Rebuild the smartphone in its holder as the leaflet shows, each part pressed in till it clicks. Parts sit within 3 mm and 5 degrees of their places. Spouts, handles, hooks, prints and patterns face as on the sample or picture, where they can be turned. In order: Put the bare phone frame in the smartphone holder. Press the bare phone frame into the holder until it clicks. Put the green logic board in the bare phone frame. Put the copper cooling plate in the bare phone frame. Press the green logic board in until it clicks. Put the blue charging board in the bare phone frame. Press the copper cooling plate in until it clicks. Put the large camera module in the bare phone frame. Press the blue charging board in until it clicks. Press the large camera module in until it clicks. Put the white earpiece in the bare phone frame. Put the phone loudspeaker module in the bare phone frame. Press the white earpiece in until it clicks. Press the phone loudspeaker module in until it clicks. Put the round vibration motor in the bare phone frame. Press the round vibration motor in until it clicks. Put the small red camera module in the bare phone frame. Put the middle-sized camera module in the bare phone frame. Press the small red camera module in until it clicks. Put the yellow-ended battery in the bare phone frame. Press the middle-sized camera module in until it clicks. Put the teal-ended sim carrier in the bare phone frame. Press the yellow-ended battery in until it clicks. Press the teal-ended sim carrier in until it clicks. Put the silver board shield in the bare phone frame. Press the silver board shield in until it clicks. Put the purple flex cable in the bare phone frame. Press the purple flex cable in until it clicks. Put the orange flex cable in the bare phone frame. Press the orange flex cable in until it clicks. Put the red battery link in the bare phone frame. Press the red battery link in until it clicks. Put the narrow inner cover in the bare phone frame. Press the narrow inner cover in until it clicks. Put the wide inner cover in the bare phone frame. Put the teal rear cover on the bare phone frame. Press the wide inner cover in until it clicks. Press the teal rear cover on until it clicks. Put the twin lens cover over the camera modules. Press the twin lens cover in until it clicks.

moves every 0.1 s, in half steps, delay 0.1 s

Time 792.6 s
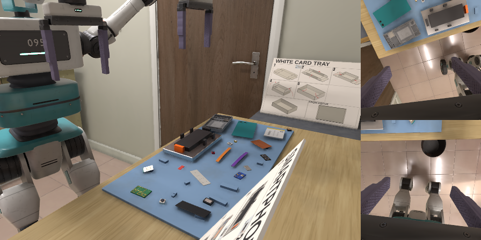C520 R434530415500600500431500428128e374475371 L514515480500600500431500428128e466463535

hold
B500500503
B500500511
B500500523
L500500503 B500500534
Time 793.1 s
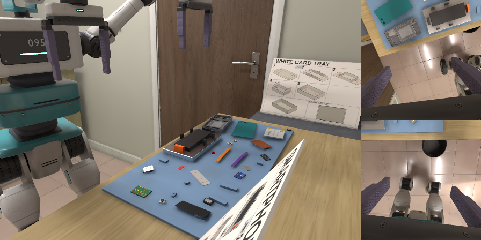C520 R435530416500600500433500426128e376475371 L514515483500600500432500426128e465463536

R500500503 B500500544
L500500503 B500500553
R502500501 B500500561
B500500568
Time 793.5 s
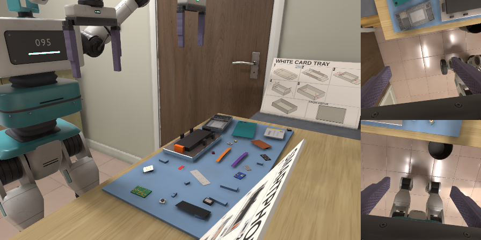C520 R442530426500600500442500419128e389475374 L511515501500600500442500419128e456463549

L499500502 B500500573
L499500502 B500500576
R499500502 B500500577
B500500578
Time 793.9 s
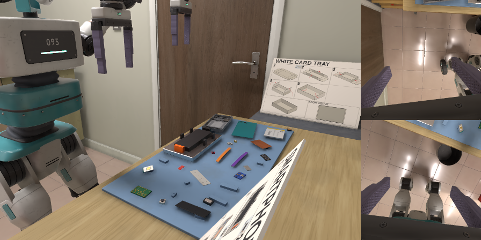C520 R451530447500600500464500407128e410475382 L500515538500600500464500407128e437464568

B500500576
B500500573
B500500568
B500500562
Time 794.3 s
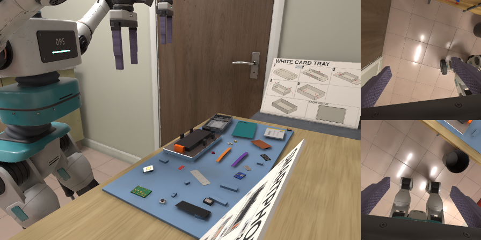C520 R455530468500600500486500401128e430475396 L482515568500600500486500401128e413464583

B500500554
B500500544
R501500498 L501500498 B500500534
B500500524
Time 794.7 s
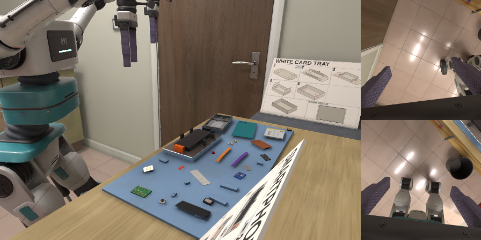C520 R454530483500600500501500400128e442475408 L466515585500600500501500400128e394464590

B500500513
R500500497 L502500497 B503500503
B511500499
B522500500
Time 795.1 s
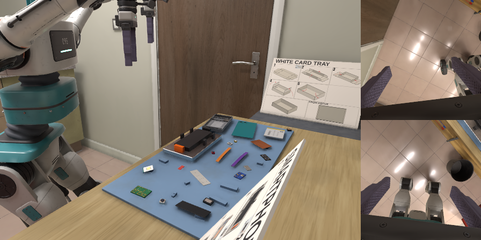C520 R455530485500600500505500400128e445475412 L463515588500600500504500400128e389463591

L504502501 B534500501
B544500501
B552500501
B558500501
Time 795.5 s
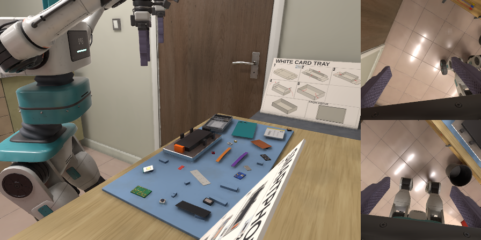C520 R471530486500600500505500400128e459475412 L479515589500600500505500400128e403463592

B563500501
B565500501
B565500501
R500500500 B562500501
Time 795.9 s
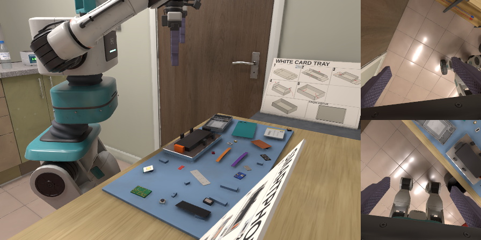C520 R499530488500600500505500400128e486475414 L506515590500600500505500400128e429463593

B557500501
B550500501
B542500501
B532500501
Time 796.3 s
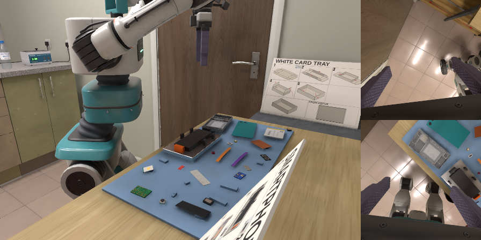C520 R523530489500600500505500400128e511475416 L530515592500600500505500400128e454463595

B521500501
B509500500
B501500495
B499500484
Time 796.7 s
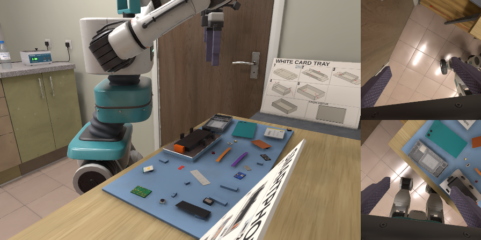C520 R531530490500600500505500400128e522475416 L538515592500600500505500400128e464463595

B499500470
L504502498 B500500458
L502500497 B501500447
R500500497 B501500439
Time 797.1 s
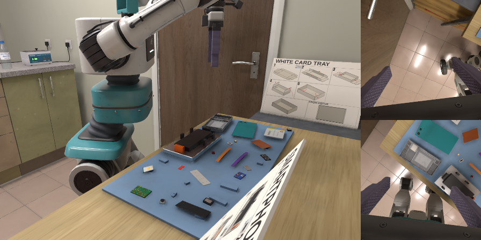C520 R531530480500600500495500400128e516475410 L549515582500600500495500400128e473463593

L501500498 B500500432
L501500498 B500500427
B500500425
B500501425
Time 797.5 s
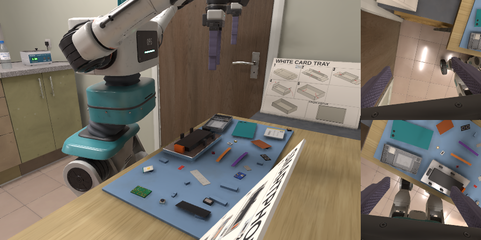C520 R530530463500600500477500403128e501475395 L566515560500600500477500403128e496463583

B500500428
B500500434
B500500442
B500500451
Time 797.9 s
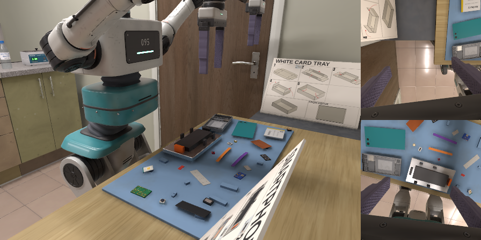C520 R524530443500600500457501410128e481475383 L581515530500600500456500410128e518463567

B500500462
L499500502 B500500474
L499500504 B500500488
R502500504
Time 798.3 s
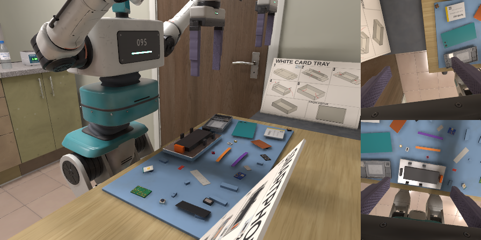C520 R519530433500600501445501416128e469475379 L586515511500600500445500416128e528463557

hold
hold
hold
hold
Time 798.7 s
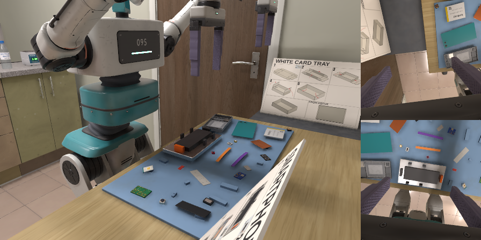C520 R520530433500600500446500416128e469475379 L586515512500600500446500416128e528463557

L500500503
L498504512
L496508527502498501500
L492514542503496500500
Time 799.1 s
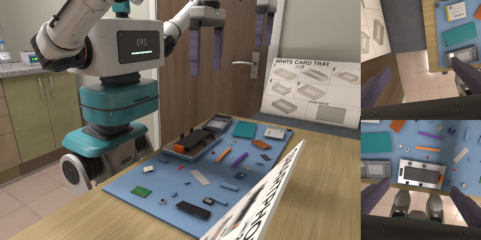C520 R520530433500600500446500416128e469475379 L586516513500600500446500416128e528464558

L488522554503496500500e480514538
L484532562503496502500e478518544
L478540567502496504500e478528549
L473552566503498505500e479540555
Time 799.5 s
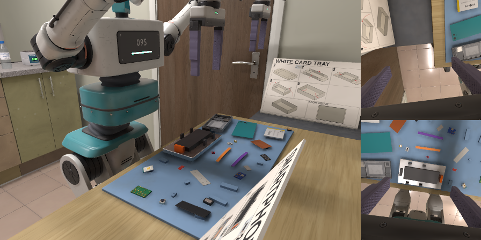C520 R520530433500600500446500416128e469475379 L583521526499600502448501414128e524467566

L467562558502502507500e479550555
L463570547501504508500e483558553
L459578532499508507500e487564548
L459582513499514507500e493570541
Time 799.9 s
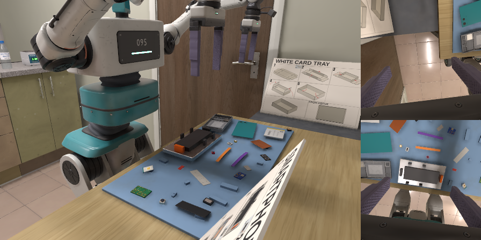C520 R520530433500600500446500416128e469475379 L575535537494600502447499415128e520478579

L458582495498520506500e501576531
L458578476498526506500e508576522
L460570460496528505500e517574511
L463562450496530502500e522570502
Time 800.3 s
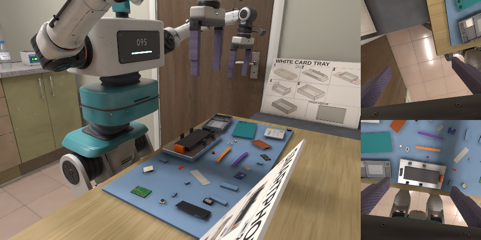C520 R520530433500600500446500416128e469475379 L566553535491600502434495425128e520495586

L467552443497534498500e527568496
L469542439497534495500e529558490
L472532439497532495500
L475524444497530495500
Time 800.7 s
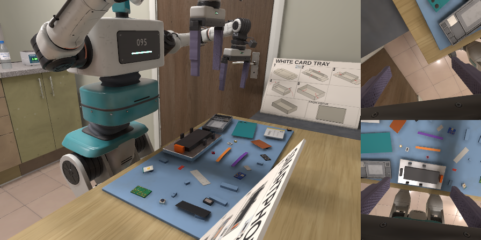C520 R520530433500600500446500416128e469475379 L559564522494600501417496444128e525509585

L480516451498526493500e527530483
L484510459498522493500e522520485
L487506469497516495500e514510488
L492504481498510496500e509506492
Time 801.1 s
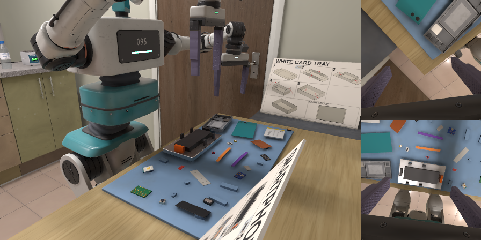C520 R520530433500600500446500416128e469475379 L555567512499600501408499461128e531516581

L496502492e505502494
L498500496e502502497
Le501500498
hold
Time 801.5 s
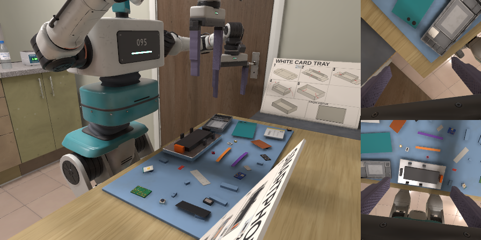C520 R520530433500600500446500416128e469475379 L554567510500600500407500464128e532517580

hold
R493504492 L497500498500492500500
R485510480500500500460 L495500493500480500461
R474522462500500500460 L493500484500460500500
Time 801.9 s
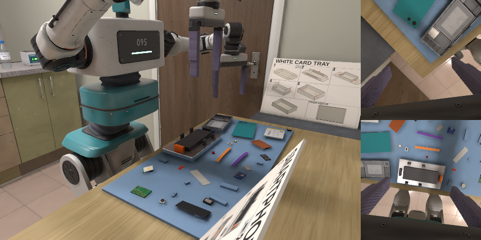C520 R519530433500600500446500416128e469476378 L554567510500600500408500461128e532517580

R464534446500500500460 L488500477500440500500
R453548431 L484500469500426500500
R446560423499498502460 L481500467499418502500
R443568421499498502460e433538431 L481500467499414502500
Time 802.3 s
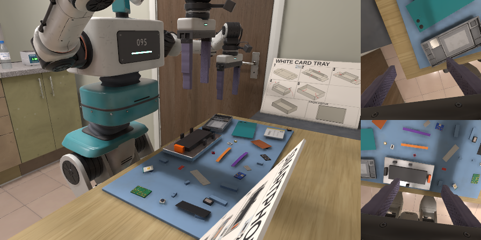C520 R510539420501600500446501416088e461480367 L551567504500600500437500422096e536521576

R443570421499500502460e426540436 L481500467500412500500e527516466
R443574421500500500460e421546442 L482500465500412500500e526506467
R444578419500498500472e419552448 L480500464500412500500e525500469
R443582421e415552455 L479500465499412502500e524496470
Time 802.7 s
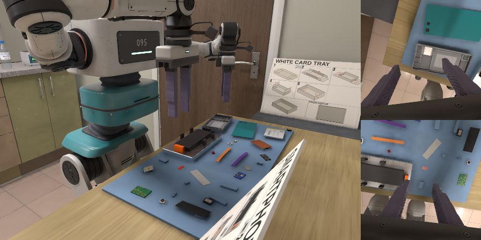C520 R498555402501600500446501416048e445490352 L547567497501600500498500400089e541524569

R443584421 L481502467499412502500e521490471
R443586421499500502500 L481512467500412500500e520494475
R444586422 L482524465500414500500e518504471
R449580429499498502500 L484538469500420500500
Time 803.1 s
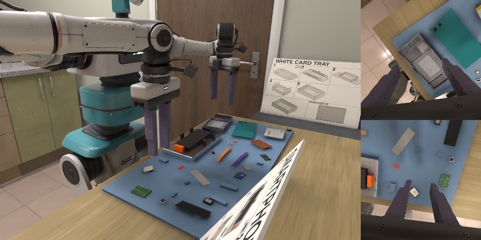C520 R485574385500600500447501415039e425502344 L542569489501600500560500420089e546523562

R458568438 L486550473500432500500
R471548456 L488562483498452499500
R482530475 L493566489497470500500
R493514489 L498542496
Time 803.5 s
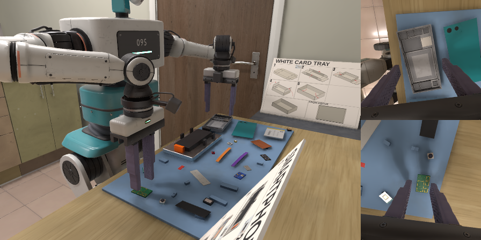C520 R477587373500600500448500415039e410509343 L540581484501600500589500453089e548528557

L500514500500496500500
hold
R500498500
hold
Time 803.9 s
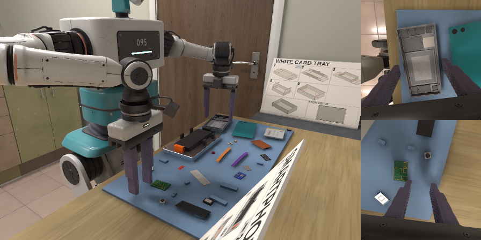C520 R476588373500600500448500415039e408510343 L539585484500600500590500457089e548530557

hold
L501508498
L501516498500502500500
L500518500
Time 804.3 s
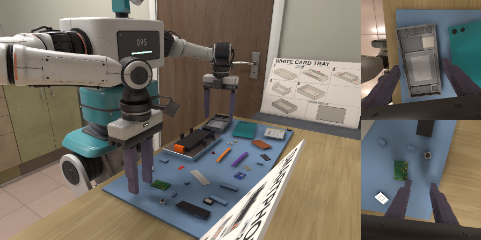C520 R476588373500600500448500415039e408510343 L540585484500600500590500457089e548530558

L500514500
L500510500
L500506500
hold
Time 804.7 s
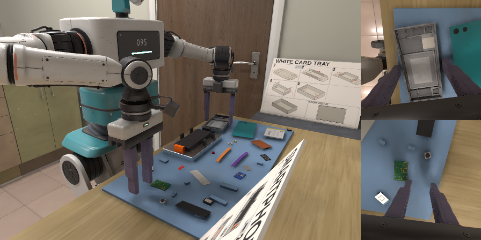C520 R476588373500600500448500415039e408510343 L540589484500600500590500456089e547531558

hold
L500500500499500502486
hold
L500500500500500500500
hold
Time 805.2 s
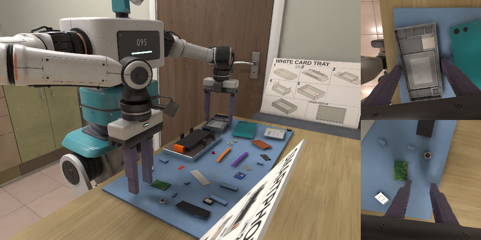C520 R476588373500600500448500415039e408510343 L540589484500600500590500456079e547531558

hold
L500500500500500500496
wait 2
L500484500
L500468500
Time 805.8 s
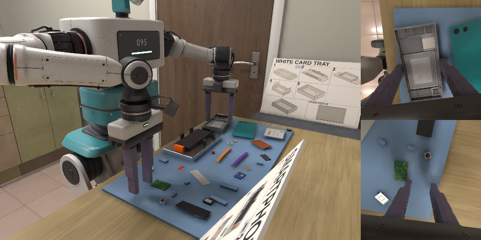C520 R476588373500600500448500415039e408510343 L540588484500600500590500456079e547531558

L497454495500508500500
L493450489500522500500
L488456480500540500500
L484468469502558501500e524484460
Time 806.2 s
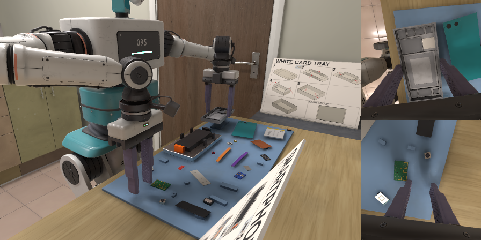C520 R476588373500600500448500415039e408510343 L539579482500600499584500446079e549529556

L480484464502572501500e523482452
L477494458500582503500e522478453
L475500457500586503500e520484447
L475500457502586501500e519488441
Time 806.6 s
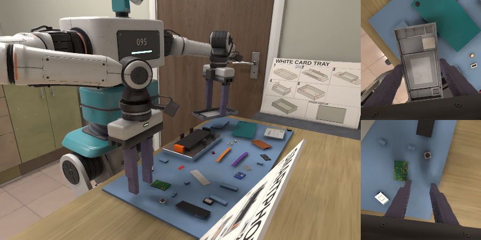C520 R476588373500600500448500415039e408510343 L535575475499600501549501413079e554525546

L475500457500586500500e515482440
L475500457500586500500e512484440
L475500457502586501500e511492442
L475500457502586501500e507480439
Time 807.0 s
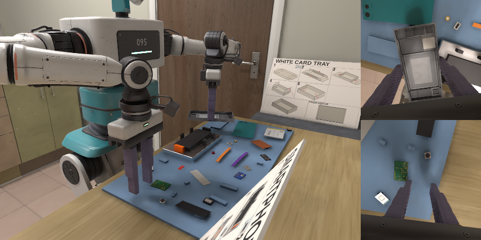C520 R476588373500600500448500415039e408510343 L528576465500600503478503402079e557522533

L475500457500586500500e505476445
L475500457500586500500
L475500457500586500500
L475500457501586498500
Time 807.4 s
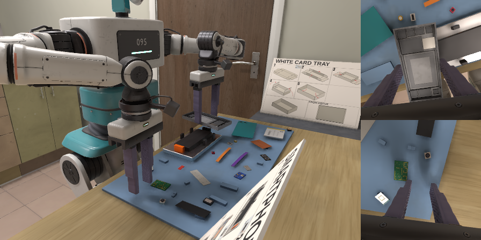C520 R476588373500600500448500415039e408510343 L523576455501600504423503436079e558519519

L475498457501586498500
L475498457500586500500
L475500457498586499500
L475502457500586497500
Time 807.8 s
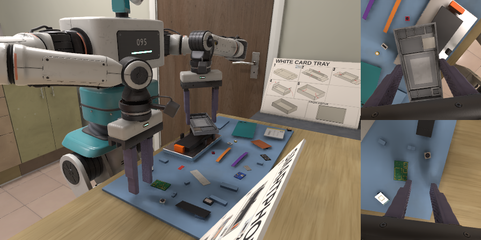C520 R476588373500600500448500415039e408510343 L518575446504600503400504496079e557519507

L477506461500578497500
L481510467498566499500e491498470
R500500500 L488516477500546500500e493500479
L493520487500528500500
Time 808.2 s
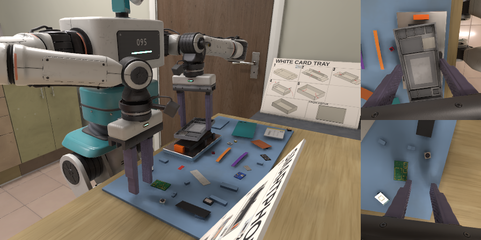C520 R476588373500600500448500415039e408510343 L513577438506600500413506548079e555519498

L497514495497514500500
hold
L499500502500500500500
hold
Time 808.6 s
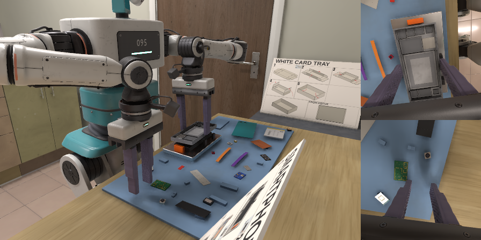C520 R476588373500600500448500415039e408510343 L512579437506600498418506556079e554520497

R500496500500500500540
R500468500500500500540
R500438500500500500540
R500432500500500500540
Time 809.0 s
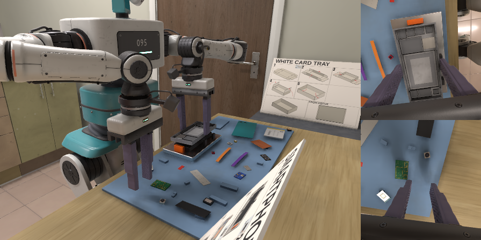C520 R476583373500600500448500415043e408509343 L512579437506600499417506556079e554520497

R500440500500500500540
R500456500500500500540e500478503
R500470500502500501526e503480502
R500484500e500492500
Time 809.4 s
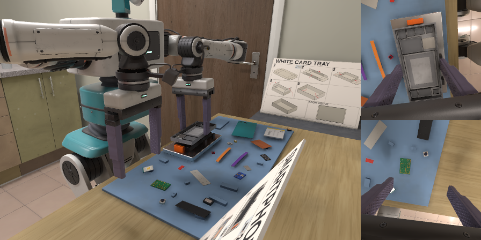C520 R476572373500600500448500415120e407505343 L512579437506600499417506556079e554520497

Re503502500
hold
hold
R502500501
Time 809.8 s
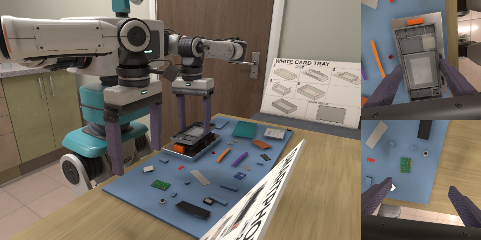C520 R476571373500600500448500415120e407504343 L512579437506600499417506556079e554519497

hold
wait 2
L501504498
L501510498503502500500
L500510500
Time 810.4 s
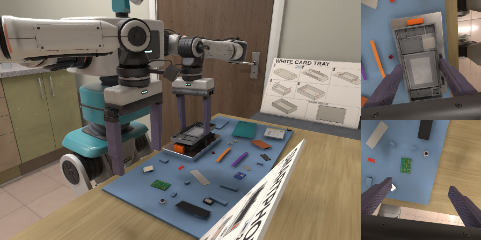C520 R476571373500600500448500415120e407504343 L512580437506600499417506556079e554520497

L498506499500500500500
L496504499
L493502499
L494502498500500503500
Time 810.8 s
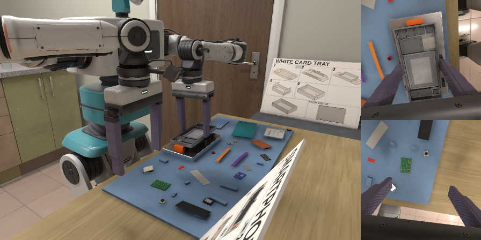C520 R476571373500600500448500415120e407504343 L512582437506600499418506557079e554520496

L496504499501500508500
L498504499501500511500
L500504500503500510500
hold
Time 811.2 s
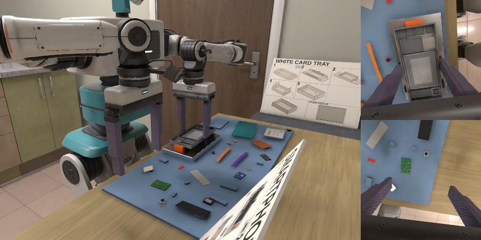C520 R476571373500600500448500415120e407504343 L512582437502600500418501557079e554522497

L500500500
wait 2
L500500500500500500510
L500500500500500500505
L500492500
L500484500500500500490
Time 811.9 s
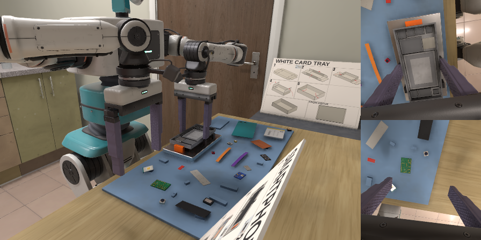C520 R476571373500600500448500415120e407504343 L512582437500600501418500557079e554522497

L500488500500500500479
L500496500
hold
hold
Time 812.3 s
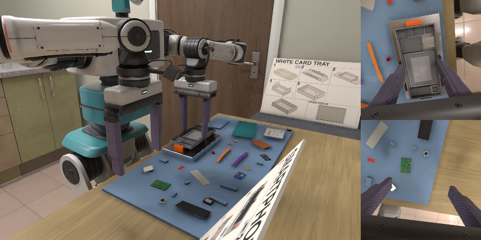C520 R476571373500600500448500415120e407504343 L512580437500600501418500557067e554521497

L500506500
L500510500
L500508500
hold
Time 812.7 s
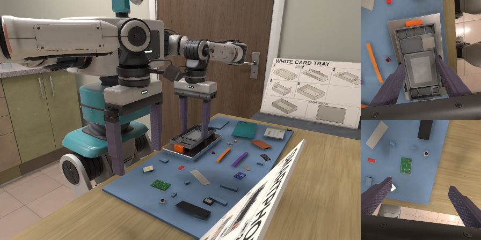C520 R476570373500600500448500415120e407504343 L512581437500600501418500557067e554521497

hold
L500512500
L502520501
L502526501
L500530500
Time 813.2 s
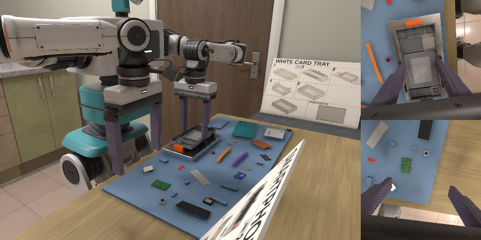C520 R476570373500600500448500415120e407504343 L512582437500600500418500557067e554522497

L500532500
L500530500
L500520500
L500508500
L500506500
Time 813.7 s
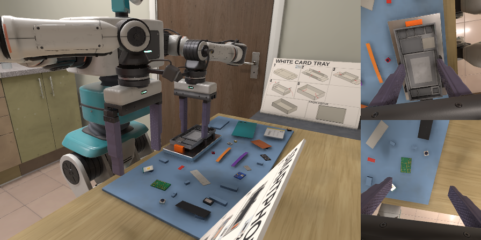C520 R476571373500600500448500415120e407504343 L512582437500600501418500557067e554522497

hold
hold
hold
R506500502500500500460 L500494500
R512502507500500500460 L503484500500498500500
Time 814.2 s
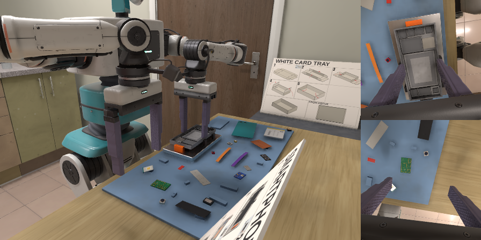C520 R476570373500600500448500415120e407504343 L512581437500600501418500557067e554522497

R523512516500498500460 L514476498500492500500
R534524522498496499500 L530476501500484500483
R538540523498496499460 L561482500500470500500
R537554524500496500460 L588486499500454500500
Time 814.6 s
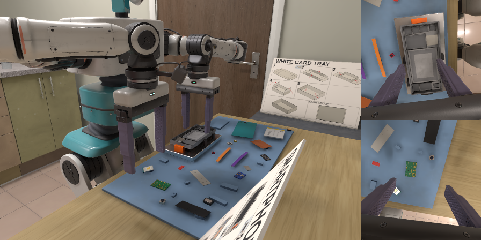C520 R481573376500600500449500414092e414504343 L515577436500600501414500551067e555520499

R526566518500498500460 L610492501500442500500
R517566511500498500467e526516500 L622498501500436500500
R508542506 L628502500500434500500e507494533
R503514500 L627504499498434499500e504494521
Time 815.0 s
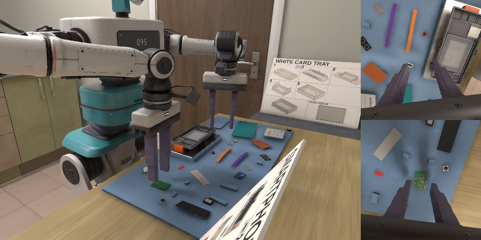C520 R487586380499600500451499413039e423508343 L538575436499600501401499513050e557519508

L617514498500438497500e501500511
L600532500500448497500e500506503
L570552499500464497500e498520499
L542562498500478497500e497528498
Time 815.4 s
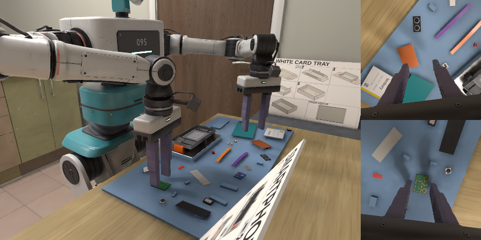C520 R487588380500600500451500413039e424508343 L563579436499600501405499468050e558518510

L518542497498490499500
L506514499
hold
hold
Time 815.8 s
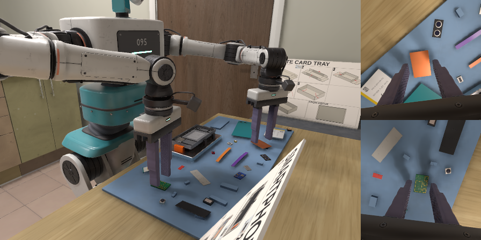C520 R487588380500600500451500413039e424508343 L568587436499600500409499458050e557522510

R500508500
R500516500
R500516500
R500512500501500498500
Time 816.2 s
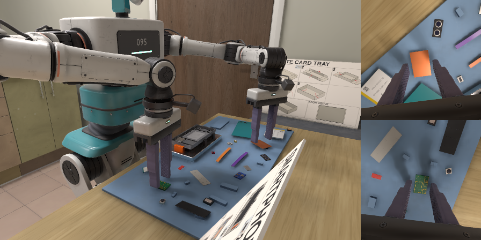C520 R487590380500600500451499413039e424509343 L568587436499600500409499458050e557522510

R500508500
R500506500
hold
hold
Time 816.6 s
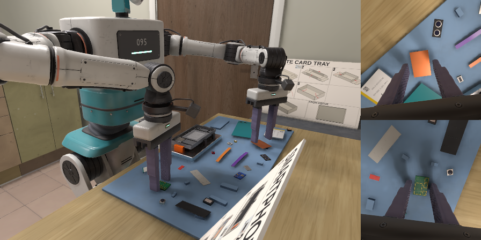C520 R487592380500600500451500413039e423510343 L568587436499600500409499458050e557522510

R500500500500502500487
hold
hold
hold
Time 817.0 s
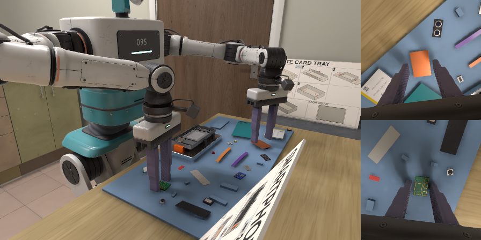C520 R487592380500600500450500413039e423510343 L568587436499600500409499458050e557522510

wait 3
R500500500500500500497
hold
hold
R500484500
R500466500
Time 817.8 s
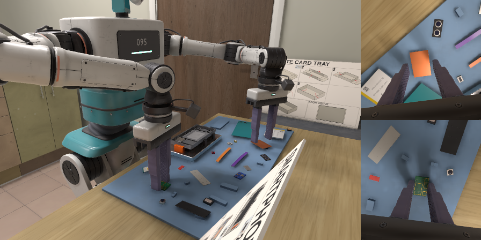C520 R487592380500600500450500413028e423510343 L568587436499600500409499458050e557522510

R502446504500508500500
R505434509500520500500
R509442520500538500500
R513458528500556500500
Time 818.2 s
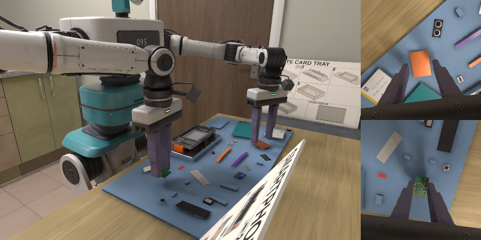C520 R488581381501600500444500417028e423506343 L568587436499600500409499458050e557522510

R515478535500572500500
R517494539500580500500e541484510
R517500542500584500500
R520500542500586500500
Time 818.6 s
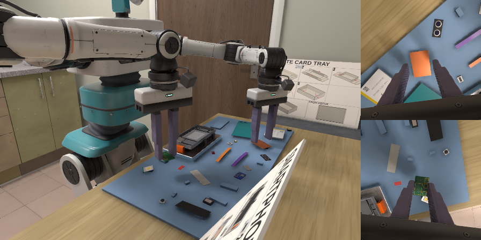C520 R491575388500600499411500454028e430502345 L568587436499600500409499458050e557522510

R519500543503586500500 L500500500
R517500542501586498500
R519500541501586498500e540486517
R519500541501586498500e541482520
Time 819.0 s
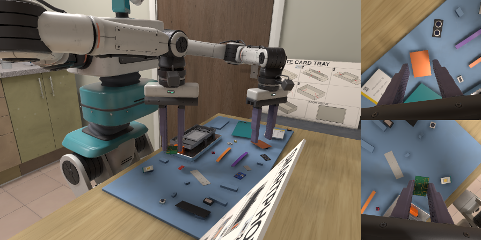C520 R495575397500600499401500517028e440501347 L568587436499600500409500458050e557522510

R517500542501586498500
R517500542500584500500
R520500542500584500500
R520500542501586498500
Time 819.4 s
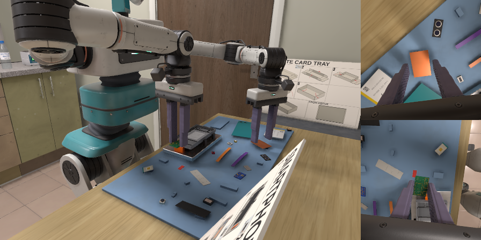C520 R499575406500600499431500573028e449497352 L568587436499600500409500458050e557522510

R517500542501586498500e536484526
R516500541500586500500
R519500541500586500500
R519500541501584498500
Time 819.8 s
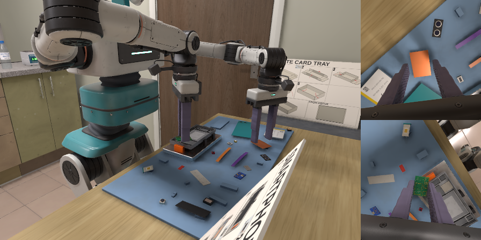C520 R503575415500600499489501599028e458495358 L568587436499600500409500458050e557523510

R517506537501576498500
R513512531500566500500
R510518523500546500500
R506522515500528500500
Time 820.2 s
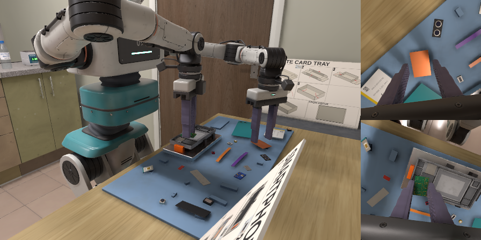C520 R507577423500600500545500590028e465493364 L568587436499600500409499458050e557523510

R502516507501514498500
hold
R501500498500500500500
hold
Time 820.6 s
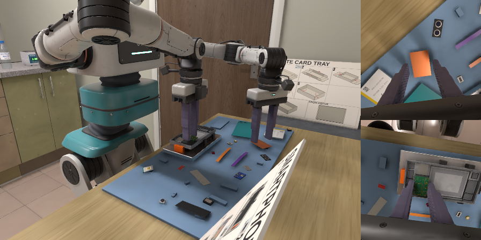C520 R508580425500600500556500583028e467495365 L568587436499600500409499458050e557523510

R500500500
L500502500
R498506499 L500508500
R500514497 L500514500
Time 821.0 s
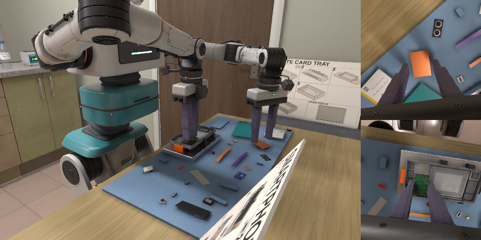C520 R508580425500600500556500583028e467495365 L568587436499600500409499458050e557523510

R500516497 L500516497
R500512497 L500514497
R500508500 L500510500
R500506500
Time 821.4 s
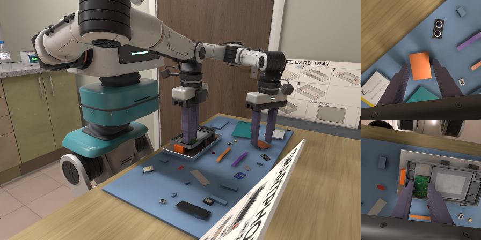C520 R508583425500600500556500583028e467496365 L568590436499600500409499458050e557524510

Re502492504 L500502500
hold
R500500500499500502505 L500500500501500498487
hold
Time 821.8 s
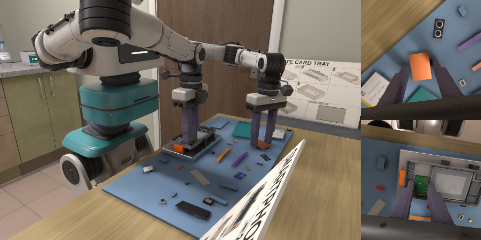C520 R508583425500600500556500583028e467495365 L568591436499600500409499458050e557524510

L500500500500500500500
hold
R500500500
hold
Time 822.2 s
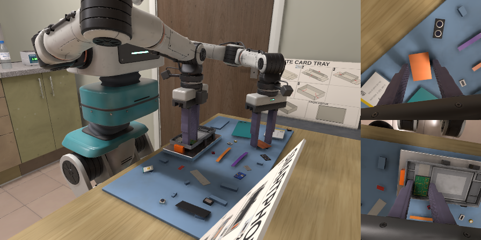C520 R508583425499600500556501583033e468495365 L568591436500600500409500458050e557524510

hold
hold
R500496500
R500490500501500498500
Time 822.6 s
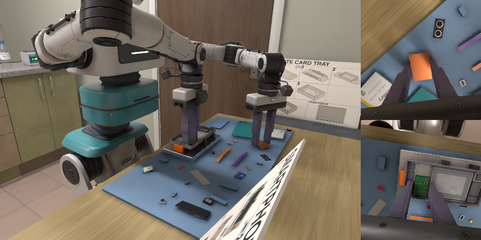C520 R508583425499600500556501583033e468495365 L568591436500600500409500458040e557524510

R499488502501500498467
hold
hold
hold
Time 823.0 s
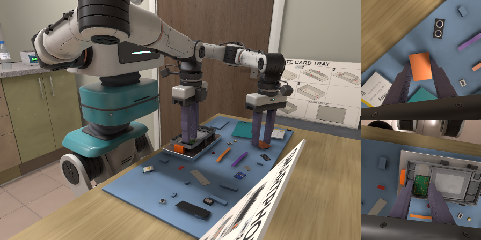C520 R507582425500600500556500583021e467494365 L568591436500600500409500458040e557524510

hold
hold
R500502500
R500508500
R500510500
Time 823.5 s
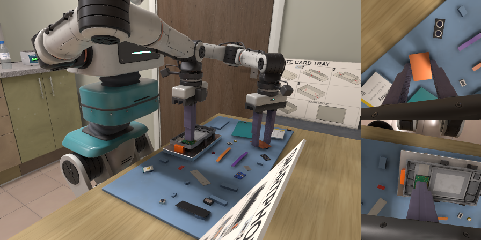C520 R507582425500600500556500583000e467494365 L568591436500600500409500458040e557524510

hold
hold
hold
hold
R500510500
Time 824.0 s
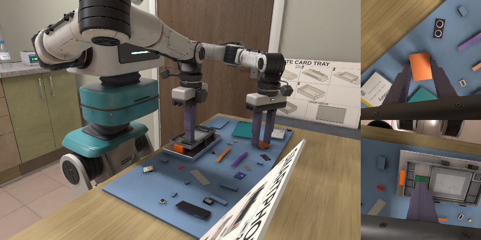C520 R508583425500600500556500583000e467495365 L568591436500600500409500458040e557524510

R500518500
R500526500
R498532499
R500532500
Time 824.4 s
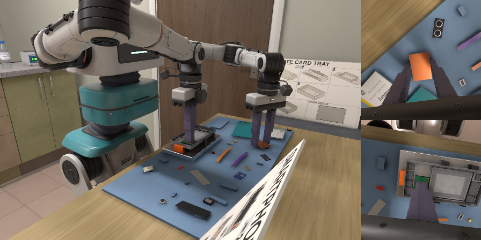C520 R508583425500600500556500583000e467495365 L568591436500600500409500458040e557524510

R500530500
R500518500
R498504499
R500502500
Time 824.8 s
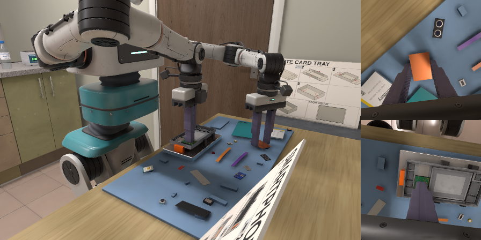C520 R508583425500600500556500583000e467496365 L568591436500600500409500458040e557524510

R500502500
hold
hold
R500486500
R501472498
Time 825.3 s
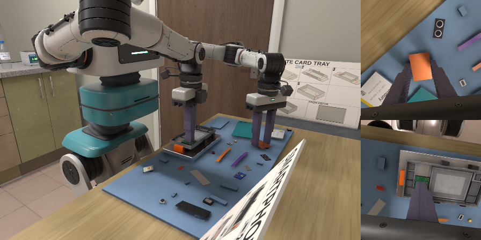C520 R507583425500600500556500583000e467495365 L568591436500600500409500458040e557524510

R507468491500502500500
R518474481500504500539 L500498500
R534482463500504500500 L500484500
R550488448500506500500 L498468499500502500500
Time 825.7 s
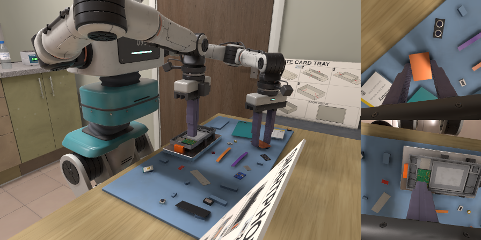C520 R510577422500600500557500582000e465493364 L568590436500600500409500458040e557524510

R559494432500508500500 L487450500500508500500
R567498426498510499500 L470438502500516500500
R571500421498510499500 L443444503500530500500
R571504424498508499500 L417462505502544501500e502480504
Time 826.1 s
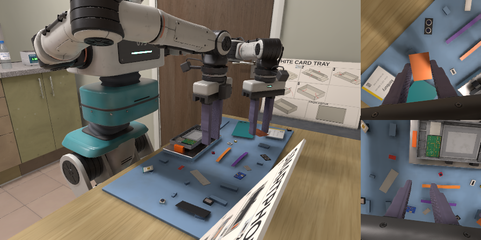C520 R524575407500600500563500578039e464495363 L564579436500600500406500466040e558520511

R565518429498508499500 L394480505502558501500
R554534438498508499500 L380494506502566501500
R539556457 L371500507502568501500
R526566474498502499500 L374502507502566501500
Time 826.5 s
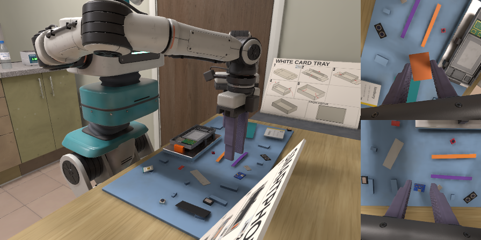C520 R537580393499600500567500574039e468500364 L540575438501600501401501510040e558518510

R512546489 L387508507500560503500
L404516505500552503500
L431524503500538503500e491510470
L458526502502522501500e493508479
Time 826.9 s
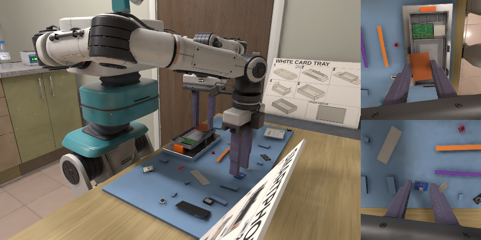C520 R539588390499600500567500574039e470506365 L517577439501600501414500551040e556520503

L482518501500510500500
hold
hold
hold
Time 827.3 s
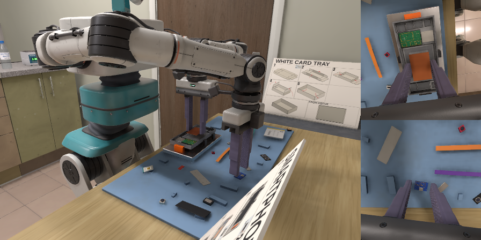C520 R539588390500600500567500574039e470505365 L513581439501600501418500557040e555521500

hold
hold
R502508501500502500500 L500506500
R502516501 L500514500
R500516500500502500500 L501514498
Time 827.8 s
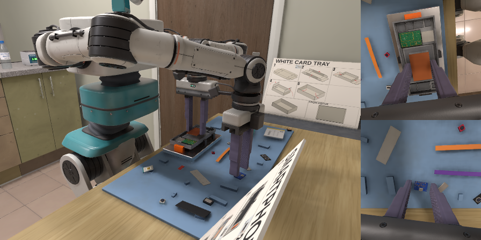C520 R539589390500600500568500573039e470506365 L513581439501600501417500556040e555521500

R500512500 L501510498
R500510500 L500508500
R500506500
hold
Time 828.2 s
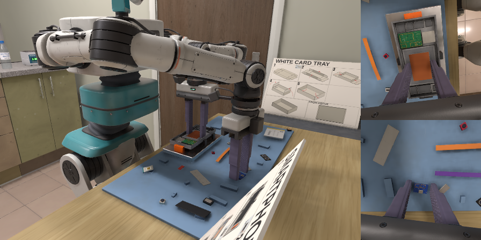C520 R539592390500600500569500573039e470507366 L514583439501600501417500556040e555523500

hold
R500500500500500500487 L500500500499500502505
hold
hold
hold
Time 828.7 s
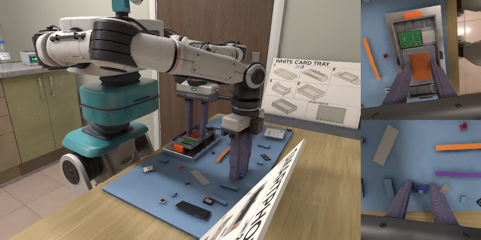C520 R539592390500600500569500573029e470507366 L514584439500600500417500556040e555523501

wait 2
L500498500
R500500500500500500497 L500492500
L500490500500500500490
L500490500500500500490
L500490500500500500490
hold
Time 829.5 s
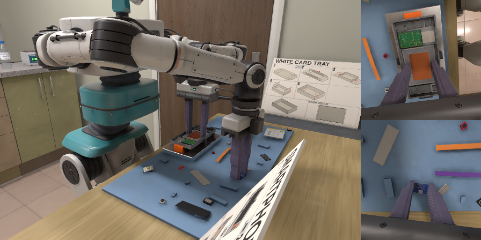C520 R539592390500600500569500573029e471507366 L514583439500600500417499556043e555523501

L500492500500500500490
L500500500500500500483
hold
hold
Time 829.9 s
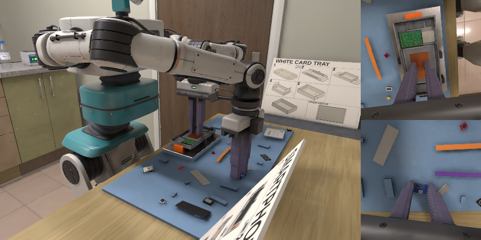C520 R539592390500600500569500573029e471507366 L514582439500600500417500556016e555522501

L500504500
L500510500
L500510500
L500506500
hold
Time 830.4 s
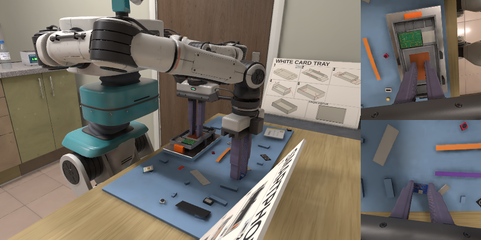C520 R539592390500600500569500573029e471507366 L514583439500600500417500556016e555523501

hold
L500510500
L500518500
L500526500
L500532500
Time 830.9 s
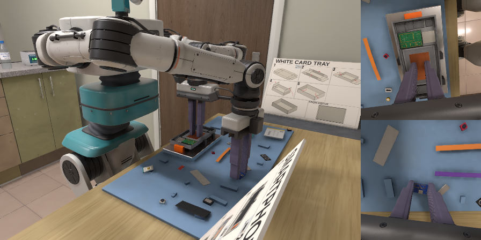C520 R539592391500600500569500573029e471507366 L514584439500600500417500556016e555523501

L500534500
L499532502
L500518500
L500504500
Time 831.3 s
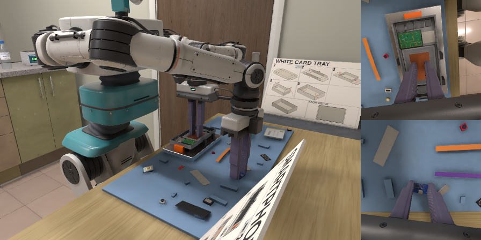C520 R539592391500600500569500573029e471507366 L513584439500600500417500556016e555523501

L500502500
L500502500
hold
hold
L500484500
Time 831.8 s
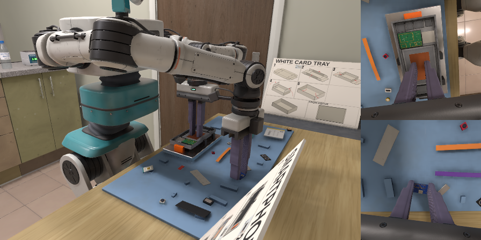C520 R539592390500600500569500573029e470507366 L514584439500600500417500556016e555523501

R500498500 L502466501
R500486500 L512464504500498500500
R499468502 L529474508500496500509
R496446512500490500500 L557482518500494500500
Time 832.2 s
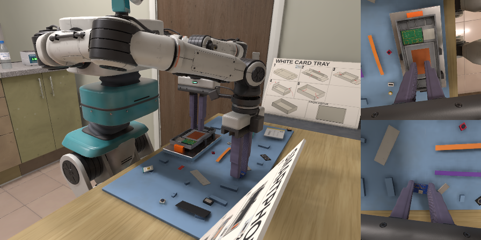C520 R539590390500600500569500573029e470507366 L515578440500600500417500556016e556521502

R493434525500478500500 L583486528500490500500
R486442550500458500500 L602492536500488500500
R478458572500440500500e506472512 L615498538500486500500
R472478593499424502500e512478520 L622502539501486498500
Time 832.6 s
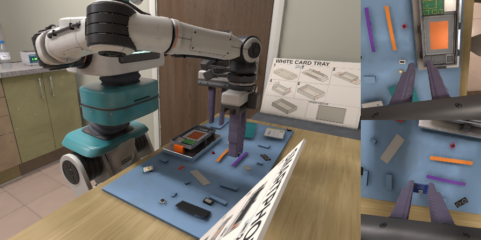C520 R537577398501600500550500587029e469500366 L534575446499600500413500549025e558519514

R468492605500414503500 L622500539501486498500e500490561
R467500609502410501500 L622500539501486498500e498486550
R466502606502410501500 L621500541501486498500
R466502606502408501500 L620502539500484497500
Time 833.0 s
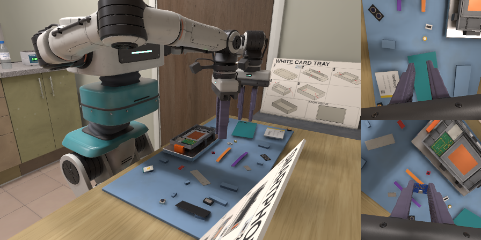C520 R530575421500600500487500599029e473497371 L561575455499600501408499539025e558517528

R469500606500410500500 L622498539500484497500
R471506597500420500500 L622500539500486497500
R475512582502432501500 L621504538500486497500
R482520557502450501500 L608516535501488498500
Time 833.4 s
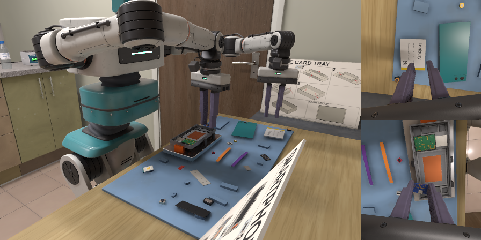C520 R523576443500600499430501572029e480498380 L588575463499600500404499529025e558517532

R490522535500470500500 L593532528501490498500
R495516516500486500500 L566552520500492497500
L540564511500494497500
L517544504
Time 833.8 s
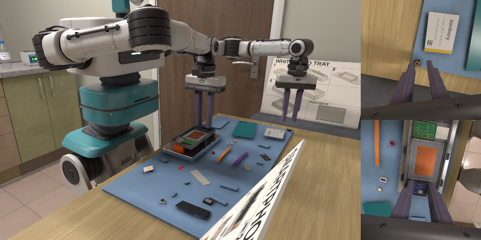C520 R521580450500600499417501556029e484501386 L605584469499600500402499521025e558519527

R501498498503502500500 L506516499
R500498500
R498500499500500500500
R500502500
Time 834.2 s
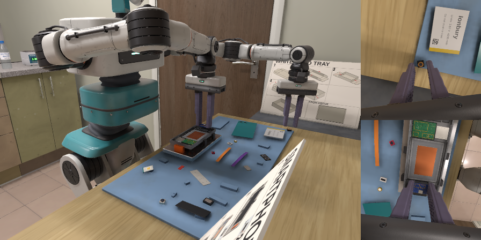C520 R521580450500600500417500556029e484501385 L607587470500600500402500521025e558521526

R500508500 L500508497500502500500
R500516500 L500514497
R500516500 L501516498500502500500e499498502
R500512500 L500514500
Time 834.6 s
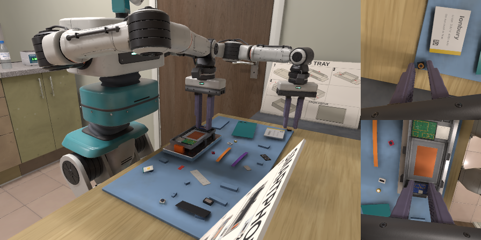C520 R521582449500600500417500556029e484502385 L607589469500600500402500522025e558522526

R500508500 L500508500
L500506500
R500502500
hold
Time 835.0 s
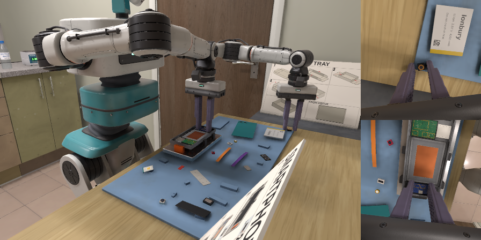C520 R521583450500600500417500556029e484503385 L607591469500600500402500522025e558522526

R500502500500500500510 L498500499500500500487
R500500500500500500505
L500500500
hold
hold
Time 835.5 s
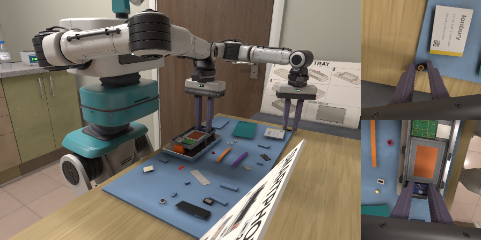C520 R521583450500600500417500556029e484503385 L607591469500600500403500522025e558522526

hold
hold
R500492500 L500500500500500500497
R502484501500500500466
R502488501
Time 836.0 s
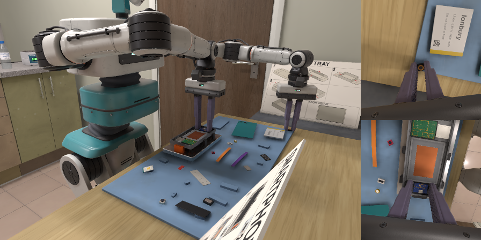C520 R521583450500600500417500556034e484503385 L607591469500600500402500522015e558522526

R500496500
hold
hold
R500506500
R500510500
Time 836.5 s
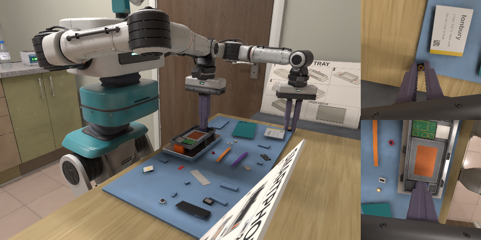C520 R521581450500600500417500556000e484502385 L607591469500600500402500522015e558522526

R500508500
hold
hold
R500510500
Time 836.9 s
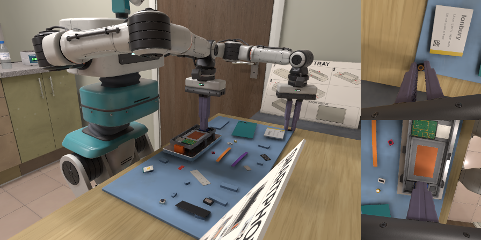C520 R521582450500600500417500556000e484503386 L607591469500600500402500522015e558522526

R500518500
R500526500
R498530499
R500532500
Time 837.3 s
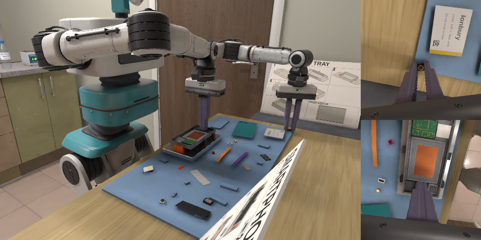C520 R521583450501600500417501556000e484503385 L607591469500600500402500522015e558522526

R500530500
R500518500
R500504500
R500502500
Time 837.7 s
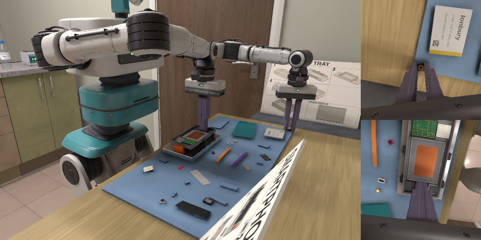C520 R521583450501600500417501556000e484503385 L607591469500600500402500522015e558522526

R500502500
hold
hold
R500488500 L500484500
R500476497 L498466499
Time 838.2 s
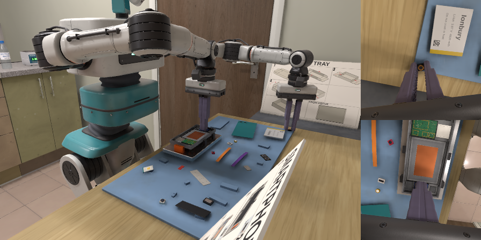C520 R521583450500600500417500556000e484503385 L607591469500600500402500522015e558522526

R500472487 L488446493500502500500
R497476472499500502531 L473438486
R496480448 L447444473500506500500
R496486422500502500500 L423460462500508500500
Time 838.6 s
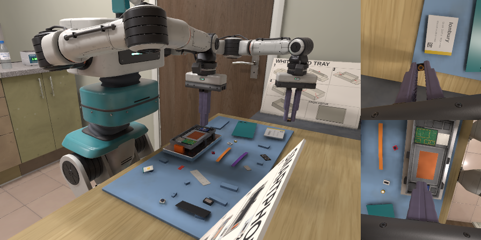C520 R521577445500600499417500556000e482500383 L603579467500600500403500524015e558518527

R493494403e449492429 L405480449500510500500
R492498388500502500500 L391494441502512501500
R493500384 L385502439500512503500
R490502384499502502500 L384502440500512503500e501502473
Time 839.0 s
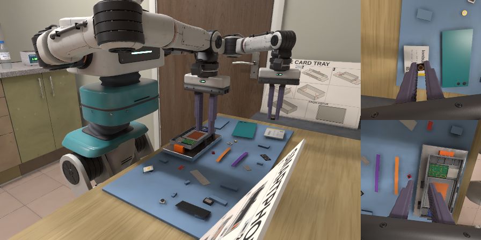C520 R519575423500600500418500557031e472499369 L581575456501600500405501532015e558517527

R492502386499504502500 L385502442500512503500
R492500386 L387500440499512502500
R493500384500502500500 L387500440499512502500
R492500386500502500500 L385500442500512503500
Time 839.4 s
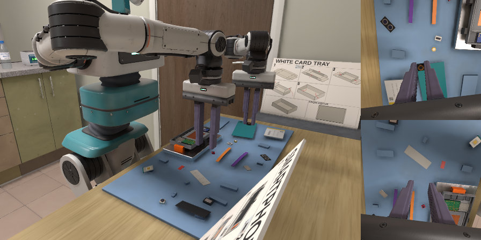C520 R517575398500600500419500559031e458501356 L556575443501600500408501540015e558518519

R490502384 L385500442500512503500
R492504386497502500500e453502478 L385502442500512500500e482496419
R493516397497504500500e463506483 L387502440500512500500
R495530414e474516487 L390500443499512502500
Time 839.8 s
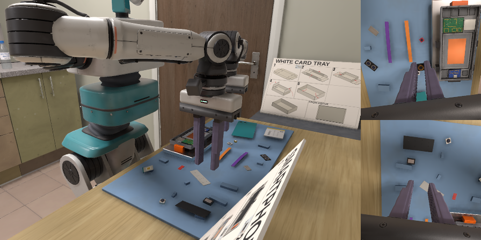C520 R515576373500600500420500560031e446503349 L531575430501600501412500548015e556518502

R496552438e486524492 L400504448500512503500
R499562463 L414510454499510502500
R501542483 L439516467499506502500
R499516494 L464518481499504502500
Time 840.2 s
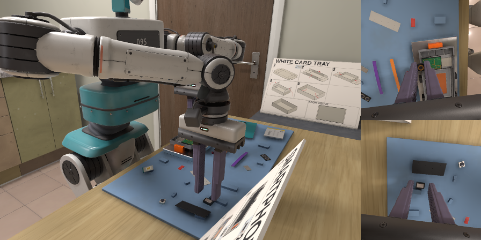C520 R514587362499600500420500561031e442507347 L510577419500600501417500555015e549518484

R500500500 L483514492
L494506498
hold
hold
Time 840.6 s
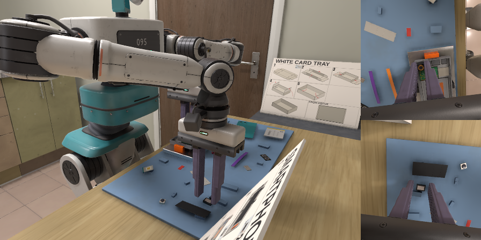C520 R514588361500600500421500561031e442508347 L507579418500600500417499556015e547520481

hold
hold
L500506500
L500512500
L500512500
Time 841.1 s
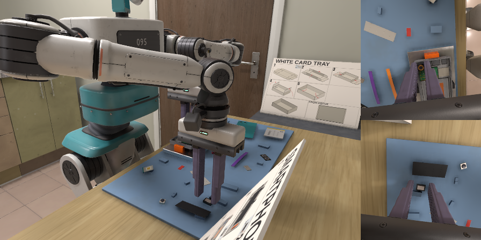C520 R515588361500600499421500561031e442508347 L507580418499600500417499556015e547520481

L500508500500500500505
hold
hold
hold
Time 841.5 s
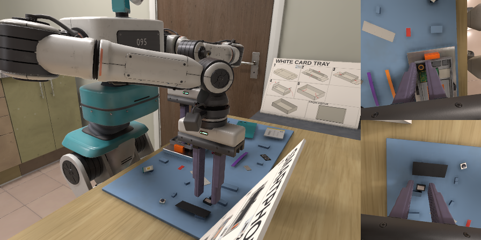C520 R515588361500600499421500561031e442508347 L507581418499600500417499556020e547521481

L500500503
L500496510
L499494514
L498494512
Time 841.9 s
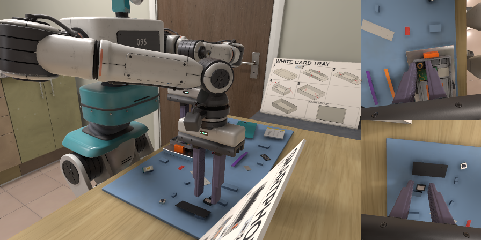C520 R515588361500600500421500561031e442508347 L507581419499600500417499556020e547521482

L499498504
L500500500
L500500500501500498480
L500500500
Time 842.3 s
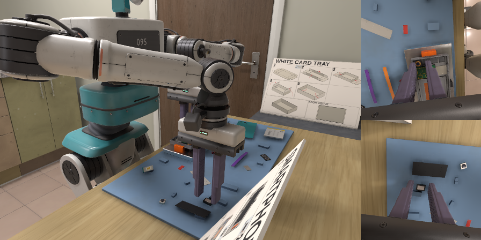C520 R515588361500600500421500561031e442508347 L507580420500600500417499556020e548521483

hold
hold
hold
hold
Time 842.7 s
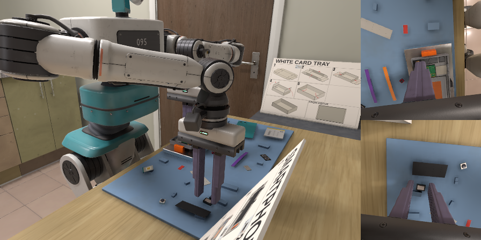C520 R515588361500600500421500561031e442508347 L507580420500600501417500556000e548521482

hold
L500506500
L500510500
L500508500
L500504500
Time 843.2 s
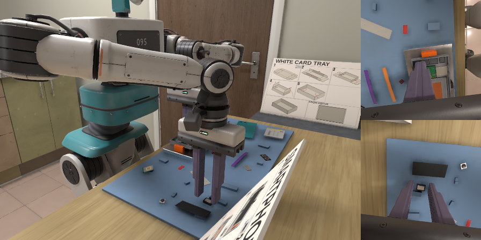C520 R515588361500600500421500561031e442508347 L507582420500600501417500556000e548521482

hold
hold
L500510500
L500518500
L500526500
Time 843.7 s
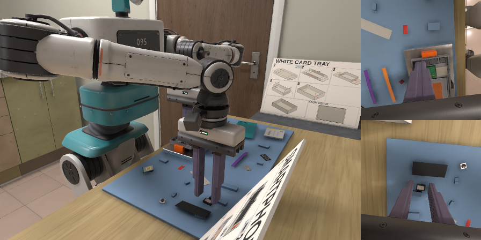C520 R514587361500600499421500561031e442508347 L507582420500600500417500556000e548522482

L500530500
L500532500
L500530500
L500518500502500501500
L500504500
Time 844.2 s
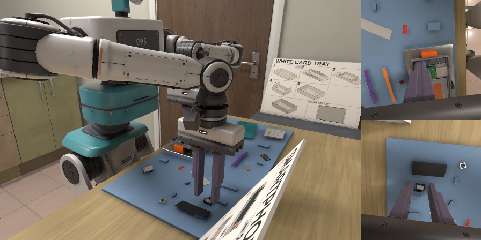C520 R514587362500600499421501561031e442508347 L507582420501600500417501556000e548522482

L500502500
L500502500
hold
hold
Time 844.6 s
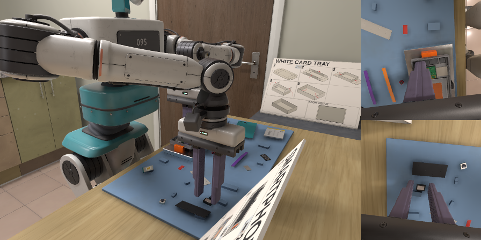C520 R514588361500600500421500561031e442508347 L507582420500600500417500556000e548522482

L500490500
L502480501
L512474507500502500500
L527474514500504500526
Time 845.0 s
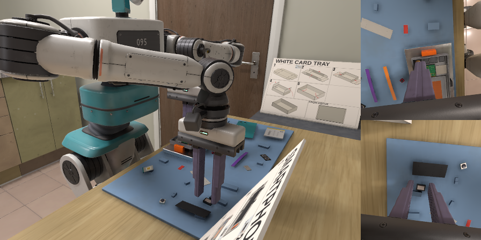C520 R515588361500600500421500561031e442508347 L507579420500600500417500556000e548521482

L553480527500508500500
L574488542500512500500
L596494553500514500500
L606500557500514500500
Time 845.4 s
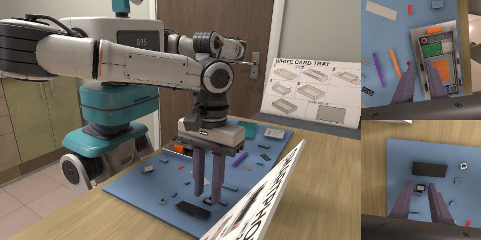C520 R515588361500600500421500561031e442508347 L520575427500600500421500562026e552519491

L600514554500514500500e522498584
L586528546500512500500
R500500500 L561544533501508498500
L537554522501506498500
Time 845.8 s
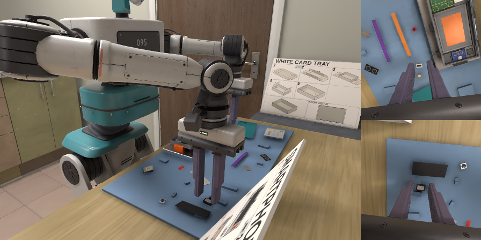C520 R515588361500600500421500561031e442508347 L541579438500600500428500569026e558519510

L518536509
hold
hold
L498500499
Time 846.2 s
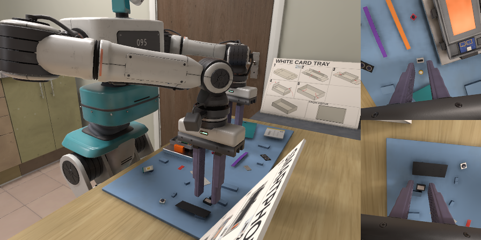C520 R515588361500600500421500561031e442508347 L544586440500600500429500570026e558523514

L498504499
L498512499
L498522499
L500524500
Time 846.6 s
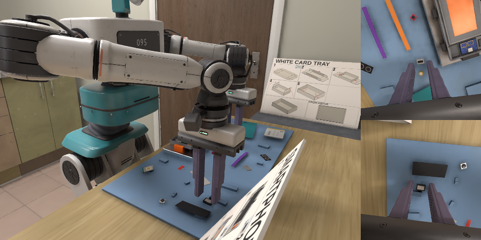C520 R515588361500600500421500561031e442508347 L544587440500600500429500570026e558523514

L500520500
L500514500
L500510500
hold
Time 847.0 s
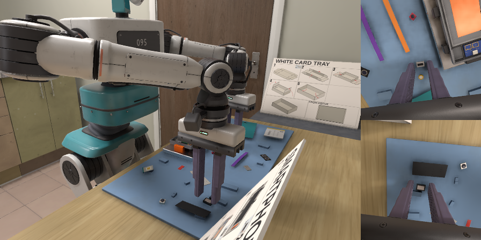C520 R515588361500600500421500561031e442508347 L544591440500600500429500570026e557525514

hold
L500500500500500500487
hold
hold
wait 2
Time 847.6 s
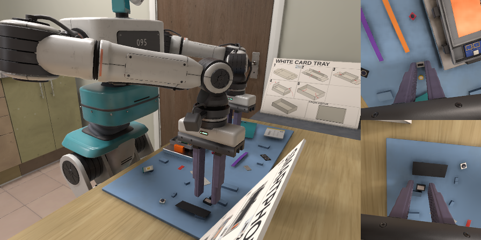C520 R515588361500600500421500561031e442508347 L544592440500600500429500570016e557526514

hold
L500484500
L498466499
L490446497
L476434491500498500500
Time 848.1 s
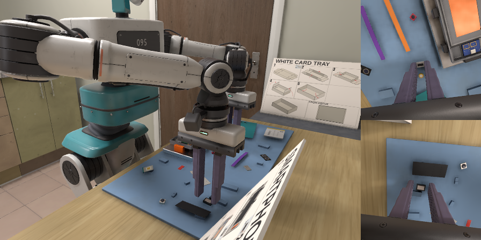C520 R515588361500600500421500561031e442508347 L544588440500600500429500570016e557524514

L455442482500494500500
L435458476500492500500
L417480469502490501500e489486440
L405494465502488501500e484490431
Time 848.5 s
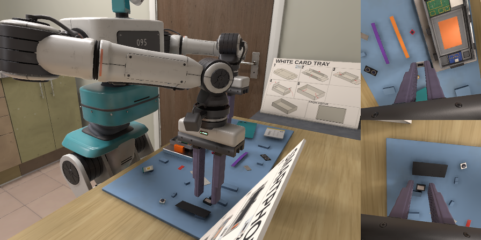C520 R515588361500600499421500561031e442508347 L534576436500600500426501568016e557519507

L402500463500488500500
L403500464500488500500
L413506468500488500500
L424512473500490500500
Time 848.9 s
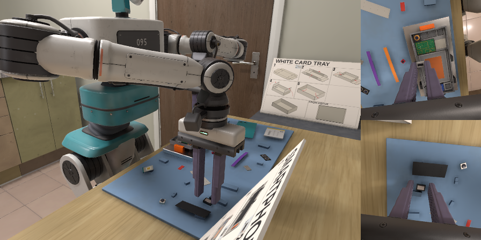C520 R515588361500600499421500561031e442508347 L513575429501600500421500561016e552518491

L447518480499494502500
L469522488499496502500
L485516496
hold
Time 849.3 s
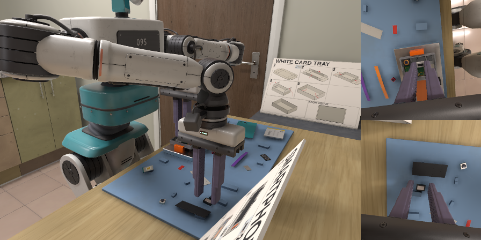C520 R515588361500600499421500561031e442508347 L501579424501600501417500556016e548520482

hold
hold
R500508500 L500506497
R499514502 L500514497
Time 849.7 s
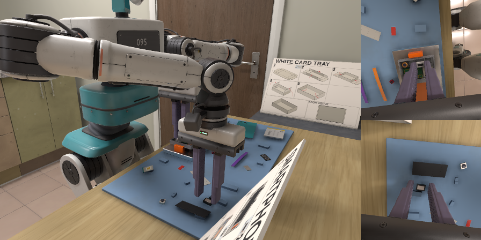C520 R515588361500600499421500561031e442508347 L501580424500600500417500556016e547521482

R499516502 L500514500
R502512501 L500510500
R502508501 L500508500
R500506500500502500500
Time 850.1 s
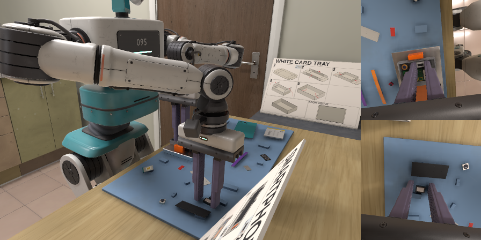C520 R515591362500600500421500561031e442509347 L501582424500600500417500556016e547522482

L500502500
hold
R500500500500500500487 L500500500500500500505
hold
hold
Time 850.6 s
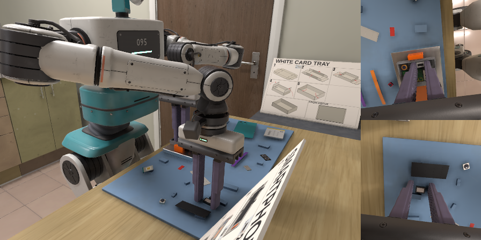C520 R514591362500600500421500561031e442510347 L501583424500600500417500556016e547522482

hold
hold
hold
hold
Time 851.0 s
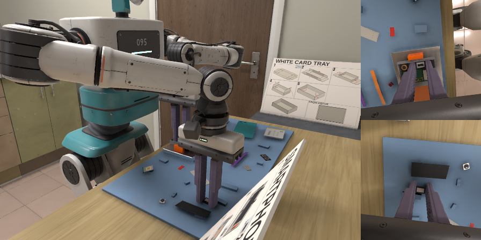C520 R514591362500600500421500561020e442510347 L501583424500600500417500556021e547522482

R500500500500500500497 L500494500
L499488502499500502479
hold
L502498501
hold
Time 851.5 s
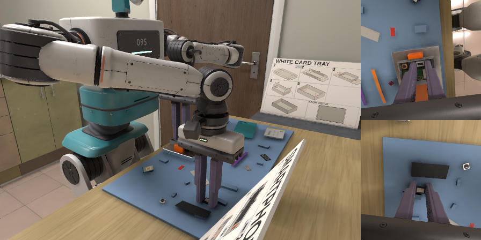C520 R514591362500600500421500561020e442510347 L500581424500600500417500556006e548522482

hold
L500506500
L500510500
L500508500
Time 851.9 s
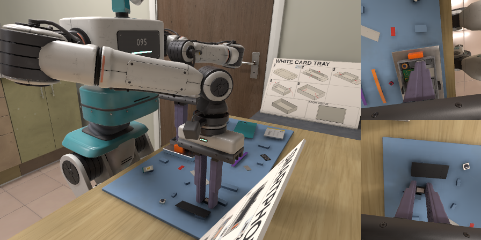C520 R514591362500600500421500561020e442510347 L501582424500600500417500556000e548522482

hold
L500502500
hold
L500504500
L500510500
L500518500
L500524500
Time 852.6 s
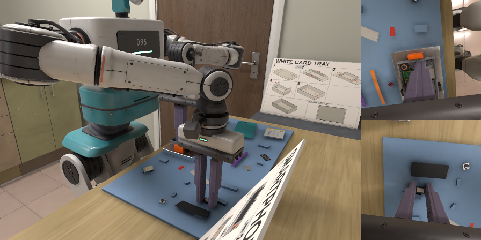C520 R514591362500600499421500561020e442510347 L501583424500600500417500556000e548523483

L500530500
L500532500
L500530500
L500516500
L500504500503500500500
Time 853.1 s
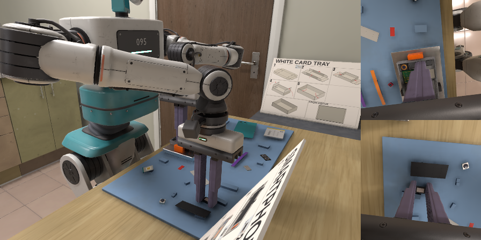C520 R514591362500600499421500561020e442510347 L501583424500600499417501556000e548523483

L500502500
L500502500
hold
hold
R500484500 L500488500
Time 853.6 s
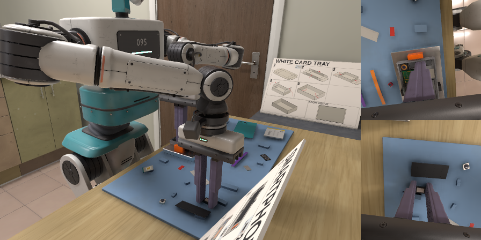C520 R514591362500600499421500561020e442510347 L501583424500600500417500556000e547523482

R502466501 L502474501
R501446511501506498500 L509468507
R502438527500514500500 L521474519500500500521
R507444552500526500500 L541482535
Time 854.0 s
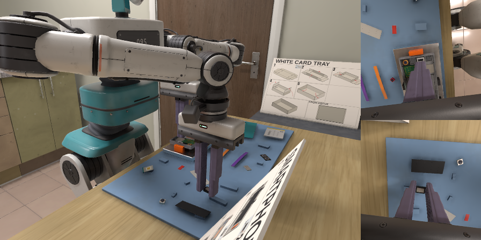C520 R515585363500600500422500563020e442507347 L501578425500600500417500556000e548521483

R510460577502538501500 L560488550
R512480597502548501500e542476521 L577492564e537492588
R515494609500554500500 L585498573e533496606
R515500612500556500500 L588500578e525500612
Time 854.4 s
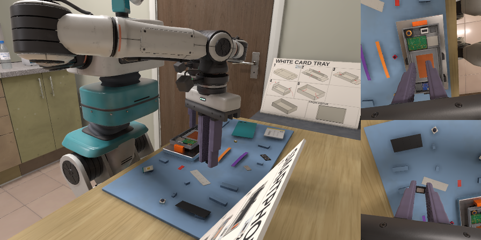C520 R517575381500600500446500584020e447502350 L516575437500600500417500556021e555519497

R515500612500556500500 L588502578e517498613
R514500611500558500500 L588502576
R514500611500558500500 L591500575
R514500614503558500500 L590500577
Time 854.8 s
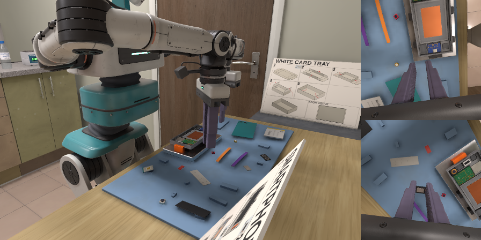C520 R520575405500600499486501599020e460499359 L536575454500600500417500556021e558519522

R514500614503558500500 L588500576
R515500612500558500500 L579500568
R515502609500556500500 L566500558
R513506600501552498500 L549500542
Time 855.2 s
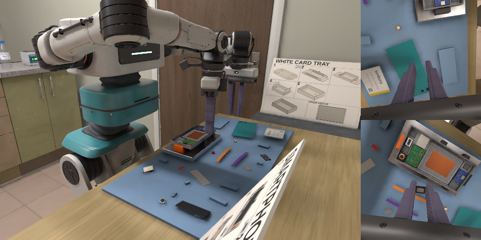C520 R523575427499600499523501597020e474497372 L552575468500600500417500556021e556519542

R511510586501544498500 L530500524
R508516560501532498500 L515500510
R504520537500520500500
R502514514
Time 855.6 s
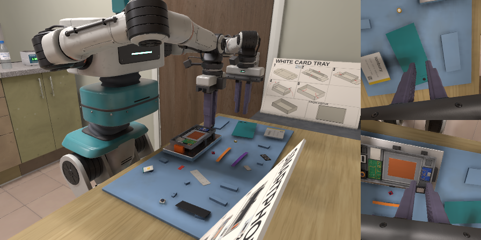C520 R525578447499600500555501584020e483497386 L560575474500600500417500556021e554519548

R500506503503502500500
R500500500
hold
hold
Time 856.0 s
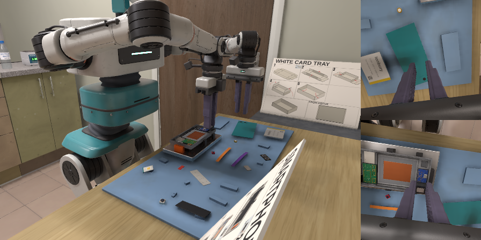C520 R526579448499600501557500582020e484498387 L559575474500600500417500556021e554519548

hold
R500506500
R499512502
R498512503
R499508502498500499505
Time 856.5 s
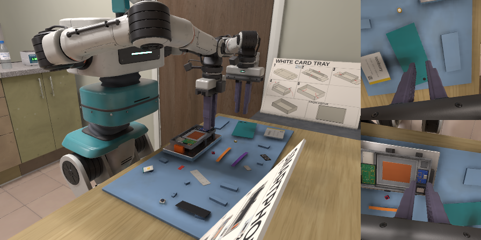C520 R525581448499600501557500582020e484498387 L559575474500600500417500556021e554519548

R500504500
hold
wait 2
R500498497
R498496493500498500475
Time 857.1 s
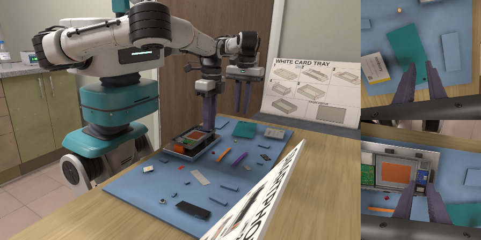C520 R525581448500600500557500582025e484499387 L559575474500600500417500556021e554519548

Re497490498
R498500499500500500500
hold
hold
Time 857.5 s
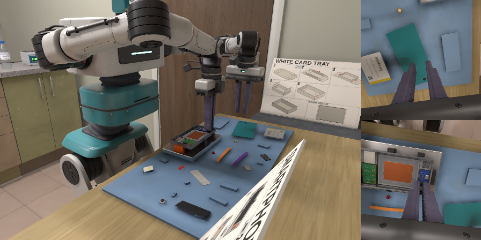C520 R525581447500600500556500583000e484497387 L559575474500600500417500556021e554518548

hold
hold
R500506500
R500510500
R500508500
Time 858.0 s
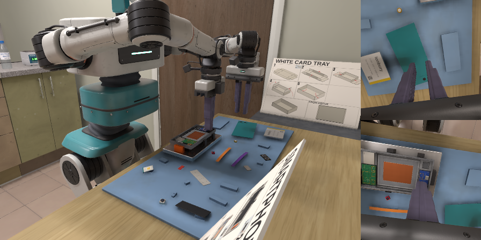C520 R525582447500600500556500583000e484498387 L559575474500600500417500556021e554518548

hold
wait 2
R500510500
R500518500
R500526500
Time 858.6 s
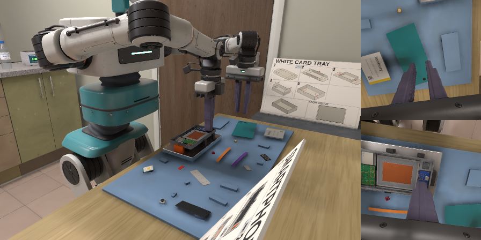C520 R525582447500600500556500583000e484498387 L559575474500600500417500556021e554518548

R500532500
R500532500
R500530500
R500518500 L503502500
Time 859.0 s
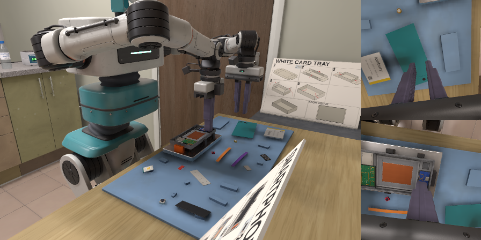C520 R525583447501600500556500583000e484498387 L559575474500600500417500556021e554518548

R500504500
R500502500
hold
hold
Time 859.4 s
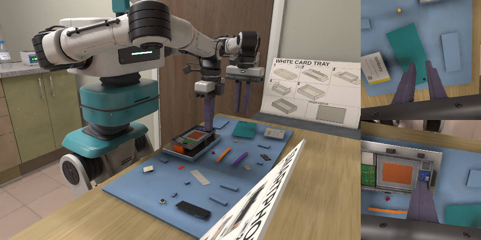C520 R525583447500600500556500583000e484498387 L559575474500600500417500556021e554519548

hold
R500488500
R500476497
R494470488500492500500 L495500491
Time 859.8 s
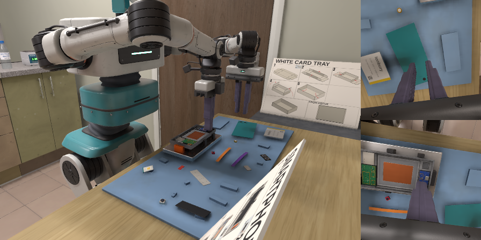C520 R525582447500600500556500583000e484498387 L559575474500600500417500556021e554518548

R487474474500482500522 L490500477
R477480448500466500500 L485500455
R464488423500452500500 L479502437e517494440
R455494403500440500500 L471502421e518496420
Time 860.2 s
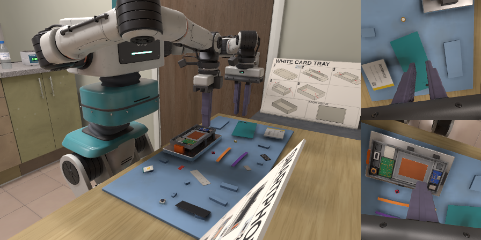C520 R521576439500600500539500592000e480495381 L557575467500600500417500556021e555519543

R448498392500430500500 L468502413e514502412
R445500389499426502500 L471516418
R443502388499426502500 L475534429
R446502388499426502500 L483556451
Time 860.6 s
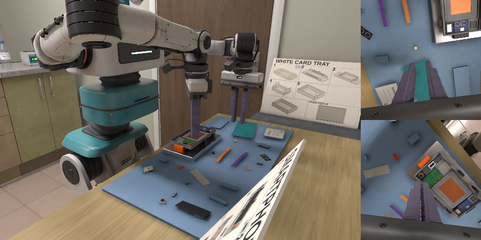C520 R511575419501600500495500600004e463496361 L551577451500600501417500556021e558519525

R446500388499426502500 L488564470
R445500389499426502500 L494544488
R446500388499426502500e390510461 L498514496
R445500387499426502500
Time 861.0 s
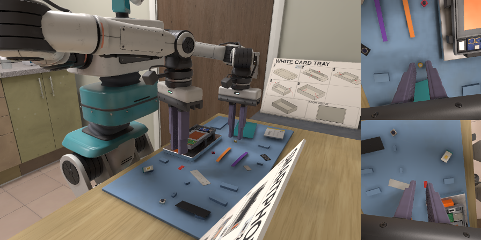C520 R498575391501600501438500578022e440500348 L548588444500600500417500556021e558525518

R447500391499426502500
R452500400499432502500
R459500413497442500500
R470500438497460500500
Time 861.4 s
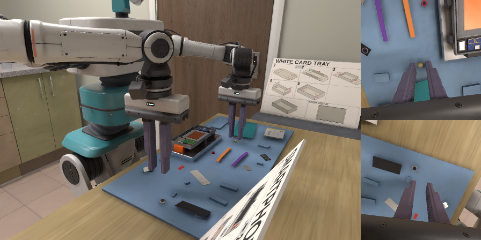C520 R486575368501600501407500537022e417504343 L548588444500600500417500556021e558525518

R483500463499476502500
R493500484499488502500
hold
hold
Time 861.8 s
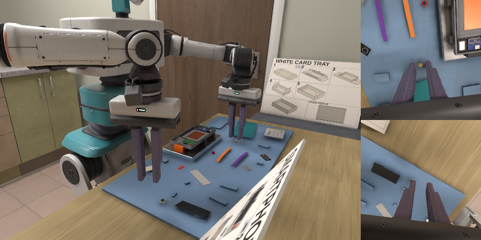C520 R483575361500600500402500521022e410506343 L548588444500600500417500556021e558525518

hold
hold
hold
L500508500
L501516498
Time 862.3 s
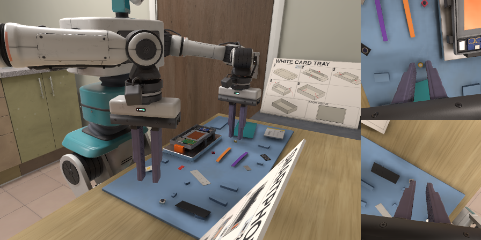C520 R483575361500600500402500522022e410506343 L548588444500600500417500556021e558525518

L503516500
L502512501
L500510500
L500506500
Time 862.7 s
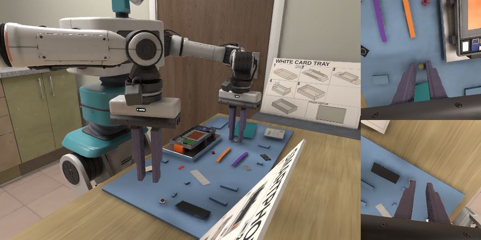C520 R483575361500600500402500522022e410506343 L549591444500600500417500556021e557526518

hold
L500502500500500500488
hold
L500500500
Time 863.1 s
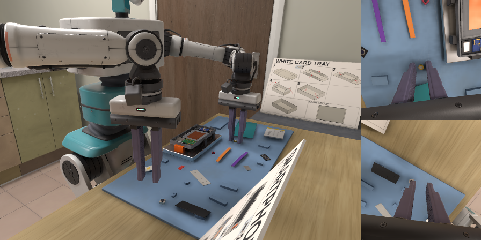C520 R483575361500600500402500522022e410506343 L549592443500600500417500556021e557526518

hold
hold
hold
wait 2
L500484500
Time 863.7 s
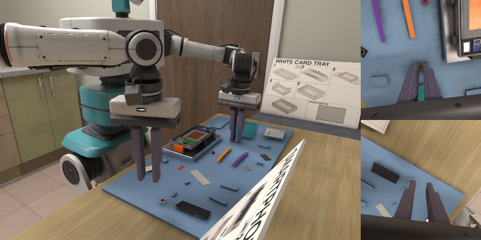C520 R483575361500600500402500522022e410506343 L549592443500600500417500556010e557526518

L499466502
L489446504
L477434507
L453442514e503472502
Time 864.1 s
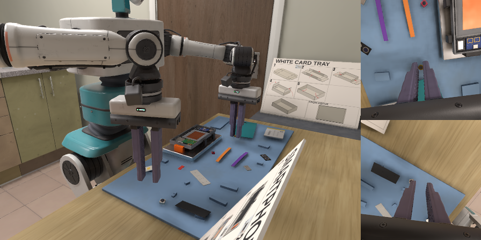C520 R483575361500600500402500522022e410506343 L548585444500600500417500556010e558524518

L433458520e503476505
L415478527
L407496530
L411506528
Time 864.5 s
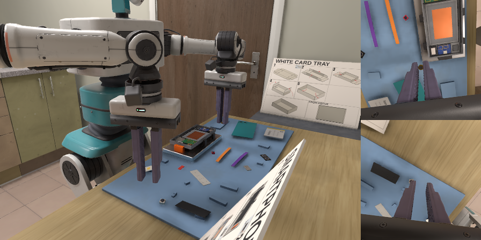C520 R483576362500600500402500522022e410506343 L537576447501600500417501556010e558519518

L423512526
L445518517
L467522509
L483516505
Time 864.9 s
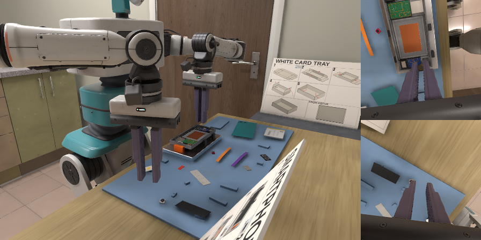C520 R483575361500600500402500522022e410506343 L518578454501600500417501556010e558521516

hold
hold
hold
L503506500
L502510501500498500500
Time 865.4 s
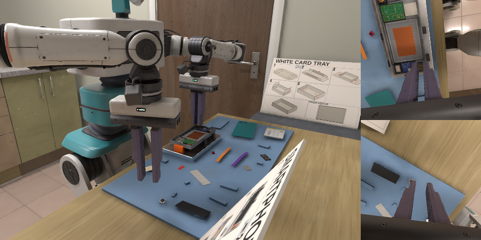C520 R483575361500600500402500522022e410506343 L516580454500600500417500556010e558522515

L500508500
L500506500500500500505
hold
hold
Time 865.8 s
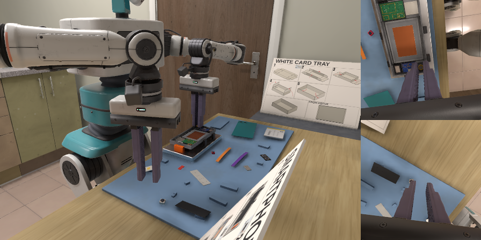C520 R483575362500600500402500522022e410506343 L516581454500600500417500556010e558523516

hold
hold
L501498496
L503496490500500500485
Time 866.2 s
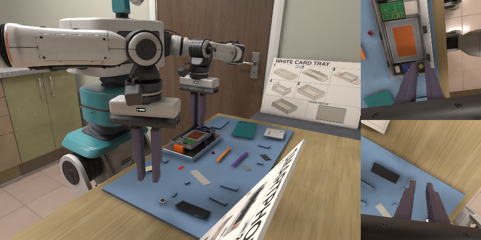C520 R483575361500600500402500522022e410506343 L516581454500600500417500556015e558523516

hold
hold
hold
hold
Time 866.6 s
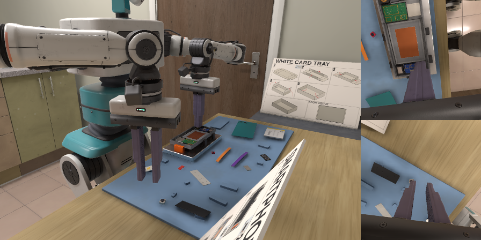C520 R483575362500600500402500522022e410506343 L517581453500600500417500556000e558523515

L500508500
L500514500
L500510500
hold
hold
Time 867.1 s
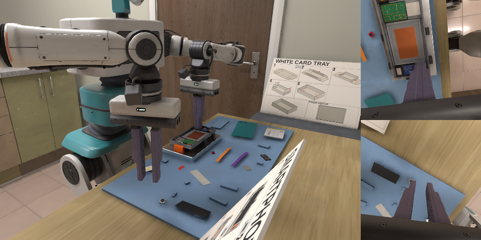C520 R483575362500600500402500522022e410506343 L516583453500600500417500556000e558524515

L500510500
L500518500
L502526501
L502532501
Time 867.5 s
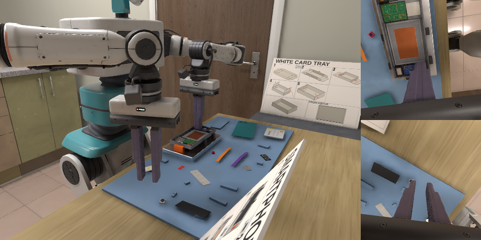C520 R483575362500600500402500522022e410506343 L516583453501600500417500556000e558524515

L502534501
L502530501
L502516501
L502504501
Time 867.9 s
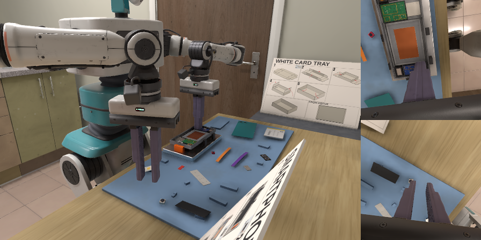C520 R483575362500600500402500522022e410506343 L516583453501600500417501556000e558524515

L502502501
hold
hold
hold
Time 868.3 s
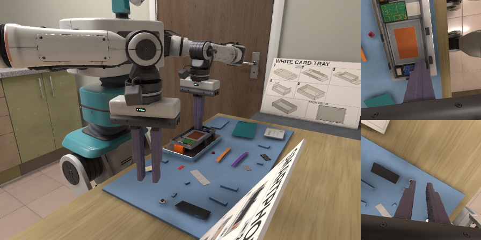C520 R483575361500600500402500522022e410506343 L516583453500600500417500556000e558524515

R504500501 L500486500
R507500503 L501474498500502500500
R515500507 L504470488500510500500
R521504509e526492500 L507474478500520500520
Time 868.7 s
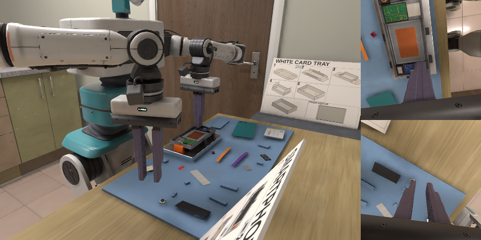C520 R484575362500600500402500522022e411506343 L517580453500600500417500556000e558523515

R524516512e528494500 L514480457500540500500
R522532510 L522488438500560500500
R517554508 L527496422500574500500
R510562503 L530500411500582500500
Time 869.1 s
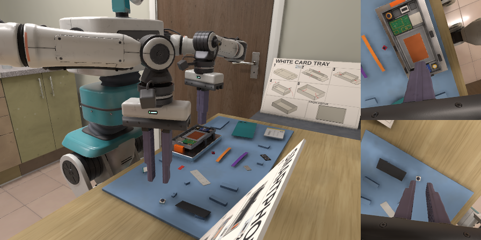C520 R488579364500600500402500522022e417505343 L520576444500600500437499578006e557520508

R504542501 L527512414498580499500
L523528426497570500500
L517546450497550500500
L511554470498530499500e493514484
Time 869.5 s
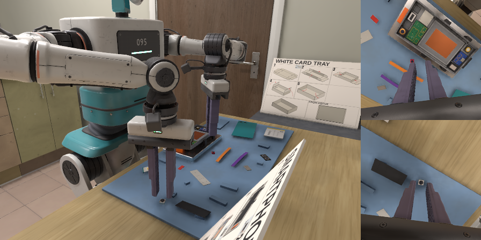C520 R490588364500600500402500522022e419508343 L525578426499600501489499599020e554520495

L506538487498514499500e497510495
hold
hold
hold
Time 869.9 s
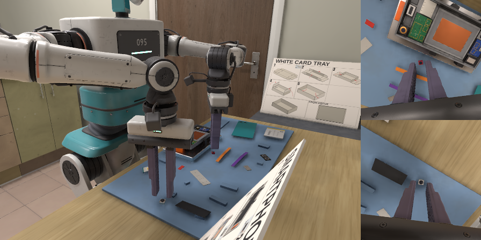C520 R490587365500600500402500522022e419508343 L527586422500600501504499600020e552523492

L500512500
L500522500
L500524500
L500520500
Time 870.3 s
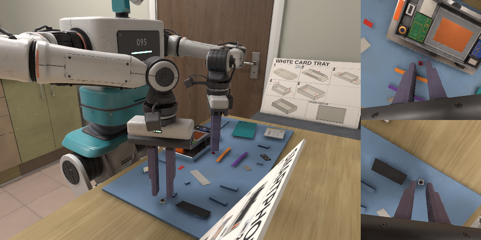C520 R490587365500600500402500522022e419508343 L527588422500600501503499600020e552524493

L500514500498500499500
L500508500
L500504500
hold
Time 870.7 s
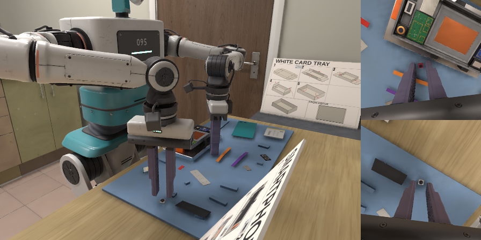C520 R490587365500600500402500522022e419508343 L527591422500600500503500600020e552526493

L500500500500500500489
hold
hold
hold
L500500500500500500497
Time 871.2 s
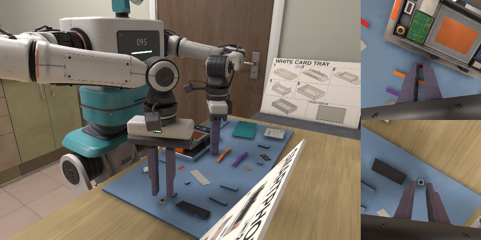C520 R490587365500600500402500522022e419508343 L527591422500600500503500600010e552526493

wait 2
L500484500
L498466499
L490448500500504500500
L478436503500512500500
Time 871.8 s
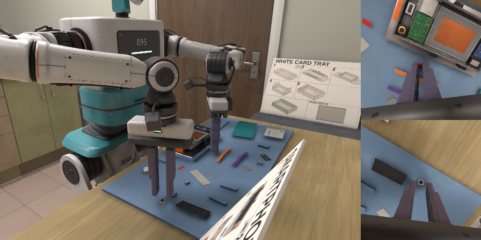C520 R490587365500600500402500522022e419508343 L527588422500600500503500600009e552524493

L458442505500522500500
L439458505500532500500
L423480507502542501500
L413494507502546501500
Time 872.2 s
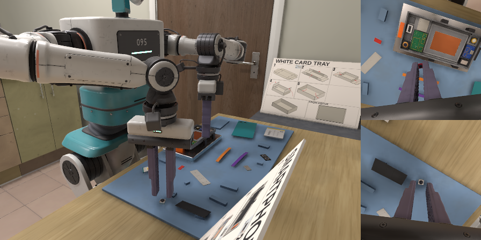C520 R490587365500600500402500522022e419508343 L518576423500600499519501598009e552519490

L417506508500544500500
L431512506500538500500e482498468
L451518504500526500500
L470520502499516502500
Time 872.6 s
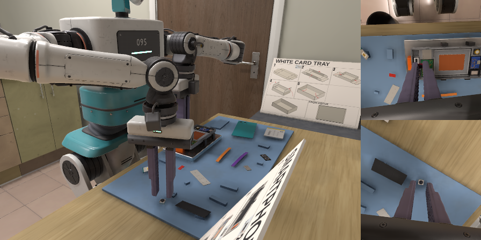C520 R490587365500600500402500522022e419508343 L501577425501600500549500587009e548519482

L486514502
L496504502502502501500
hold
hold
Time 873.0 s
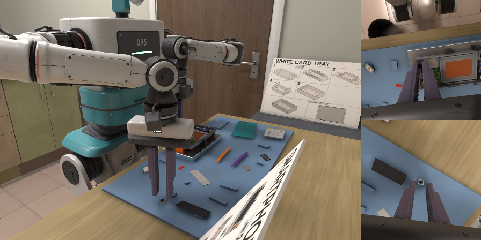C520 R490587365500600500402500522022e419509343 L497579425500600500556500583009e547520481

R500508500 L500506500
R500516500 L499510502
R500518500 L499510502
R500514500 L500506500
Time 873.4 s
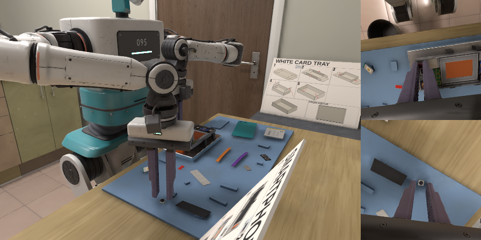C520 R490589364500600500402500522022e419509343 L496580425500600500556500583009e547520480

R502508501 L500504500
R502506501 L500504500
hold
hold
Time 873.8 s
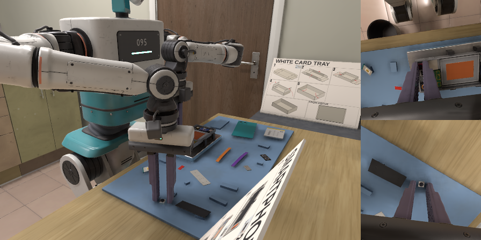C520 R490591365500600500402500522022e420510343 L496581425500600500556500583009e547521481

R500500500500500500488 L501500498500502500505
hold
hold
L500500500
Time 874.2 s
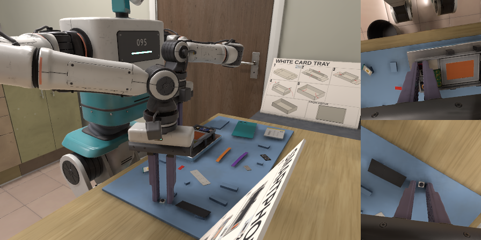C520 R490591365500600500402500522014e420510343 L496581425500600500556500583009e547521481

R500500500500500500497
hold
L502500501
L507498503
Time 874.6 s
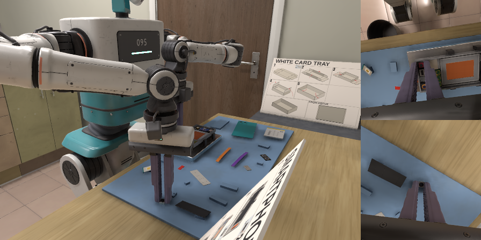C520 R490591365500600500402500522012e420510343 L496581425500600500556500583014e547521481

L512496504
L507496503
hold
hold
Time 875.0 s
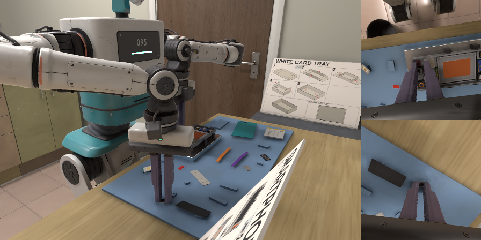C520 R490591365500600500402500522011e420510343 L498581426500600500557500582014e548521482

L500500500500500500486
hold
hold
hold
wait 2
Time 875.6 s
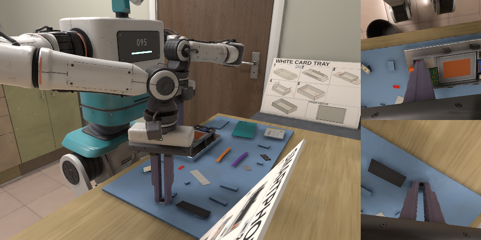C520 R490591365500600500402500522011e420510343 L498581426500600500557500582000e548521482

L500502500
L500506500
L500510500
L500508500
hold
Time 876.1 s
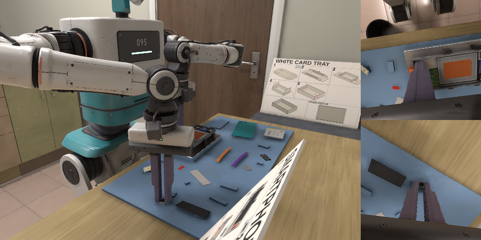C520 R490591365500600500402500522011e420510343 L498582426500600500557500582000e548521482

hold
L500510500
L500518500
L500526500
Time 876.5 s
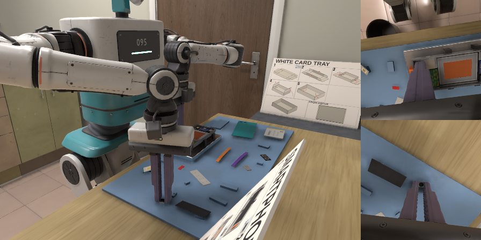C520 R490591365500600500402500522011e420510343 L498582426500600500557500582000e548521482

L502530501
L502532501
L500530500
L500516500
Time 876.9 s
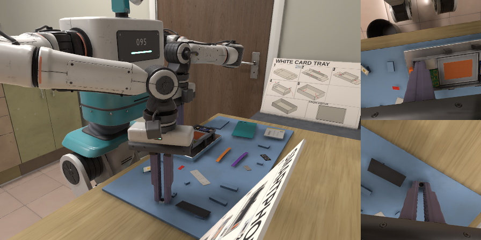C520 R490591365500600500402500522011e420510343 L498583426500600499557501582000e548522483

L500504500
L500502500
L502502501
hold
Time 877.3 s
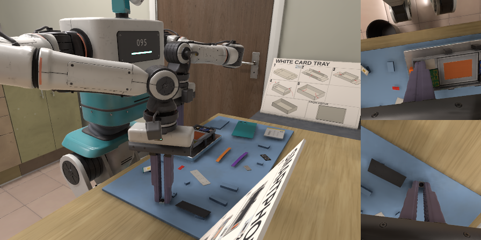C520 R490591365500600500402500522011e420510343 L498582426500600500557500582000e548522482

hold
R500484500 L500488500
R500466500 L503476500
R503446510e503474502 L512472504
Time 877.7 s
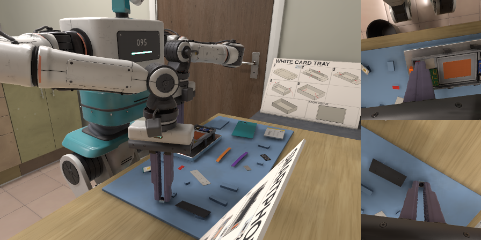C520 R490589365500600500402500522011e419510343 L498581426500600500557500582000e548521482

R506436525500504500500 L530476511500498500540
R513444548500510500500 L555482521500496500540
R518462571502514501500 L578488527500496500540
R523480590502516501500 L599494536500496500540
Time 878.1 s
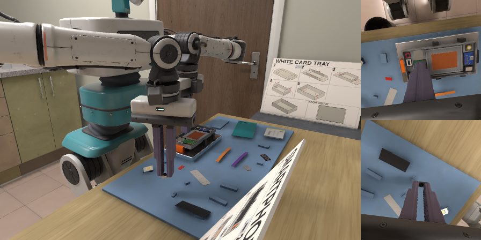C520 R492577372500600500404500526011e421504343 L507576429500600500555500584000e551519487

R526494602500518500500 L611498540500496500540
R526500605500520500500e582482522 L617500542501496498540
R526500605500522500500e584478529 L617500542501496498540
R524500604500522500500 L617500542500496500540
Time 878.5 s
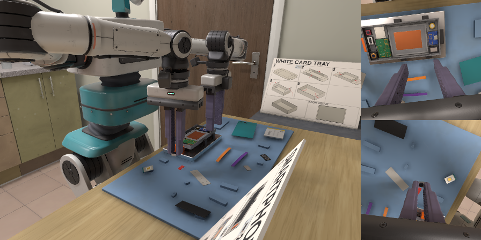C520 R497575394500600500408500540011e437501347 L531575438500600500552500585064e557518505

R526502602501520498500 L617500542500496500500
R523506593503518500500 L617500540501494498500
R519510579503516500500 L617502540501494498500e501490547
R515518555501512498500 L617502542501496498500
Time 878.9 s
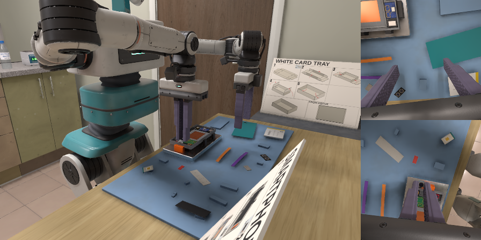C520 R502576415500600500415500553011e456498355 L557575447499600500549501587094e558518520

R508520535501506498500 L616502541500496497500
R503514515 L605512535500496497500
L589528530500496497500
L562546522
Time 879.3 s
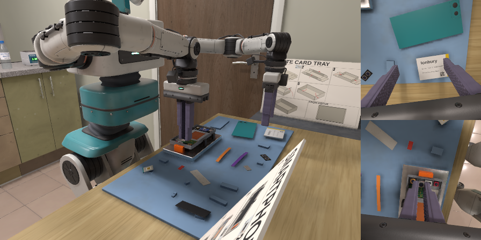C520 R504579422500600500417500556011e463500360 L581577455499600500547500588094e558517526

L538556513
L516538505
L504514501
R500500500
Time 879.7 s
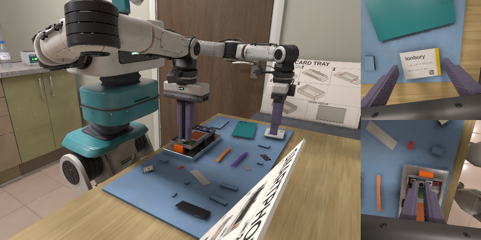C520 R504579422500600500417500556011e463500360 L588586458500600500546500589094e558521527

hold
L500502500
R500506500 L500508500
R501512498 L498514499
R501512498 L498516499
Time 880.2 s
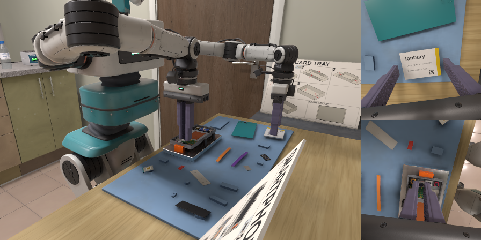C520 R504580422500600500417500556011e463500360 L588587458500600500546500589094e558522527

R500508500 L500514500
R500506500 L500508500
R500504500 L500504500
hold
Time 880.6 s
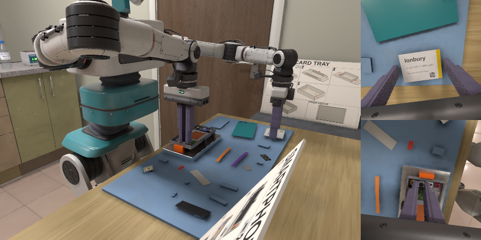C520 R504582422500600500417500556011e463501360 L588590458500600500546500589094e558523527

R500500500499502502505 L500500500502500501487
L500500500
R500500500500500500500
L500500500
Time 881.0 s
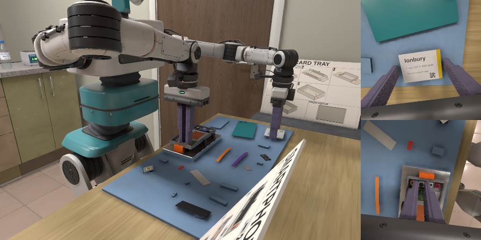C520 R504582422500600500418500557016e464501360 L588590458500600501546500589094e558523526

hold
hold
L500500500498500499496
R500496500
R500490500
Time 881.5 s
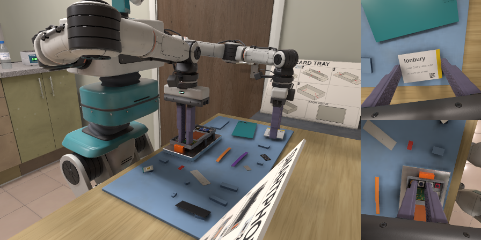C520 R504582422500600500417500556016e463501360 L588590458500600500546500589085e558523526

R498492503
R495498503
hold
R499500502
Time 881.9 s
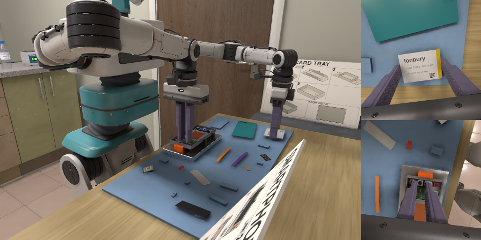C520 R504581422500600500418500557016e463500360 L588590458500600500546500589085e558523527

R499500502500500500484
hold
hold
hold
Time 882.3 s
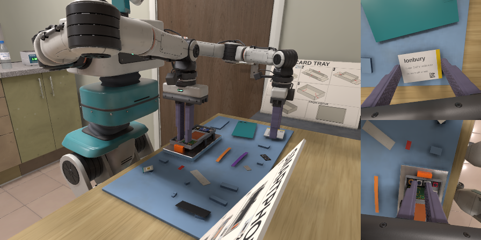C520 R503581422500600500418500557016e463500360 L588590458500600500546500589085e558523527

hold
hold
hold
R500506500
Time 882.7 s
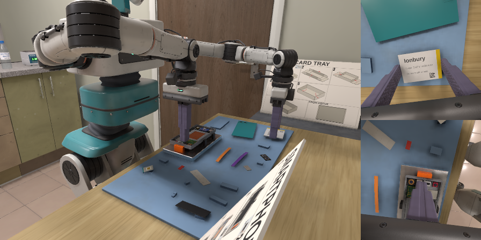C520 R503581422500600500418500557000e463500360 L588590458500600500546500589085e558523527

R500510500
R500508500
hold
hold
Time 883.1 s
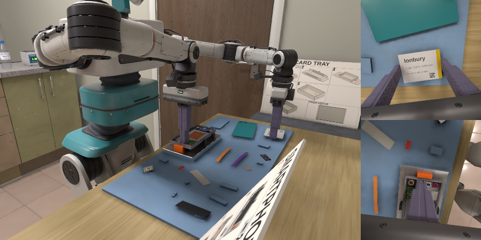C520 R503582422500600500418500557000e463501360 L588590458500600500546500589085e558523527

R500510500
R500518500
R501524498
R501530498
R500532500
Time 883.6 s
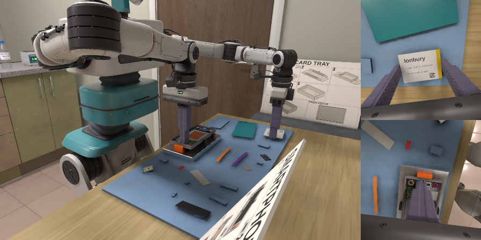C520 R503582422500600500418500557000e464501360 L588590458500600500546500589085e558523527

R501530498
R500518500
R500504500
R500502500
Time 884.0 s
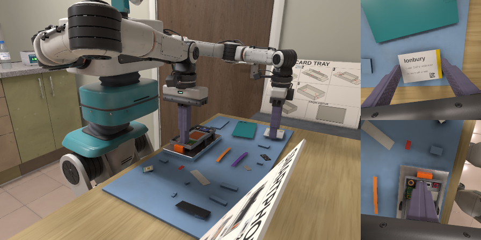C520 R503582422500600499418500557000e464501361 L588590458500600500546500589085e558523527

hold
hold
R500490500 L500484500
R498478499 L498468499500498500500
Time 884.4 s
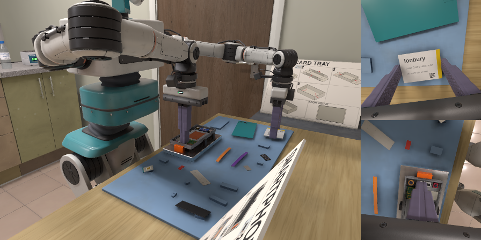C520 R503582422500600500418500557000e464501360 L588590458500600500546500589085e558523527

R492474491500506500500 L493448497500490500500e503472500
R478476480500516500529e474478487 L481440495500478500500
R457480461499530502500 L465448493502460501500
R437486444499544502500 L449464487500442503500
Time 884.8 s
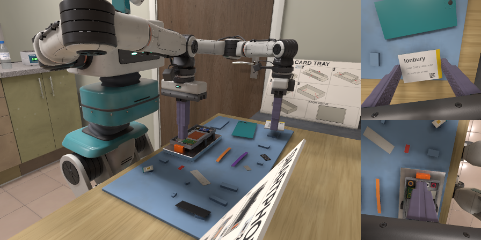C520 R501577420500600500421500561000e460498359 L586580457501600500538500592085e558518527

R421494429498556503500 L435482482500426500500
R412502422498560503500 L428492481500416500500
R417516428498558503500 L424500483500412500500
R428534437499550504500 L423500482499410502500e500502490
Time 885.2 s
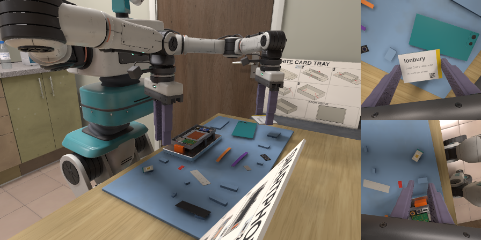C520 R488575408498600499445500584029e440497348 L575575454501600500495500600085e558518527

R449556454499534504500 L424500480500410503500e501498483
R468566472498520503500 L425500481500412503500e501500483
R486544489499510502500 L425500481502412501500
R495514496 L425500481500410500500
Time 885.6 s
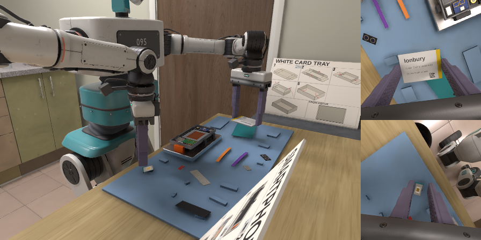C520 R474585396496600500475499597029e425504344 L558575450500600500434500575085e558518524

L424500480500410500500
L425500481499410502500
L425500481500410503500
L424498480500412503500e497498456
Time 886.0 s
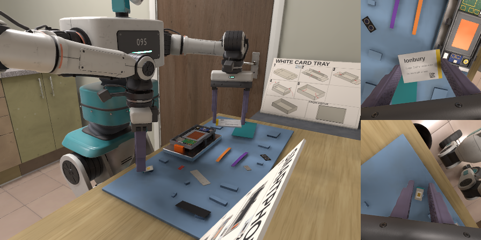C520 R473588395496600499477500597029e424505343 L540575446501600500400501510085e558520517

L424498480500412500500
L425500481500412500500
L433506485500420503500
L442510487500430503500
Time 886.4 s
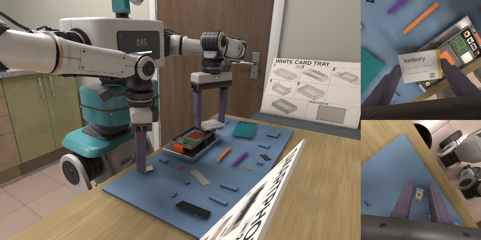C520 R473588395496600499477500597029e424505343 L523575441501600500416501446085e557520507

L459516490500450500500
L475520493500470500500
L490514497499486502500
hold
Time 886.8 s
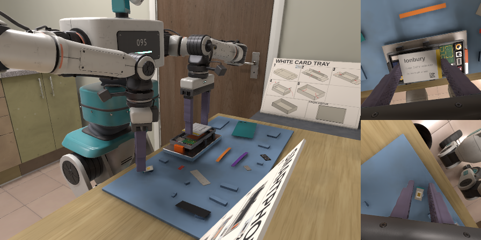C520 R473588395496600499477500597029e424505343 L514579439500600501442501418085e555523500

L500500500
hold
R500502500 L500500500
R500508500500502500500 L500506500
R502514501 L502512501
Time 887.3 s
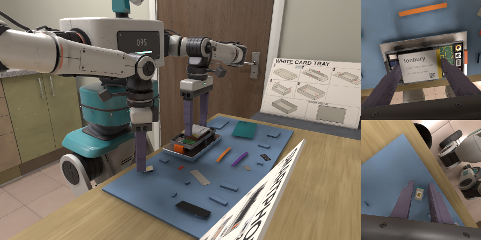C520 R473588395496600499477500597029e424505343 L513579439499600500444500417085e555523501

R502516501 L502514501
R500512500 L500512500
R498508499 L500506500
R498506499 L500502500
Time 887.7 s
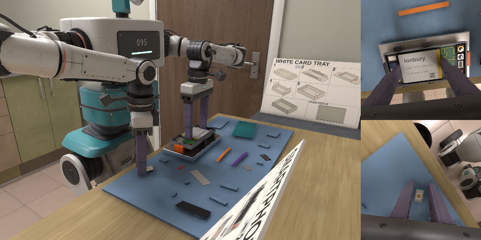C520 R473591395496600499478500598029e425507343 L513582439499600500444500417085e555525501

hold
L500500500
R500500500500500500487 L500500500500500500510
L500500500500500500504
hold
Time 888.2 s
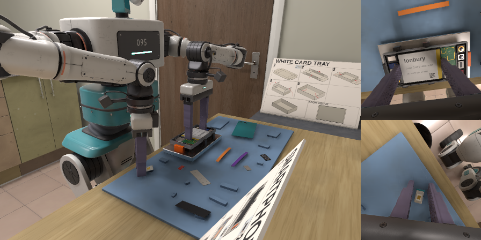C520 R473592395496600499478500598029e425507343 L513583439500600500444500417085e555525501

hold
hold
R495500491e490490500 L500498500
R487500482e471494498 L500494500
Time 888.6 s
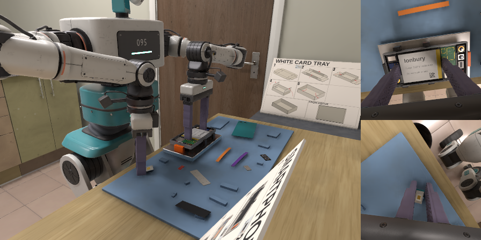C520 R473592395496600499478500598019e425507343 L513583439500600500444500417089e555525501

R483500479 L500492500
R485500483 L500492500
R493498489 L500494500
R498500496
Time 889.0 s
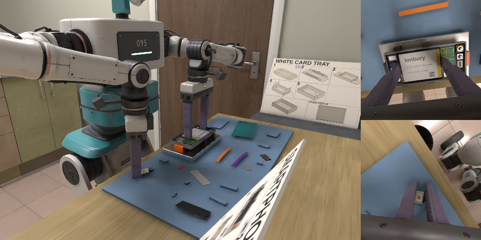C520 R470592391496600500478499598019e418507343 L514581439500600500444500417089e555525501

hold
R500500500500500500510 L500500500501500498460
L500500500500500497460
L500500500498500499460
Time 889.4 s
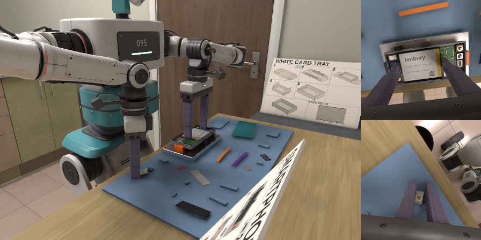C520 R469592391496600500478500598019e418507343 L514581439500600500444500417089e555524501

L500500500499500502460
L500500500502500501473
hold
L500500500500500500500
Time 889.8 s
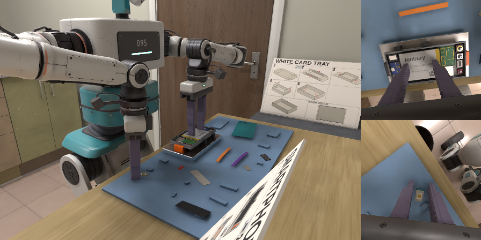C520 R469592391496600500478500598029e418507343 L514581439500600500444500417049e555524501

hold
L500502500
L500506500
L500510500
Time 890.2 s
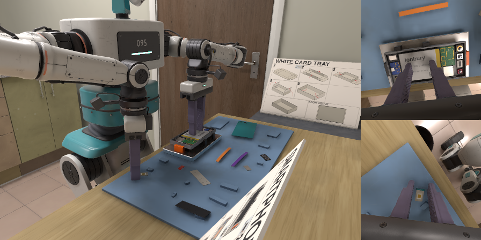C520 R469592391496600500478500598029e418507343 L514581439500600500444500417036e555524501

L500508500
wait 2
L500510500
L500518500
L500526500
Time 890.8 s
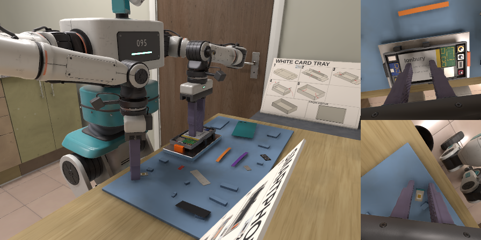C520 R469592391496600499478500598029e418507343 L513582439500600500444500417036e555525501

L500532500
L500532500e497508500
L500530500
L500518500
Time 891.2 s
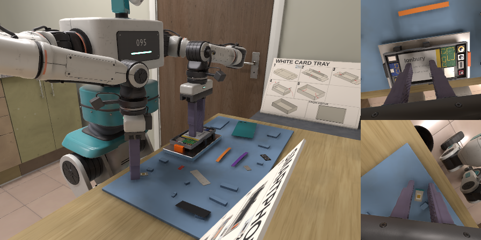C520 R469592391496600499478500598029e418506343 L514583439500600500444500417036e555525501

L500506500
L500502500
hold
hold
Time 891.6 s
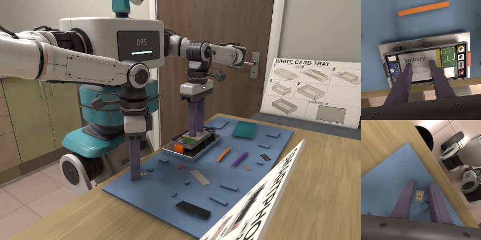C520 R469592391496600500478500598029e418507343 L514583439500600500444500417036e555525501

hold
R500500500500500500486
hold
hold
hold
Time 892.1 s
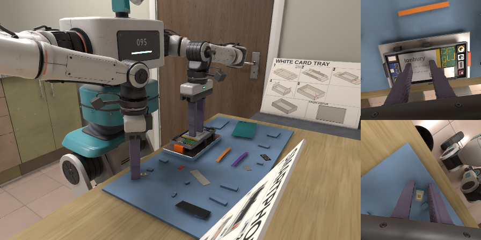C520 R469592391496600499478500598027e418506343 L514583439500600500444500417036e555524501

hold
R500502500500500500495
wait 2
R500486500 L500488500
R500468500500502500500 L500476500
R504446511500506500500 L506470505500508500500
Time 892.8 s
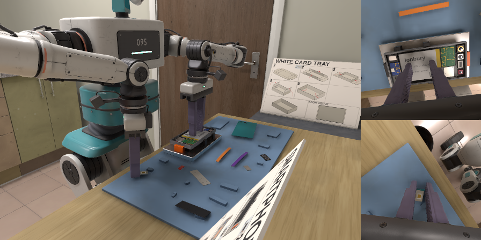C520 R469590391496600500478500598019e418506343 L514581439500600500444500417036e555524501

R510434526500512500500 L517474514500520500483
R518440551500524500500 L536482526500538500500
R528458574500536500500 L551488538500554500500
R536480593500546497500e610462529 L565494550500568500500
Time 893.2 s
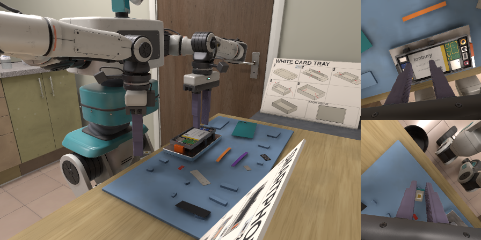C520 R472578397497600500488500599019e422500344 L518576442500600500432500427035e557521505

R540494607501552496500e622462543 L573498556500576500500
R541500612502554497500 L573500559500580500500
R541502609502554497500 L575500557501582498500
R537512598501548496500 L575500557501582498500
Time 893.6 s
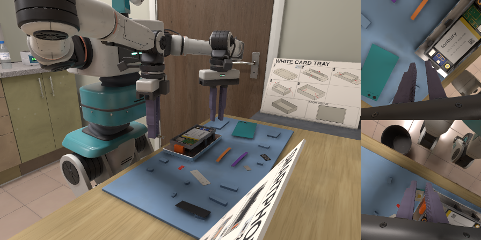C520 R481575422498600500530501595019e448492353 L535575455500600499402499481019e558521524

R532522585501542496500 L575500557500580500500
R522534562501530498500 L567500551500574500500
R514542537501518498500 L557500543501564498500e488492550
R506528515501508498500 L540500530501546498500e492488532
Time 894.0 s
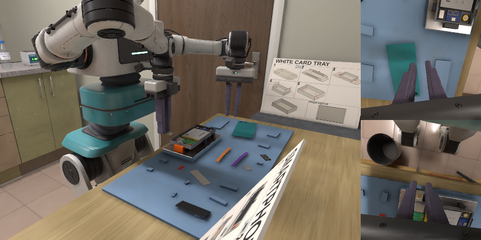C520 R487581438500600500554501584019e468492367 L550575467499600499407499537019e556520540

R500510503 L526500518501526498500
L511500509501512498500
L503500502
hold
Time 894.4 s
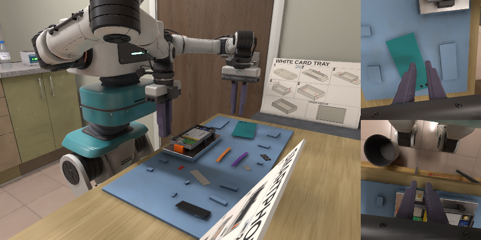C520 R487584439500600500556500583019e471494369 L555575471500600500415500553019e555519545

hold
R505500497500498500500
R511500493500496500500
R512500492
R511500493
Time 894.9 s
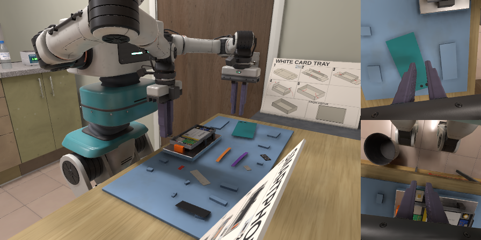C520 R489583438500600500554500584019e470494369 L555575471500600500415500553019e555519545

R507502495
R504502495
R504502498
R503502500
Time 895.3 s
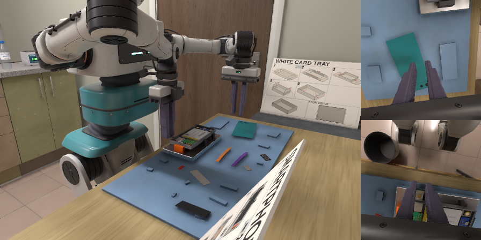C520 R490584437500600500554500584019e470495368 L555575471500600500415500553019e555519545

R501502498
R502502497
hold
hold
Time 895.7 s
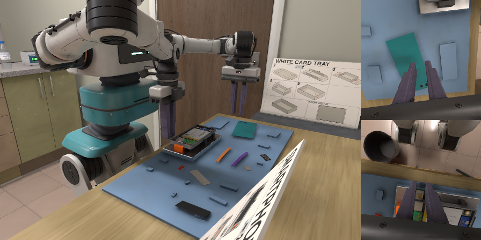C520 R491584437500600500554500584019e470495368 L555575471500600500415500553019e555519545

hold
R507500495
R512500492
R513500490
R512500492
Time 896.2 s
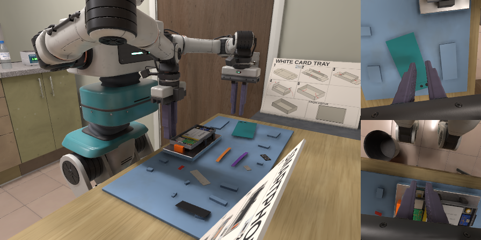C520 R492584436500600500554500584019e469495367 L555575471500600500415500553019e555519545

R509500495
R507500495500500500510
R502500497500500500506
hold
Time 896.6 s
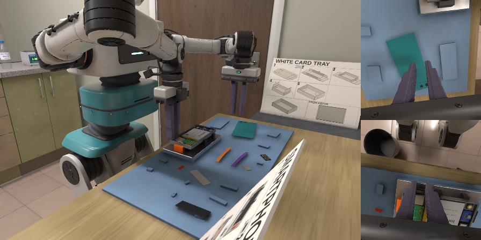C520 R494584434500600500554500584019e469495367 L555575471500600500415500553019e555519545

R500500500
R500498500
R500488500
R500478500500498500540
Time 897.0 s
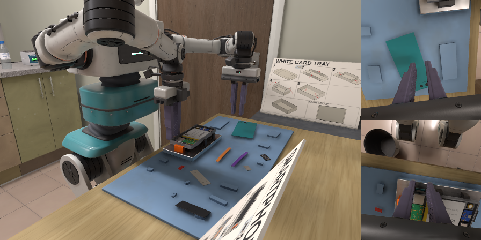C520 R494584434500600500555500584025e469495367 L555575471500600500415500553019e555519545

R503480500500488500540
R508488496500472500540
R515496491500446500540e498500499
R517500488500424500540
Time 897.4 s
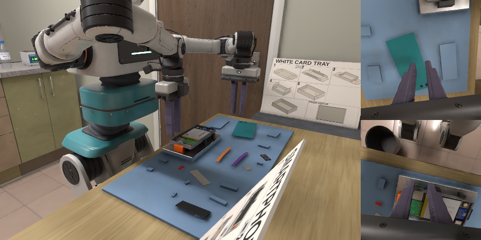C520 R495580434500600500545500589039e468494366 L555575471500600500415500553019e555519545

R520500485500416500540
R520500485500412500539
R521500486500412500500
R521500486500412500500
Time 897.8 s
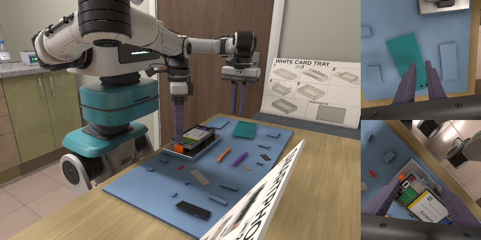C520 R498580431500600500495500600088e467496365 L555575471500600500415500553019e555518545

R521500486500412500500
R520502488500416500500e500506497
R516500490498436499500
R509502495498460499500
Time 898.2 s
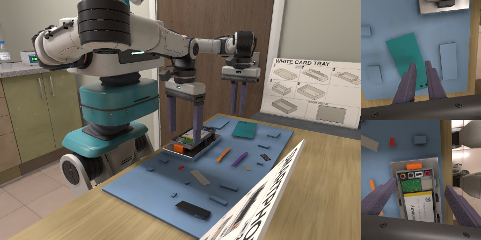C520 R504580428499600500429499570104e467499364 L555575471500600500415500553019e555518545

R502512497500482500500
R501522498
R500522500
R500516500500500500471
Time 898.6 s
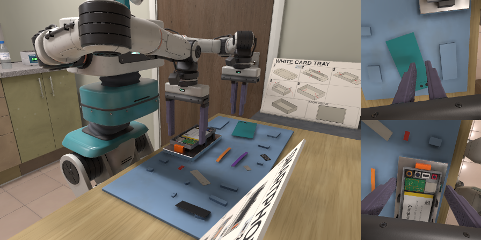C520 R505582427500600500417500556104e467500364 L555575471500600500415500553019e555518545

R500508500
hold
hold
hold
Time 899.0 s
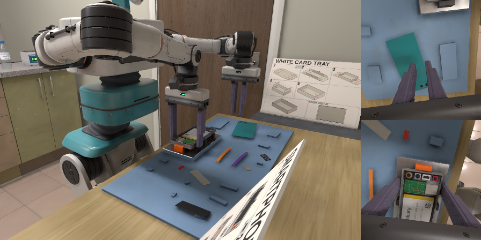C520 R505585427500600500417500556087e468502364 L555575471500600500415500553019e555518545

hold
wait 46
R502500501500500497513
hold
hold
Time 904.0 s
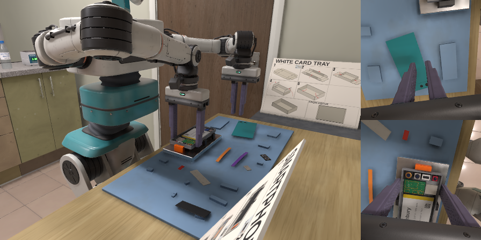C520 R505585427499600500417499556082e468502364 L555575471500600500415500553019e555518545

R500500500
hold
hold
R498480499
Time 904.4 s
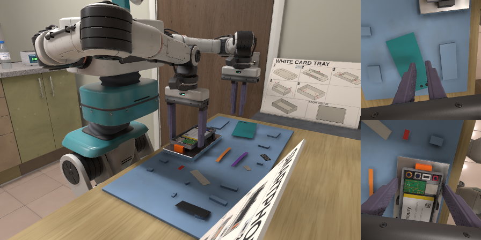C520 R505585427500600500417500556095e467502364 L555575471500600500415500553019e555518545

R501462498
R511462493500496500500
R522472485499488502460
R544480471499476502460
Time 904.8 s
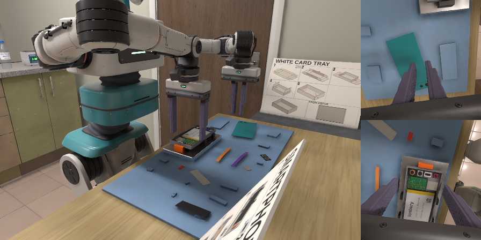C520 R506578426500600500416500554095e466499363 L555575471500600500415500553019e555518545

R565488457500464500460
R582494448500454500500
R593498441500448500460
R597500439500446500460
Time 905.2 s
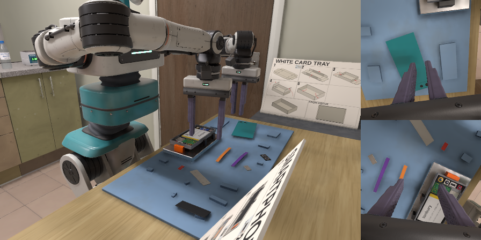C520 R521575416499600500404499527061e467500364 L555575471500600500415500553019e555518545

R596504438498446499469
R588518445500452497500
R574534452500458497500
R554556464497470498500
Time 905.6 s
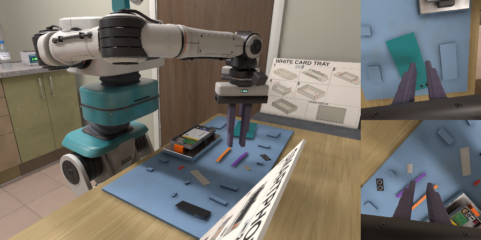C520 R539577405499600501400499494024e474505369 L555575471500600500415500553019e555518545

R533568478497482498500
R515548491498490499500
R505516497
R502500501
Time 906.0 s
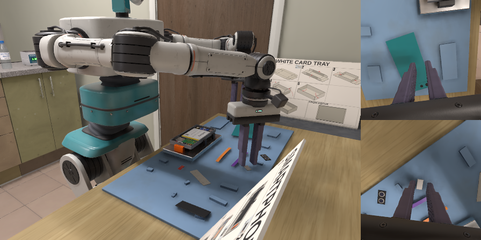C520 R547588399499600500403499478024e478512374 L555575471500600500415500553019e555518545

hold
hold
hold
R503508500
R503514500
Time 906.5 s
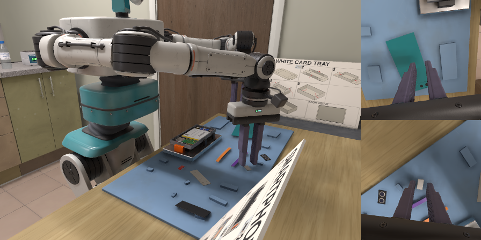C520 R547588399500600500402500478024e478512374 L555575471500600500415500553019e555518545

R502516501
R500514500
R500510500
R500506500
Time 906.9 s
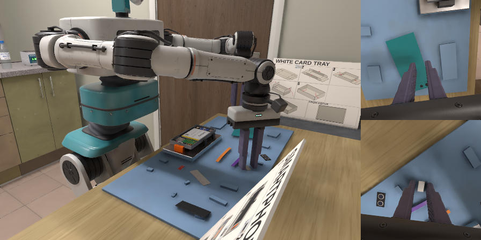C520 R548592399500600500403500478024e478513374 L555575471500600500415500553019e555518545

hold
hold
R500500500501500498487
hold
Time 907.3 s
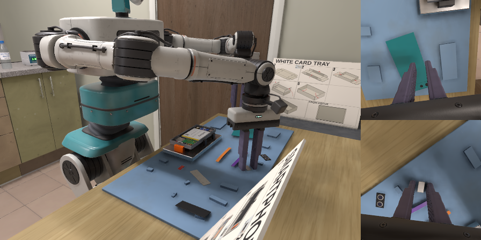C520 R548592400500600500403500478024e478514374 L555575471500600500415500553019e555518545

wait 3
R500500500500500500497
hold
hold
R500484500
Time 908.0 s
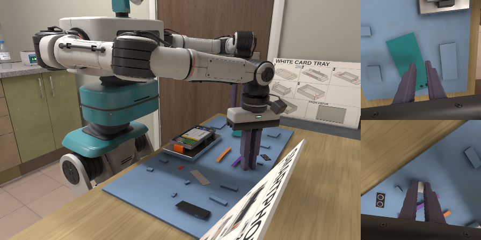C520 R548592399500600500402500478013e478514374 L555575471500600500415500553019e555518545

R497466500
R491446505500496500500
R478432511500488500500
R460438524500478500500e481460479
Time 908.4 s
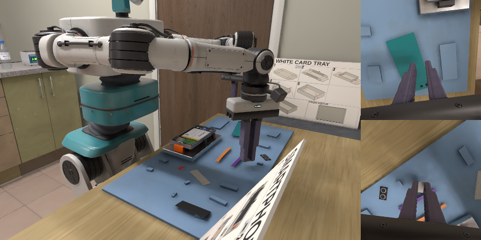C520 R547585400500600500403500477013e477510373 L555575471500600500415500553019e555518545

R440458537499466502500e474466474
R423478546499458502500e468478469
R413492551502454501500e468488469
R409502553502452501500
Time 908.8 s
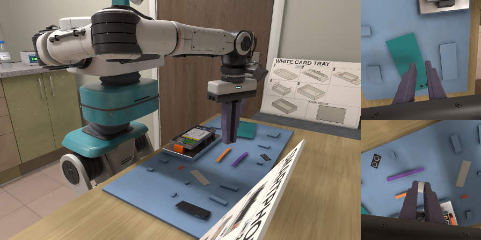C520 R532575409501600499413501451013e471503367 L555576471500600500415500553019e555518545

R411502554502450501500
R419506550502454501500
R431512542500462503500
R451522530500474503500
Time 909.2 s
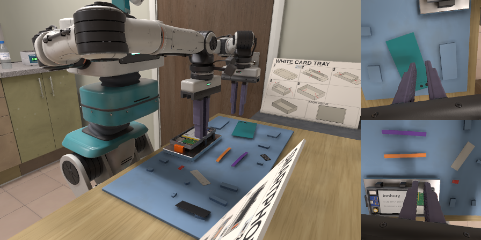C520 R516576419501600500433501426013e466502362 L555575471500600500415500553019e555519545

R471526517502484501500
R485516509502492501500
hold
hold
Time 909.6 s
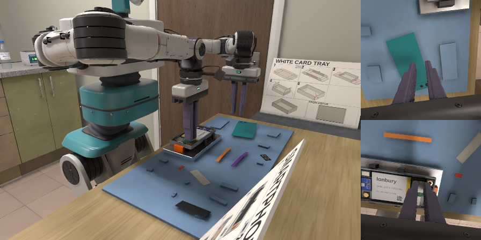C520 R508580423501600500444501417013e465504361 L555575471500600500415500553019e555519545

hold
R503506500
R503512500
R501512498
R500506500500500500505
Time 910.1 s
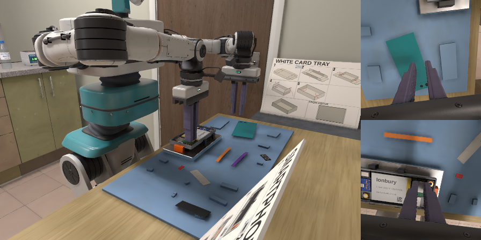C520 R508581423500600501444501417013e466505361 L555575471500600500415500553019e555519545

R500502500
hold
hold
hold
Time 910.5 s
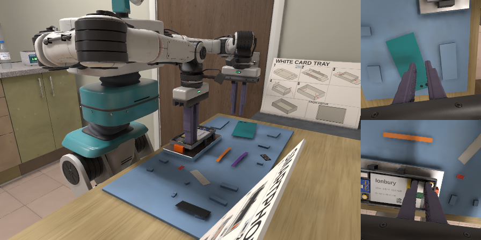C520 R508582423500600501444501417018e466506361 L555575471500600500415500553019e555519545

R500496500
R500494500
R500494503
R502498507499500502500
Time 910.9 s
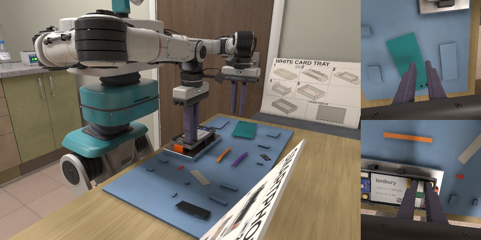C520 R508581423500600501444501417018e466505361 L555575471500600500415500553019e555519545

hold
hold
hold
R500500500500500500482
hold
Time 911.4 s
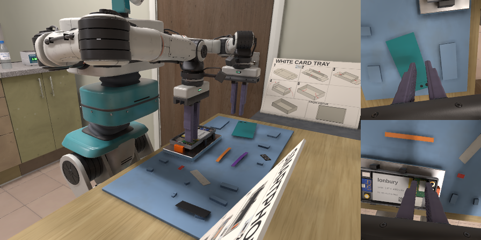C520 R509581424500600500444500417018e467505362 L555575471500600500415500553019e555519545

hold
hold
hold
hold
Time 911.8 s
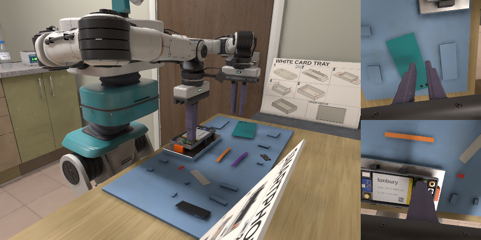C520 R509581424499600500444500417000e467505362 L555575471500600500415500553019e555519545

R500502500
R500508500
R500510500
R500506500
hold
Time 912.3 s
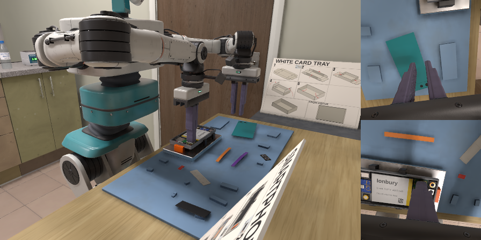C520 R509582424500600500444500417000e467506362 L555575471500600500415500553019e555519545

hold
R500510500
R500518500
R500524500
R500530500500500500500
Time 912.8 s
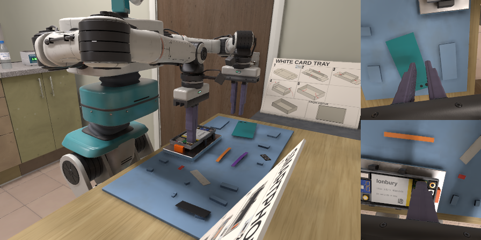C520 R509583424500600500444500417000e467506362 L555575471500600500415500553019e555518545

R500532500
R500530500
R500518500
R499504502
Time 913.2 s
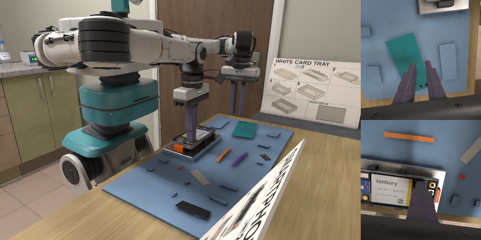C520 R509583424500600500444500417000e467506363 L554575471500600500415500553019e555519545

R499502502
hold
R500502500
hold
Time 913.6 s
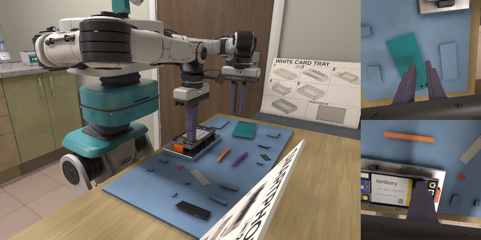C520 R509583424500600500444500417000e467506363 L555575471500600500415500553019e555519545

R500500500
R500488500
R500476500
R505472497500508500500
R512474489500520500519e496480499
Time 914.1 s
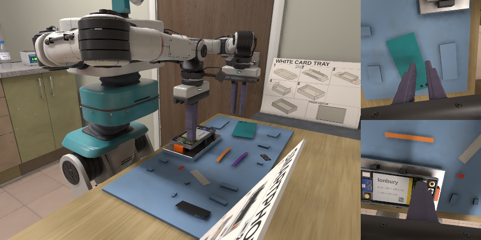C520 R509580424500600500444500417000e467505362 L555575471500600500415500553019e555519545

R522482479500540500500e494482498
R535488469500558500500
R543494463500572500500
R548498459500580500500
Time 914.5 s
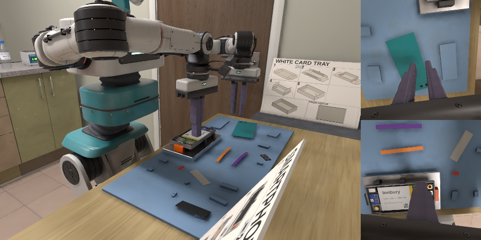C520 R513576420500600500423500436004e466502362 L555575471500600500415500553019e555519545

R551500456500584500500
R551500456498586499500
R551500456498586499500
R549504458500584497500
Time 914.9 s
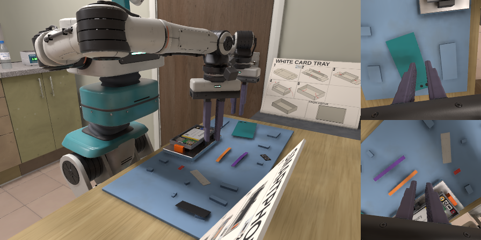C520 R524575410499600500400499494019e467502363 L555575471500600500415500553019e555519545

R546518462500576497500
R539532467500564500500e514510511
R527552476500546500500
R517562485498528499500
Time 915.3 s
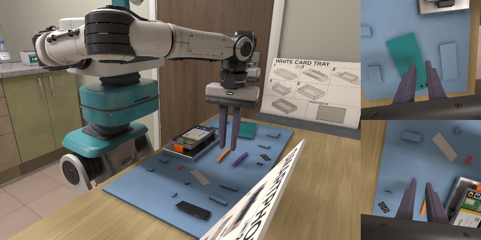C520 R534579402499600500413499549019e469504365 L555575471500600500415500553019e555518545

R508544493498512499500
hold
hold
hold
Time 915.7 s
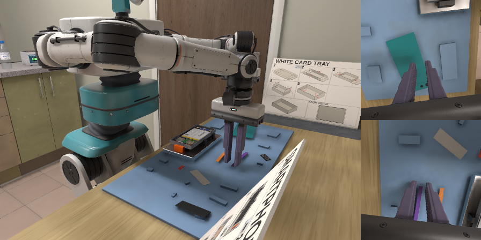C520 R536588400499600500420500560019e471508366 L555575471500600500415500553019e555518545

R500508500
R502514501
R502516501500502500500
R500512500
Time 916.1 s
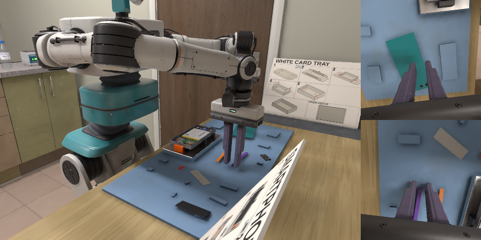C520 R536589400500600500420500560019e471508366 L555575471500600500415500553019e555518545

R500510500
R500506500
hold
R499500502500500500489
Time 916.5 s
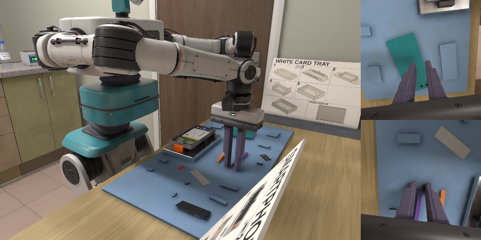C520 R537591400500600500421500561019e471510366 L555575471500600500415500553019e555518545

hold
hold
hold
hold
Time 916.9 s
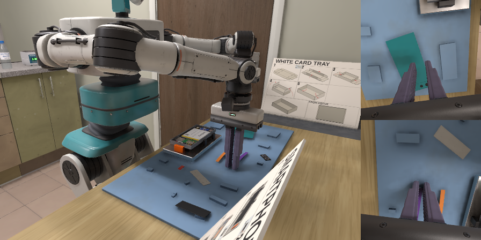C520 R536591400500600500421500561009e471509366 L555575471500600500415500553019e555518545

hold
R500474500500500500497
R497448500501500498506
R489438507501498498500
R477444520504498498500
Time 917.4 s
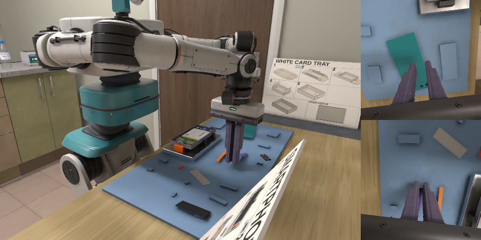C520 R536586400500600500421500561008e470507366 L555575471500600500415500553019e555518545

R458458540505498497500
R437470557509496495500
R420484572512496492500
R411496580515496491500e458494469
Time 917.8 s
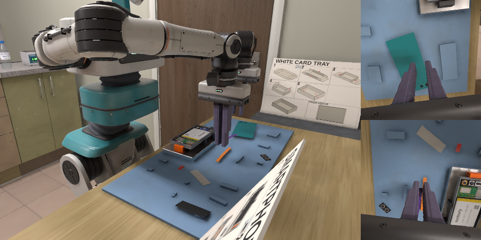C520 R527576408504600504419501559009e465502361 L555575471500600500415500553019e555518545

R413504577513496493500e466498475
R425510565512496494500e477504484
R447518547510496497500
R466520529507498498500
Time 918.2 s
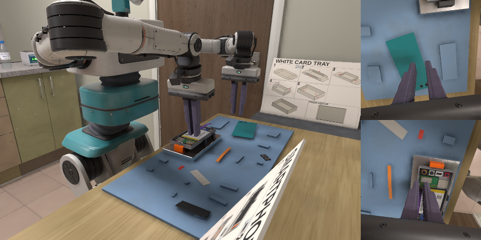C520 R509576424511599513418501557009e457501356 L555575471500600500415500553019e555518545

R486512514
R496504505502500501500
hold
hold
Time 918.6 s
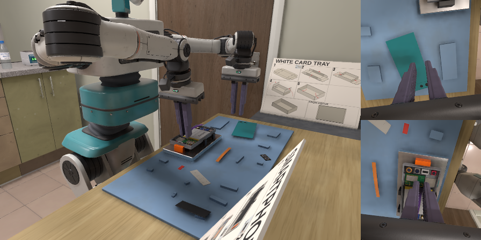C520 R505579428511598516417500556009e456503355 L555575471500600500415500553019e555518545

R501508498493500505500
R501516498485500509500
R500516500480500512500
R500512500480500512500
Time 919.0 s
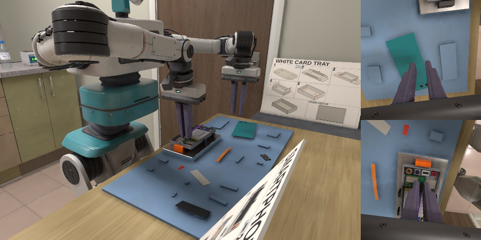C520 R505581428507599511417500556009e460502358 L555575471500600500415500553019e555518545

R500508500485500509500
R500504500491500505500
hold
R500500500499500502510
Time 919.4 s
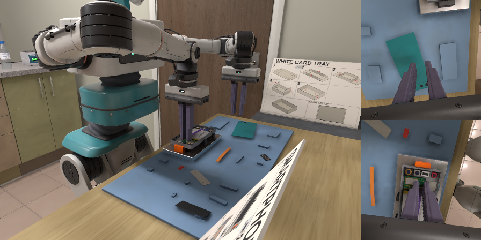C520 R505583428500600500417500556009e468501364 L555575471500600500415500553019e555518545

R500500500500500500505
hold
hold
hold
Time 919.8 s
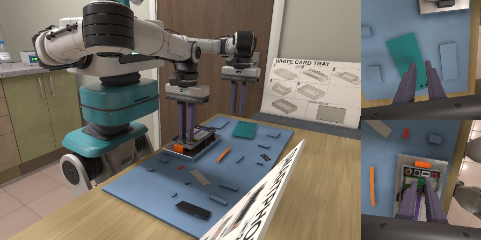C520 R505583428500600499417500556017e468500365 L555575471500600500415500553019e555518545

R500494500
R503490502
R515492522
R529496544
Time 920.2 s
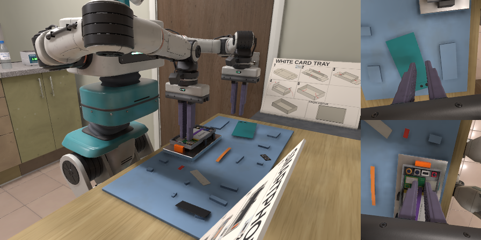C520 R505581428500600500417500556014e468500365 L555575471500600500415500553019e555518545

R534500553
R534500550
R522500530
R507500511
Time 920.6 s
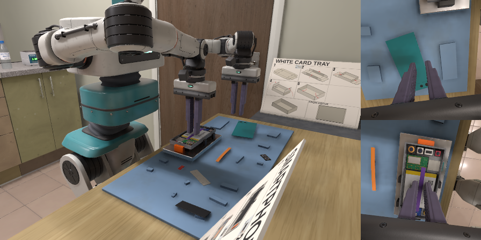C520 R512581438500600499417500556014e477501374 L555575471500600500415500553019e555518545

hold
hold
R500500500501500498486
hold
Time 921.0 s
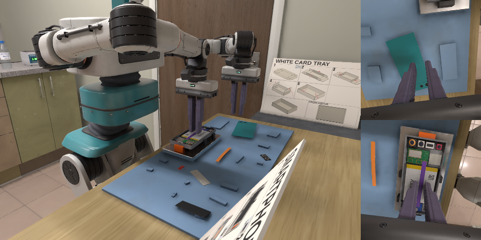C520 R513581440500600499417500556014e477501375 L555575471500600500415500553019e555518545

hold
hold
hold
hold
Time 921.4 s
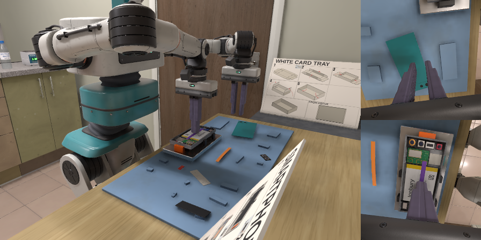C520 R513581440501600500417501556000e477501375 L555575471500600500415500553019e555518545

hold
R501506498
R501514498
R500518500
R499518502
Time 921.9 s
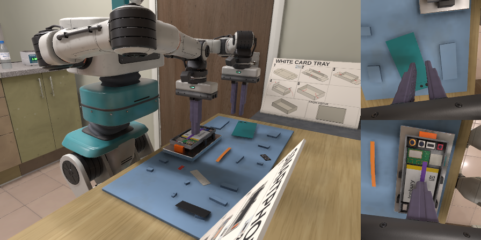C520 R513582439501600500417501556000e477501375 L555575471500600500415500553019e555518545

R500526500
R498532499500500503500
R500532500
R500530500
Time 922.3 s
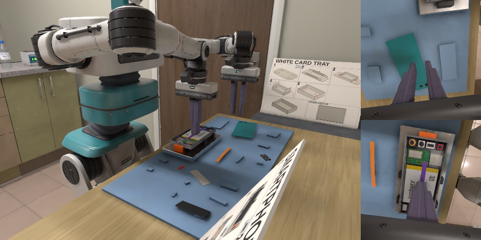C520 R513583439501600500417501556000e477502375 L554575471500600500415500553019e555518545

R500518500
R500504500
R499502502
hold
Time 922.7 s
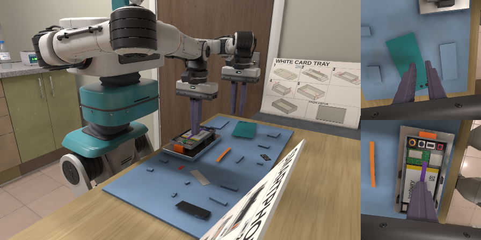C520 R513582439500600500417500556000e478502375 L555576471500600500415500553019e555519545

hold
hold
R500488500
R498476499 L500500497
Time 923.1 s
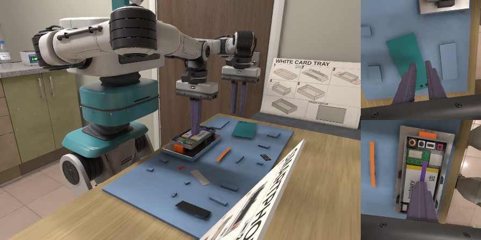C520 R513582439500600500417500556000e478502375 L555575471500600500415500553019e555518545

R493472489500502500500 L494500488
R486476476500504500540 L487500472
R475482452500508500540e461482459 L477500446
R463488432500512500540e444484442 L466500421
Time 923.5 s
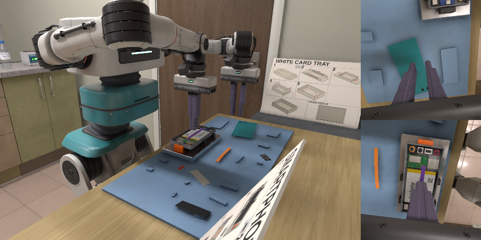C520 R511577436500600500418500558000e475499372 L553575466500600500415500553019e556519542

R452492413500516500540e425492430 L456500401
R445498402500516500540e409502425 L451502389
R443500398499516502540e401502431 L448502382
R443500398499518502540 L448500382
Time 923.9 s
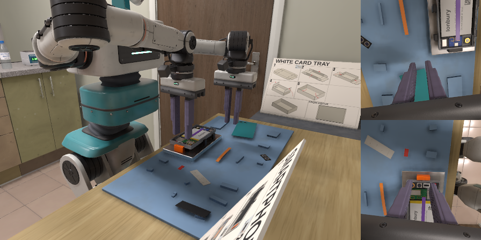C520 R502575419501600500425501566036e459497358 L545575447500600501415499553019e558519520

R442500400499518502529 L447498384
R443502398499518502500 L449502385
R443502398499518502500 L454516394
R443500398499518502500 L462532410
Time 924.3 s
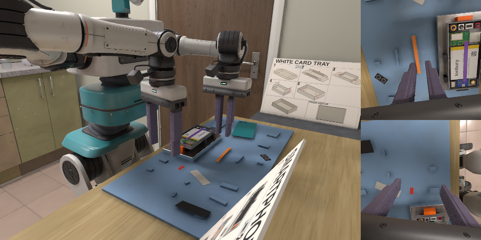C520 R489575397501600500434500575083e434500346 L533575422500600501415499553019e553519493

R443498398499516502500e385514490 L473554438
R443500398499516502500e386516498 L484564462
R445500399500518500500e394524508 L495544483
R443500401499518502500e408524513 L499516494
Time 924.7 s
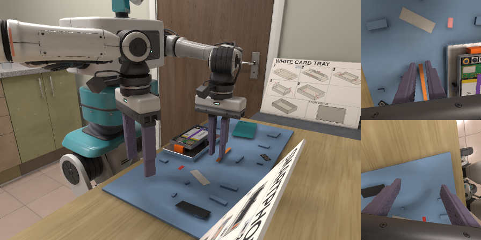C520 R475575372501600501446500584083e408504343 L526587407500600501415499553019e545523479

R449500410499516502500e428516517
R457500422499514502500
R470500445499510502500 L502500501
R481500467
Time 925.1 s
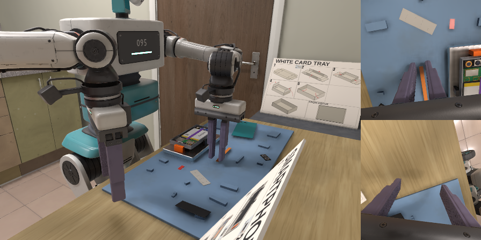C520 R464575354500600501456499590083e390508347 L526588406500600500415500553019e545525479

R493500484497502500500
hold
hold
hold
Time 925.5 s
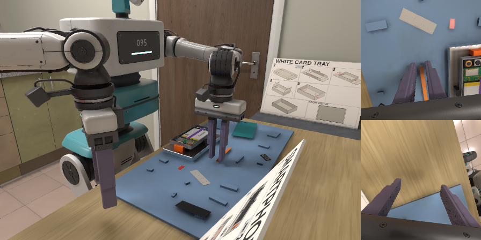C520 R463575351500600500457500590083e388509348 L526588406500600500415500553019e545524479

hold
L500508500498502499500
L502514501
L502516501
L500514500
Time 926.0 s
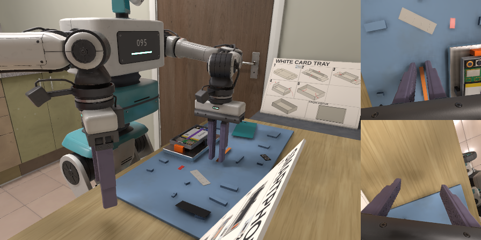C520 R463575351500600500457500590083e388509348 L526589407500600500415500553019e545525479

hold
L500504500
L500502500500500500489
hold
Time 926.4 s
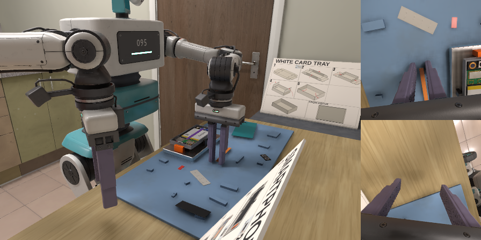C520 R463575351500600500457500590083e388509348 L527591407500600500415501553019e545526480

hold
hold
L500500500500500500497
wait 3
L500474500e503480500
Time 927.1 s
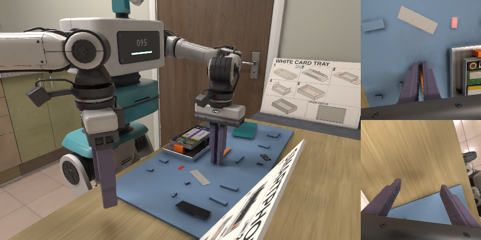C520 R463575351500600500457500590083e388509348 L527591407500600500415501553008e545526480

L499446502
L490438510501500498500
L478446521505500497500
L460458540511502493500
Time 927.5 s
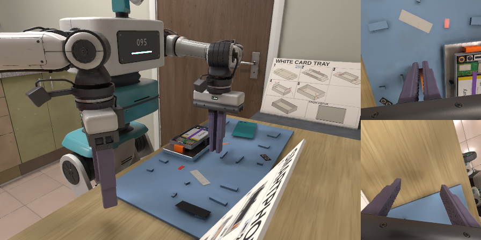C520 R463575351500600500457500590083e388509348 L525581408501600500415501553008e546521480

L442470556515504491500e498466493
L435488566516504490500e497456490
L438504565516502490500e493454489
L453516549513502493500e492472488
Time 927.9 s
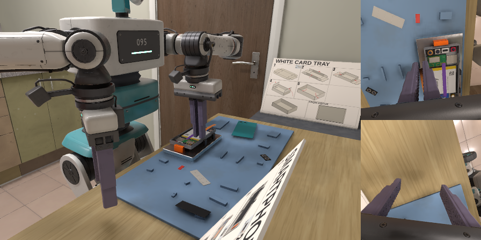C520 R463575351500600500457500590083e388509348 L513576420509599510417502556008e546514478

L472520532511502496500e492494488
L486514514e495500493
Le500502500
L500500500
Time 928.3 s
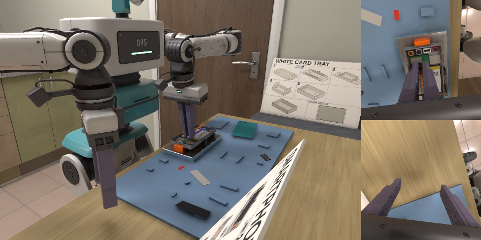C520 R463576351500600500457500590083e388509348 L507579426512598516417501556008e544510476

hold
hold
hold
L500508500493500505500
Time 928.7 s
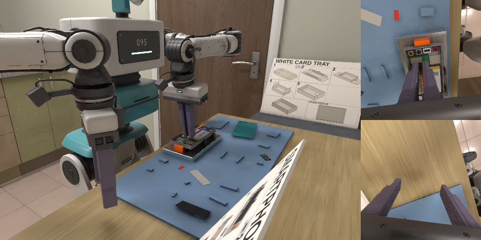C520 R463575351500600500457500590083e388509348 L508579426512598516417501556008e544511476

L500516500484500510500
L500516500482500513500
L500510500482500513500
L498508499485500509500
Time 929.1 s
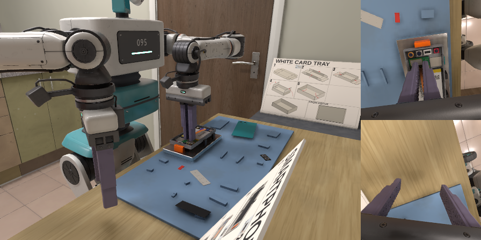C520 R463575351500600500457500590083e388509348 L508582426504600505417500556008e548514482

L500506500491500505500
hold
L500502500499500502505
hold
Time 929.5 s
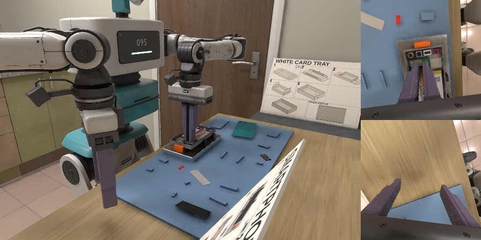C520 R463575351500600500457500590083e388509348 L508582426501600499417501556008e551516488

hold
hold
hold
hold
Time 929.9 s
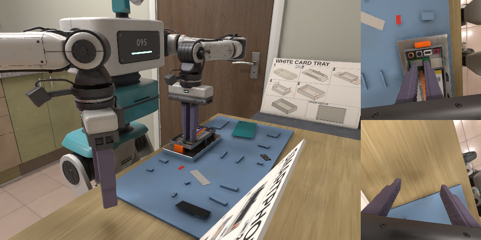C520 R463575351500600500457500590083e388509348 L508582426500600499417501556013e551516488

L499500502
L499494502
L502490504
L517492521
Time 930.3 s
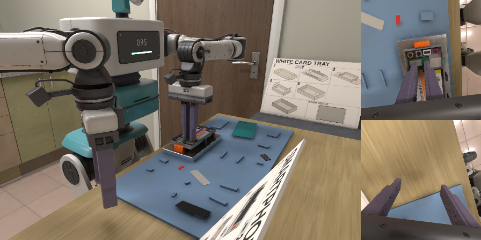C520 R463575351500600500457500590083e388509348 L508582426500600499417501556013e551516488

L530496542
L534500553502500501500
L533500552
L521500532
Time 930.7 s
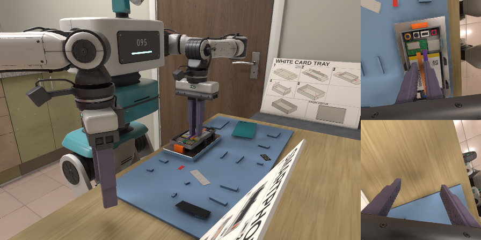C520 R463575351500600500457500590083e388509348 L514581435500600499417500556013e555516497

hold
hold
hold
L513502518500500500505
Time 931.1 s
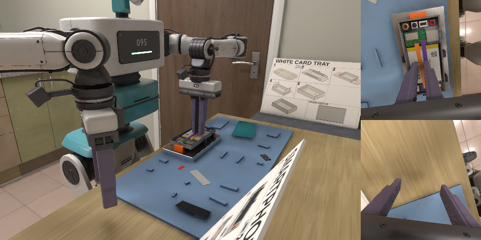C520 R463575351500600500457500590083e388509348 L515581438500600499417500556013e556516502

L528502538500500500510e509494546
L532502546
L530502542
L518506525
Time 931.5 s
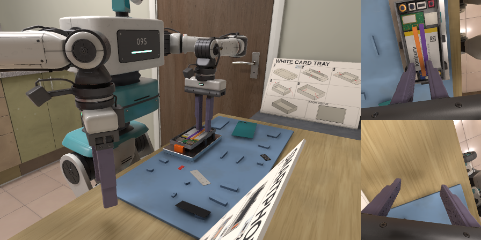C520 R463575351500600500457500590083e388508348 L521581446500600499417500556023e558515510

L507506508
L500506500
L500504500
hold
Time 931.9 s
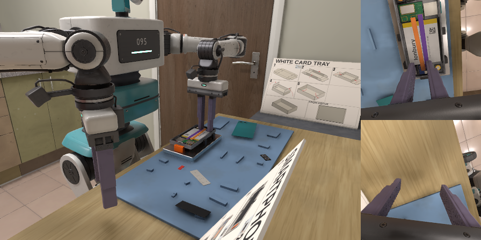C520 R463575351500600500457500590083e388509348 L522582448500600499417500556023e558516514

L500502500500500500486
hold
hold
hold
L501502498500500500505
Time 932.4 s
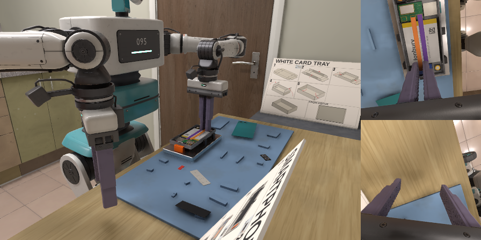C520 R463575351500600500457500590083e388509348 L522582448500600499417500556009e558516514

hold
hold
hold
L499500502
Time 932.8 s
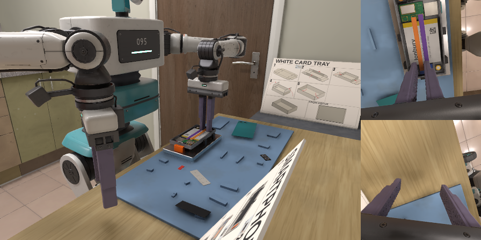C520 R463575351500600500457500590083e388509348 L523582447500600500417500556014e558516514

L499496502
L497492498
L487492482
L475496464
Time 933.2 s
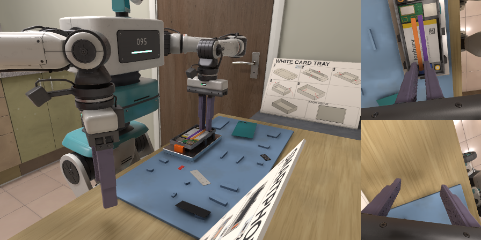C520 R463575351500600500457500590083e388509348 L522581447500600499417500556014e558516514

L469498455
L471498456
L480498474
hold
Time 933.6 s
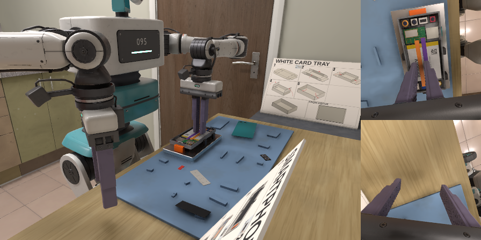C520 R463575351500600500457500590083e388509348 L516581438500600500417500556014e556516503

L500500500
hold
L500500500500500500486
hold
hold
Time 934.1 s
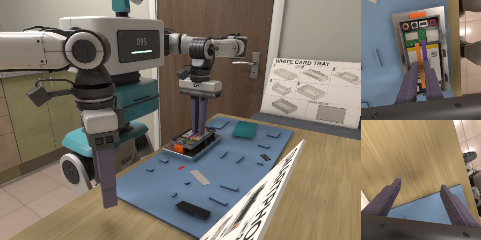C520 R463575351500600500457500590083e388509348 L515581438500600500417500556014e556516502

hold
hold
hold
L500502500
L500508500
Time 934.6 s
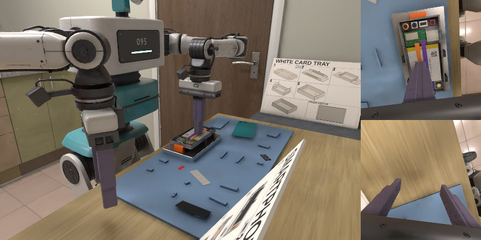C520 R463575351500600500457500590083e388509348 L515581438500600500417500556000e556516501

L500512500
L500510500
hold
hold
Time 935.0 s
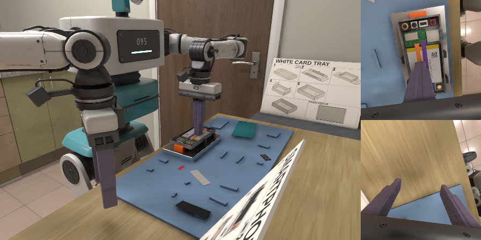C520 R463575351500600500457500590083e388509348 L515582438500600500417500556000e556516501

hold
L500504500
L500504500500502500500
hold
L498504499500502500500
L497504498
L497502495
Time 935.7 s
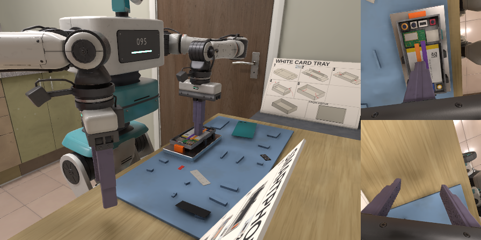C520 R463575351500600500457500590083e388509348 L515582438500600500418500557000e556516501

hold
L497500498
L498500499
hold
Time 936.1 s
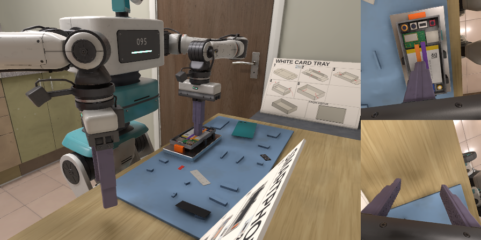C520 R463575351500600500457500590083e388509348 L515582437500600500418500558000e556516501

hold
L500502500
L500504500
L498506499
L497504498
hold
L497502498
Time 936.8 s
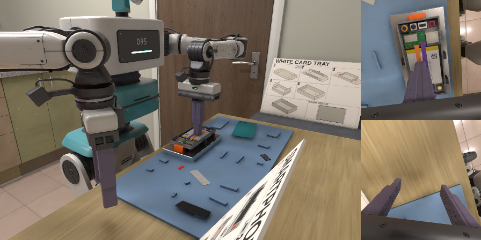C520 R463575351500600500457500590083e388509348 L515582437500600500418500557000e556516500

L497500498
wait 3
L500504500
L500506500
L498506499
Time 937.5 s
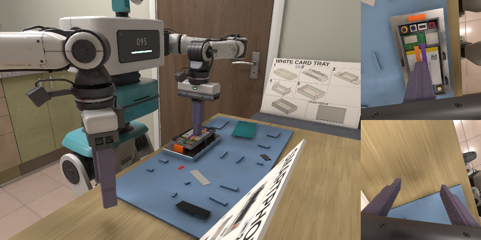C520 R463575351500600500457500590083e388509348 L514582437500600500418500558000e556517500

L497506498
L496504499
L496502499
L496500499
hold
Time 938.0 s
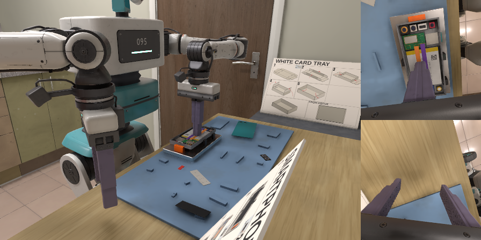C520 R463576351500600500457500590083e388509348 L514582437500600500418500557000e556517500

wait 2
L500504500
L500506500
L498506499
L497506498
L497504498
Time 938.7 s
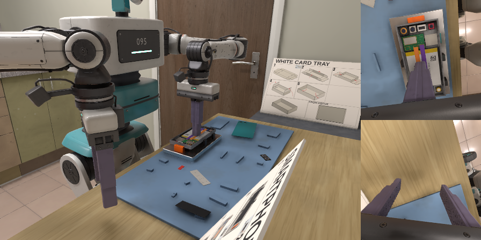C520 R463575351500600500457500590083e388509348 L514582437500600500418500557000e555517500

L497502498
hold
hold
hold
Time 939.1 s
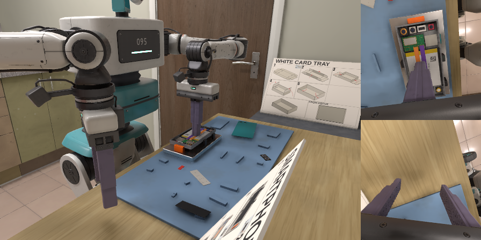C520 R463575351500600500457500590083e388509348 L513582437500600500418500557000e555517499

L498508499
L498516499e500502500
L498524499e500506500
L500530500e498514499
L500532500e498516499
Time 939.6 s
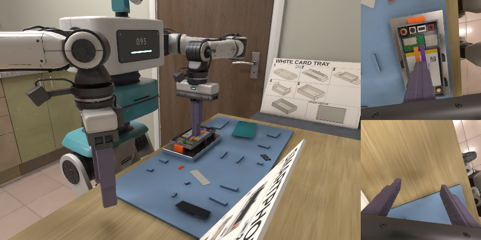C520 R463575351500600500457500590083e388509348 L513582437500600499418501557000e555516499

L500530500
L500518500
L498504499
L498502499
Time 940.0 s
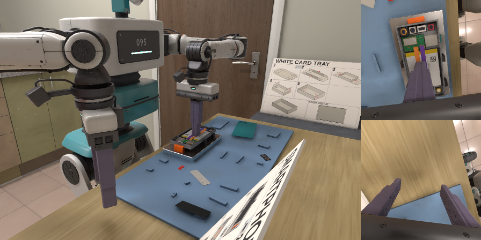C520 R463576351500600500457500590083e388509348 L513582437500600500418500558000e555516499

hold
hold
hold
L500488500
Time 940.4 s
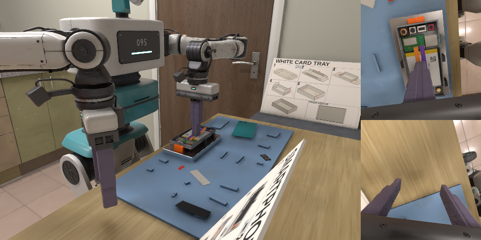C520 R463575351500600500457500590083e388509348 L513582437500600500418500557000e555516499

L498476499500498500500
L499472494500490500500
L497476490500480500520
L495482483500460500500
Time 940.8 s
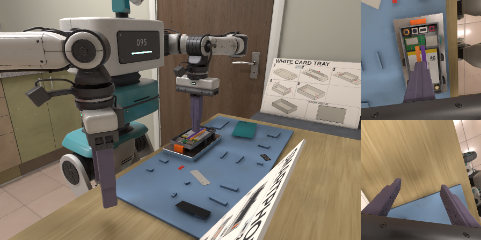C520 R463575351500600500457500590083e388509348 L513578436500600500415500553000e555514498

L495488478500442500500
L491494473500426500500
L489498468500416500500e486492466
L489500466500412500500e485488465
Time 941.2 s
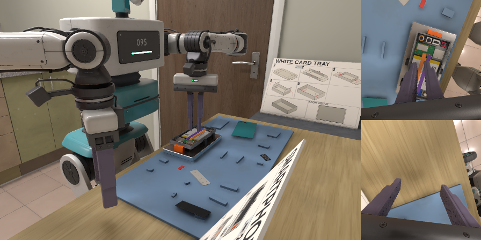C520 R463575351500600500457500590083e388509348 L512575431500600500400500509020e554512494

L489500466500410500500
L489500466500410500500
L489500466498412499500
L489500466498412499500
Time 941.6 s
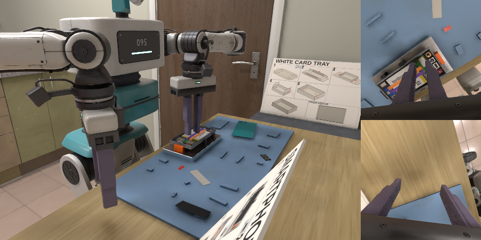C520 R463575351500600500457500590083e388509348 L509575423500600501417500445020e550511486

L489500466499410502500
L489500466499410502500e484492475
L489500466500412500500
L489500466498412499500
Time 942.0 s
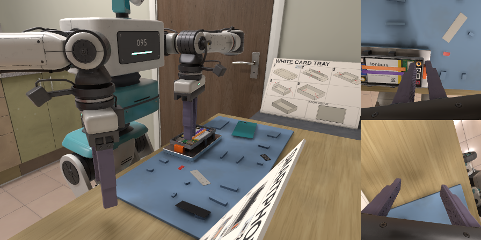C520 R463575351500600500457500590083e388509348 L507575416500600500469500405020e547510480

L489502466498412499500
L492502465500412500500
L491502467500412500500
L489514468498420499500
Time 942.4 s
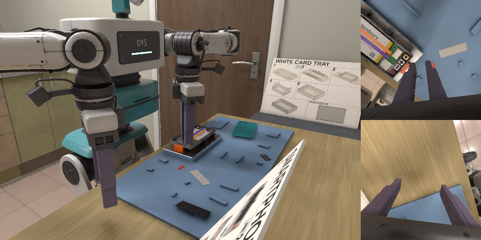C520 R463575351500600500457500590083e388509348 L505576408500600501535501406020e542510473

L491530473498432499500e485508483
L494548482499452502500
L497558490499470502500
L499540494498486499500
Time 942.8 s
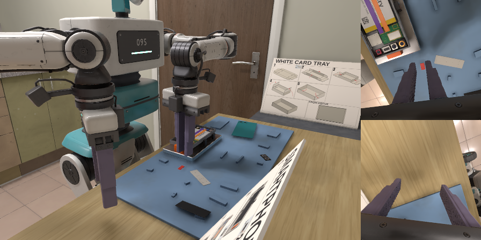C520 R463575351500600500457500590083e388509348 L503582403500600501570501429020e538512469

hold
L500500500
hold
hold
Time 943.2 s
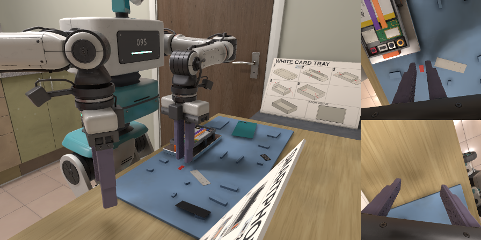C520 R463575351500600500457500590083e388509348 L503587403500600500575500433020e538515469

hold
L500512500
L500522500
L499524502
L500520500
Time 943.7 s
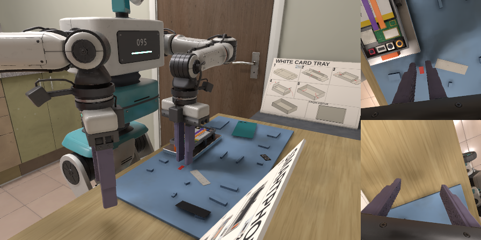C520 R463575351500600500457500590083e388509348 L503589403500600500575500433020e538517469

L500514500
L500508500
hold
L500502500500500500489
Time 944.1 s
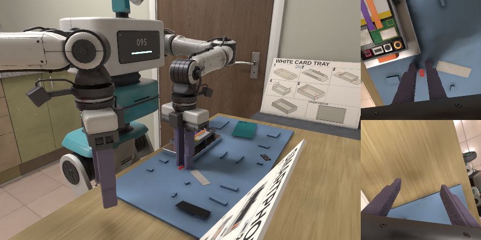C520 R463575351500600500457500590083e388509348 L503592403500600500574500433020e538518469

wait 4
L503502500500500500497
hold
hold
L500502500500500500500
hold
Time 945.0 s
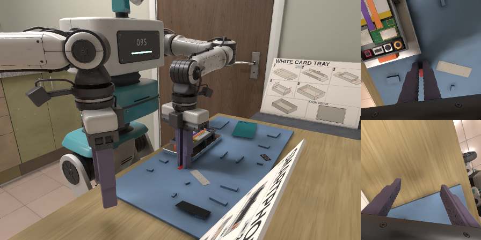C520 R463575351500600500457500590083e388509348 L503592403500600500574500433009e538518469

hold
L502486501
L502470501500502500500
L502454501500510500500
L502448504500520500500
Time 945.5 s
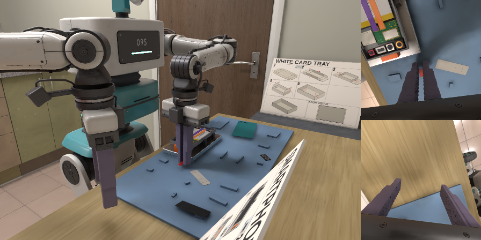C520 R463575351500600500457500590083e388509348 L503588403500600500573500432009e538517469

L503448510500540500500e507468508
L504456514500560500500e508474509
L506468518502574501500e510480513
L509478520502582501500
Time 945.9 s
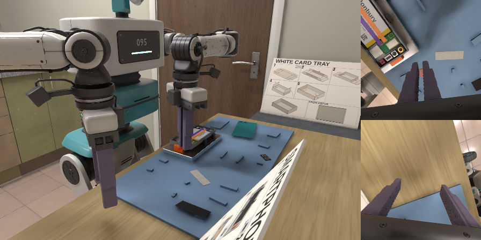C520 R463575351500600500457500590083e388509348 L504577405500600500545500411009e540511471

L508488522500588500500
L508496522500588500500
L508502522501588498500
L509502520501588498500
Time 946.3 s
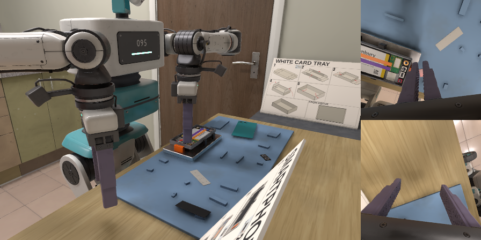C520 R463575351500600500457500590083e388509348 L506575410500600500482500402009e543510475

L508500522500588500500e513500518
L508500522502588501500e512498517
L508500522502588501500e510496516
L509502520500588500500
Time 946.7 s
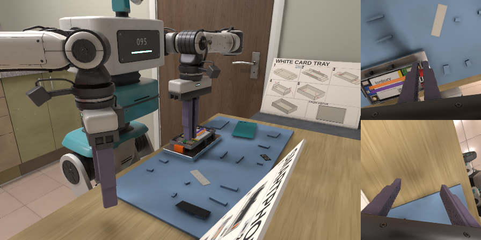C520 R463576351500600500457500590083e388509348 L507575415500600500425500434009e546510478

L509500520500588500500
L508500522500588500500
L507500521500588500500
L507500521501586498500
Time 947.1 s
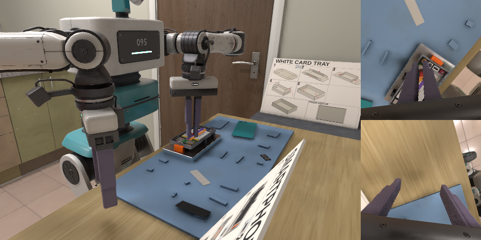C520 R463575351500600500457500590083e388509348 L509575419500600500400500495009e548511483

L508506519501580498500
L507512516500568500500
L506520512500548500500e507508513
L502524507500530500500e504506508
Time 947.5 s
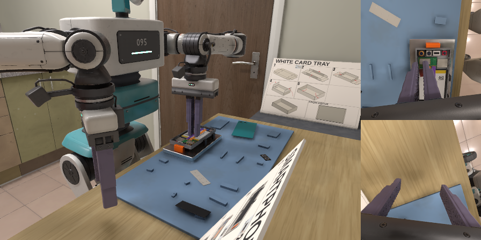C520 R463575351500600500457500590083e388509348 L511577423500600500412500548009e550513486

L500516503500514500500
L500506500500504500500
hold
L500500500
hold
L500504500
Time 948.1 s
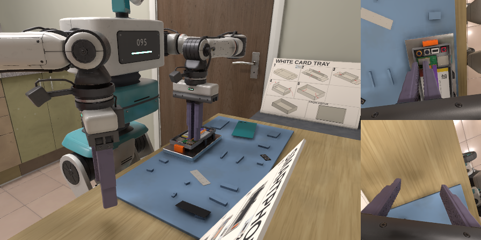C520 R463575351500600500457500590083e388509348 L511580424500600500417500556009e551514487

L500508500
L500508500
L500504500500500500505
hold
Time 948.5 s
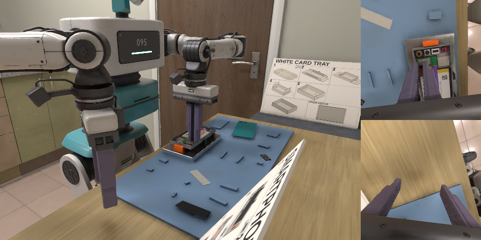C520 R463575351500600500457500590083e388509348 L511581424500600500417500556009e551515488

hold
hold
hold
hold
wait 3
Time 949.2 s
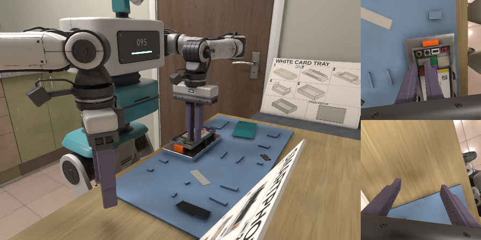C520 R463575351500600500457500590083e388509348 L511581424500600500417500556014e551515488

L496498505
L494496508500500500486
hold
hold
L500500500
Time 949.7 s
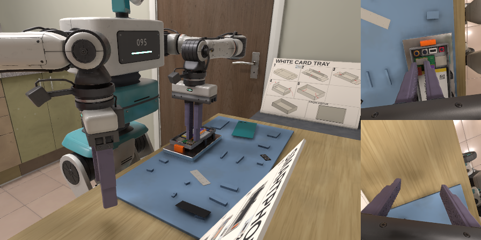C520 R463575351500600500457500590083e388509348 L510581425500600500417500556014e551515488

hold
hold
hold
L500506500
L499510502
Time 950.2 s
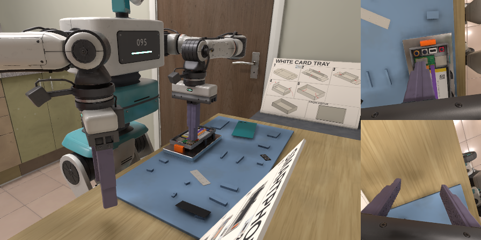C520 R463575351500600500457500590083e388509348 L510581425500600500417500556000e551515488

L499508502
hold
L500502500
hold
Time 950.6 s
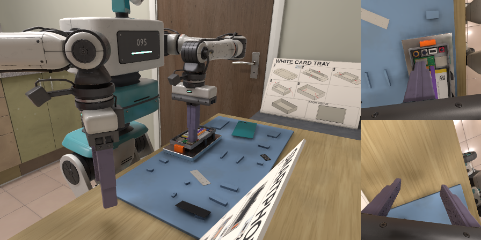C520 R463575351500600500457500590083e388509348 L510582425500600500417500556000e551515488

hold
L500510500
L500518500
L500524500
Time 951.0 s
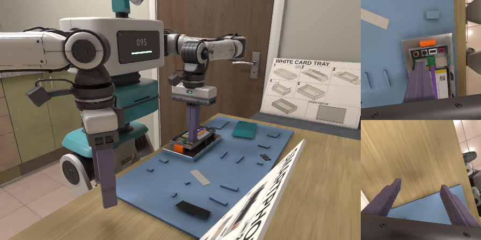C520 R463575351500600500457500590083e388509348 L510582425500600499417501556000e551515488

L500530500
L500532500
L500530500
L500516500
L500504500
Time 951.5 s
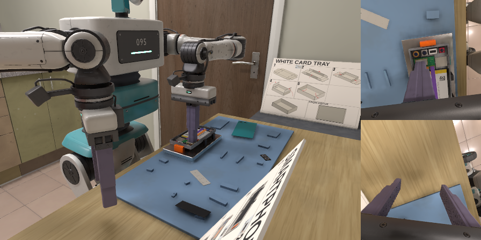C520 R463575351500600500457500590083e388509348 L510583425501600500417501556000e551516488

L500502500
hold
L500502500
hold
R502500501 L500500500
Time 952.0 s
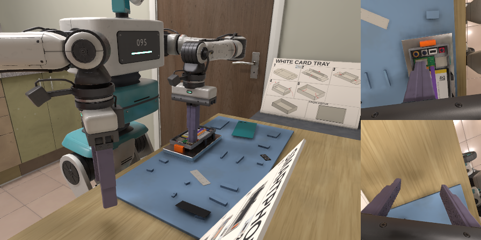C520 R463575351500600500457500590083e388509348 L510582425500600500417500556000e551516488

R509500507 L500488500
R522500517 L502476501500498500500
R542500531 L506472505500490500500
R561502546 L512476510500480500540
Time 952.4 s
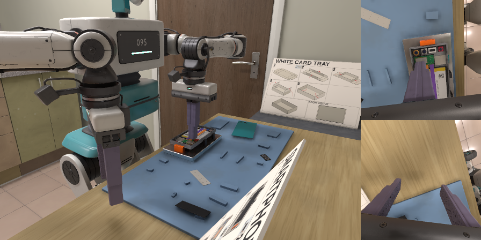C520 R466575353500600500457500590083e390508347 L510579425500600500416500555000e551514488

R579502558 L523482519500460500540
R588500566 L535486530500442500540e517488542
R592498568 L544494538500426500540e518488551
R592500571 L547500543500416500540
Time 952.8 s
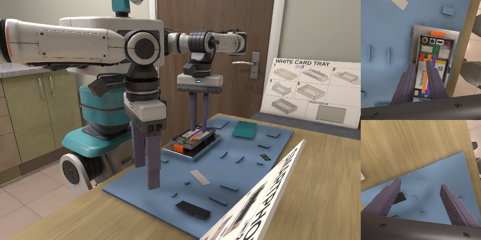C520 R484575366500600500457500590083e410503343 L516575430500600500403501523034e553512494

R592502568 L549500544502412501540
R590502567 L550498543502412501525
R581514562e598496527 L549500544500412500500
R568530552e583504528 L549500544500412500500
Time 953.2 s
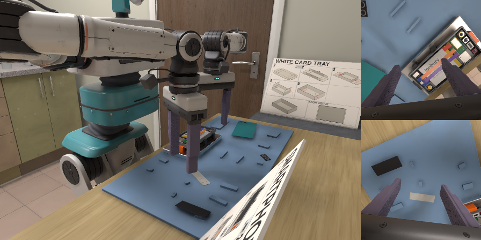C520 R503576381499600500457500590083e435501346 L527575440500600500409500458087e557512506

R548548536e558516521 L549500544500412500500
R529558521 L550502543500412500500
R514540508 L550500543503412500500
L549500544502412501500e498492554
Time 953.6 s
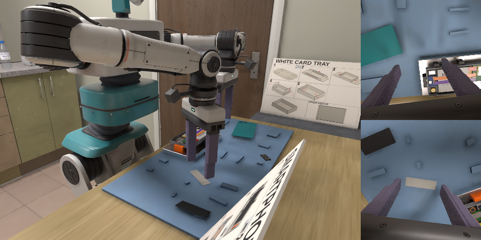C520 R513586388499600500457500590083e449504351 L538575449500600499455500411087e559512520

R500500500 L549500544500410500500
L549500544501410498500
L550500543501412498500
L550500543500412500500
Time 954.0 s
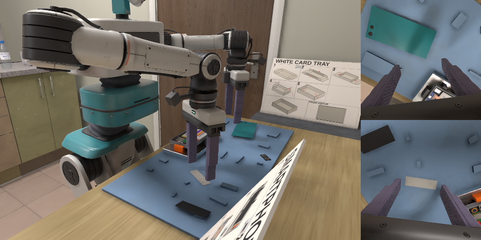C520 R513587388500600500457500590083e450505351 L549575459500600500521500402087e558511532

L551500546500412500500
L549504544500414500500e489498542
L544516541500422500500e490500535
L538530533501432498500
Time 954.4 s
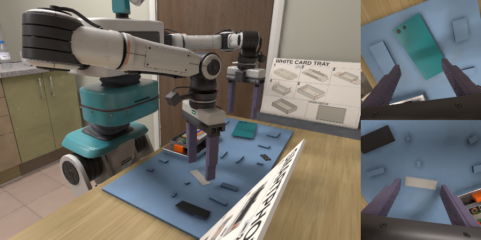C520 R513586388500600500457500590083e450505351 L560576468500600500576500435087e556512543

R500502500 L527550524501452498500
L517560514500472500500
L508540506500488500500
hold
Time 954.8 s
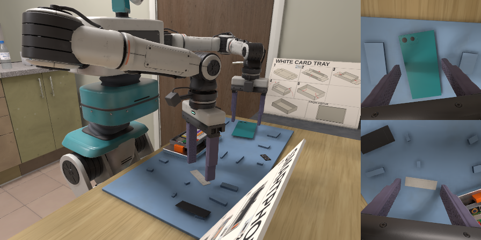C520 R513587388500600500457500590083e450504351 L565587473499600500593501462087e554515547

L498500499
L498500499500500500500
L500500500
R500502500
R500512500
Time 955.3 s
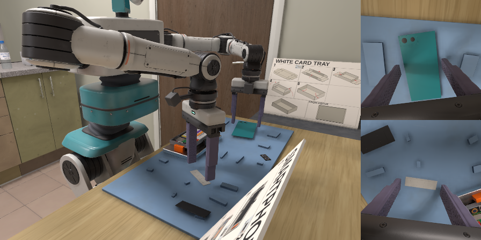C520 R513587388500600500457500590083e450504351 L565587473500600500593500463087e554516547

R500522500
R500522500
R500520500
R500514500
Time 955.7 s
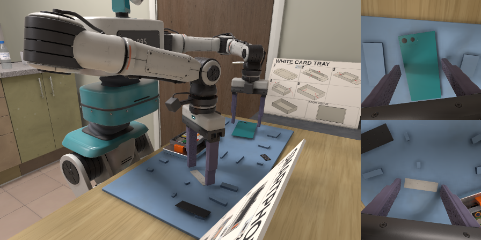C520 R513590388500600500457500590083e450506351 L565587473500600500593500463087e554516547

R500508500
hold
hold
R498502499500500500487
hold
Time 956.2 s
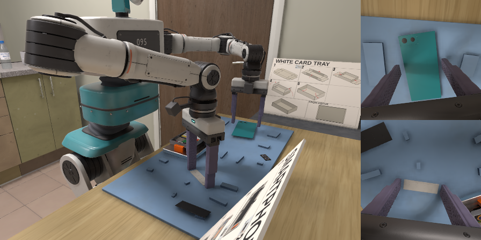C520 R513592388500600500457500590083e450507351 L565587473500600500593500463087e554516547

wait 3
R500502500500500500497
hold
R500502500500500500497
hold
R500494500 L500484503
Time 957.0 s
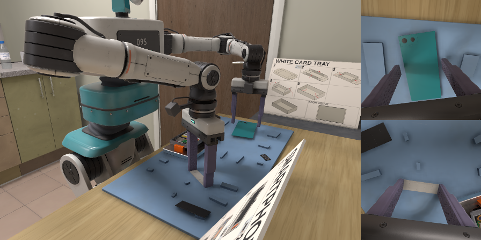C520 R513592388500600500457500590073e450507351 L565587473500600500593500463087e554516547

R500478500 L501456506
R502460507500498500500 L503442510
R503450518500496500500 L503452518500502500500
R506448541500490500500 L506470525500504500500
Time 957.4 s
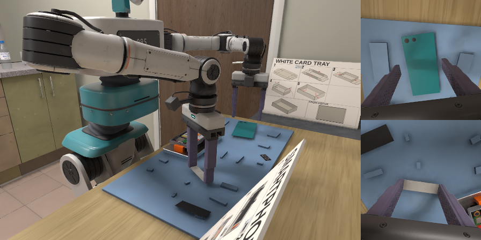C520 R513588389500600500457500590073e450505351 L565579474500600500593500463087e554513548

R510452564500484500500 L506488525
R513462587500478500500 L505498522500502500500
R514472604500476500500 L503502515
R514484614500474500500e567484554 L501500508
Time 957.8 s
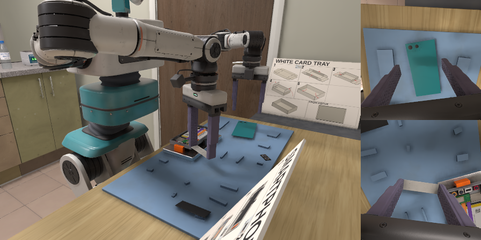C520 R515578402500600500447500585073e456500355 L566575479500600500592500461087e552512553

R516492615500472500500e571486565 L500500503
R516498615500472500500
R517500613502472501500
R515504607503474500500
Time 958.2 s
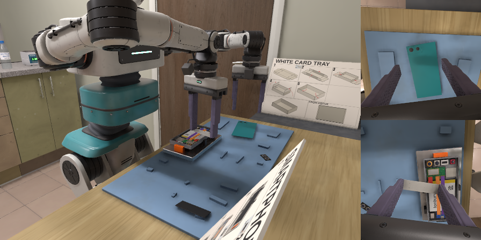C520 R518575427500600499431500572073e472498369 L566575480500600500592500460087e551512554

R513510595501476498500
R510518574501482498500
R507524549501488498500
R503522525501494498500
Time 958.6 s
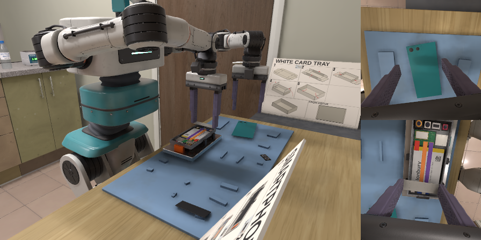C520 R521577447500600500419500559073e483500384 L566575480500600500592500460087e551512554

hold
hold
hold
R502504501
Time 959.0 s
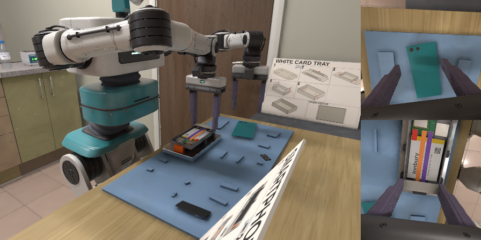C520 R521580451500600500417500556073e484501386 L566575480500600500592500460087e551512554

R502506501
R500506500
R500504500502500501505
hold
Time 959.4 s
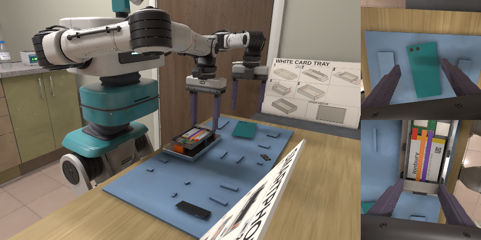C520 R522581451500600500417500556073e484502386 L566575480500600500592500460087e551512554

R500502500500500500500
R500500500
hold
R498496496
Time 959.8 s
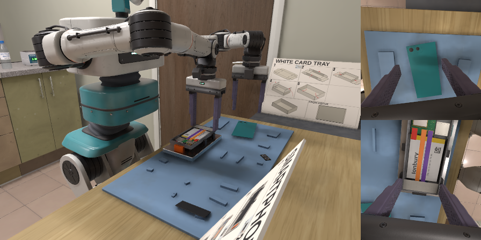C520 R521581451500600500417500556078e484502386 L566575480500600500592500460087e551512554

R497494495500500500460
R498494496500500500460
R498498499500500500460
hold
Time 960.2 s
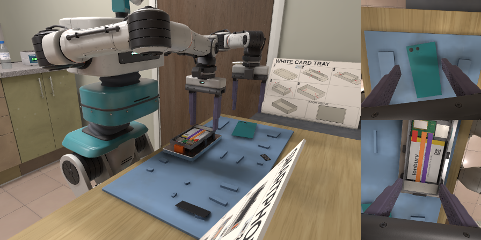C520 R521581450500600500417500556078e484502385 L566575480500600500592500460087e551512554

hold
R500500500500500500460
R500500500500500500462
hold
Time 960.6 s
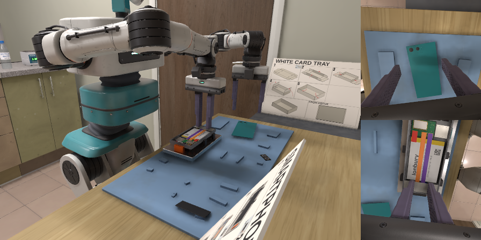C520 R521580450500600500417500556028e484502385 L566575480500600500592500460087e551512554

hold
hold
R500502500
R500506500
R500510500
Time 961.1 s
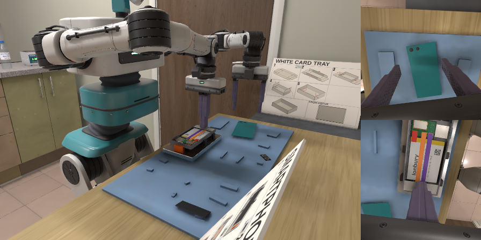C520 R521581450500600500417500556000e484502385 L566575480500600500592500460087e551512554

R500508500
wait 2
R500510500
R500518500
R500526500
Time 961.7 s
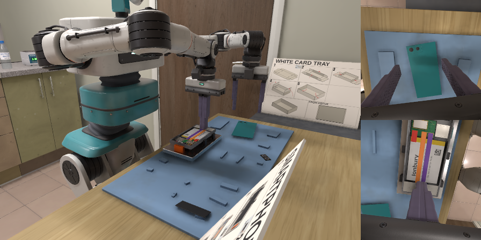C520 R521582450500600500417500556000e484502385 L566575480500600500592500460087e551512554

R500532500
R500534500
R500530500
R500516500
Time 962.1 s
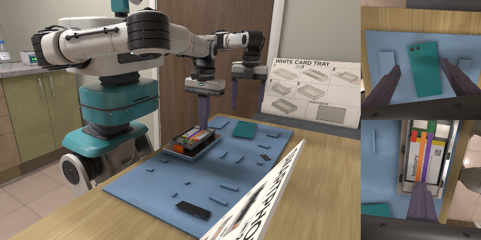C520 R521582450501600501417500556000e484503385 L566575480500600500592500460087e551512554

R500504500
R502502501
R502500501
hold
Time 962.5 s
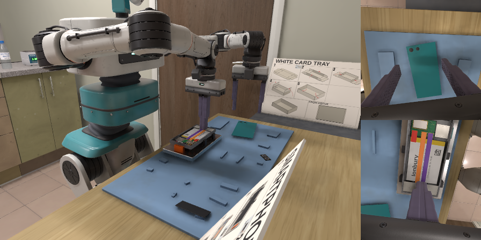C520 R521582450500600500417500556000e484503385 L566575480500600500592500460087e551513554

hold
R500490500
R500480497
R498474486
R495476471497500500540
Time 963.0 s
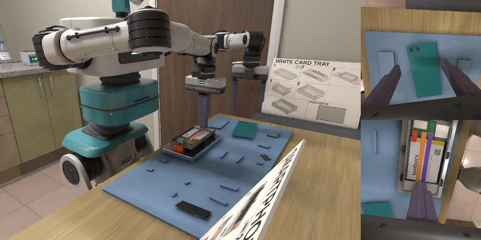C520 R521580450500600501417500556000e484501385 L566575480500600500592500460087e551512554

R491482444496500502540
R487486418496500502540
R484494395495500503540
R482498381493500502540
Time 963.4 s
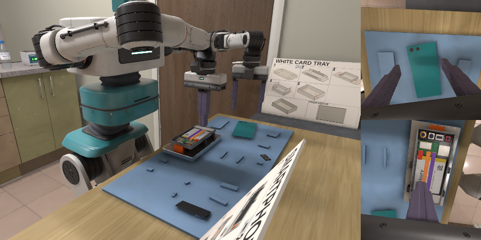C520 R519576438500600498417501556008e478499377 L566575480500600500592500460087e551512554

R482500378492500504540e440490437
R481500377492500504535 Le499492502
R481500377492502504500
R481500377493502502500
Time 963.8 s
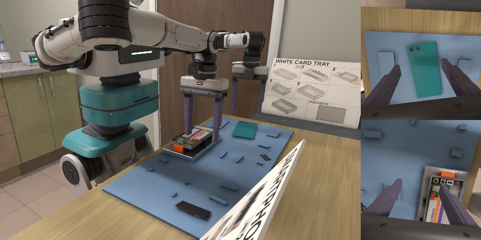C520 R516575415498600494417502556079e465497363 L566575480500600500592500460087e551512554

R482502378493500502500
R482500378492500504500
R482500378492500504500
R481502380493502502500
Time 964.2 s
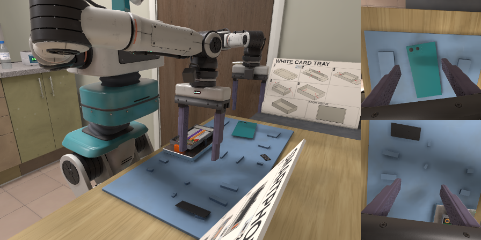C520 R511575389496599490418503557083e451498353 L566575480500600500592500460087e551511554

R482514391493502502500
R485532406493500502500
R491552434494500501500e482518491
R494562459
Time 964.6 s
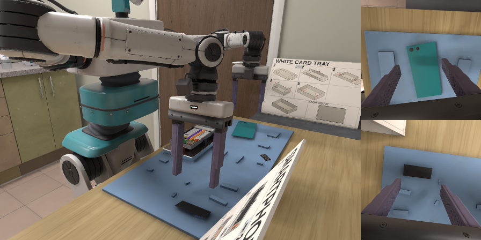C520 R507579361494599485418504557083e441501348 L566575480500600500592500460087e551511554

R497542482497500500500
hold
hold
hold
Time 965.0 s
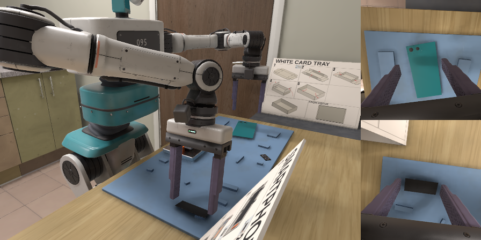C520 R506588356494598483418504557083e440505347 L566575480500600500592500460087e551512554

R502500501
hold
R502500501
R502500501
R502500501
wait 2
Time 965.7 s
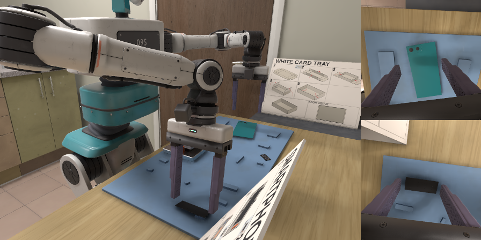C520 R507587356494598483418505557083e441504347 L566575480500600500592500460087e551512554

R498508499
R498514496
R498516496
R498514499
R500510500
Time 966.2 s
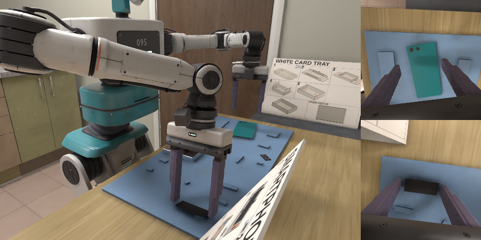C520 R506590356494598483418505557083e441506347 L566575480500600500592500460087e551512554

R500504500
R500502500
R500500500500500500487
R500500500
R500500500
hold
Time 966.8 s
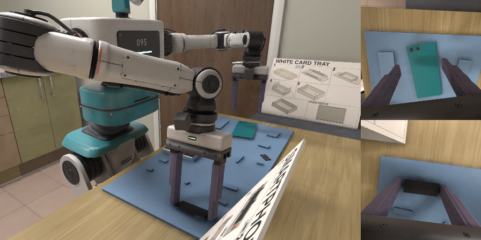C520 R506591356494598483418505557083e441506347 L566575480500600500592500460087e551512554

hold
hold
hold
R500500500500500500497
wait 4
R498500499
hold
hold
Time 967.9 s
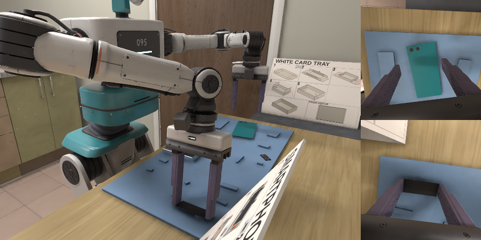C520 R506591356494598483418505557073e441506347 L566575480500600500592500460087e551512554

hold
R500484500 L498500496
R499466502 L499500492
R500448513 L497500485500498500500
R499438530503500500500 L495502478
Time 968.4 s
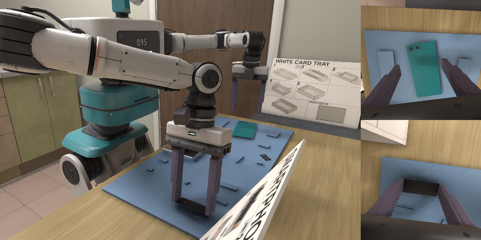C520 R506589356494598483418505557073e440505347 L566575480500600500592500460087e552511553

R498444560506500499500 L494514475500498500500
R500460587507500498500 L496530476500498500500
R499480610507498498500e526480513 L497550482500498500500
R498494624510498497500 L499560489
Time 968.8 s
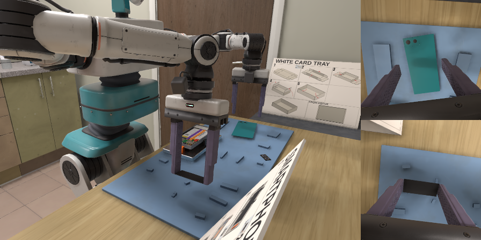C520 R506576368495599486418504557073e441500348 L565579474500600500592500462087e554513549

R497500628510500497500 L498542496
R497502628510500497500
R497502628510500497500
R497502628511500499500
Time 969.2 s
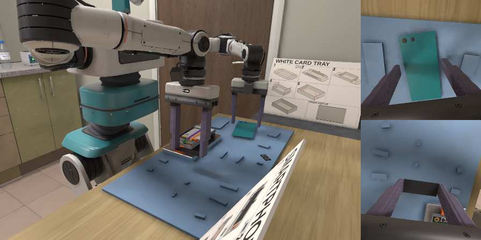C520 R505575395497600492418503557073e451498353 L565587473500600500593500463087e554516547

R499506617510498497500e555496537
R498512598508498496500
R499520568507500498500
R499526543506500499500
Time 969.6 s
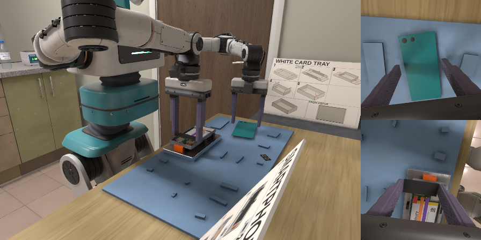C520 R505577420499600498417501556073e463498361 L565587473500600500593500462087e554516547

R501518518
hold
R500500500
hold
L500502500
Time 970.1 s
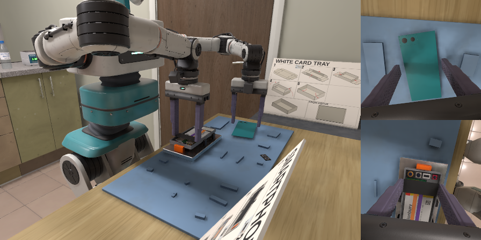C520 R505580426500600500417500556073e467500363 L565587473500600500593500462087e554516547

R500502500 L500508500
R500504500 L500514500
R500506500500502500500 L500516500
L500514500
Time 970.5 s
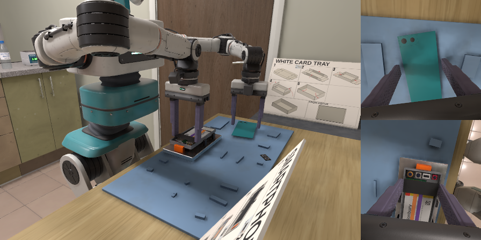C520 R505581426500600500417500556073e466500363 L565589473500600500593500462087e554516547

R500504500 L500508500
L500504500
hold
L500502500
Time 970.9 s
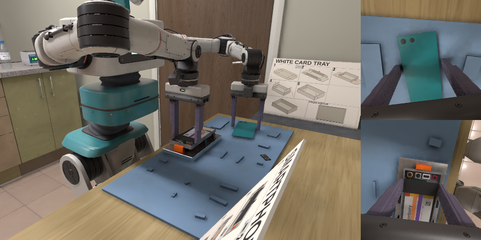C520 R505581426500600500418500557073e467501363 L565591473500600500593500462087e554517547

R500500500500500500505 L500502500500500500486
hold
hold
hold
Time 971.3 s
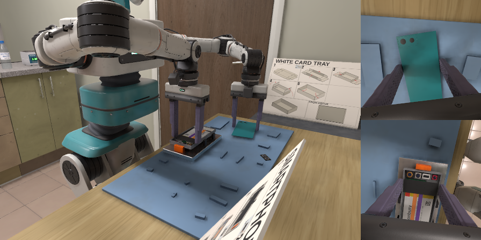C520 R505581426500600500418500557078e467501363 L565591473500600500593500462076e554517547

hold
R502496501
R503494502500500500460
R503494502500500500460
R502498501500500500460
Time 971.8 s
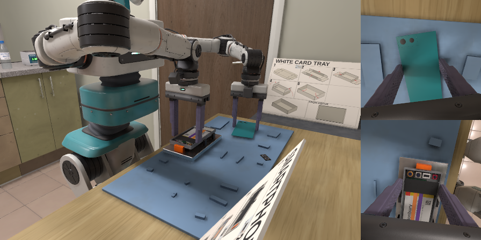C520 R505581426500600500418500557078e467500363 L565591473500600500593500462076e554517547

R500500500501500498460
R499500502500500500460
R499500502500500500462
R500500500
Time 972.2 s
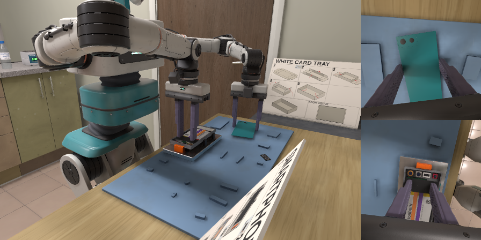C520 R505581427500600500418500557038e467500363 L565591473500600500593500462076e554517547

hold
hold
hold
hold
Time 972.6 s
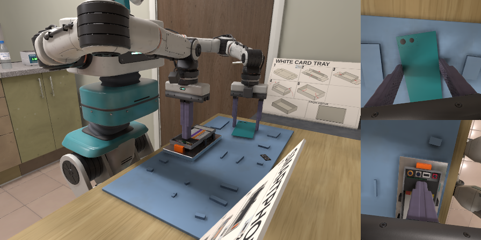C520 R505581427500600500418500557000e467500363 L565591473500600500593500462076e554517547

R500506500
R500510500
R500508500
hold
hold
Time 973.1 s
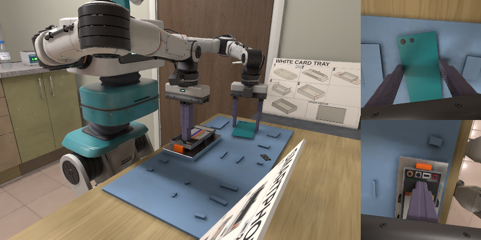C520 R505582427500600500418500557000e467501363 L565591473500600500593500462076e554517547

R500510500
R500518500
R500526500
R500532500
hold
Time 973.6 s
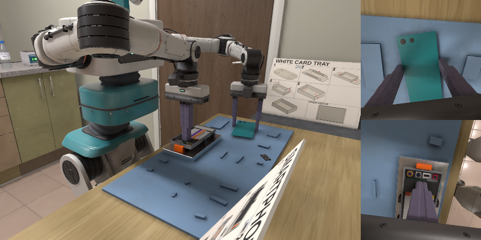C520 R505582427501600500418501557000e467501363 L564591473500600500593500462076e554517547

hold
R500516500
R500504500
R500502500
hold
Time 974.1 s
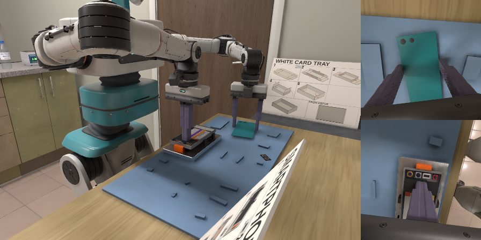C520 R505582427500600500418500557000e467501363 L565591473500600500593500462076e554517547

hold
R500490500 L500484500
R498476499 L500466500
R495456491 L495448496500508500500
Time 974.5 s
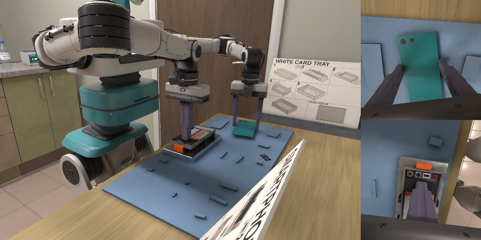C520 R505581427500600500418500557000e467501363 L565589473500600500593500462076e554517547

R488444477500500500540 L488438490500522500500
R476444453500500500540 L477446481500540500500
R464454433500500500540e428478455 L466462475500558500500e506480477
R454464417500500500540e411482452 L457480471502574501500e507484469
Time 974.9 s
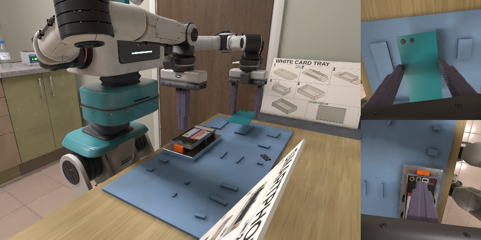C520 R501569419500600501418500557001e460496359 L561577470500600500582500443076e555513546

R450474406499500502540 L452494467502584501500
R448488402499500502540 L450502463500588500500
R446498401499500502538 L450502463499588502500
R446502401 L449500464499588502500
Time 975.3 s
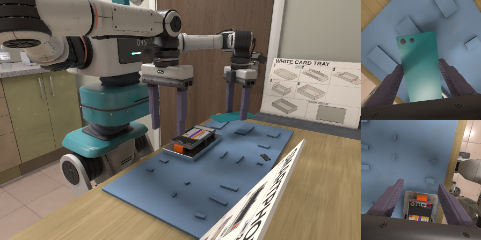C520 R490565399501600501418500557083e438495348 L551575463500600500532500405076e557511539

R446500401 L449500464500588500500e508498455
R448500402 L450500463500588500500e506496451
R448502405 L450500463500588500500e505494453
R453502411 L449502464499588502500
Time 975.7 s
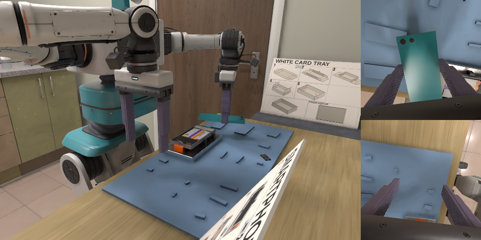C520 R478565378501600501418500557090e414500343 L540575455500600500466500406076e558511529

R459498423 L449498464499588502500
R471498446 L451500466500588500500
R484500469 L452500464500588500500
R494500485 L452500464500588500500
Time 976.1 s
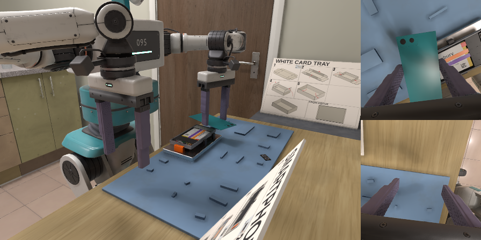C520 R471565363501600501418500557090e398505345 L528575447500600500415500448076e559512518

R498500496 L450500463500588500500e492494443
L450500463499588502500
R500500500 L452502464499586502500
L455506469498578499500
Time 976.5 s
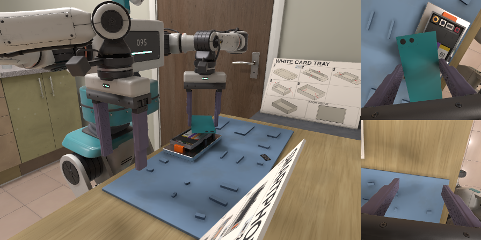C520 R470565362500600500418500557090e397506345 L518575439500600500401500512076e557511505

L463512473498568499500
L472520480499548502500
L483524489499528502500
L494516495500514500500
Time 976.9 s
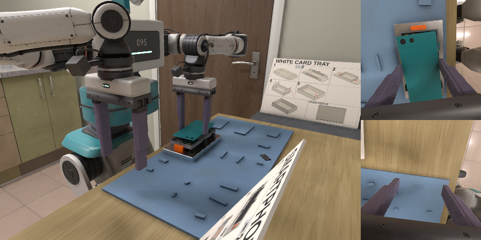C520 R470565362500600500418500557090e397506345 L510579434500600500415500553076e554513496

L498506499
hold
hold
L500504500
L500508500
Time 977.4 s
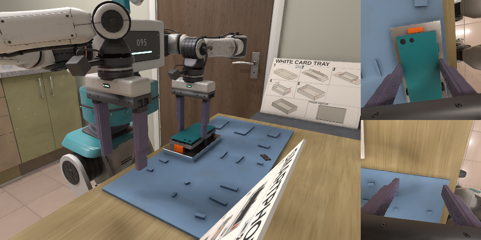C520 R470565362500600500418500557090e397506345 L510580434500600500417500557076e554515495

L500508500
L500504500500500500510
L500502500500500500505
hold
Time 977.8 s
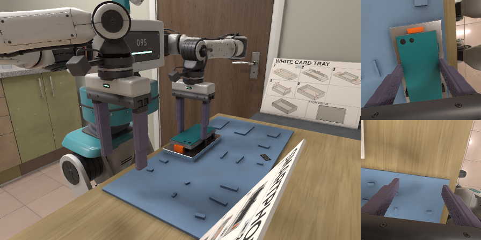C520 R470565362500600500418500557090e397506345 L510581434500600500417500556076e554515495

hold
hold
hold
L500498500
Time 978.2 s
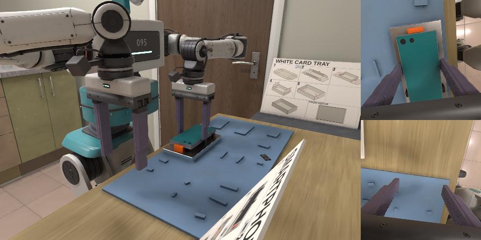C520 R470565362500600500418500557090e397506345 L510582434500600500417500556081e554516495

L500492500
L502488501
L507492511
L512498520
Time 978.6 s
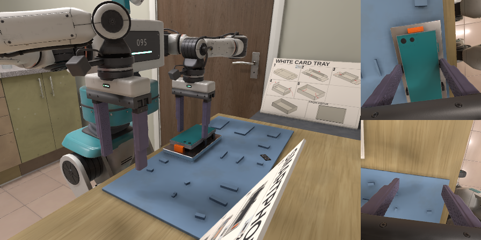C520 R470565362500600500418500557090e397506345 L510580434500600500417500556081e554515495

L510500516
hold
hold
L500500500500500500460
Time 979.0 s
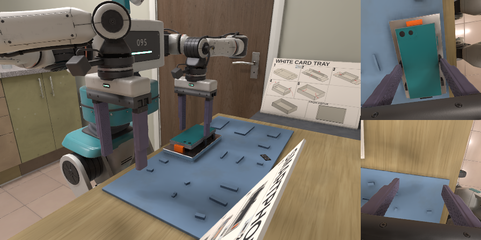C520 R470565362500600500418500557090e397506345 L512580437500600500417500556081e555515498

L500500500500500500460
L500500500500500500460
hold
L500500500500500500460
L500500500500500500479
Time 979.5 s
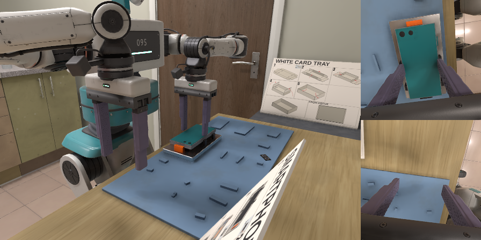C520 R470565362500600500418500557090e397506345 L512580437500600500417500556058e555515498

hold
hold
L500502500
L500506500
L500510500
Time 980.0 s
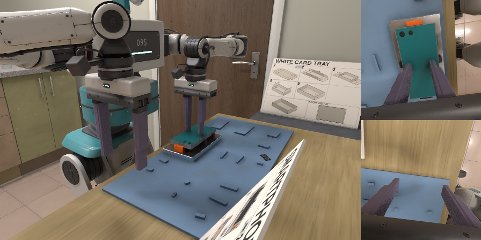C520 R470565362500600500418500557090e397506345 L512580437500600500417500556037e555515498

L500508500
hold
hold
L500510500
L500518500
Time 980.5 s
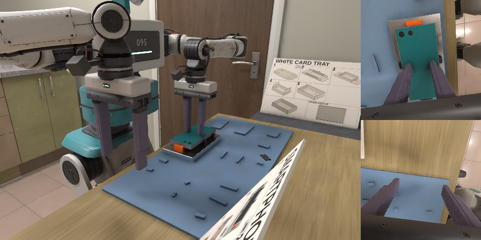C520 R470565362500600500418500557090e397506345 L512581437500600500417500556037e555515498

L500526500
L500530500
L500532500
L500530500
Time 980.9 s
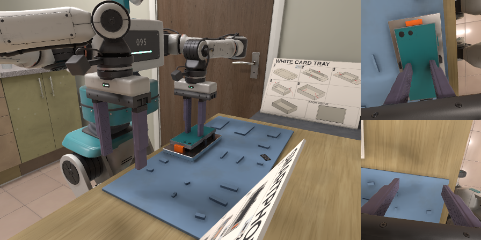C520 R470565362500600500418500557090e397506345 L512581437500600500417500556037e555516498

L500518500
L500504500e500496500
L500502500e500492500
hold
hold
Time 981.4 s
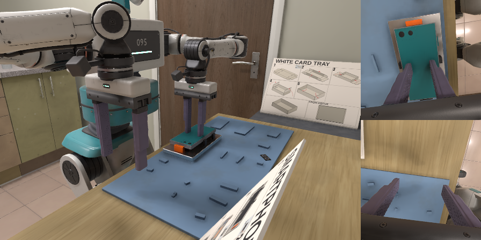C520 R470565362500600500418500557090e397506345 L512581437500600500417500556037e555515498

hold
L500492500
L501484498
L513478493500504500500
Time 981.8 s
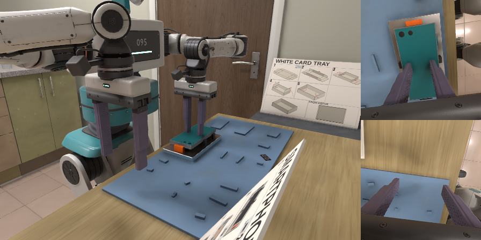C520 R470565362500600500418500557090e397506345 L512581437500600500417500556037e555515498

L530476488500512500508
L557480477500524500500
L583488467500536500500
L604494460500544500500
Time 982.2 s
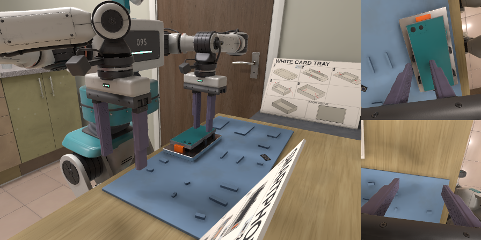C520 R470565362500600500418500557090e397506345 L521576433500600500426500567038e555512499

L616498454498550499500
L623500452498552499500
L623504452498552499500e491496473
L610518455500548497500e488500464
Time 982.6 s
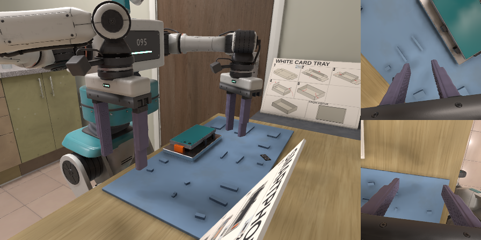C520 R470565362500600500418500557090e397506345 L546575423499600500455499589045e555513498

L595534461498542496500e487508459
L568558473498530499500
L542568483498518499500
L519548492498508496500
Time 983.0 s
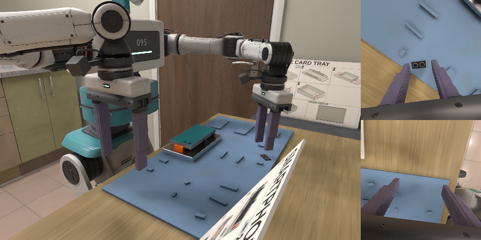C520 R470565362500600500418500557090e397506345 L564584416498600501480499598045e552515490

hold
hold
hold
L501508498500500500500
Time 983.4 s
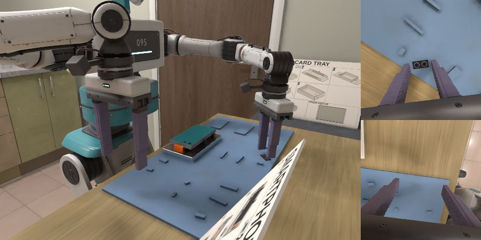C520 R470565362500600500418500557090e397506345 L565588415500600500482500598045e552518489

L498516499
L497518500500502500500
L500512500
L500508500
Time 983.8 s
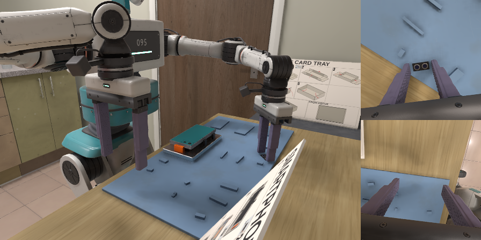C520 R470565362500600500418500557090e397506345 L565591415500600500483500599045e551519489

L498506499
hold
hold
L500500500500500500488
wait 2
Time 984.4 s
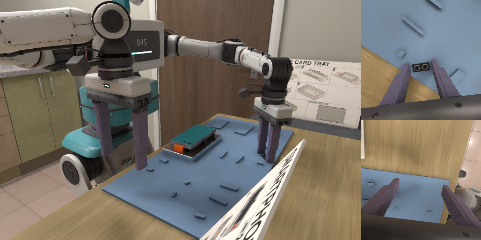C520 R470565362500600500418500557090e397506345 L565592415500600500483500599045e551520489

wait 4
L500500500500500500497
hold
hold
L500484500
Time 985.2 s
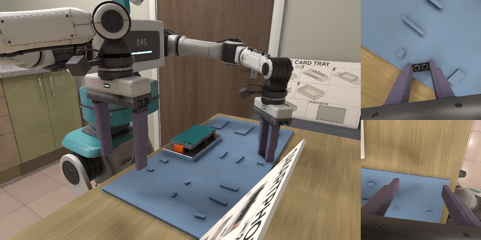C520 R470565362500600500418500557090e397506345 L565592415500600500483500599035e551520489

L499466502500498500500
L489444501500494500500
L476432501500490500500
L449440503500482500500
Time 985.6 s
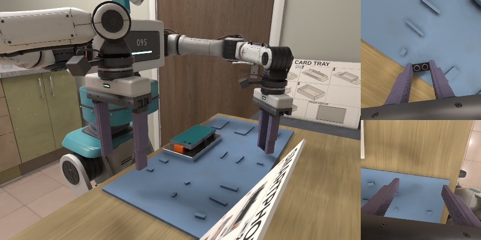C520 R470565362500600500418500557090e397506345 L564583415500600500480500598035e552517490

L427458505502472501500e503476510
L407478508502464501500e502484507
L396492509500460500500e500494497
L391500508500458500500e498500496
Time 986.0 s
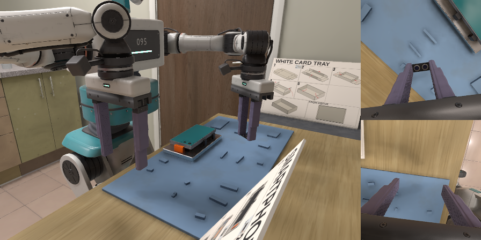C520 R470565362500600500418500557090e397505345 L546575417501600500459500591035e553512491

L390500507500458503500e492500481
L390502507500458503500e489498476
L391504508502458501500e487504472
L403504507502460501500e485506470
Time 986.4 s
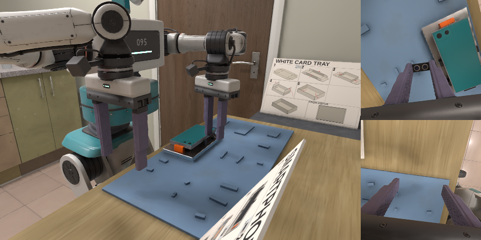C520 R470565362500600500418500557090e397506345 L523576418501600500433501574035e551511489

L417510505500466503500e484504469
L441520504500476503500
L463522501500486500500
L483514502500494500500
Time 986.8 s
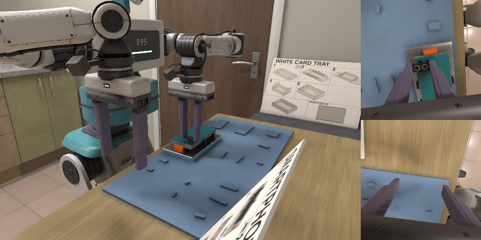C520 R470565362500600500418500557090e397506345 L507578419501600500418501557035e548513482

L494504501
hold
hold
L501504498
L500508500
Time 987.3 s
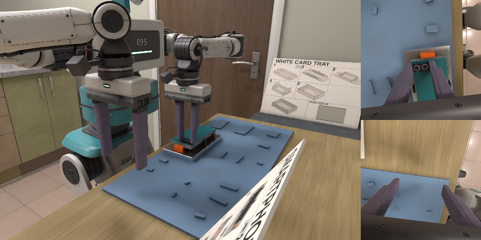C520 R470565362500600500418500557090e397506345 L505580419501600500417501556035e548514481

L500508500
L500504500500500500505
L500502500
hold
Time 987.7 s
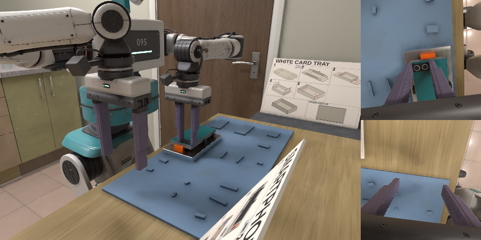C520 R470565362500600500418500557090e397506345 L505581419501600500417500556035e548514481

hold
hold
L500494500
L502488501499500502460
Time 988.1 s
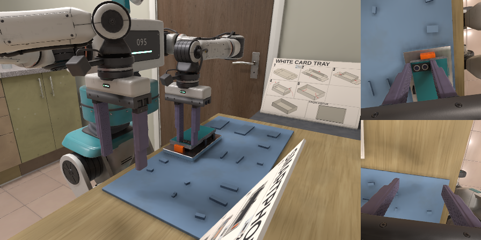C520 R470565362500600500418500557090e397506345 L505581419500600500417500556040e548514481

L502490501
hold
hold
hold
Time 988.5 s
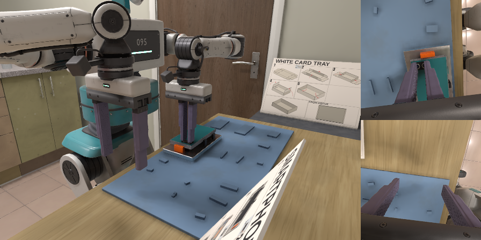C520 R470565362500600500418500557090e397506345 L505579420500600499417500556004e548514482

hold
hold
L500506500
L500510500
L500508500
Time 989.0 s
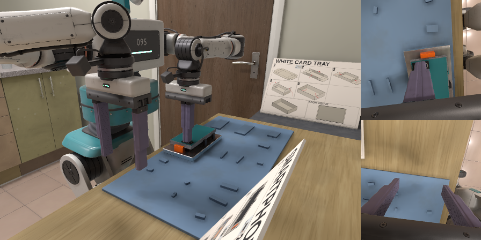C520 R470565362500600500418500557090e397506345 L506580420500600500417500556000e548514482

hold
hold
L500510500
L500518500
L500526500
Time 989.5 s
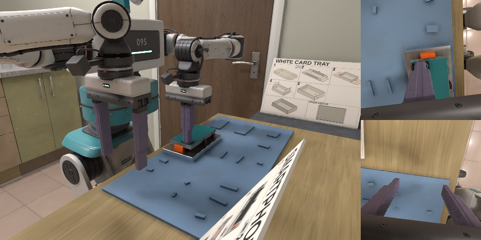C520 R470565362500600500418500557090e397506345 L506581419500600499417500556000e548515482

L500530500
L498532499
L498530499
L498518499
L498504499502500501500
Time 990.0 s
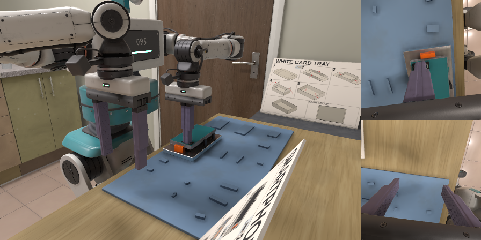C520 R470565362500600500418500557090e397506345 L506581420500600499417501556000e548515482

L498502499
L498502499
hold
hold
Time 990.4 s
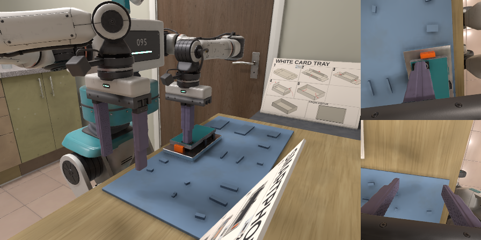C520 R470565362500600500418500557090e397506345 L506581420500600500417500556000e548515482

L498494499
L500484500
L507464511
L517448524500500500540
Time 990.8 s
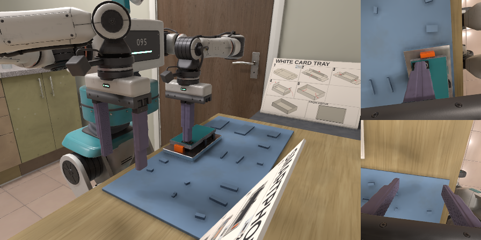C520 R470565362500600500418500557090e397506345 L506578420500600500417500556000e548514482

L531444545500500500540
L543452565502500501540
L556464583502500501540e534482592
L563476594500500500540e532488607
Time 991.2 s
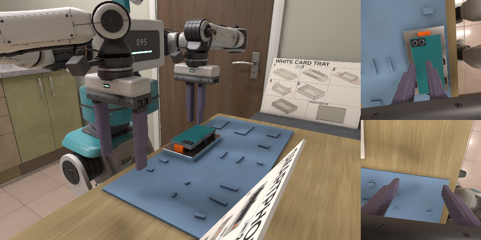C520 R470565362500600500418500557090e397506345 L512568429500600500417500556021e553509492

L564486600501500498540e526498615
L564496600503500500530e516504618
L565502598
L567502599
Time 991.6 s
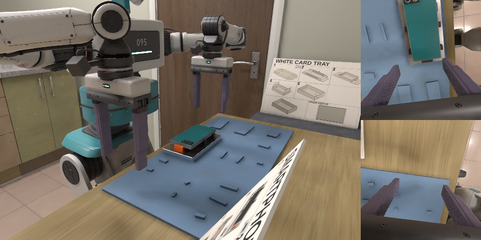C520 R470565362500600500418500557090e397506345 L526565450500600499417500556090e558508517

L565500601
L563500597
L558502587
L551502574
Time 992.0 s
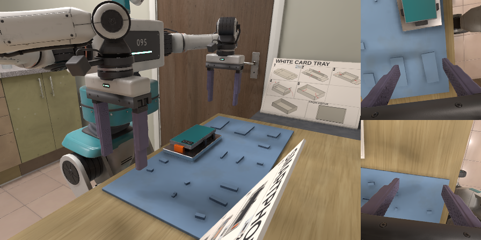C520 R470565362500600500418500557090e397506345 L541565474500600500417500556090e555511544

L537500553
L521500532
L509500515
hold
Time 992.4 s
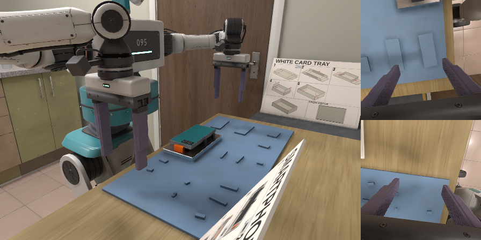C520 R470565362500600500418500557090e397506345 L548565484500600500417500556090e550512557

hold
hold
hold
hold
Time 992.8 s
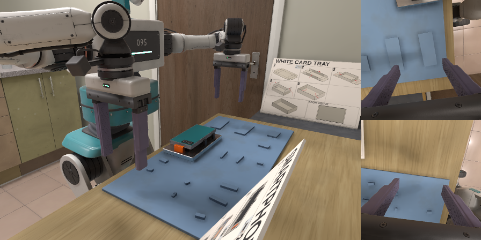C520 R470565362500600500418500557090e397506345 L548565484500600500417500556090e550512558

hold
hold
hold
hold
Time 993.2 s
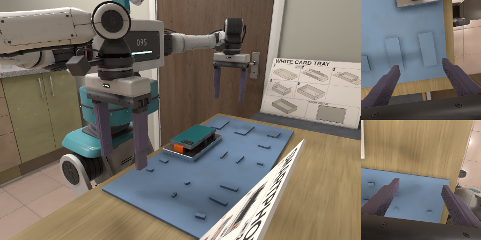C520 R470565362500600500418500557090e397506345 L548565484500600500417500556090e550512557

hold
hold
hold
hold
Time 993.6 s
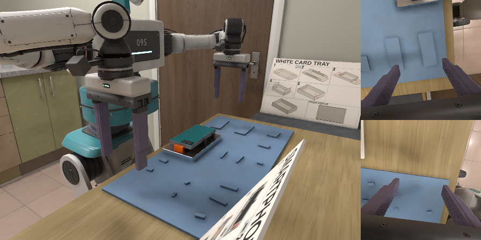C520 R470565362500600500418500557090e397506345 L548565484500600500417500556090e550512557

done
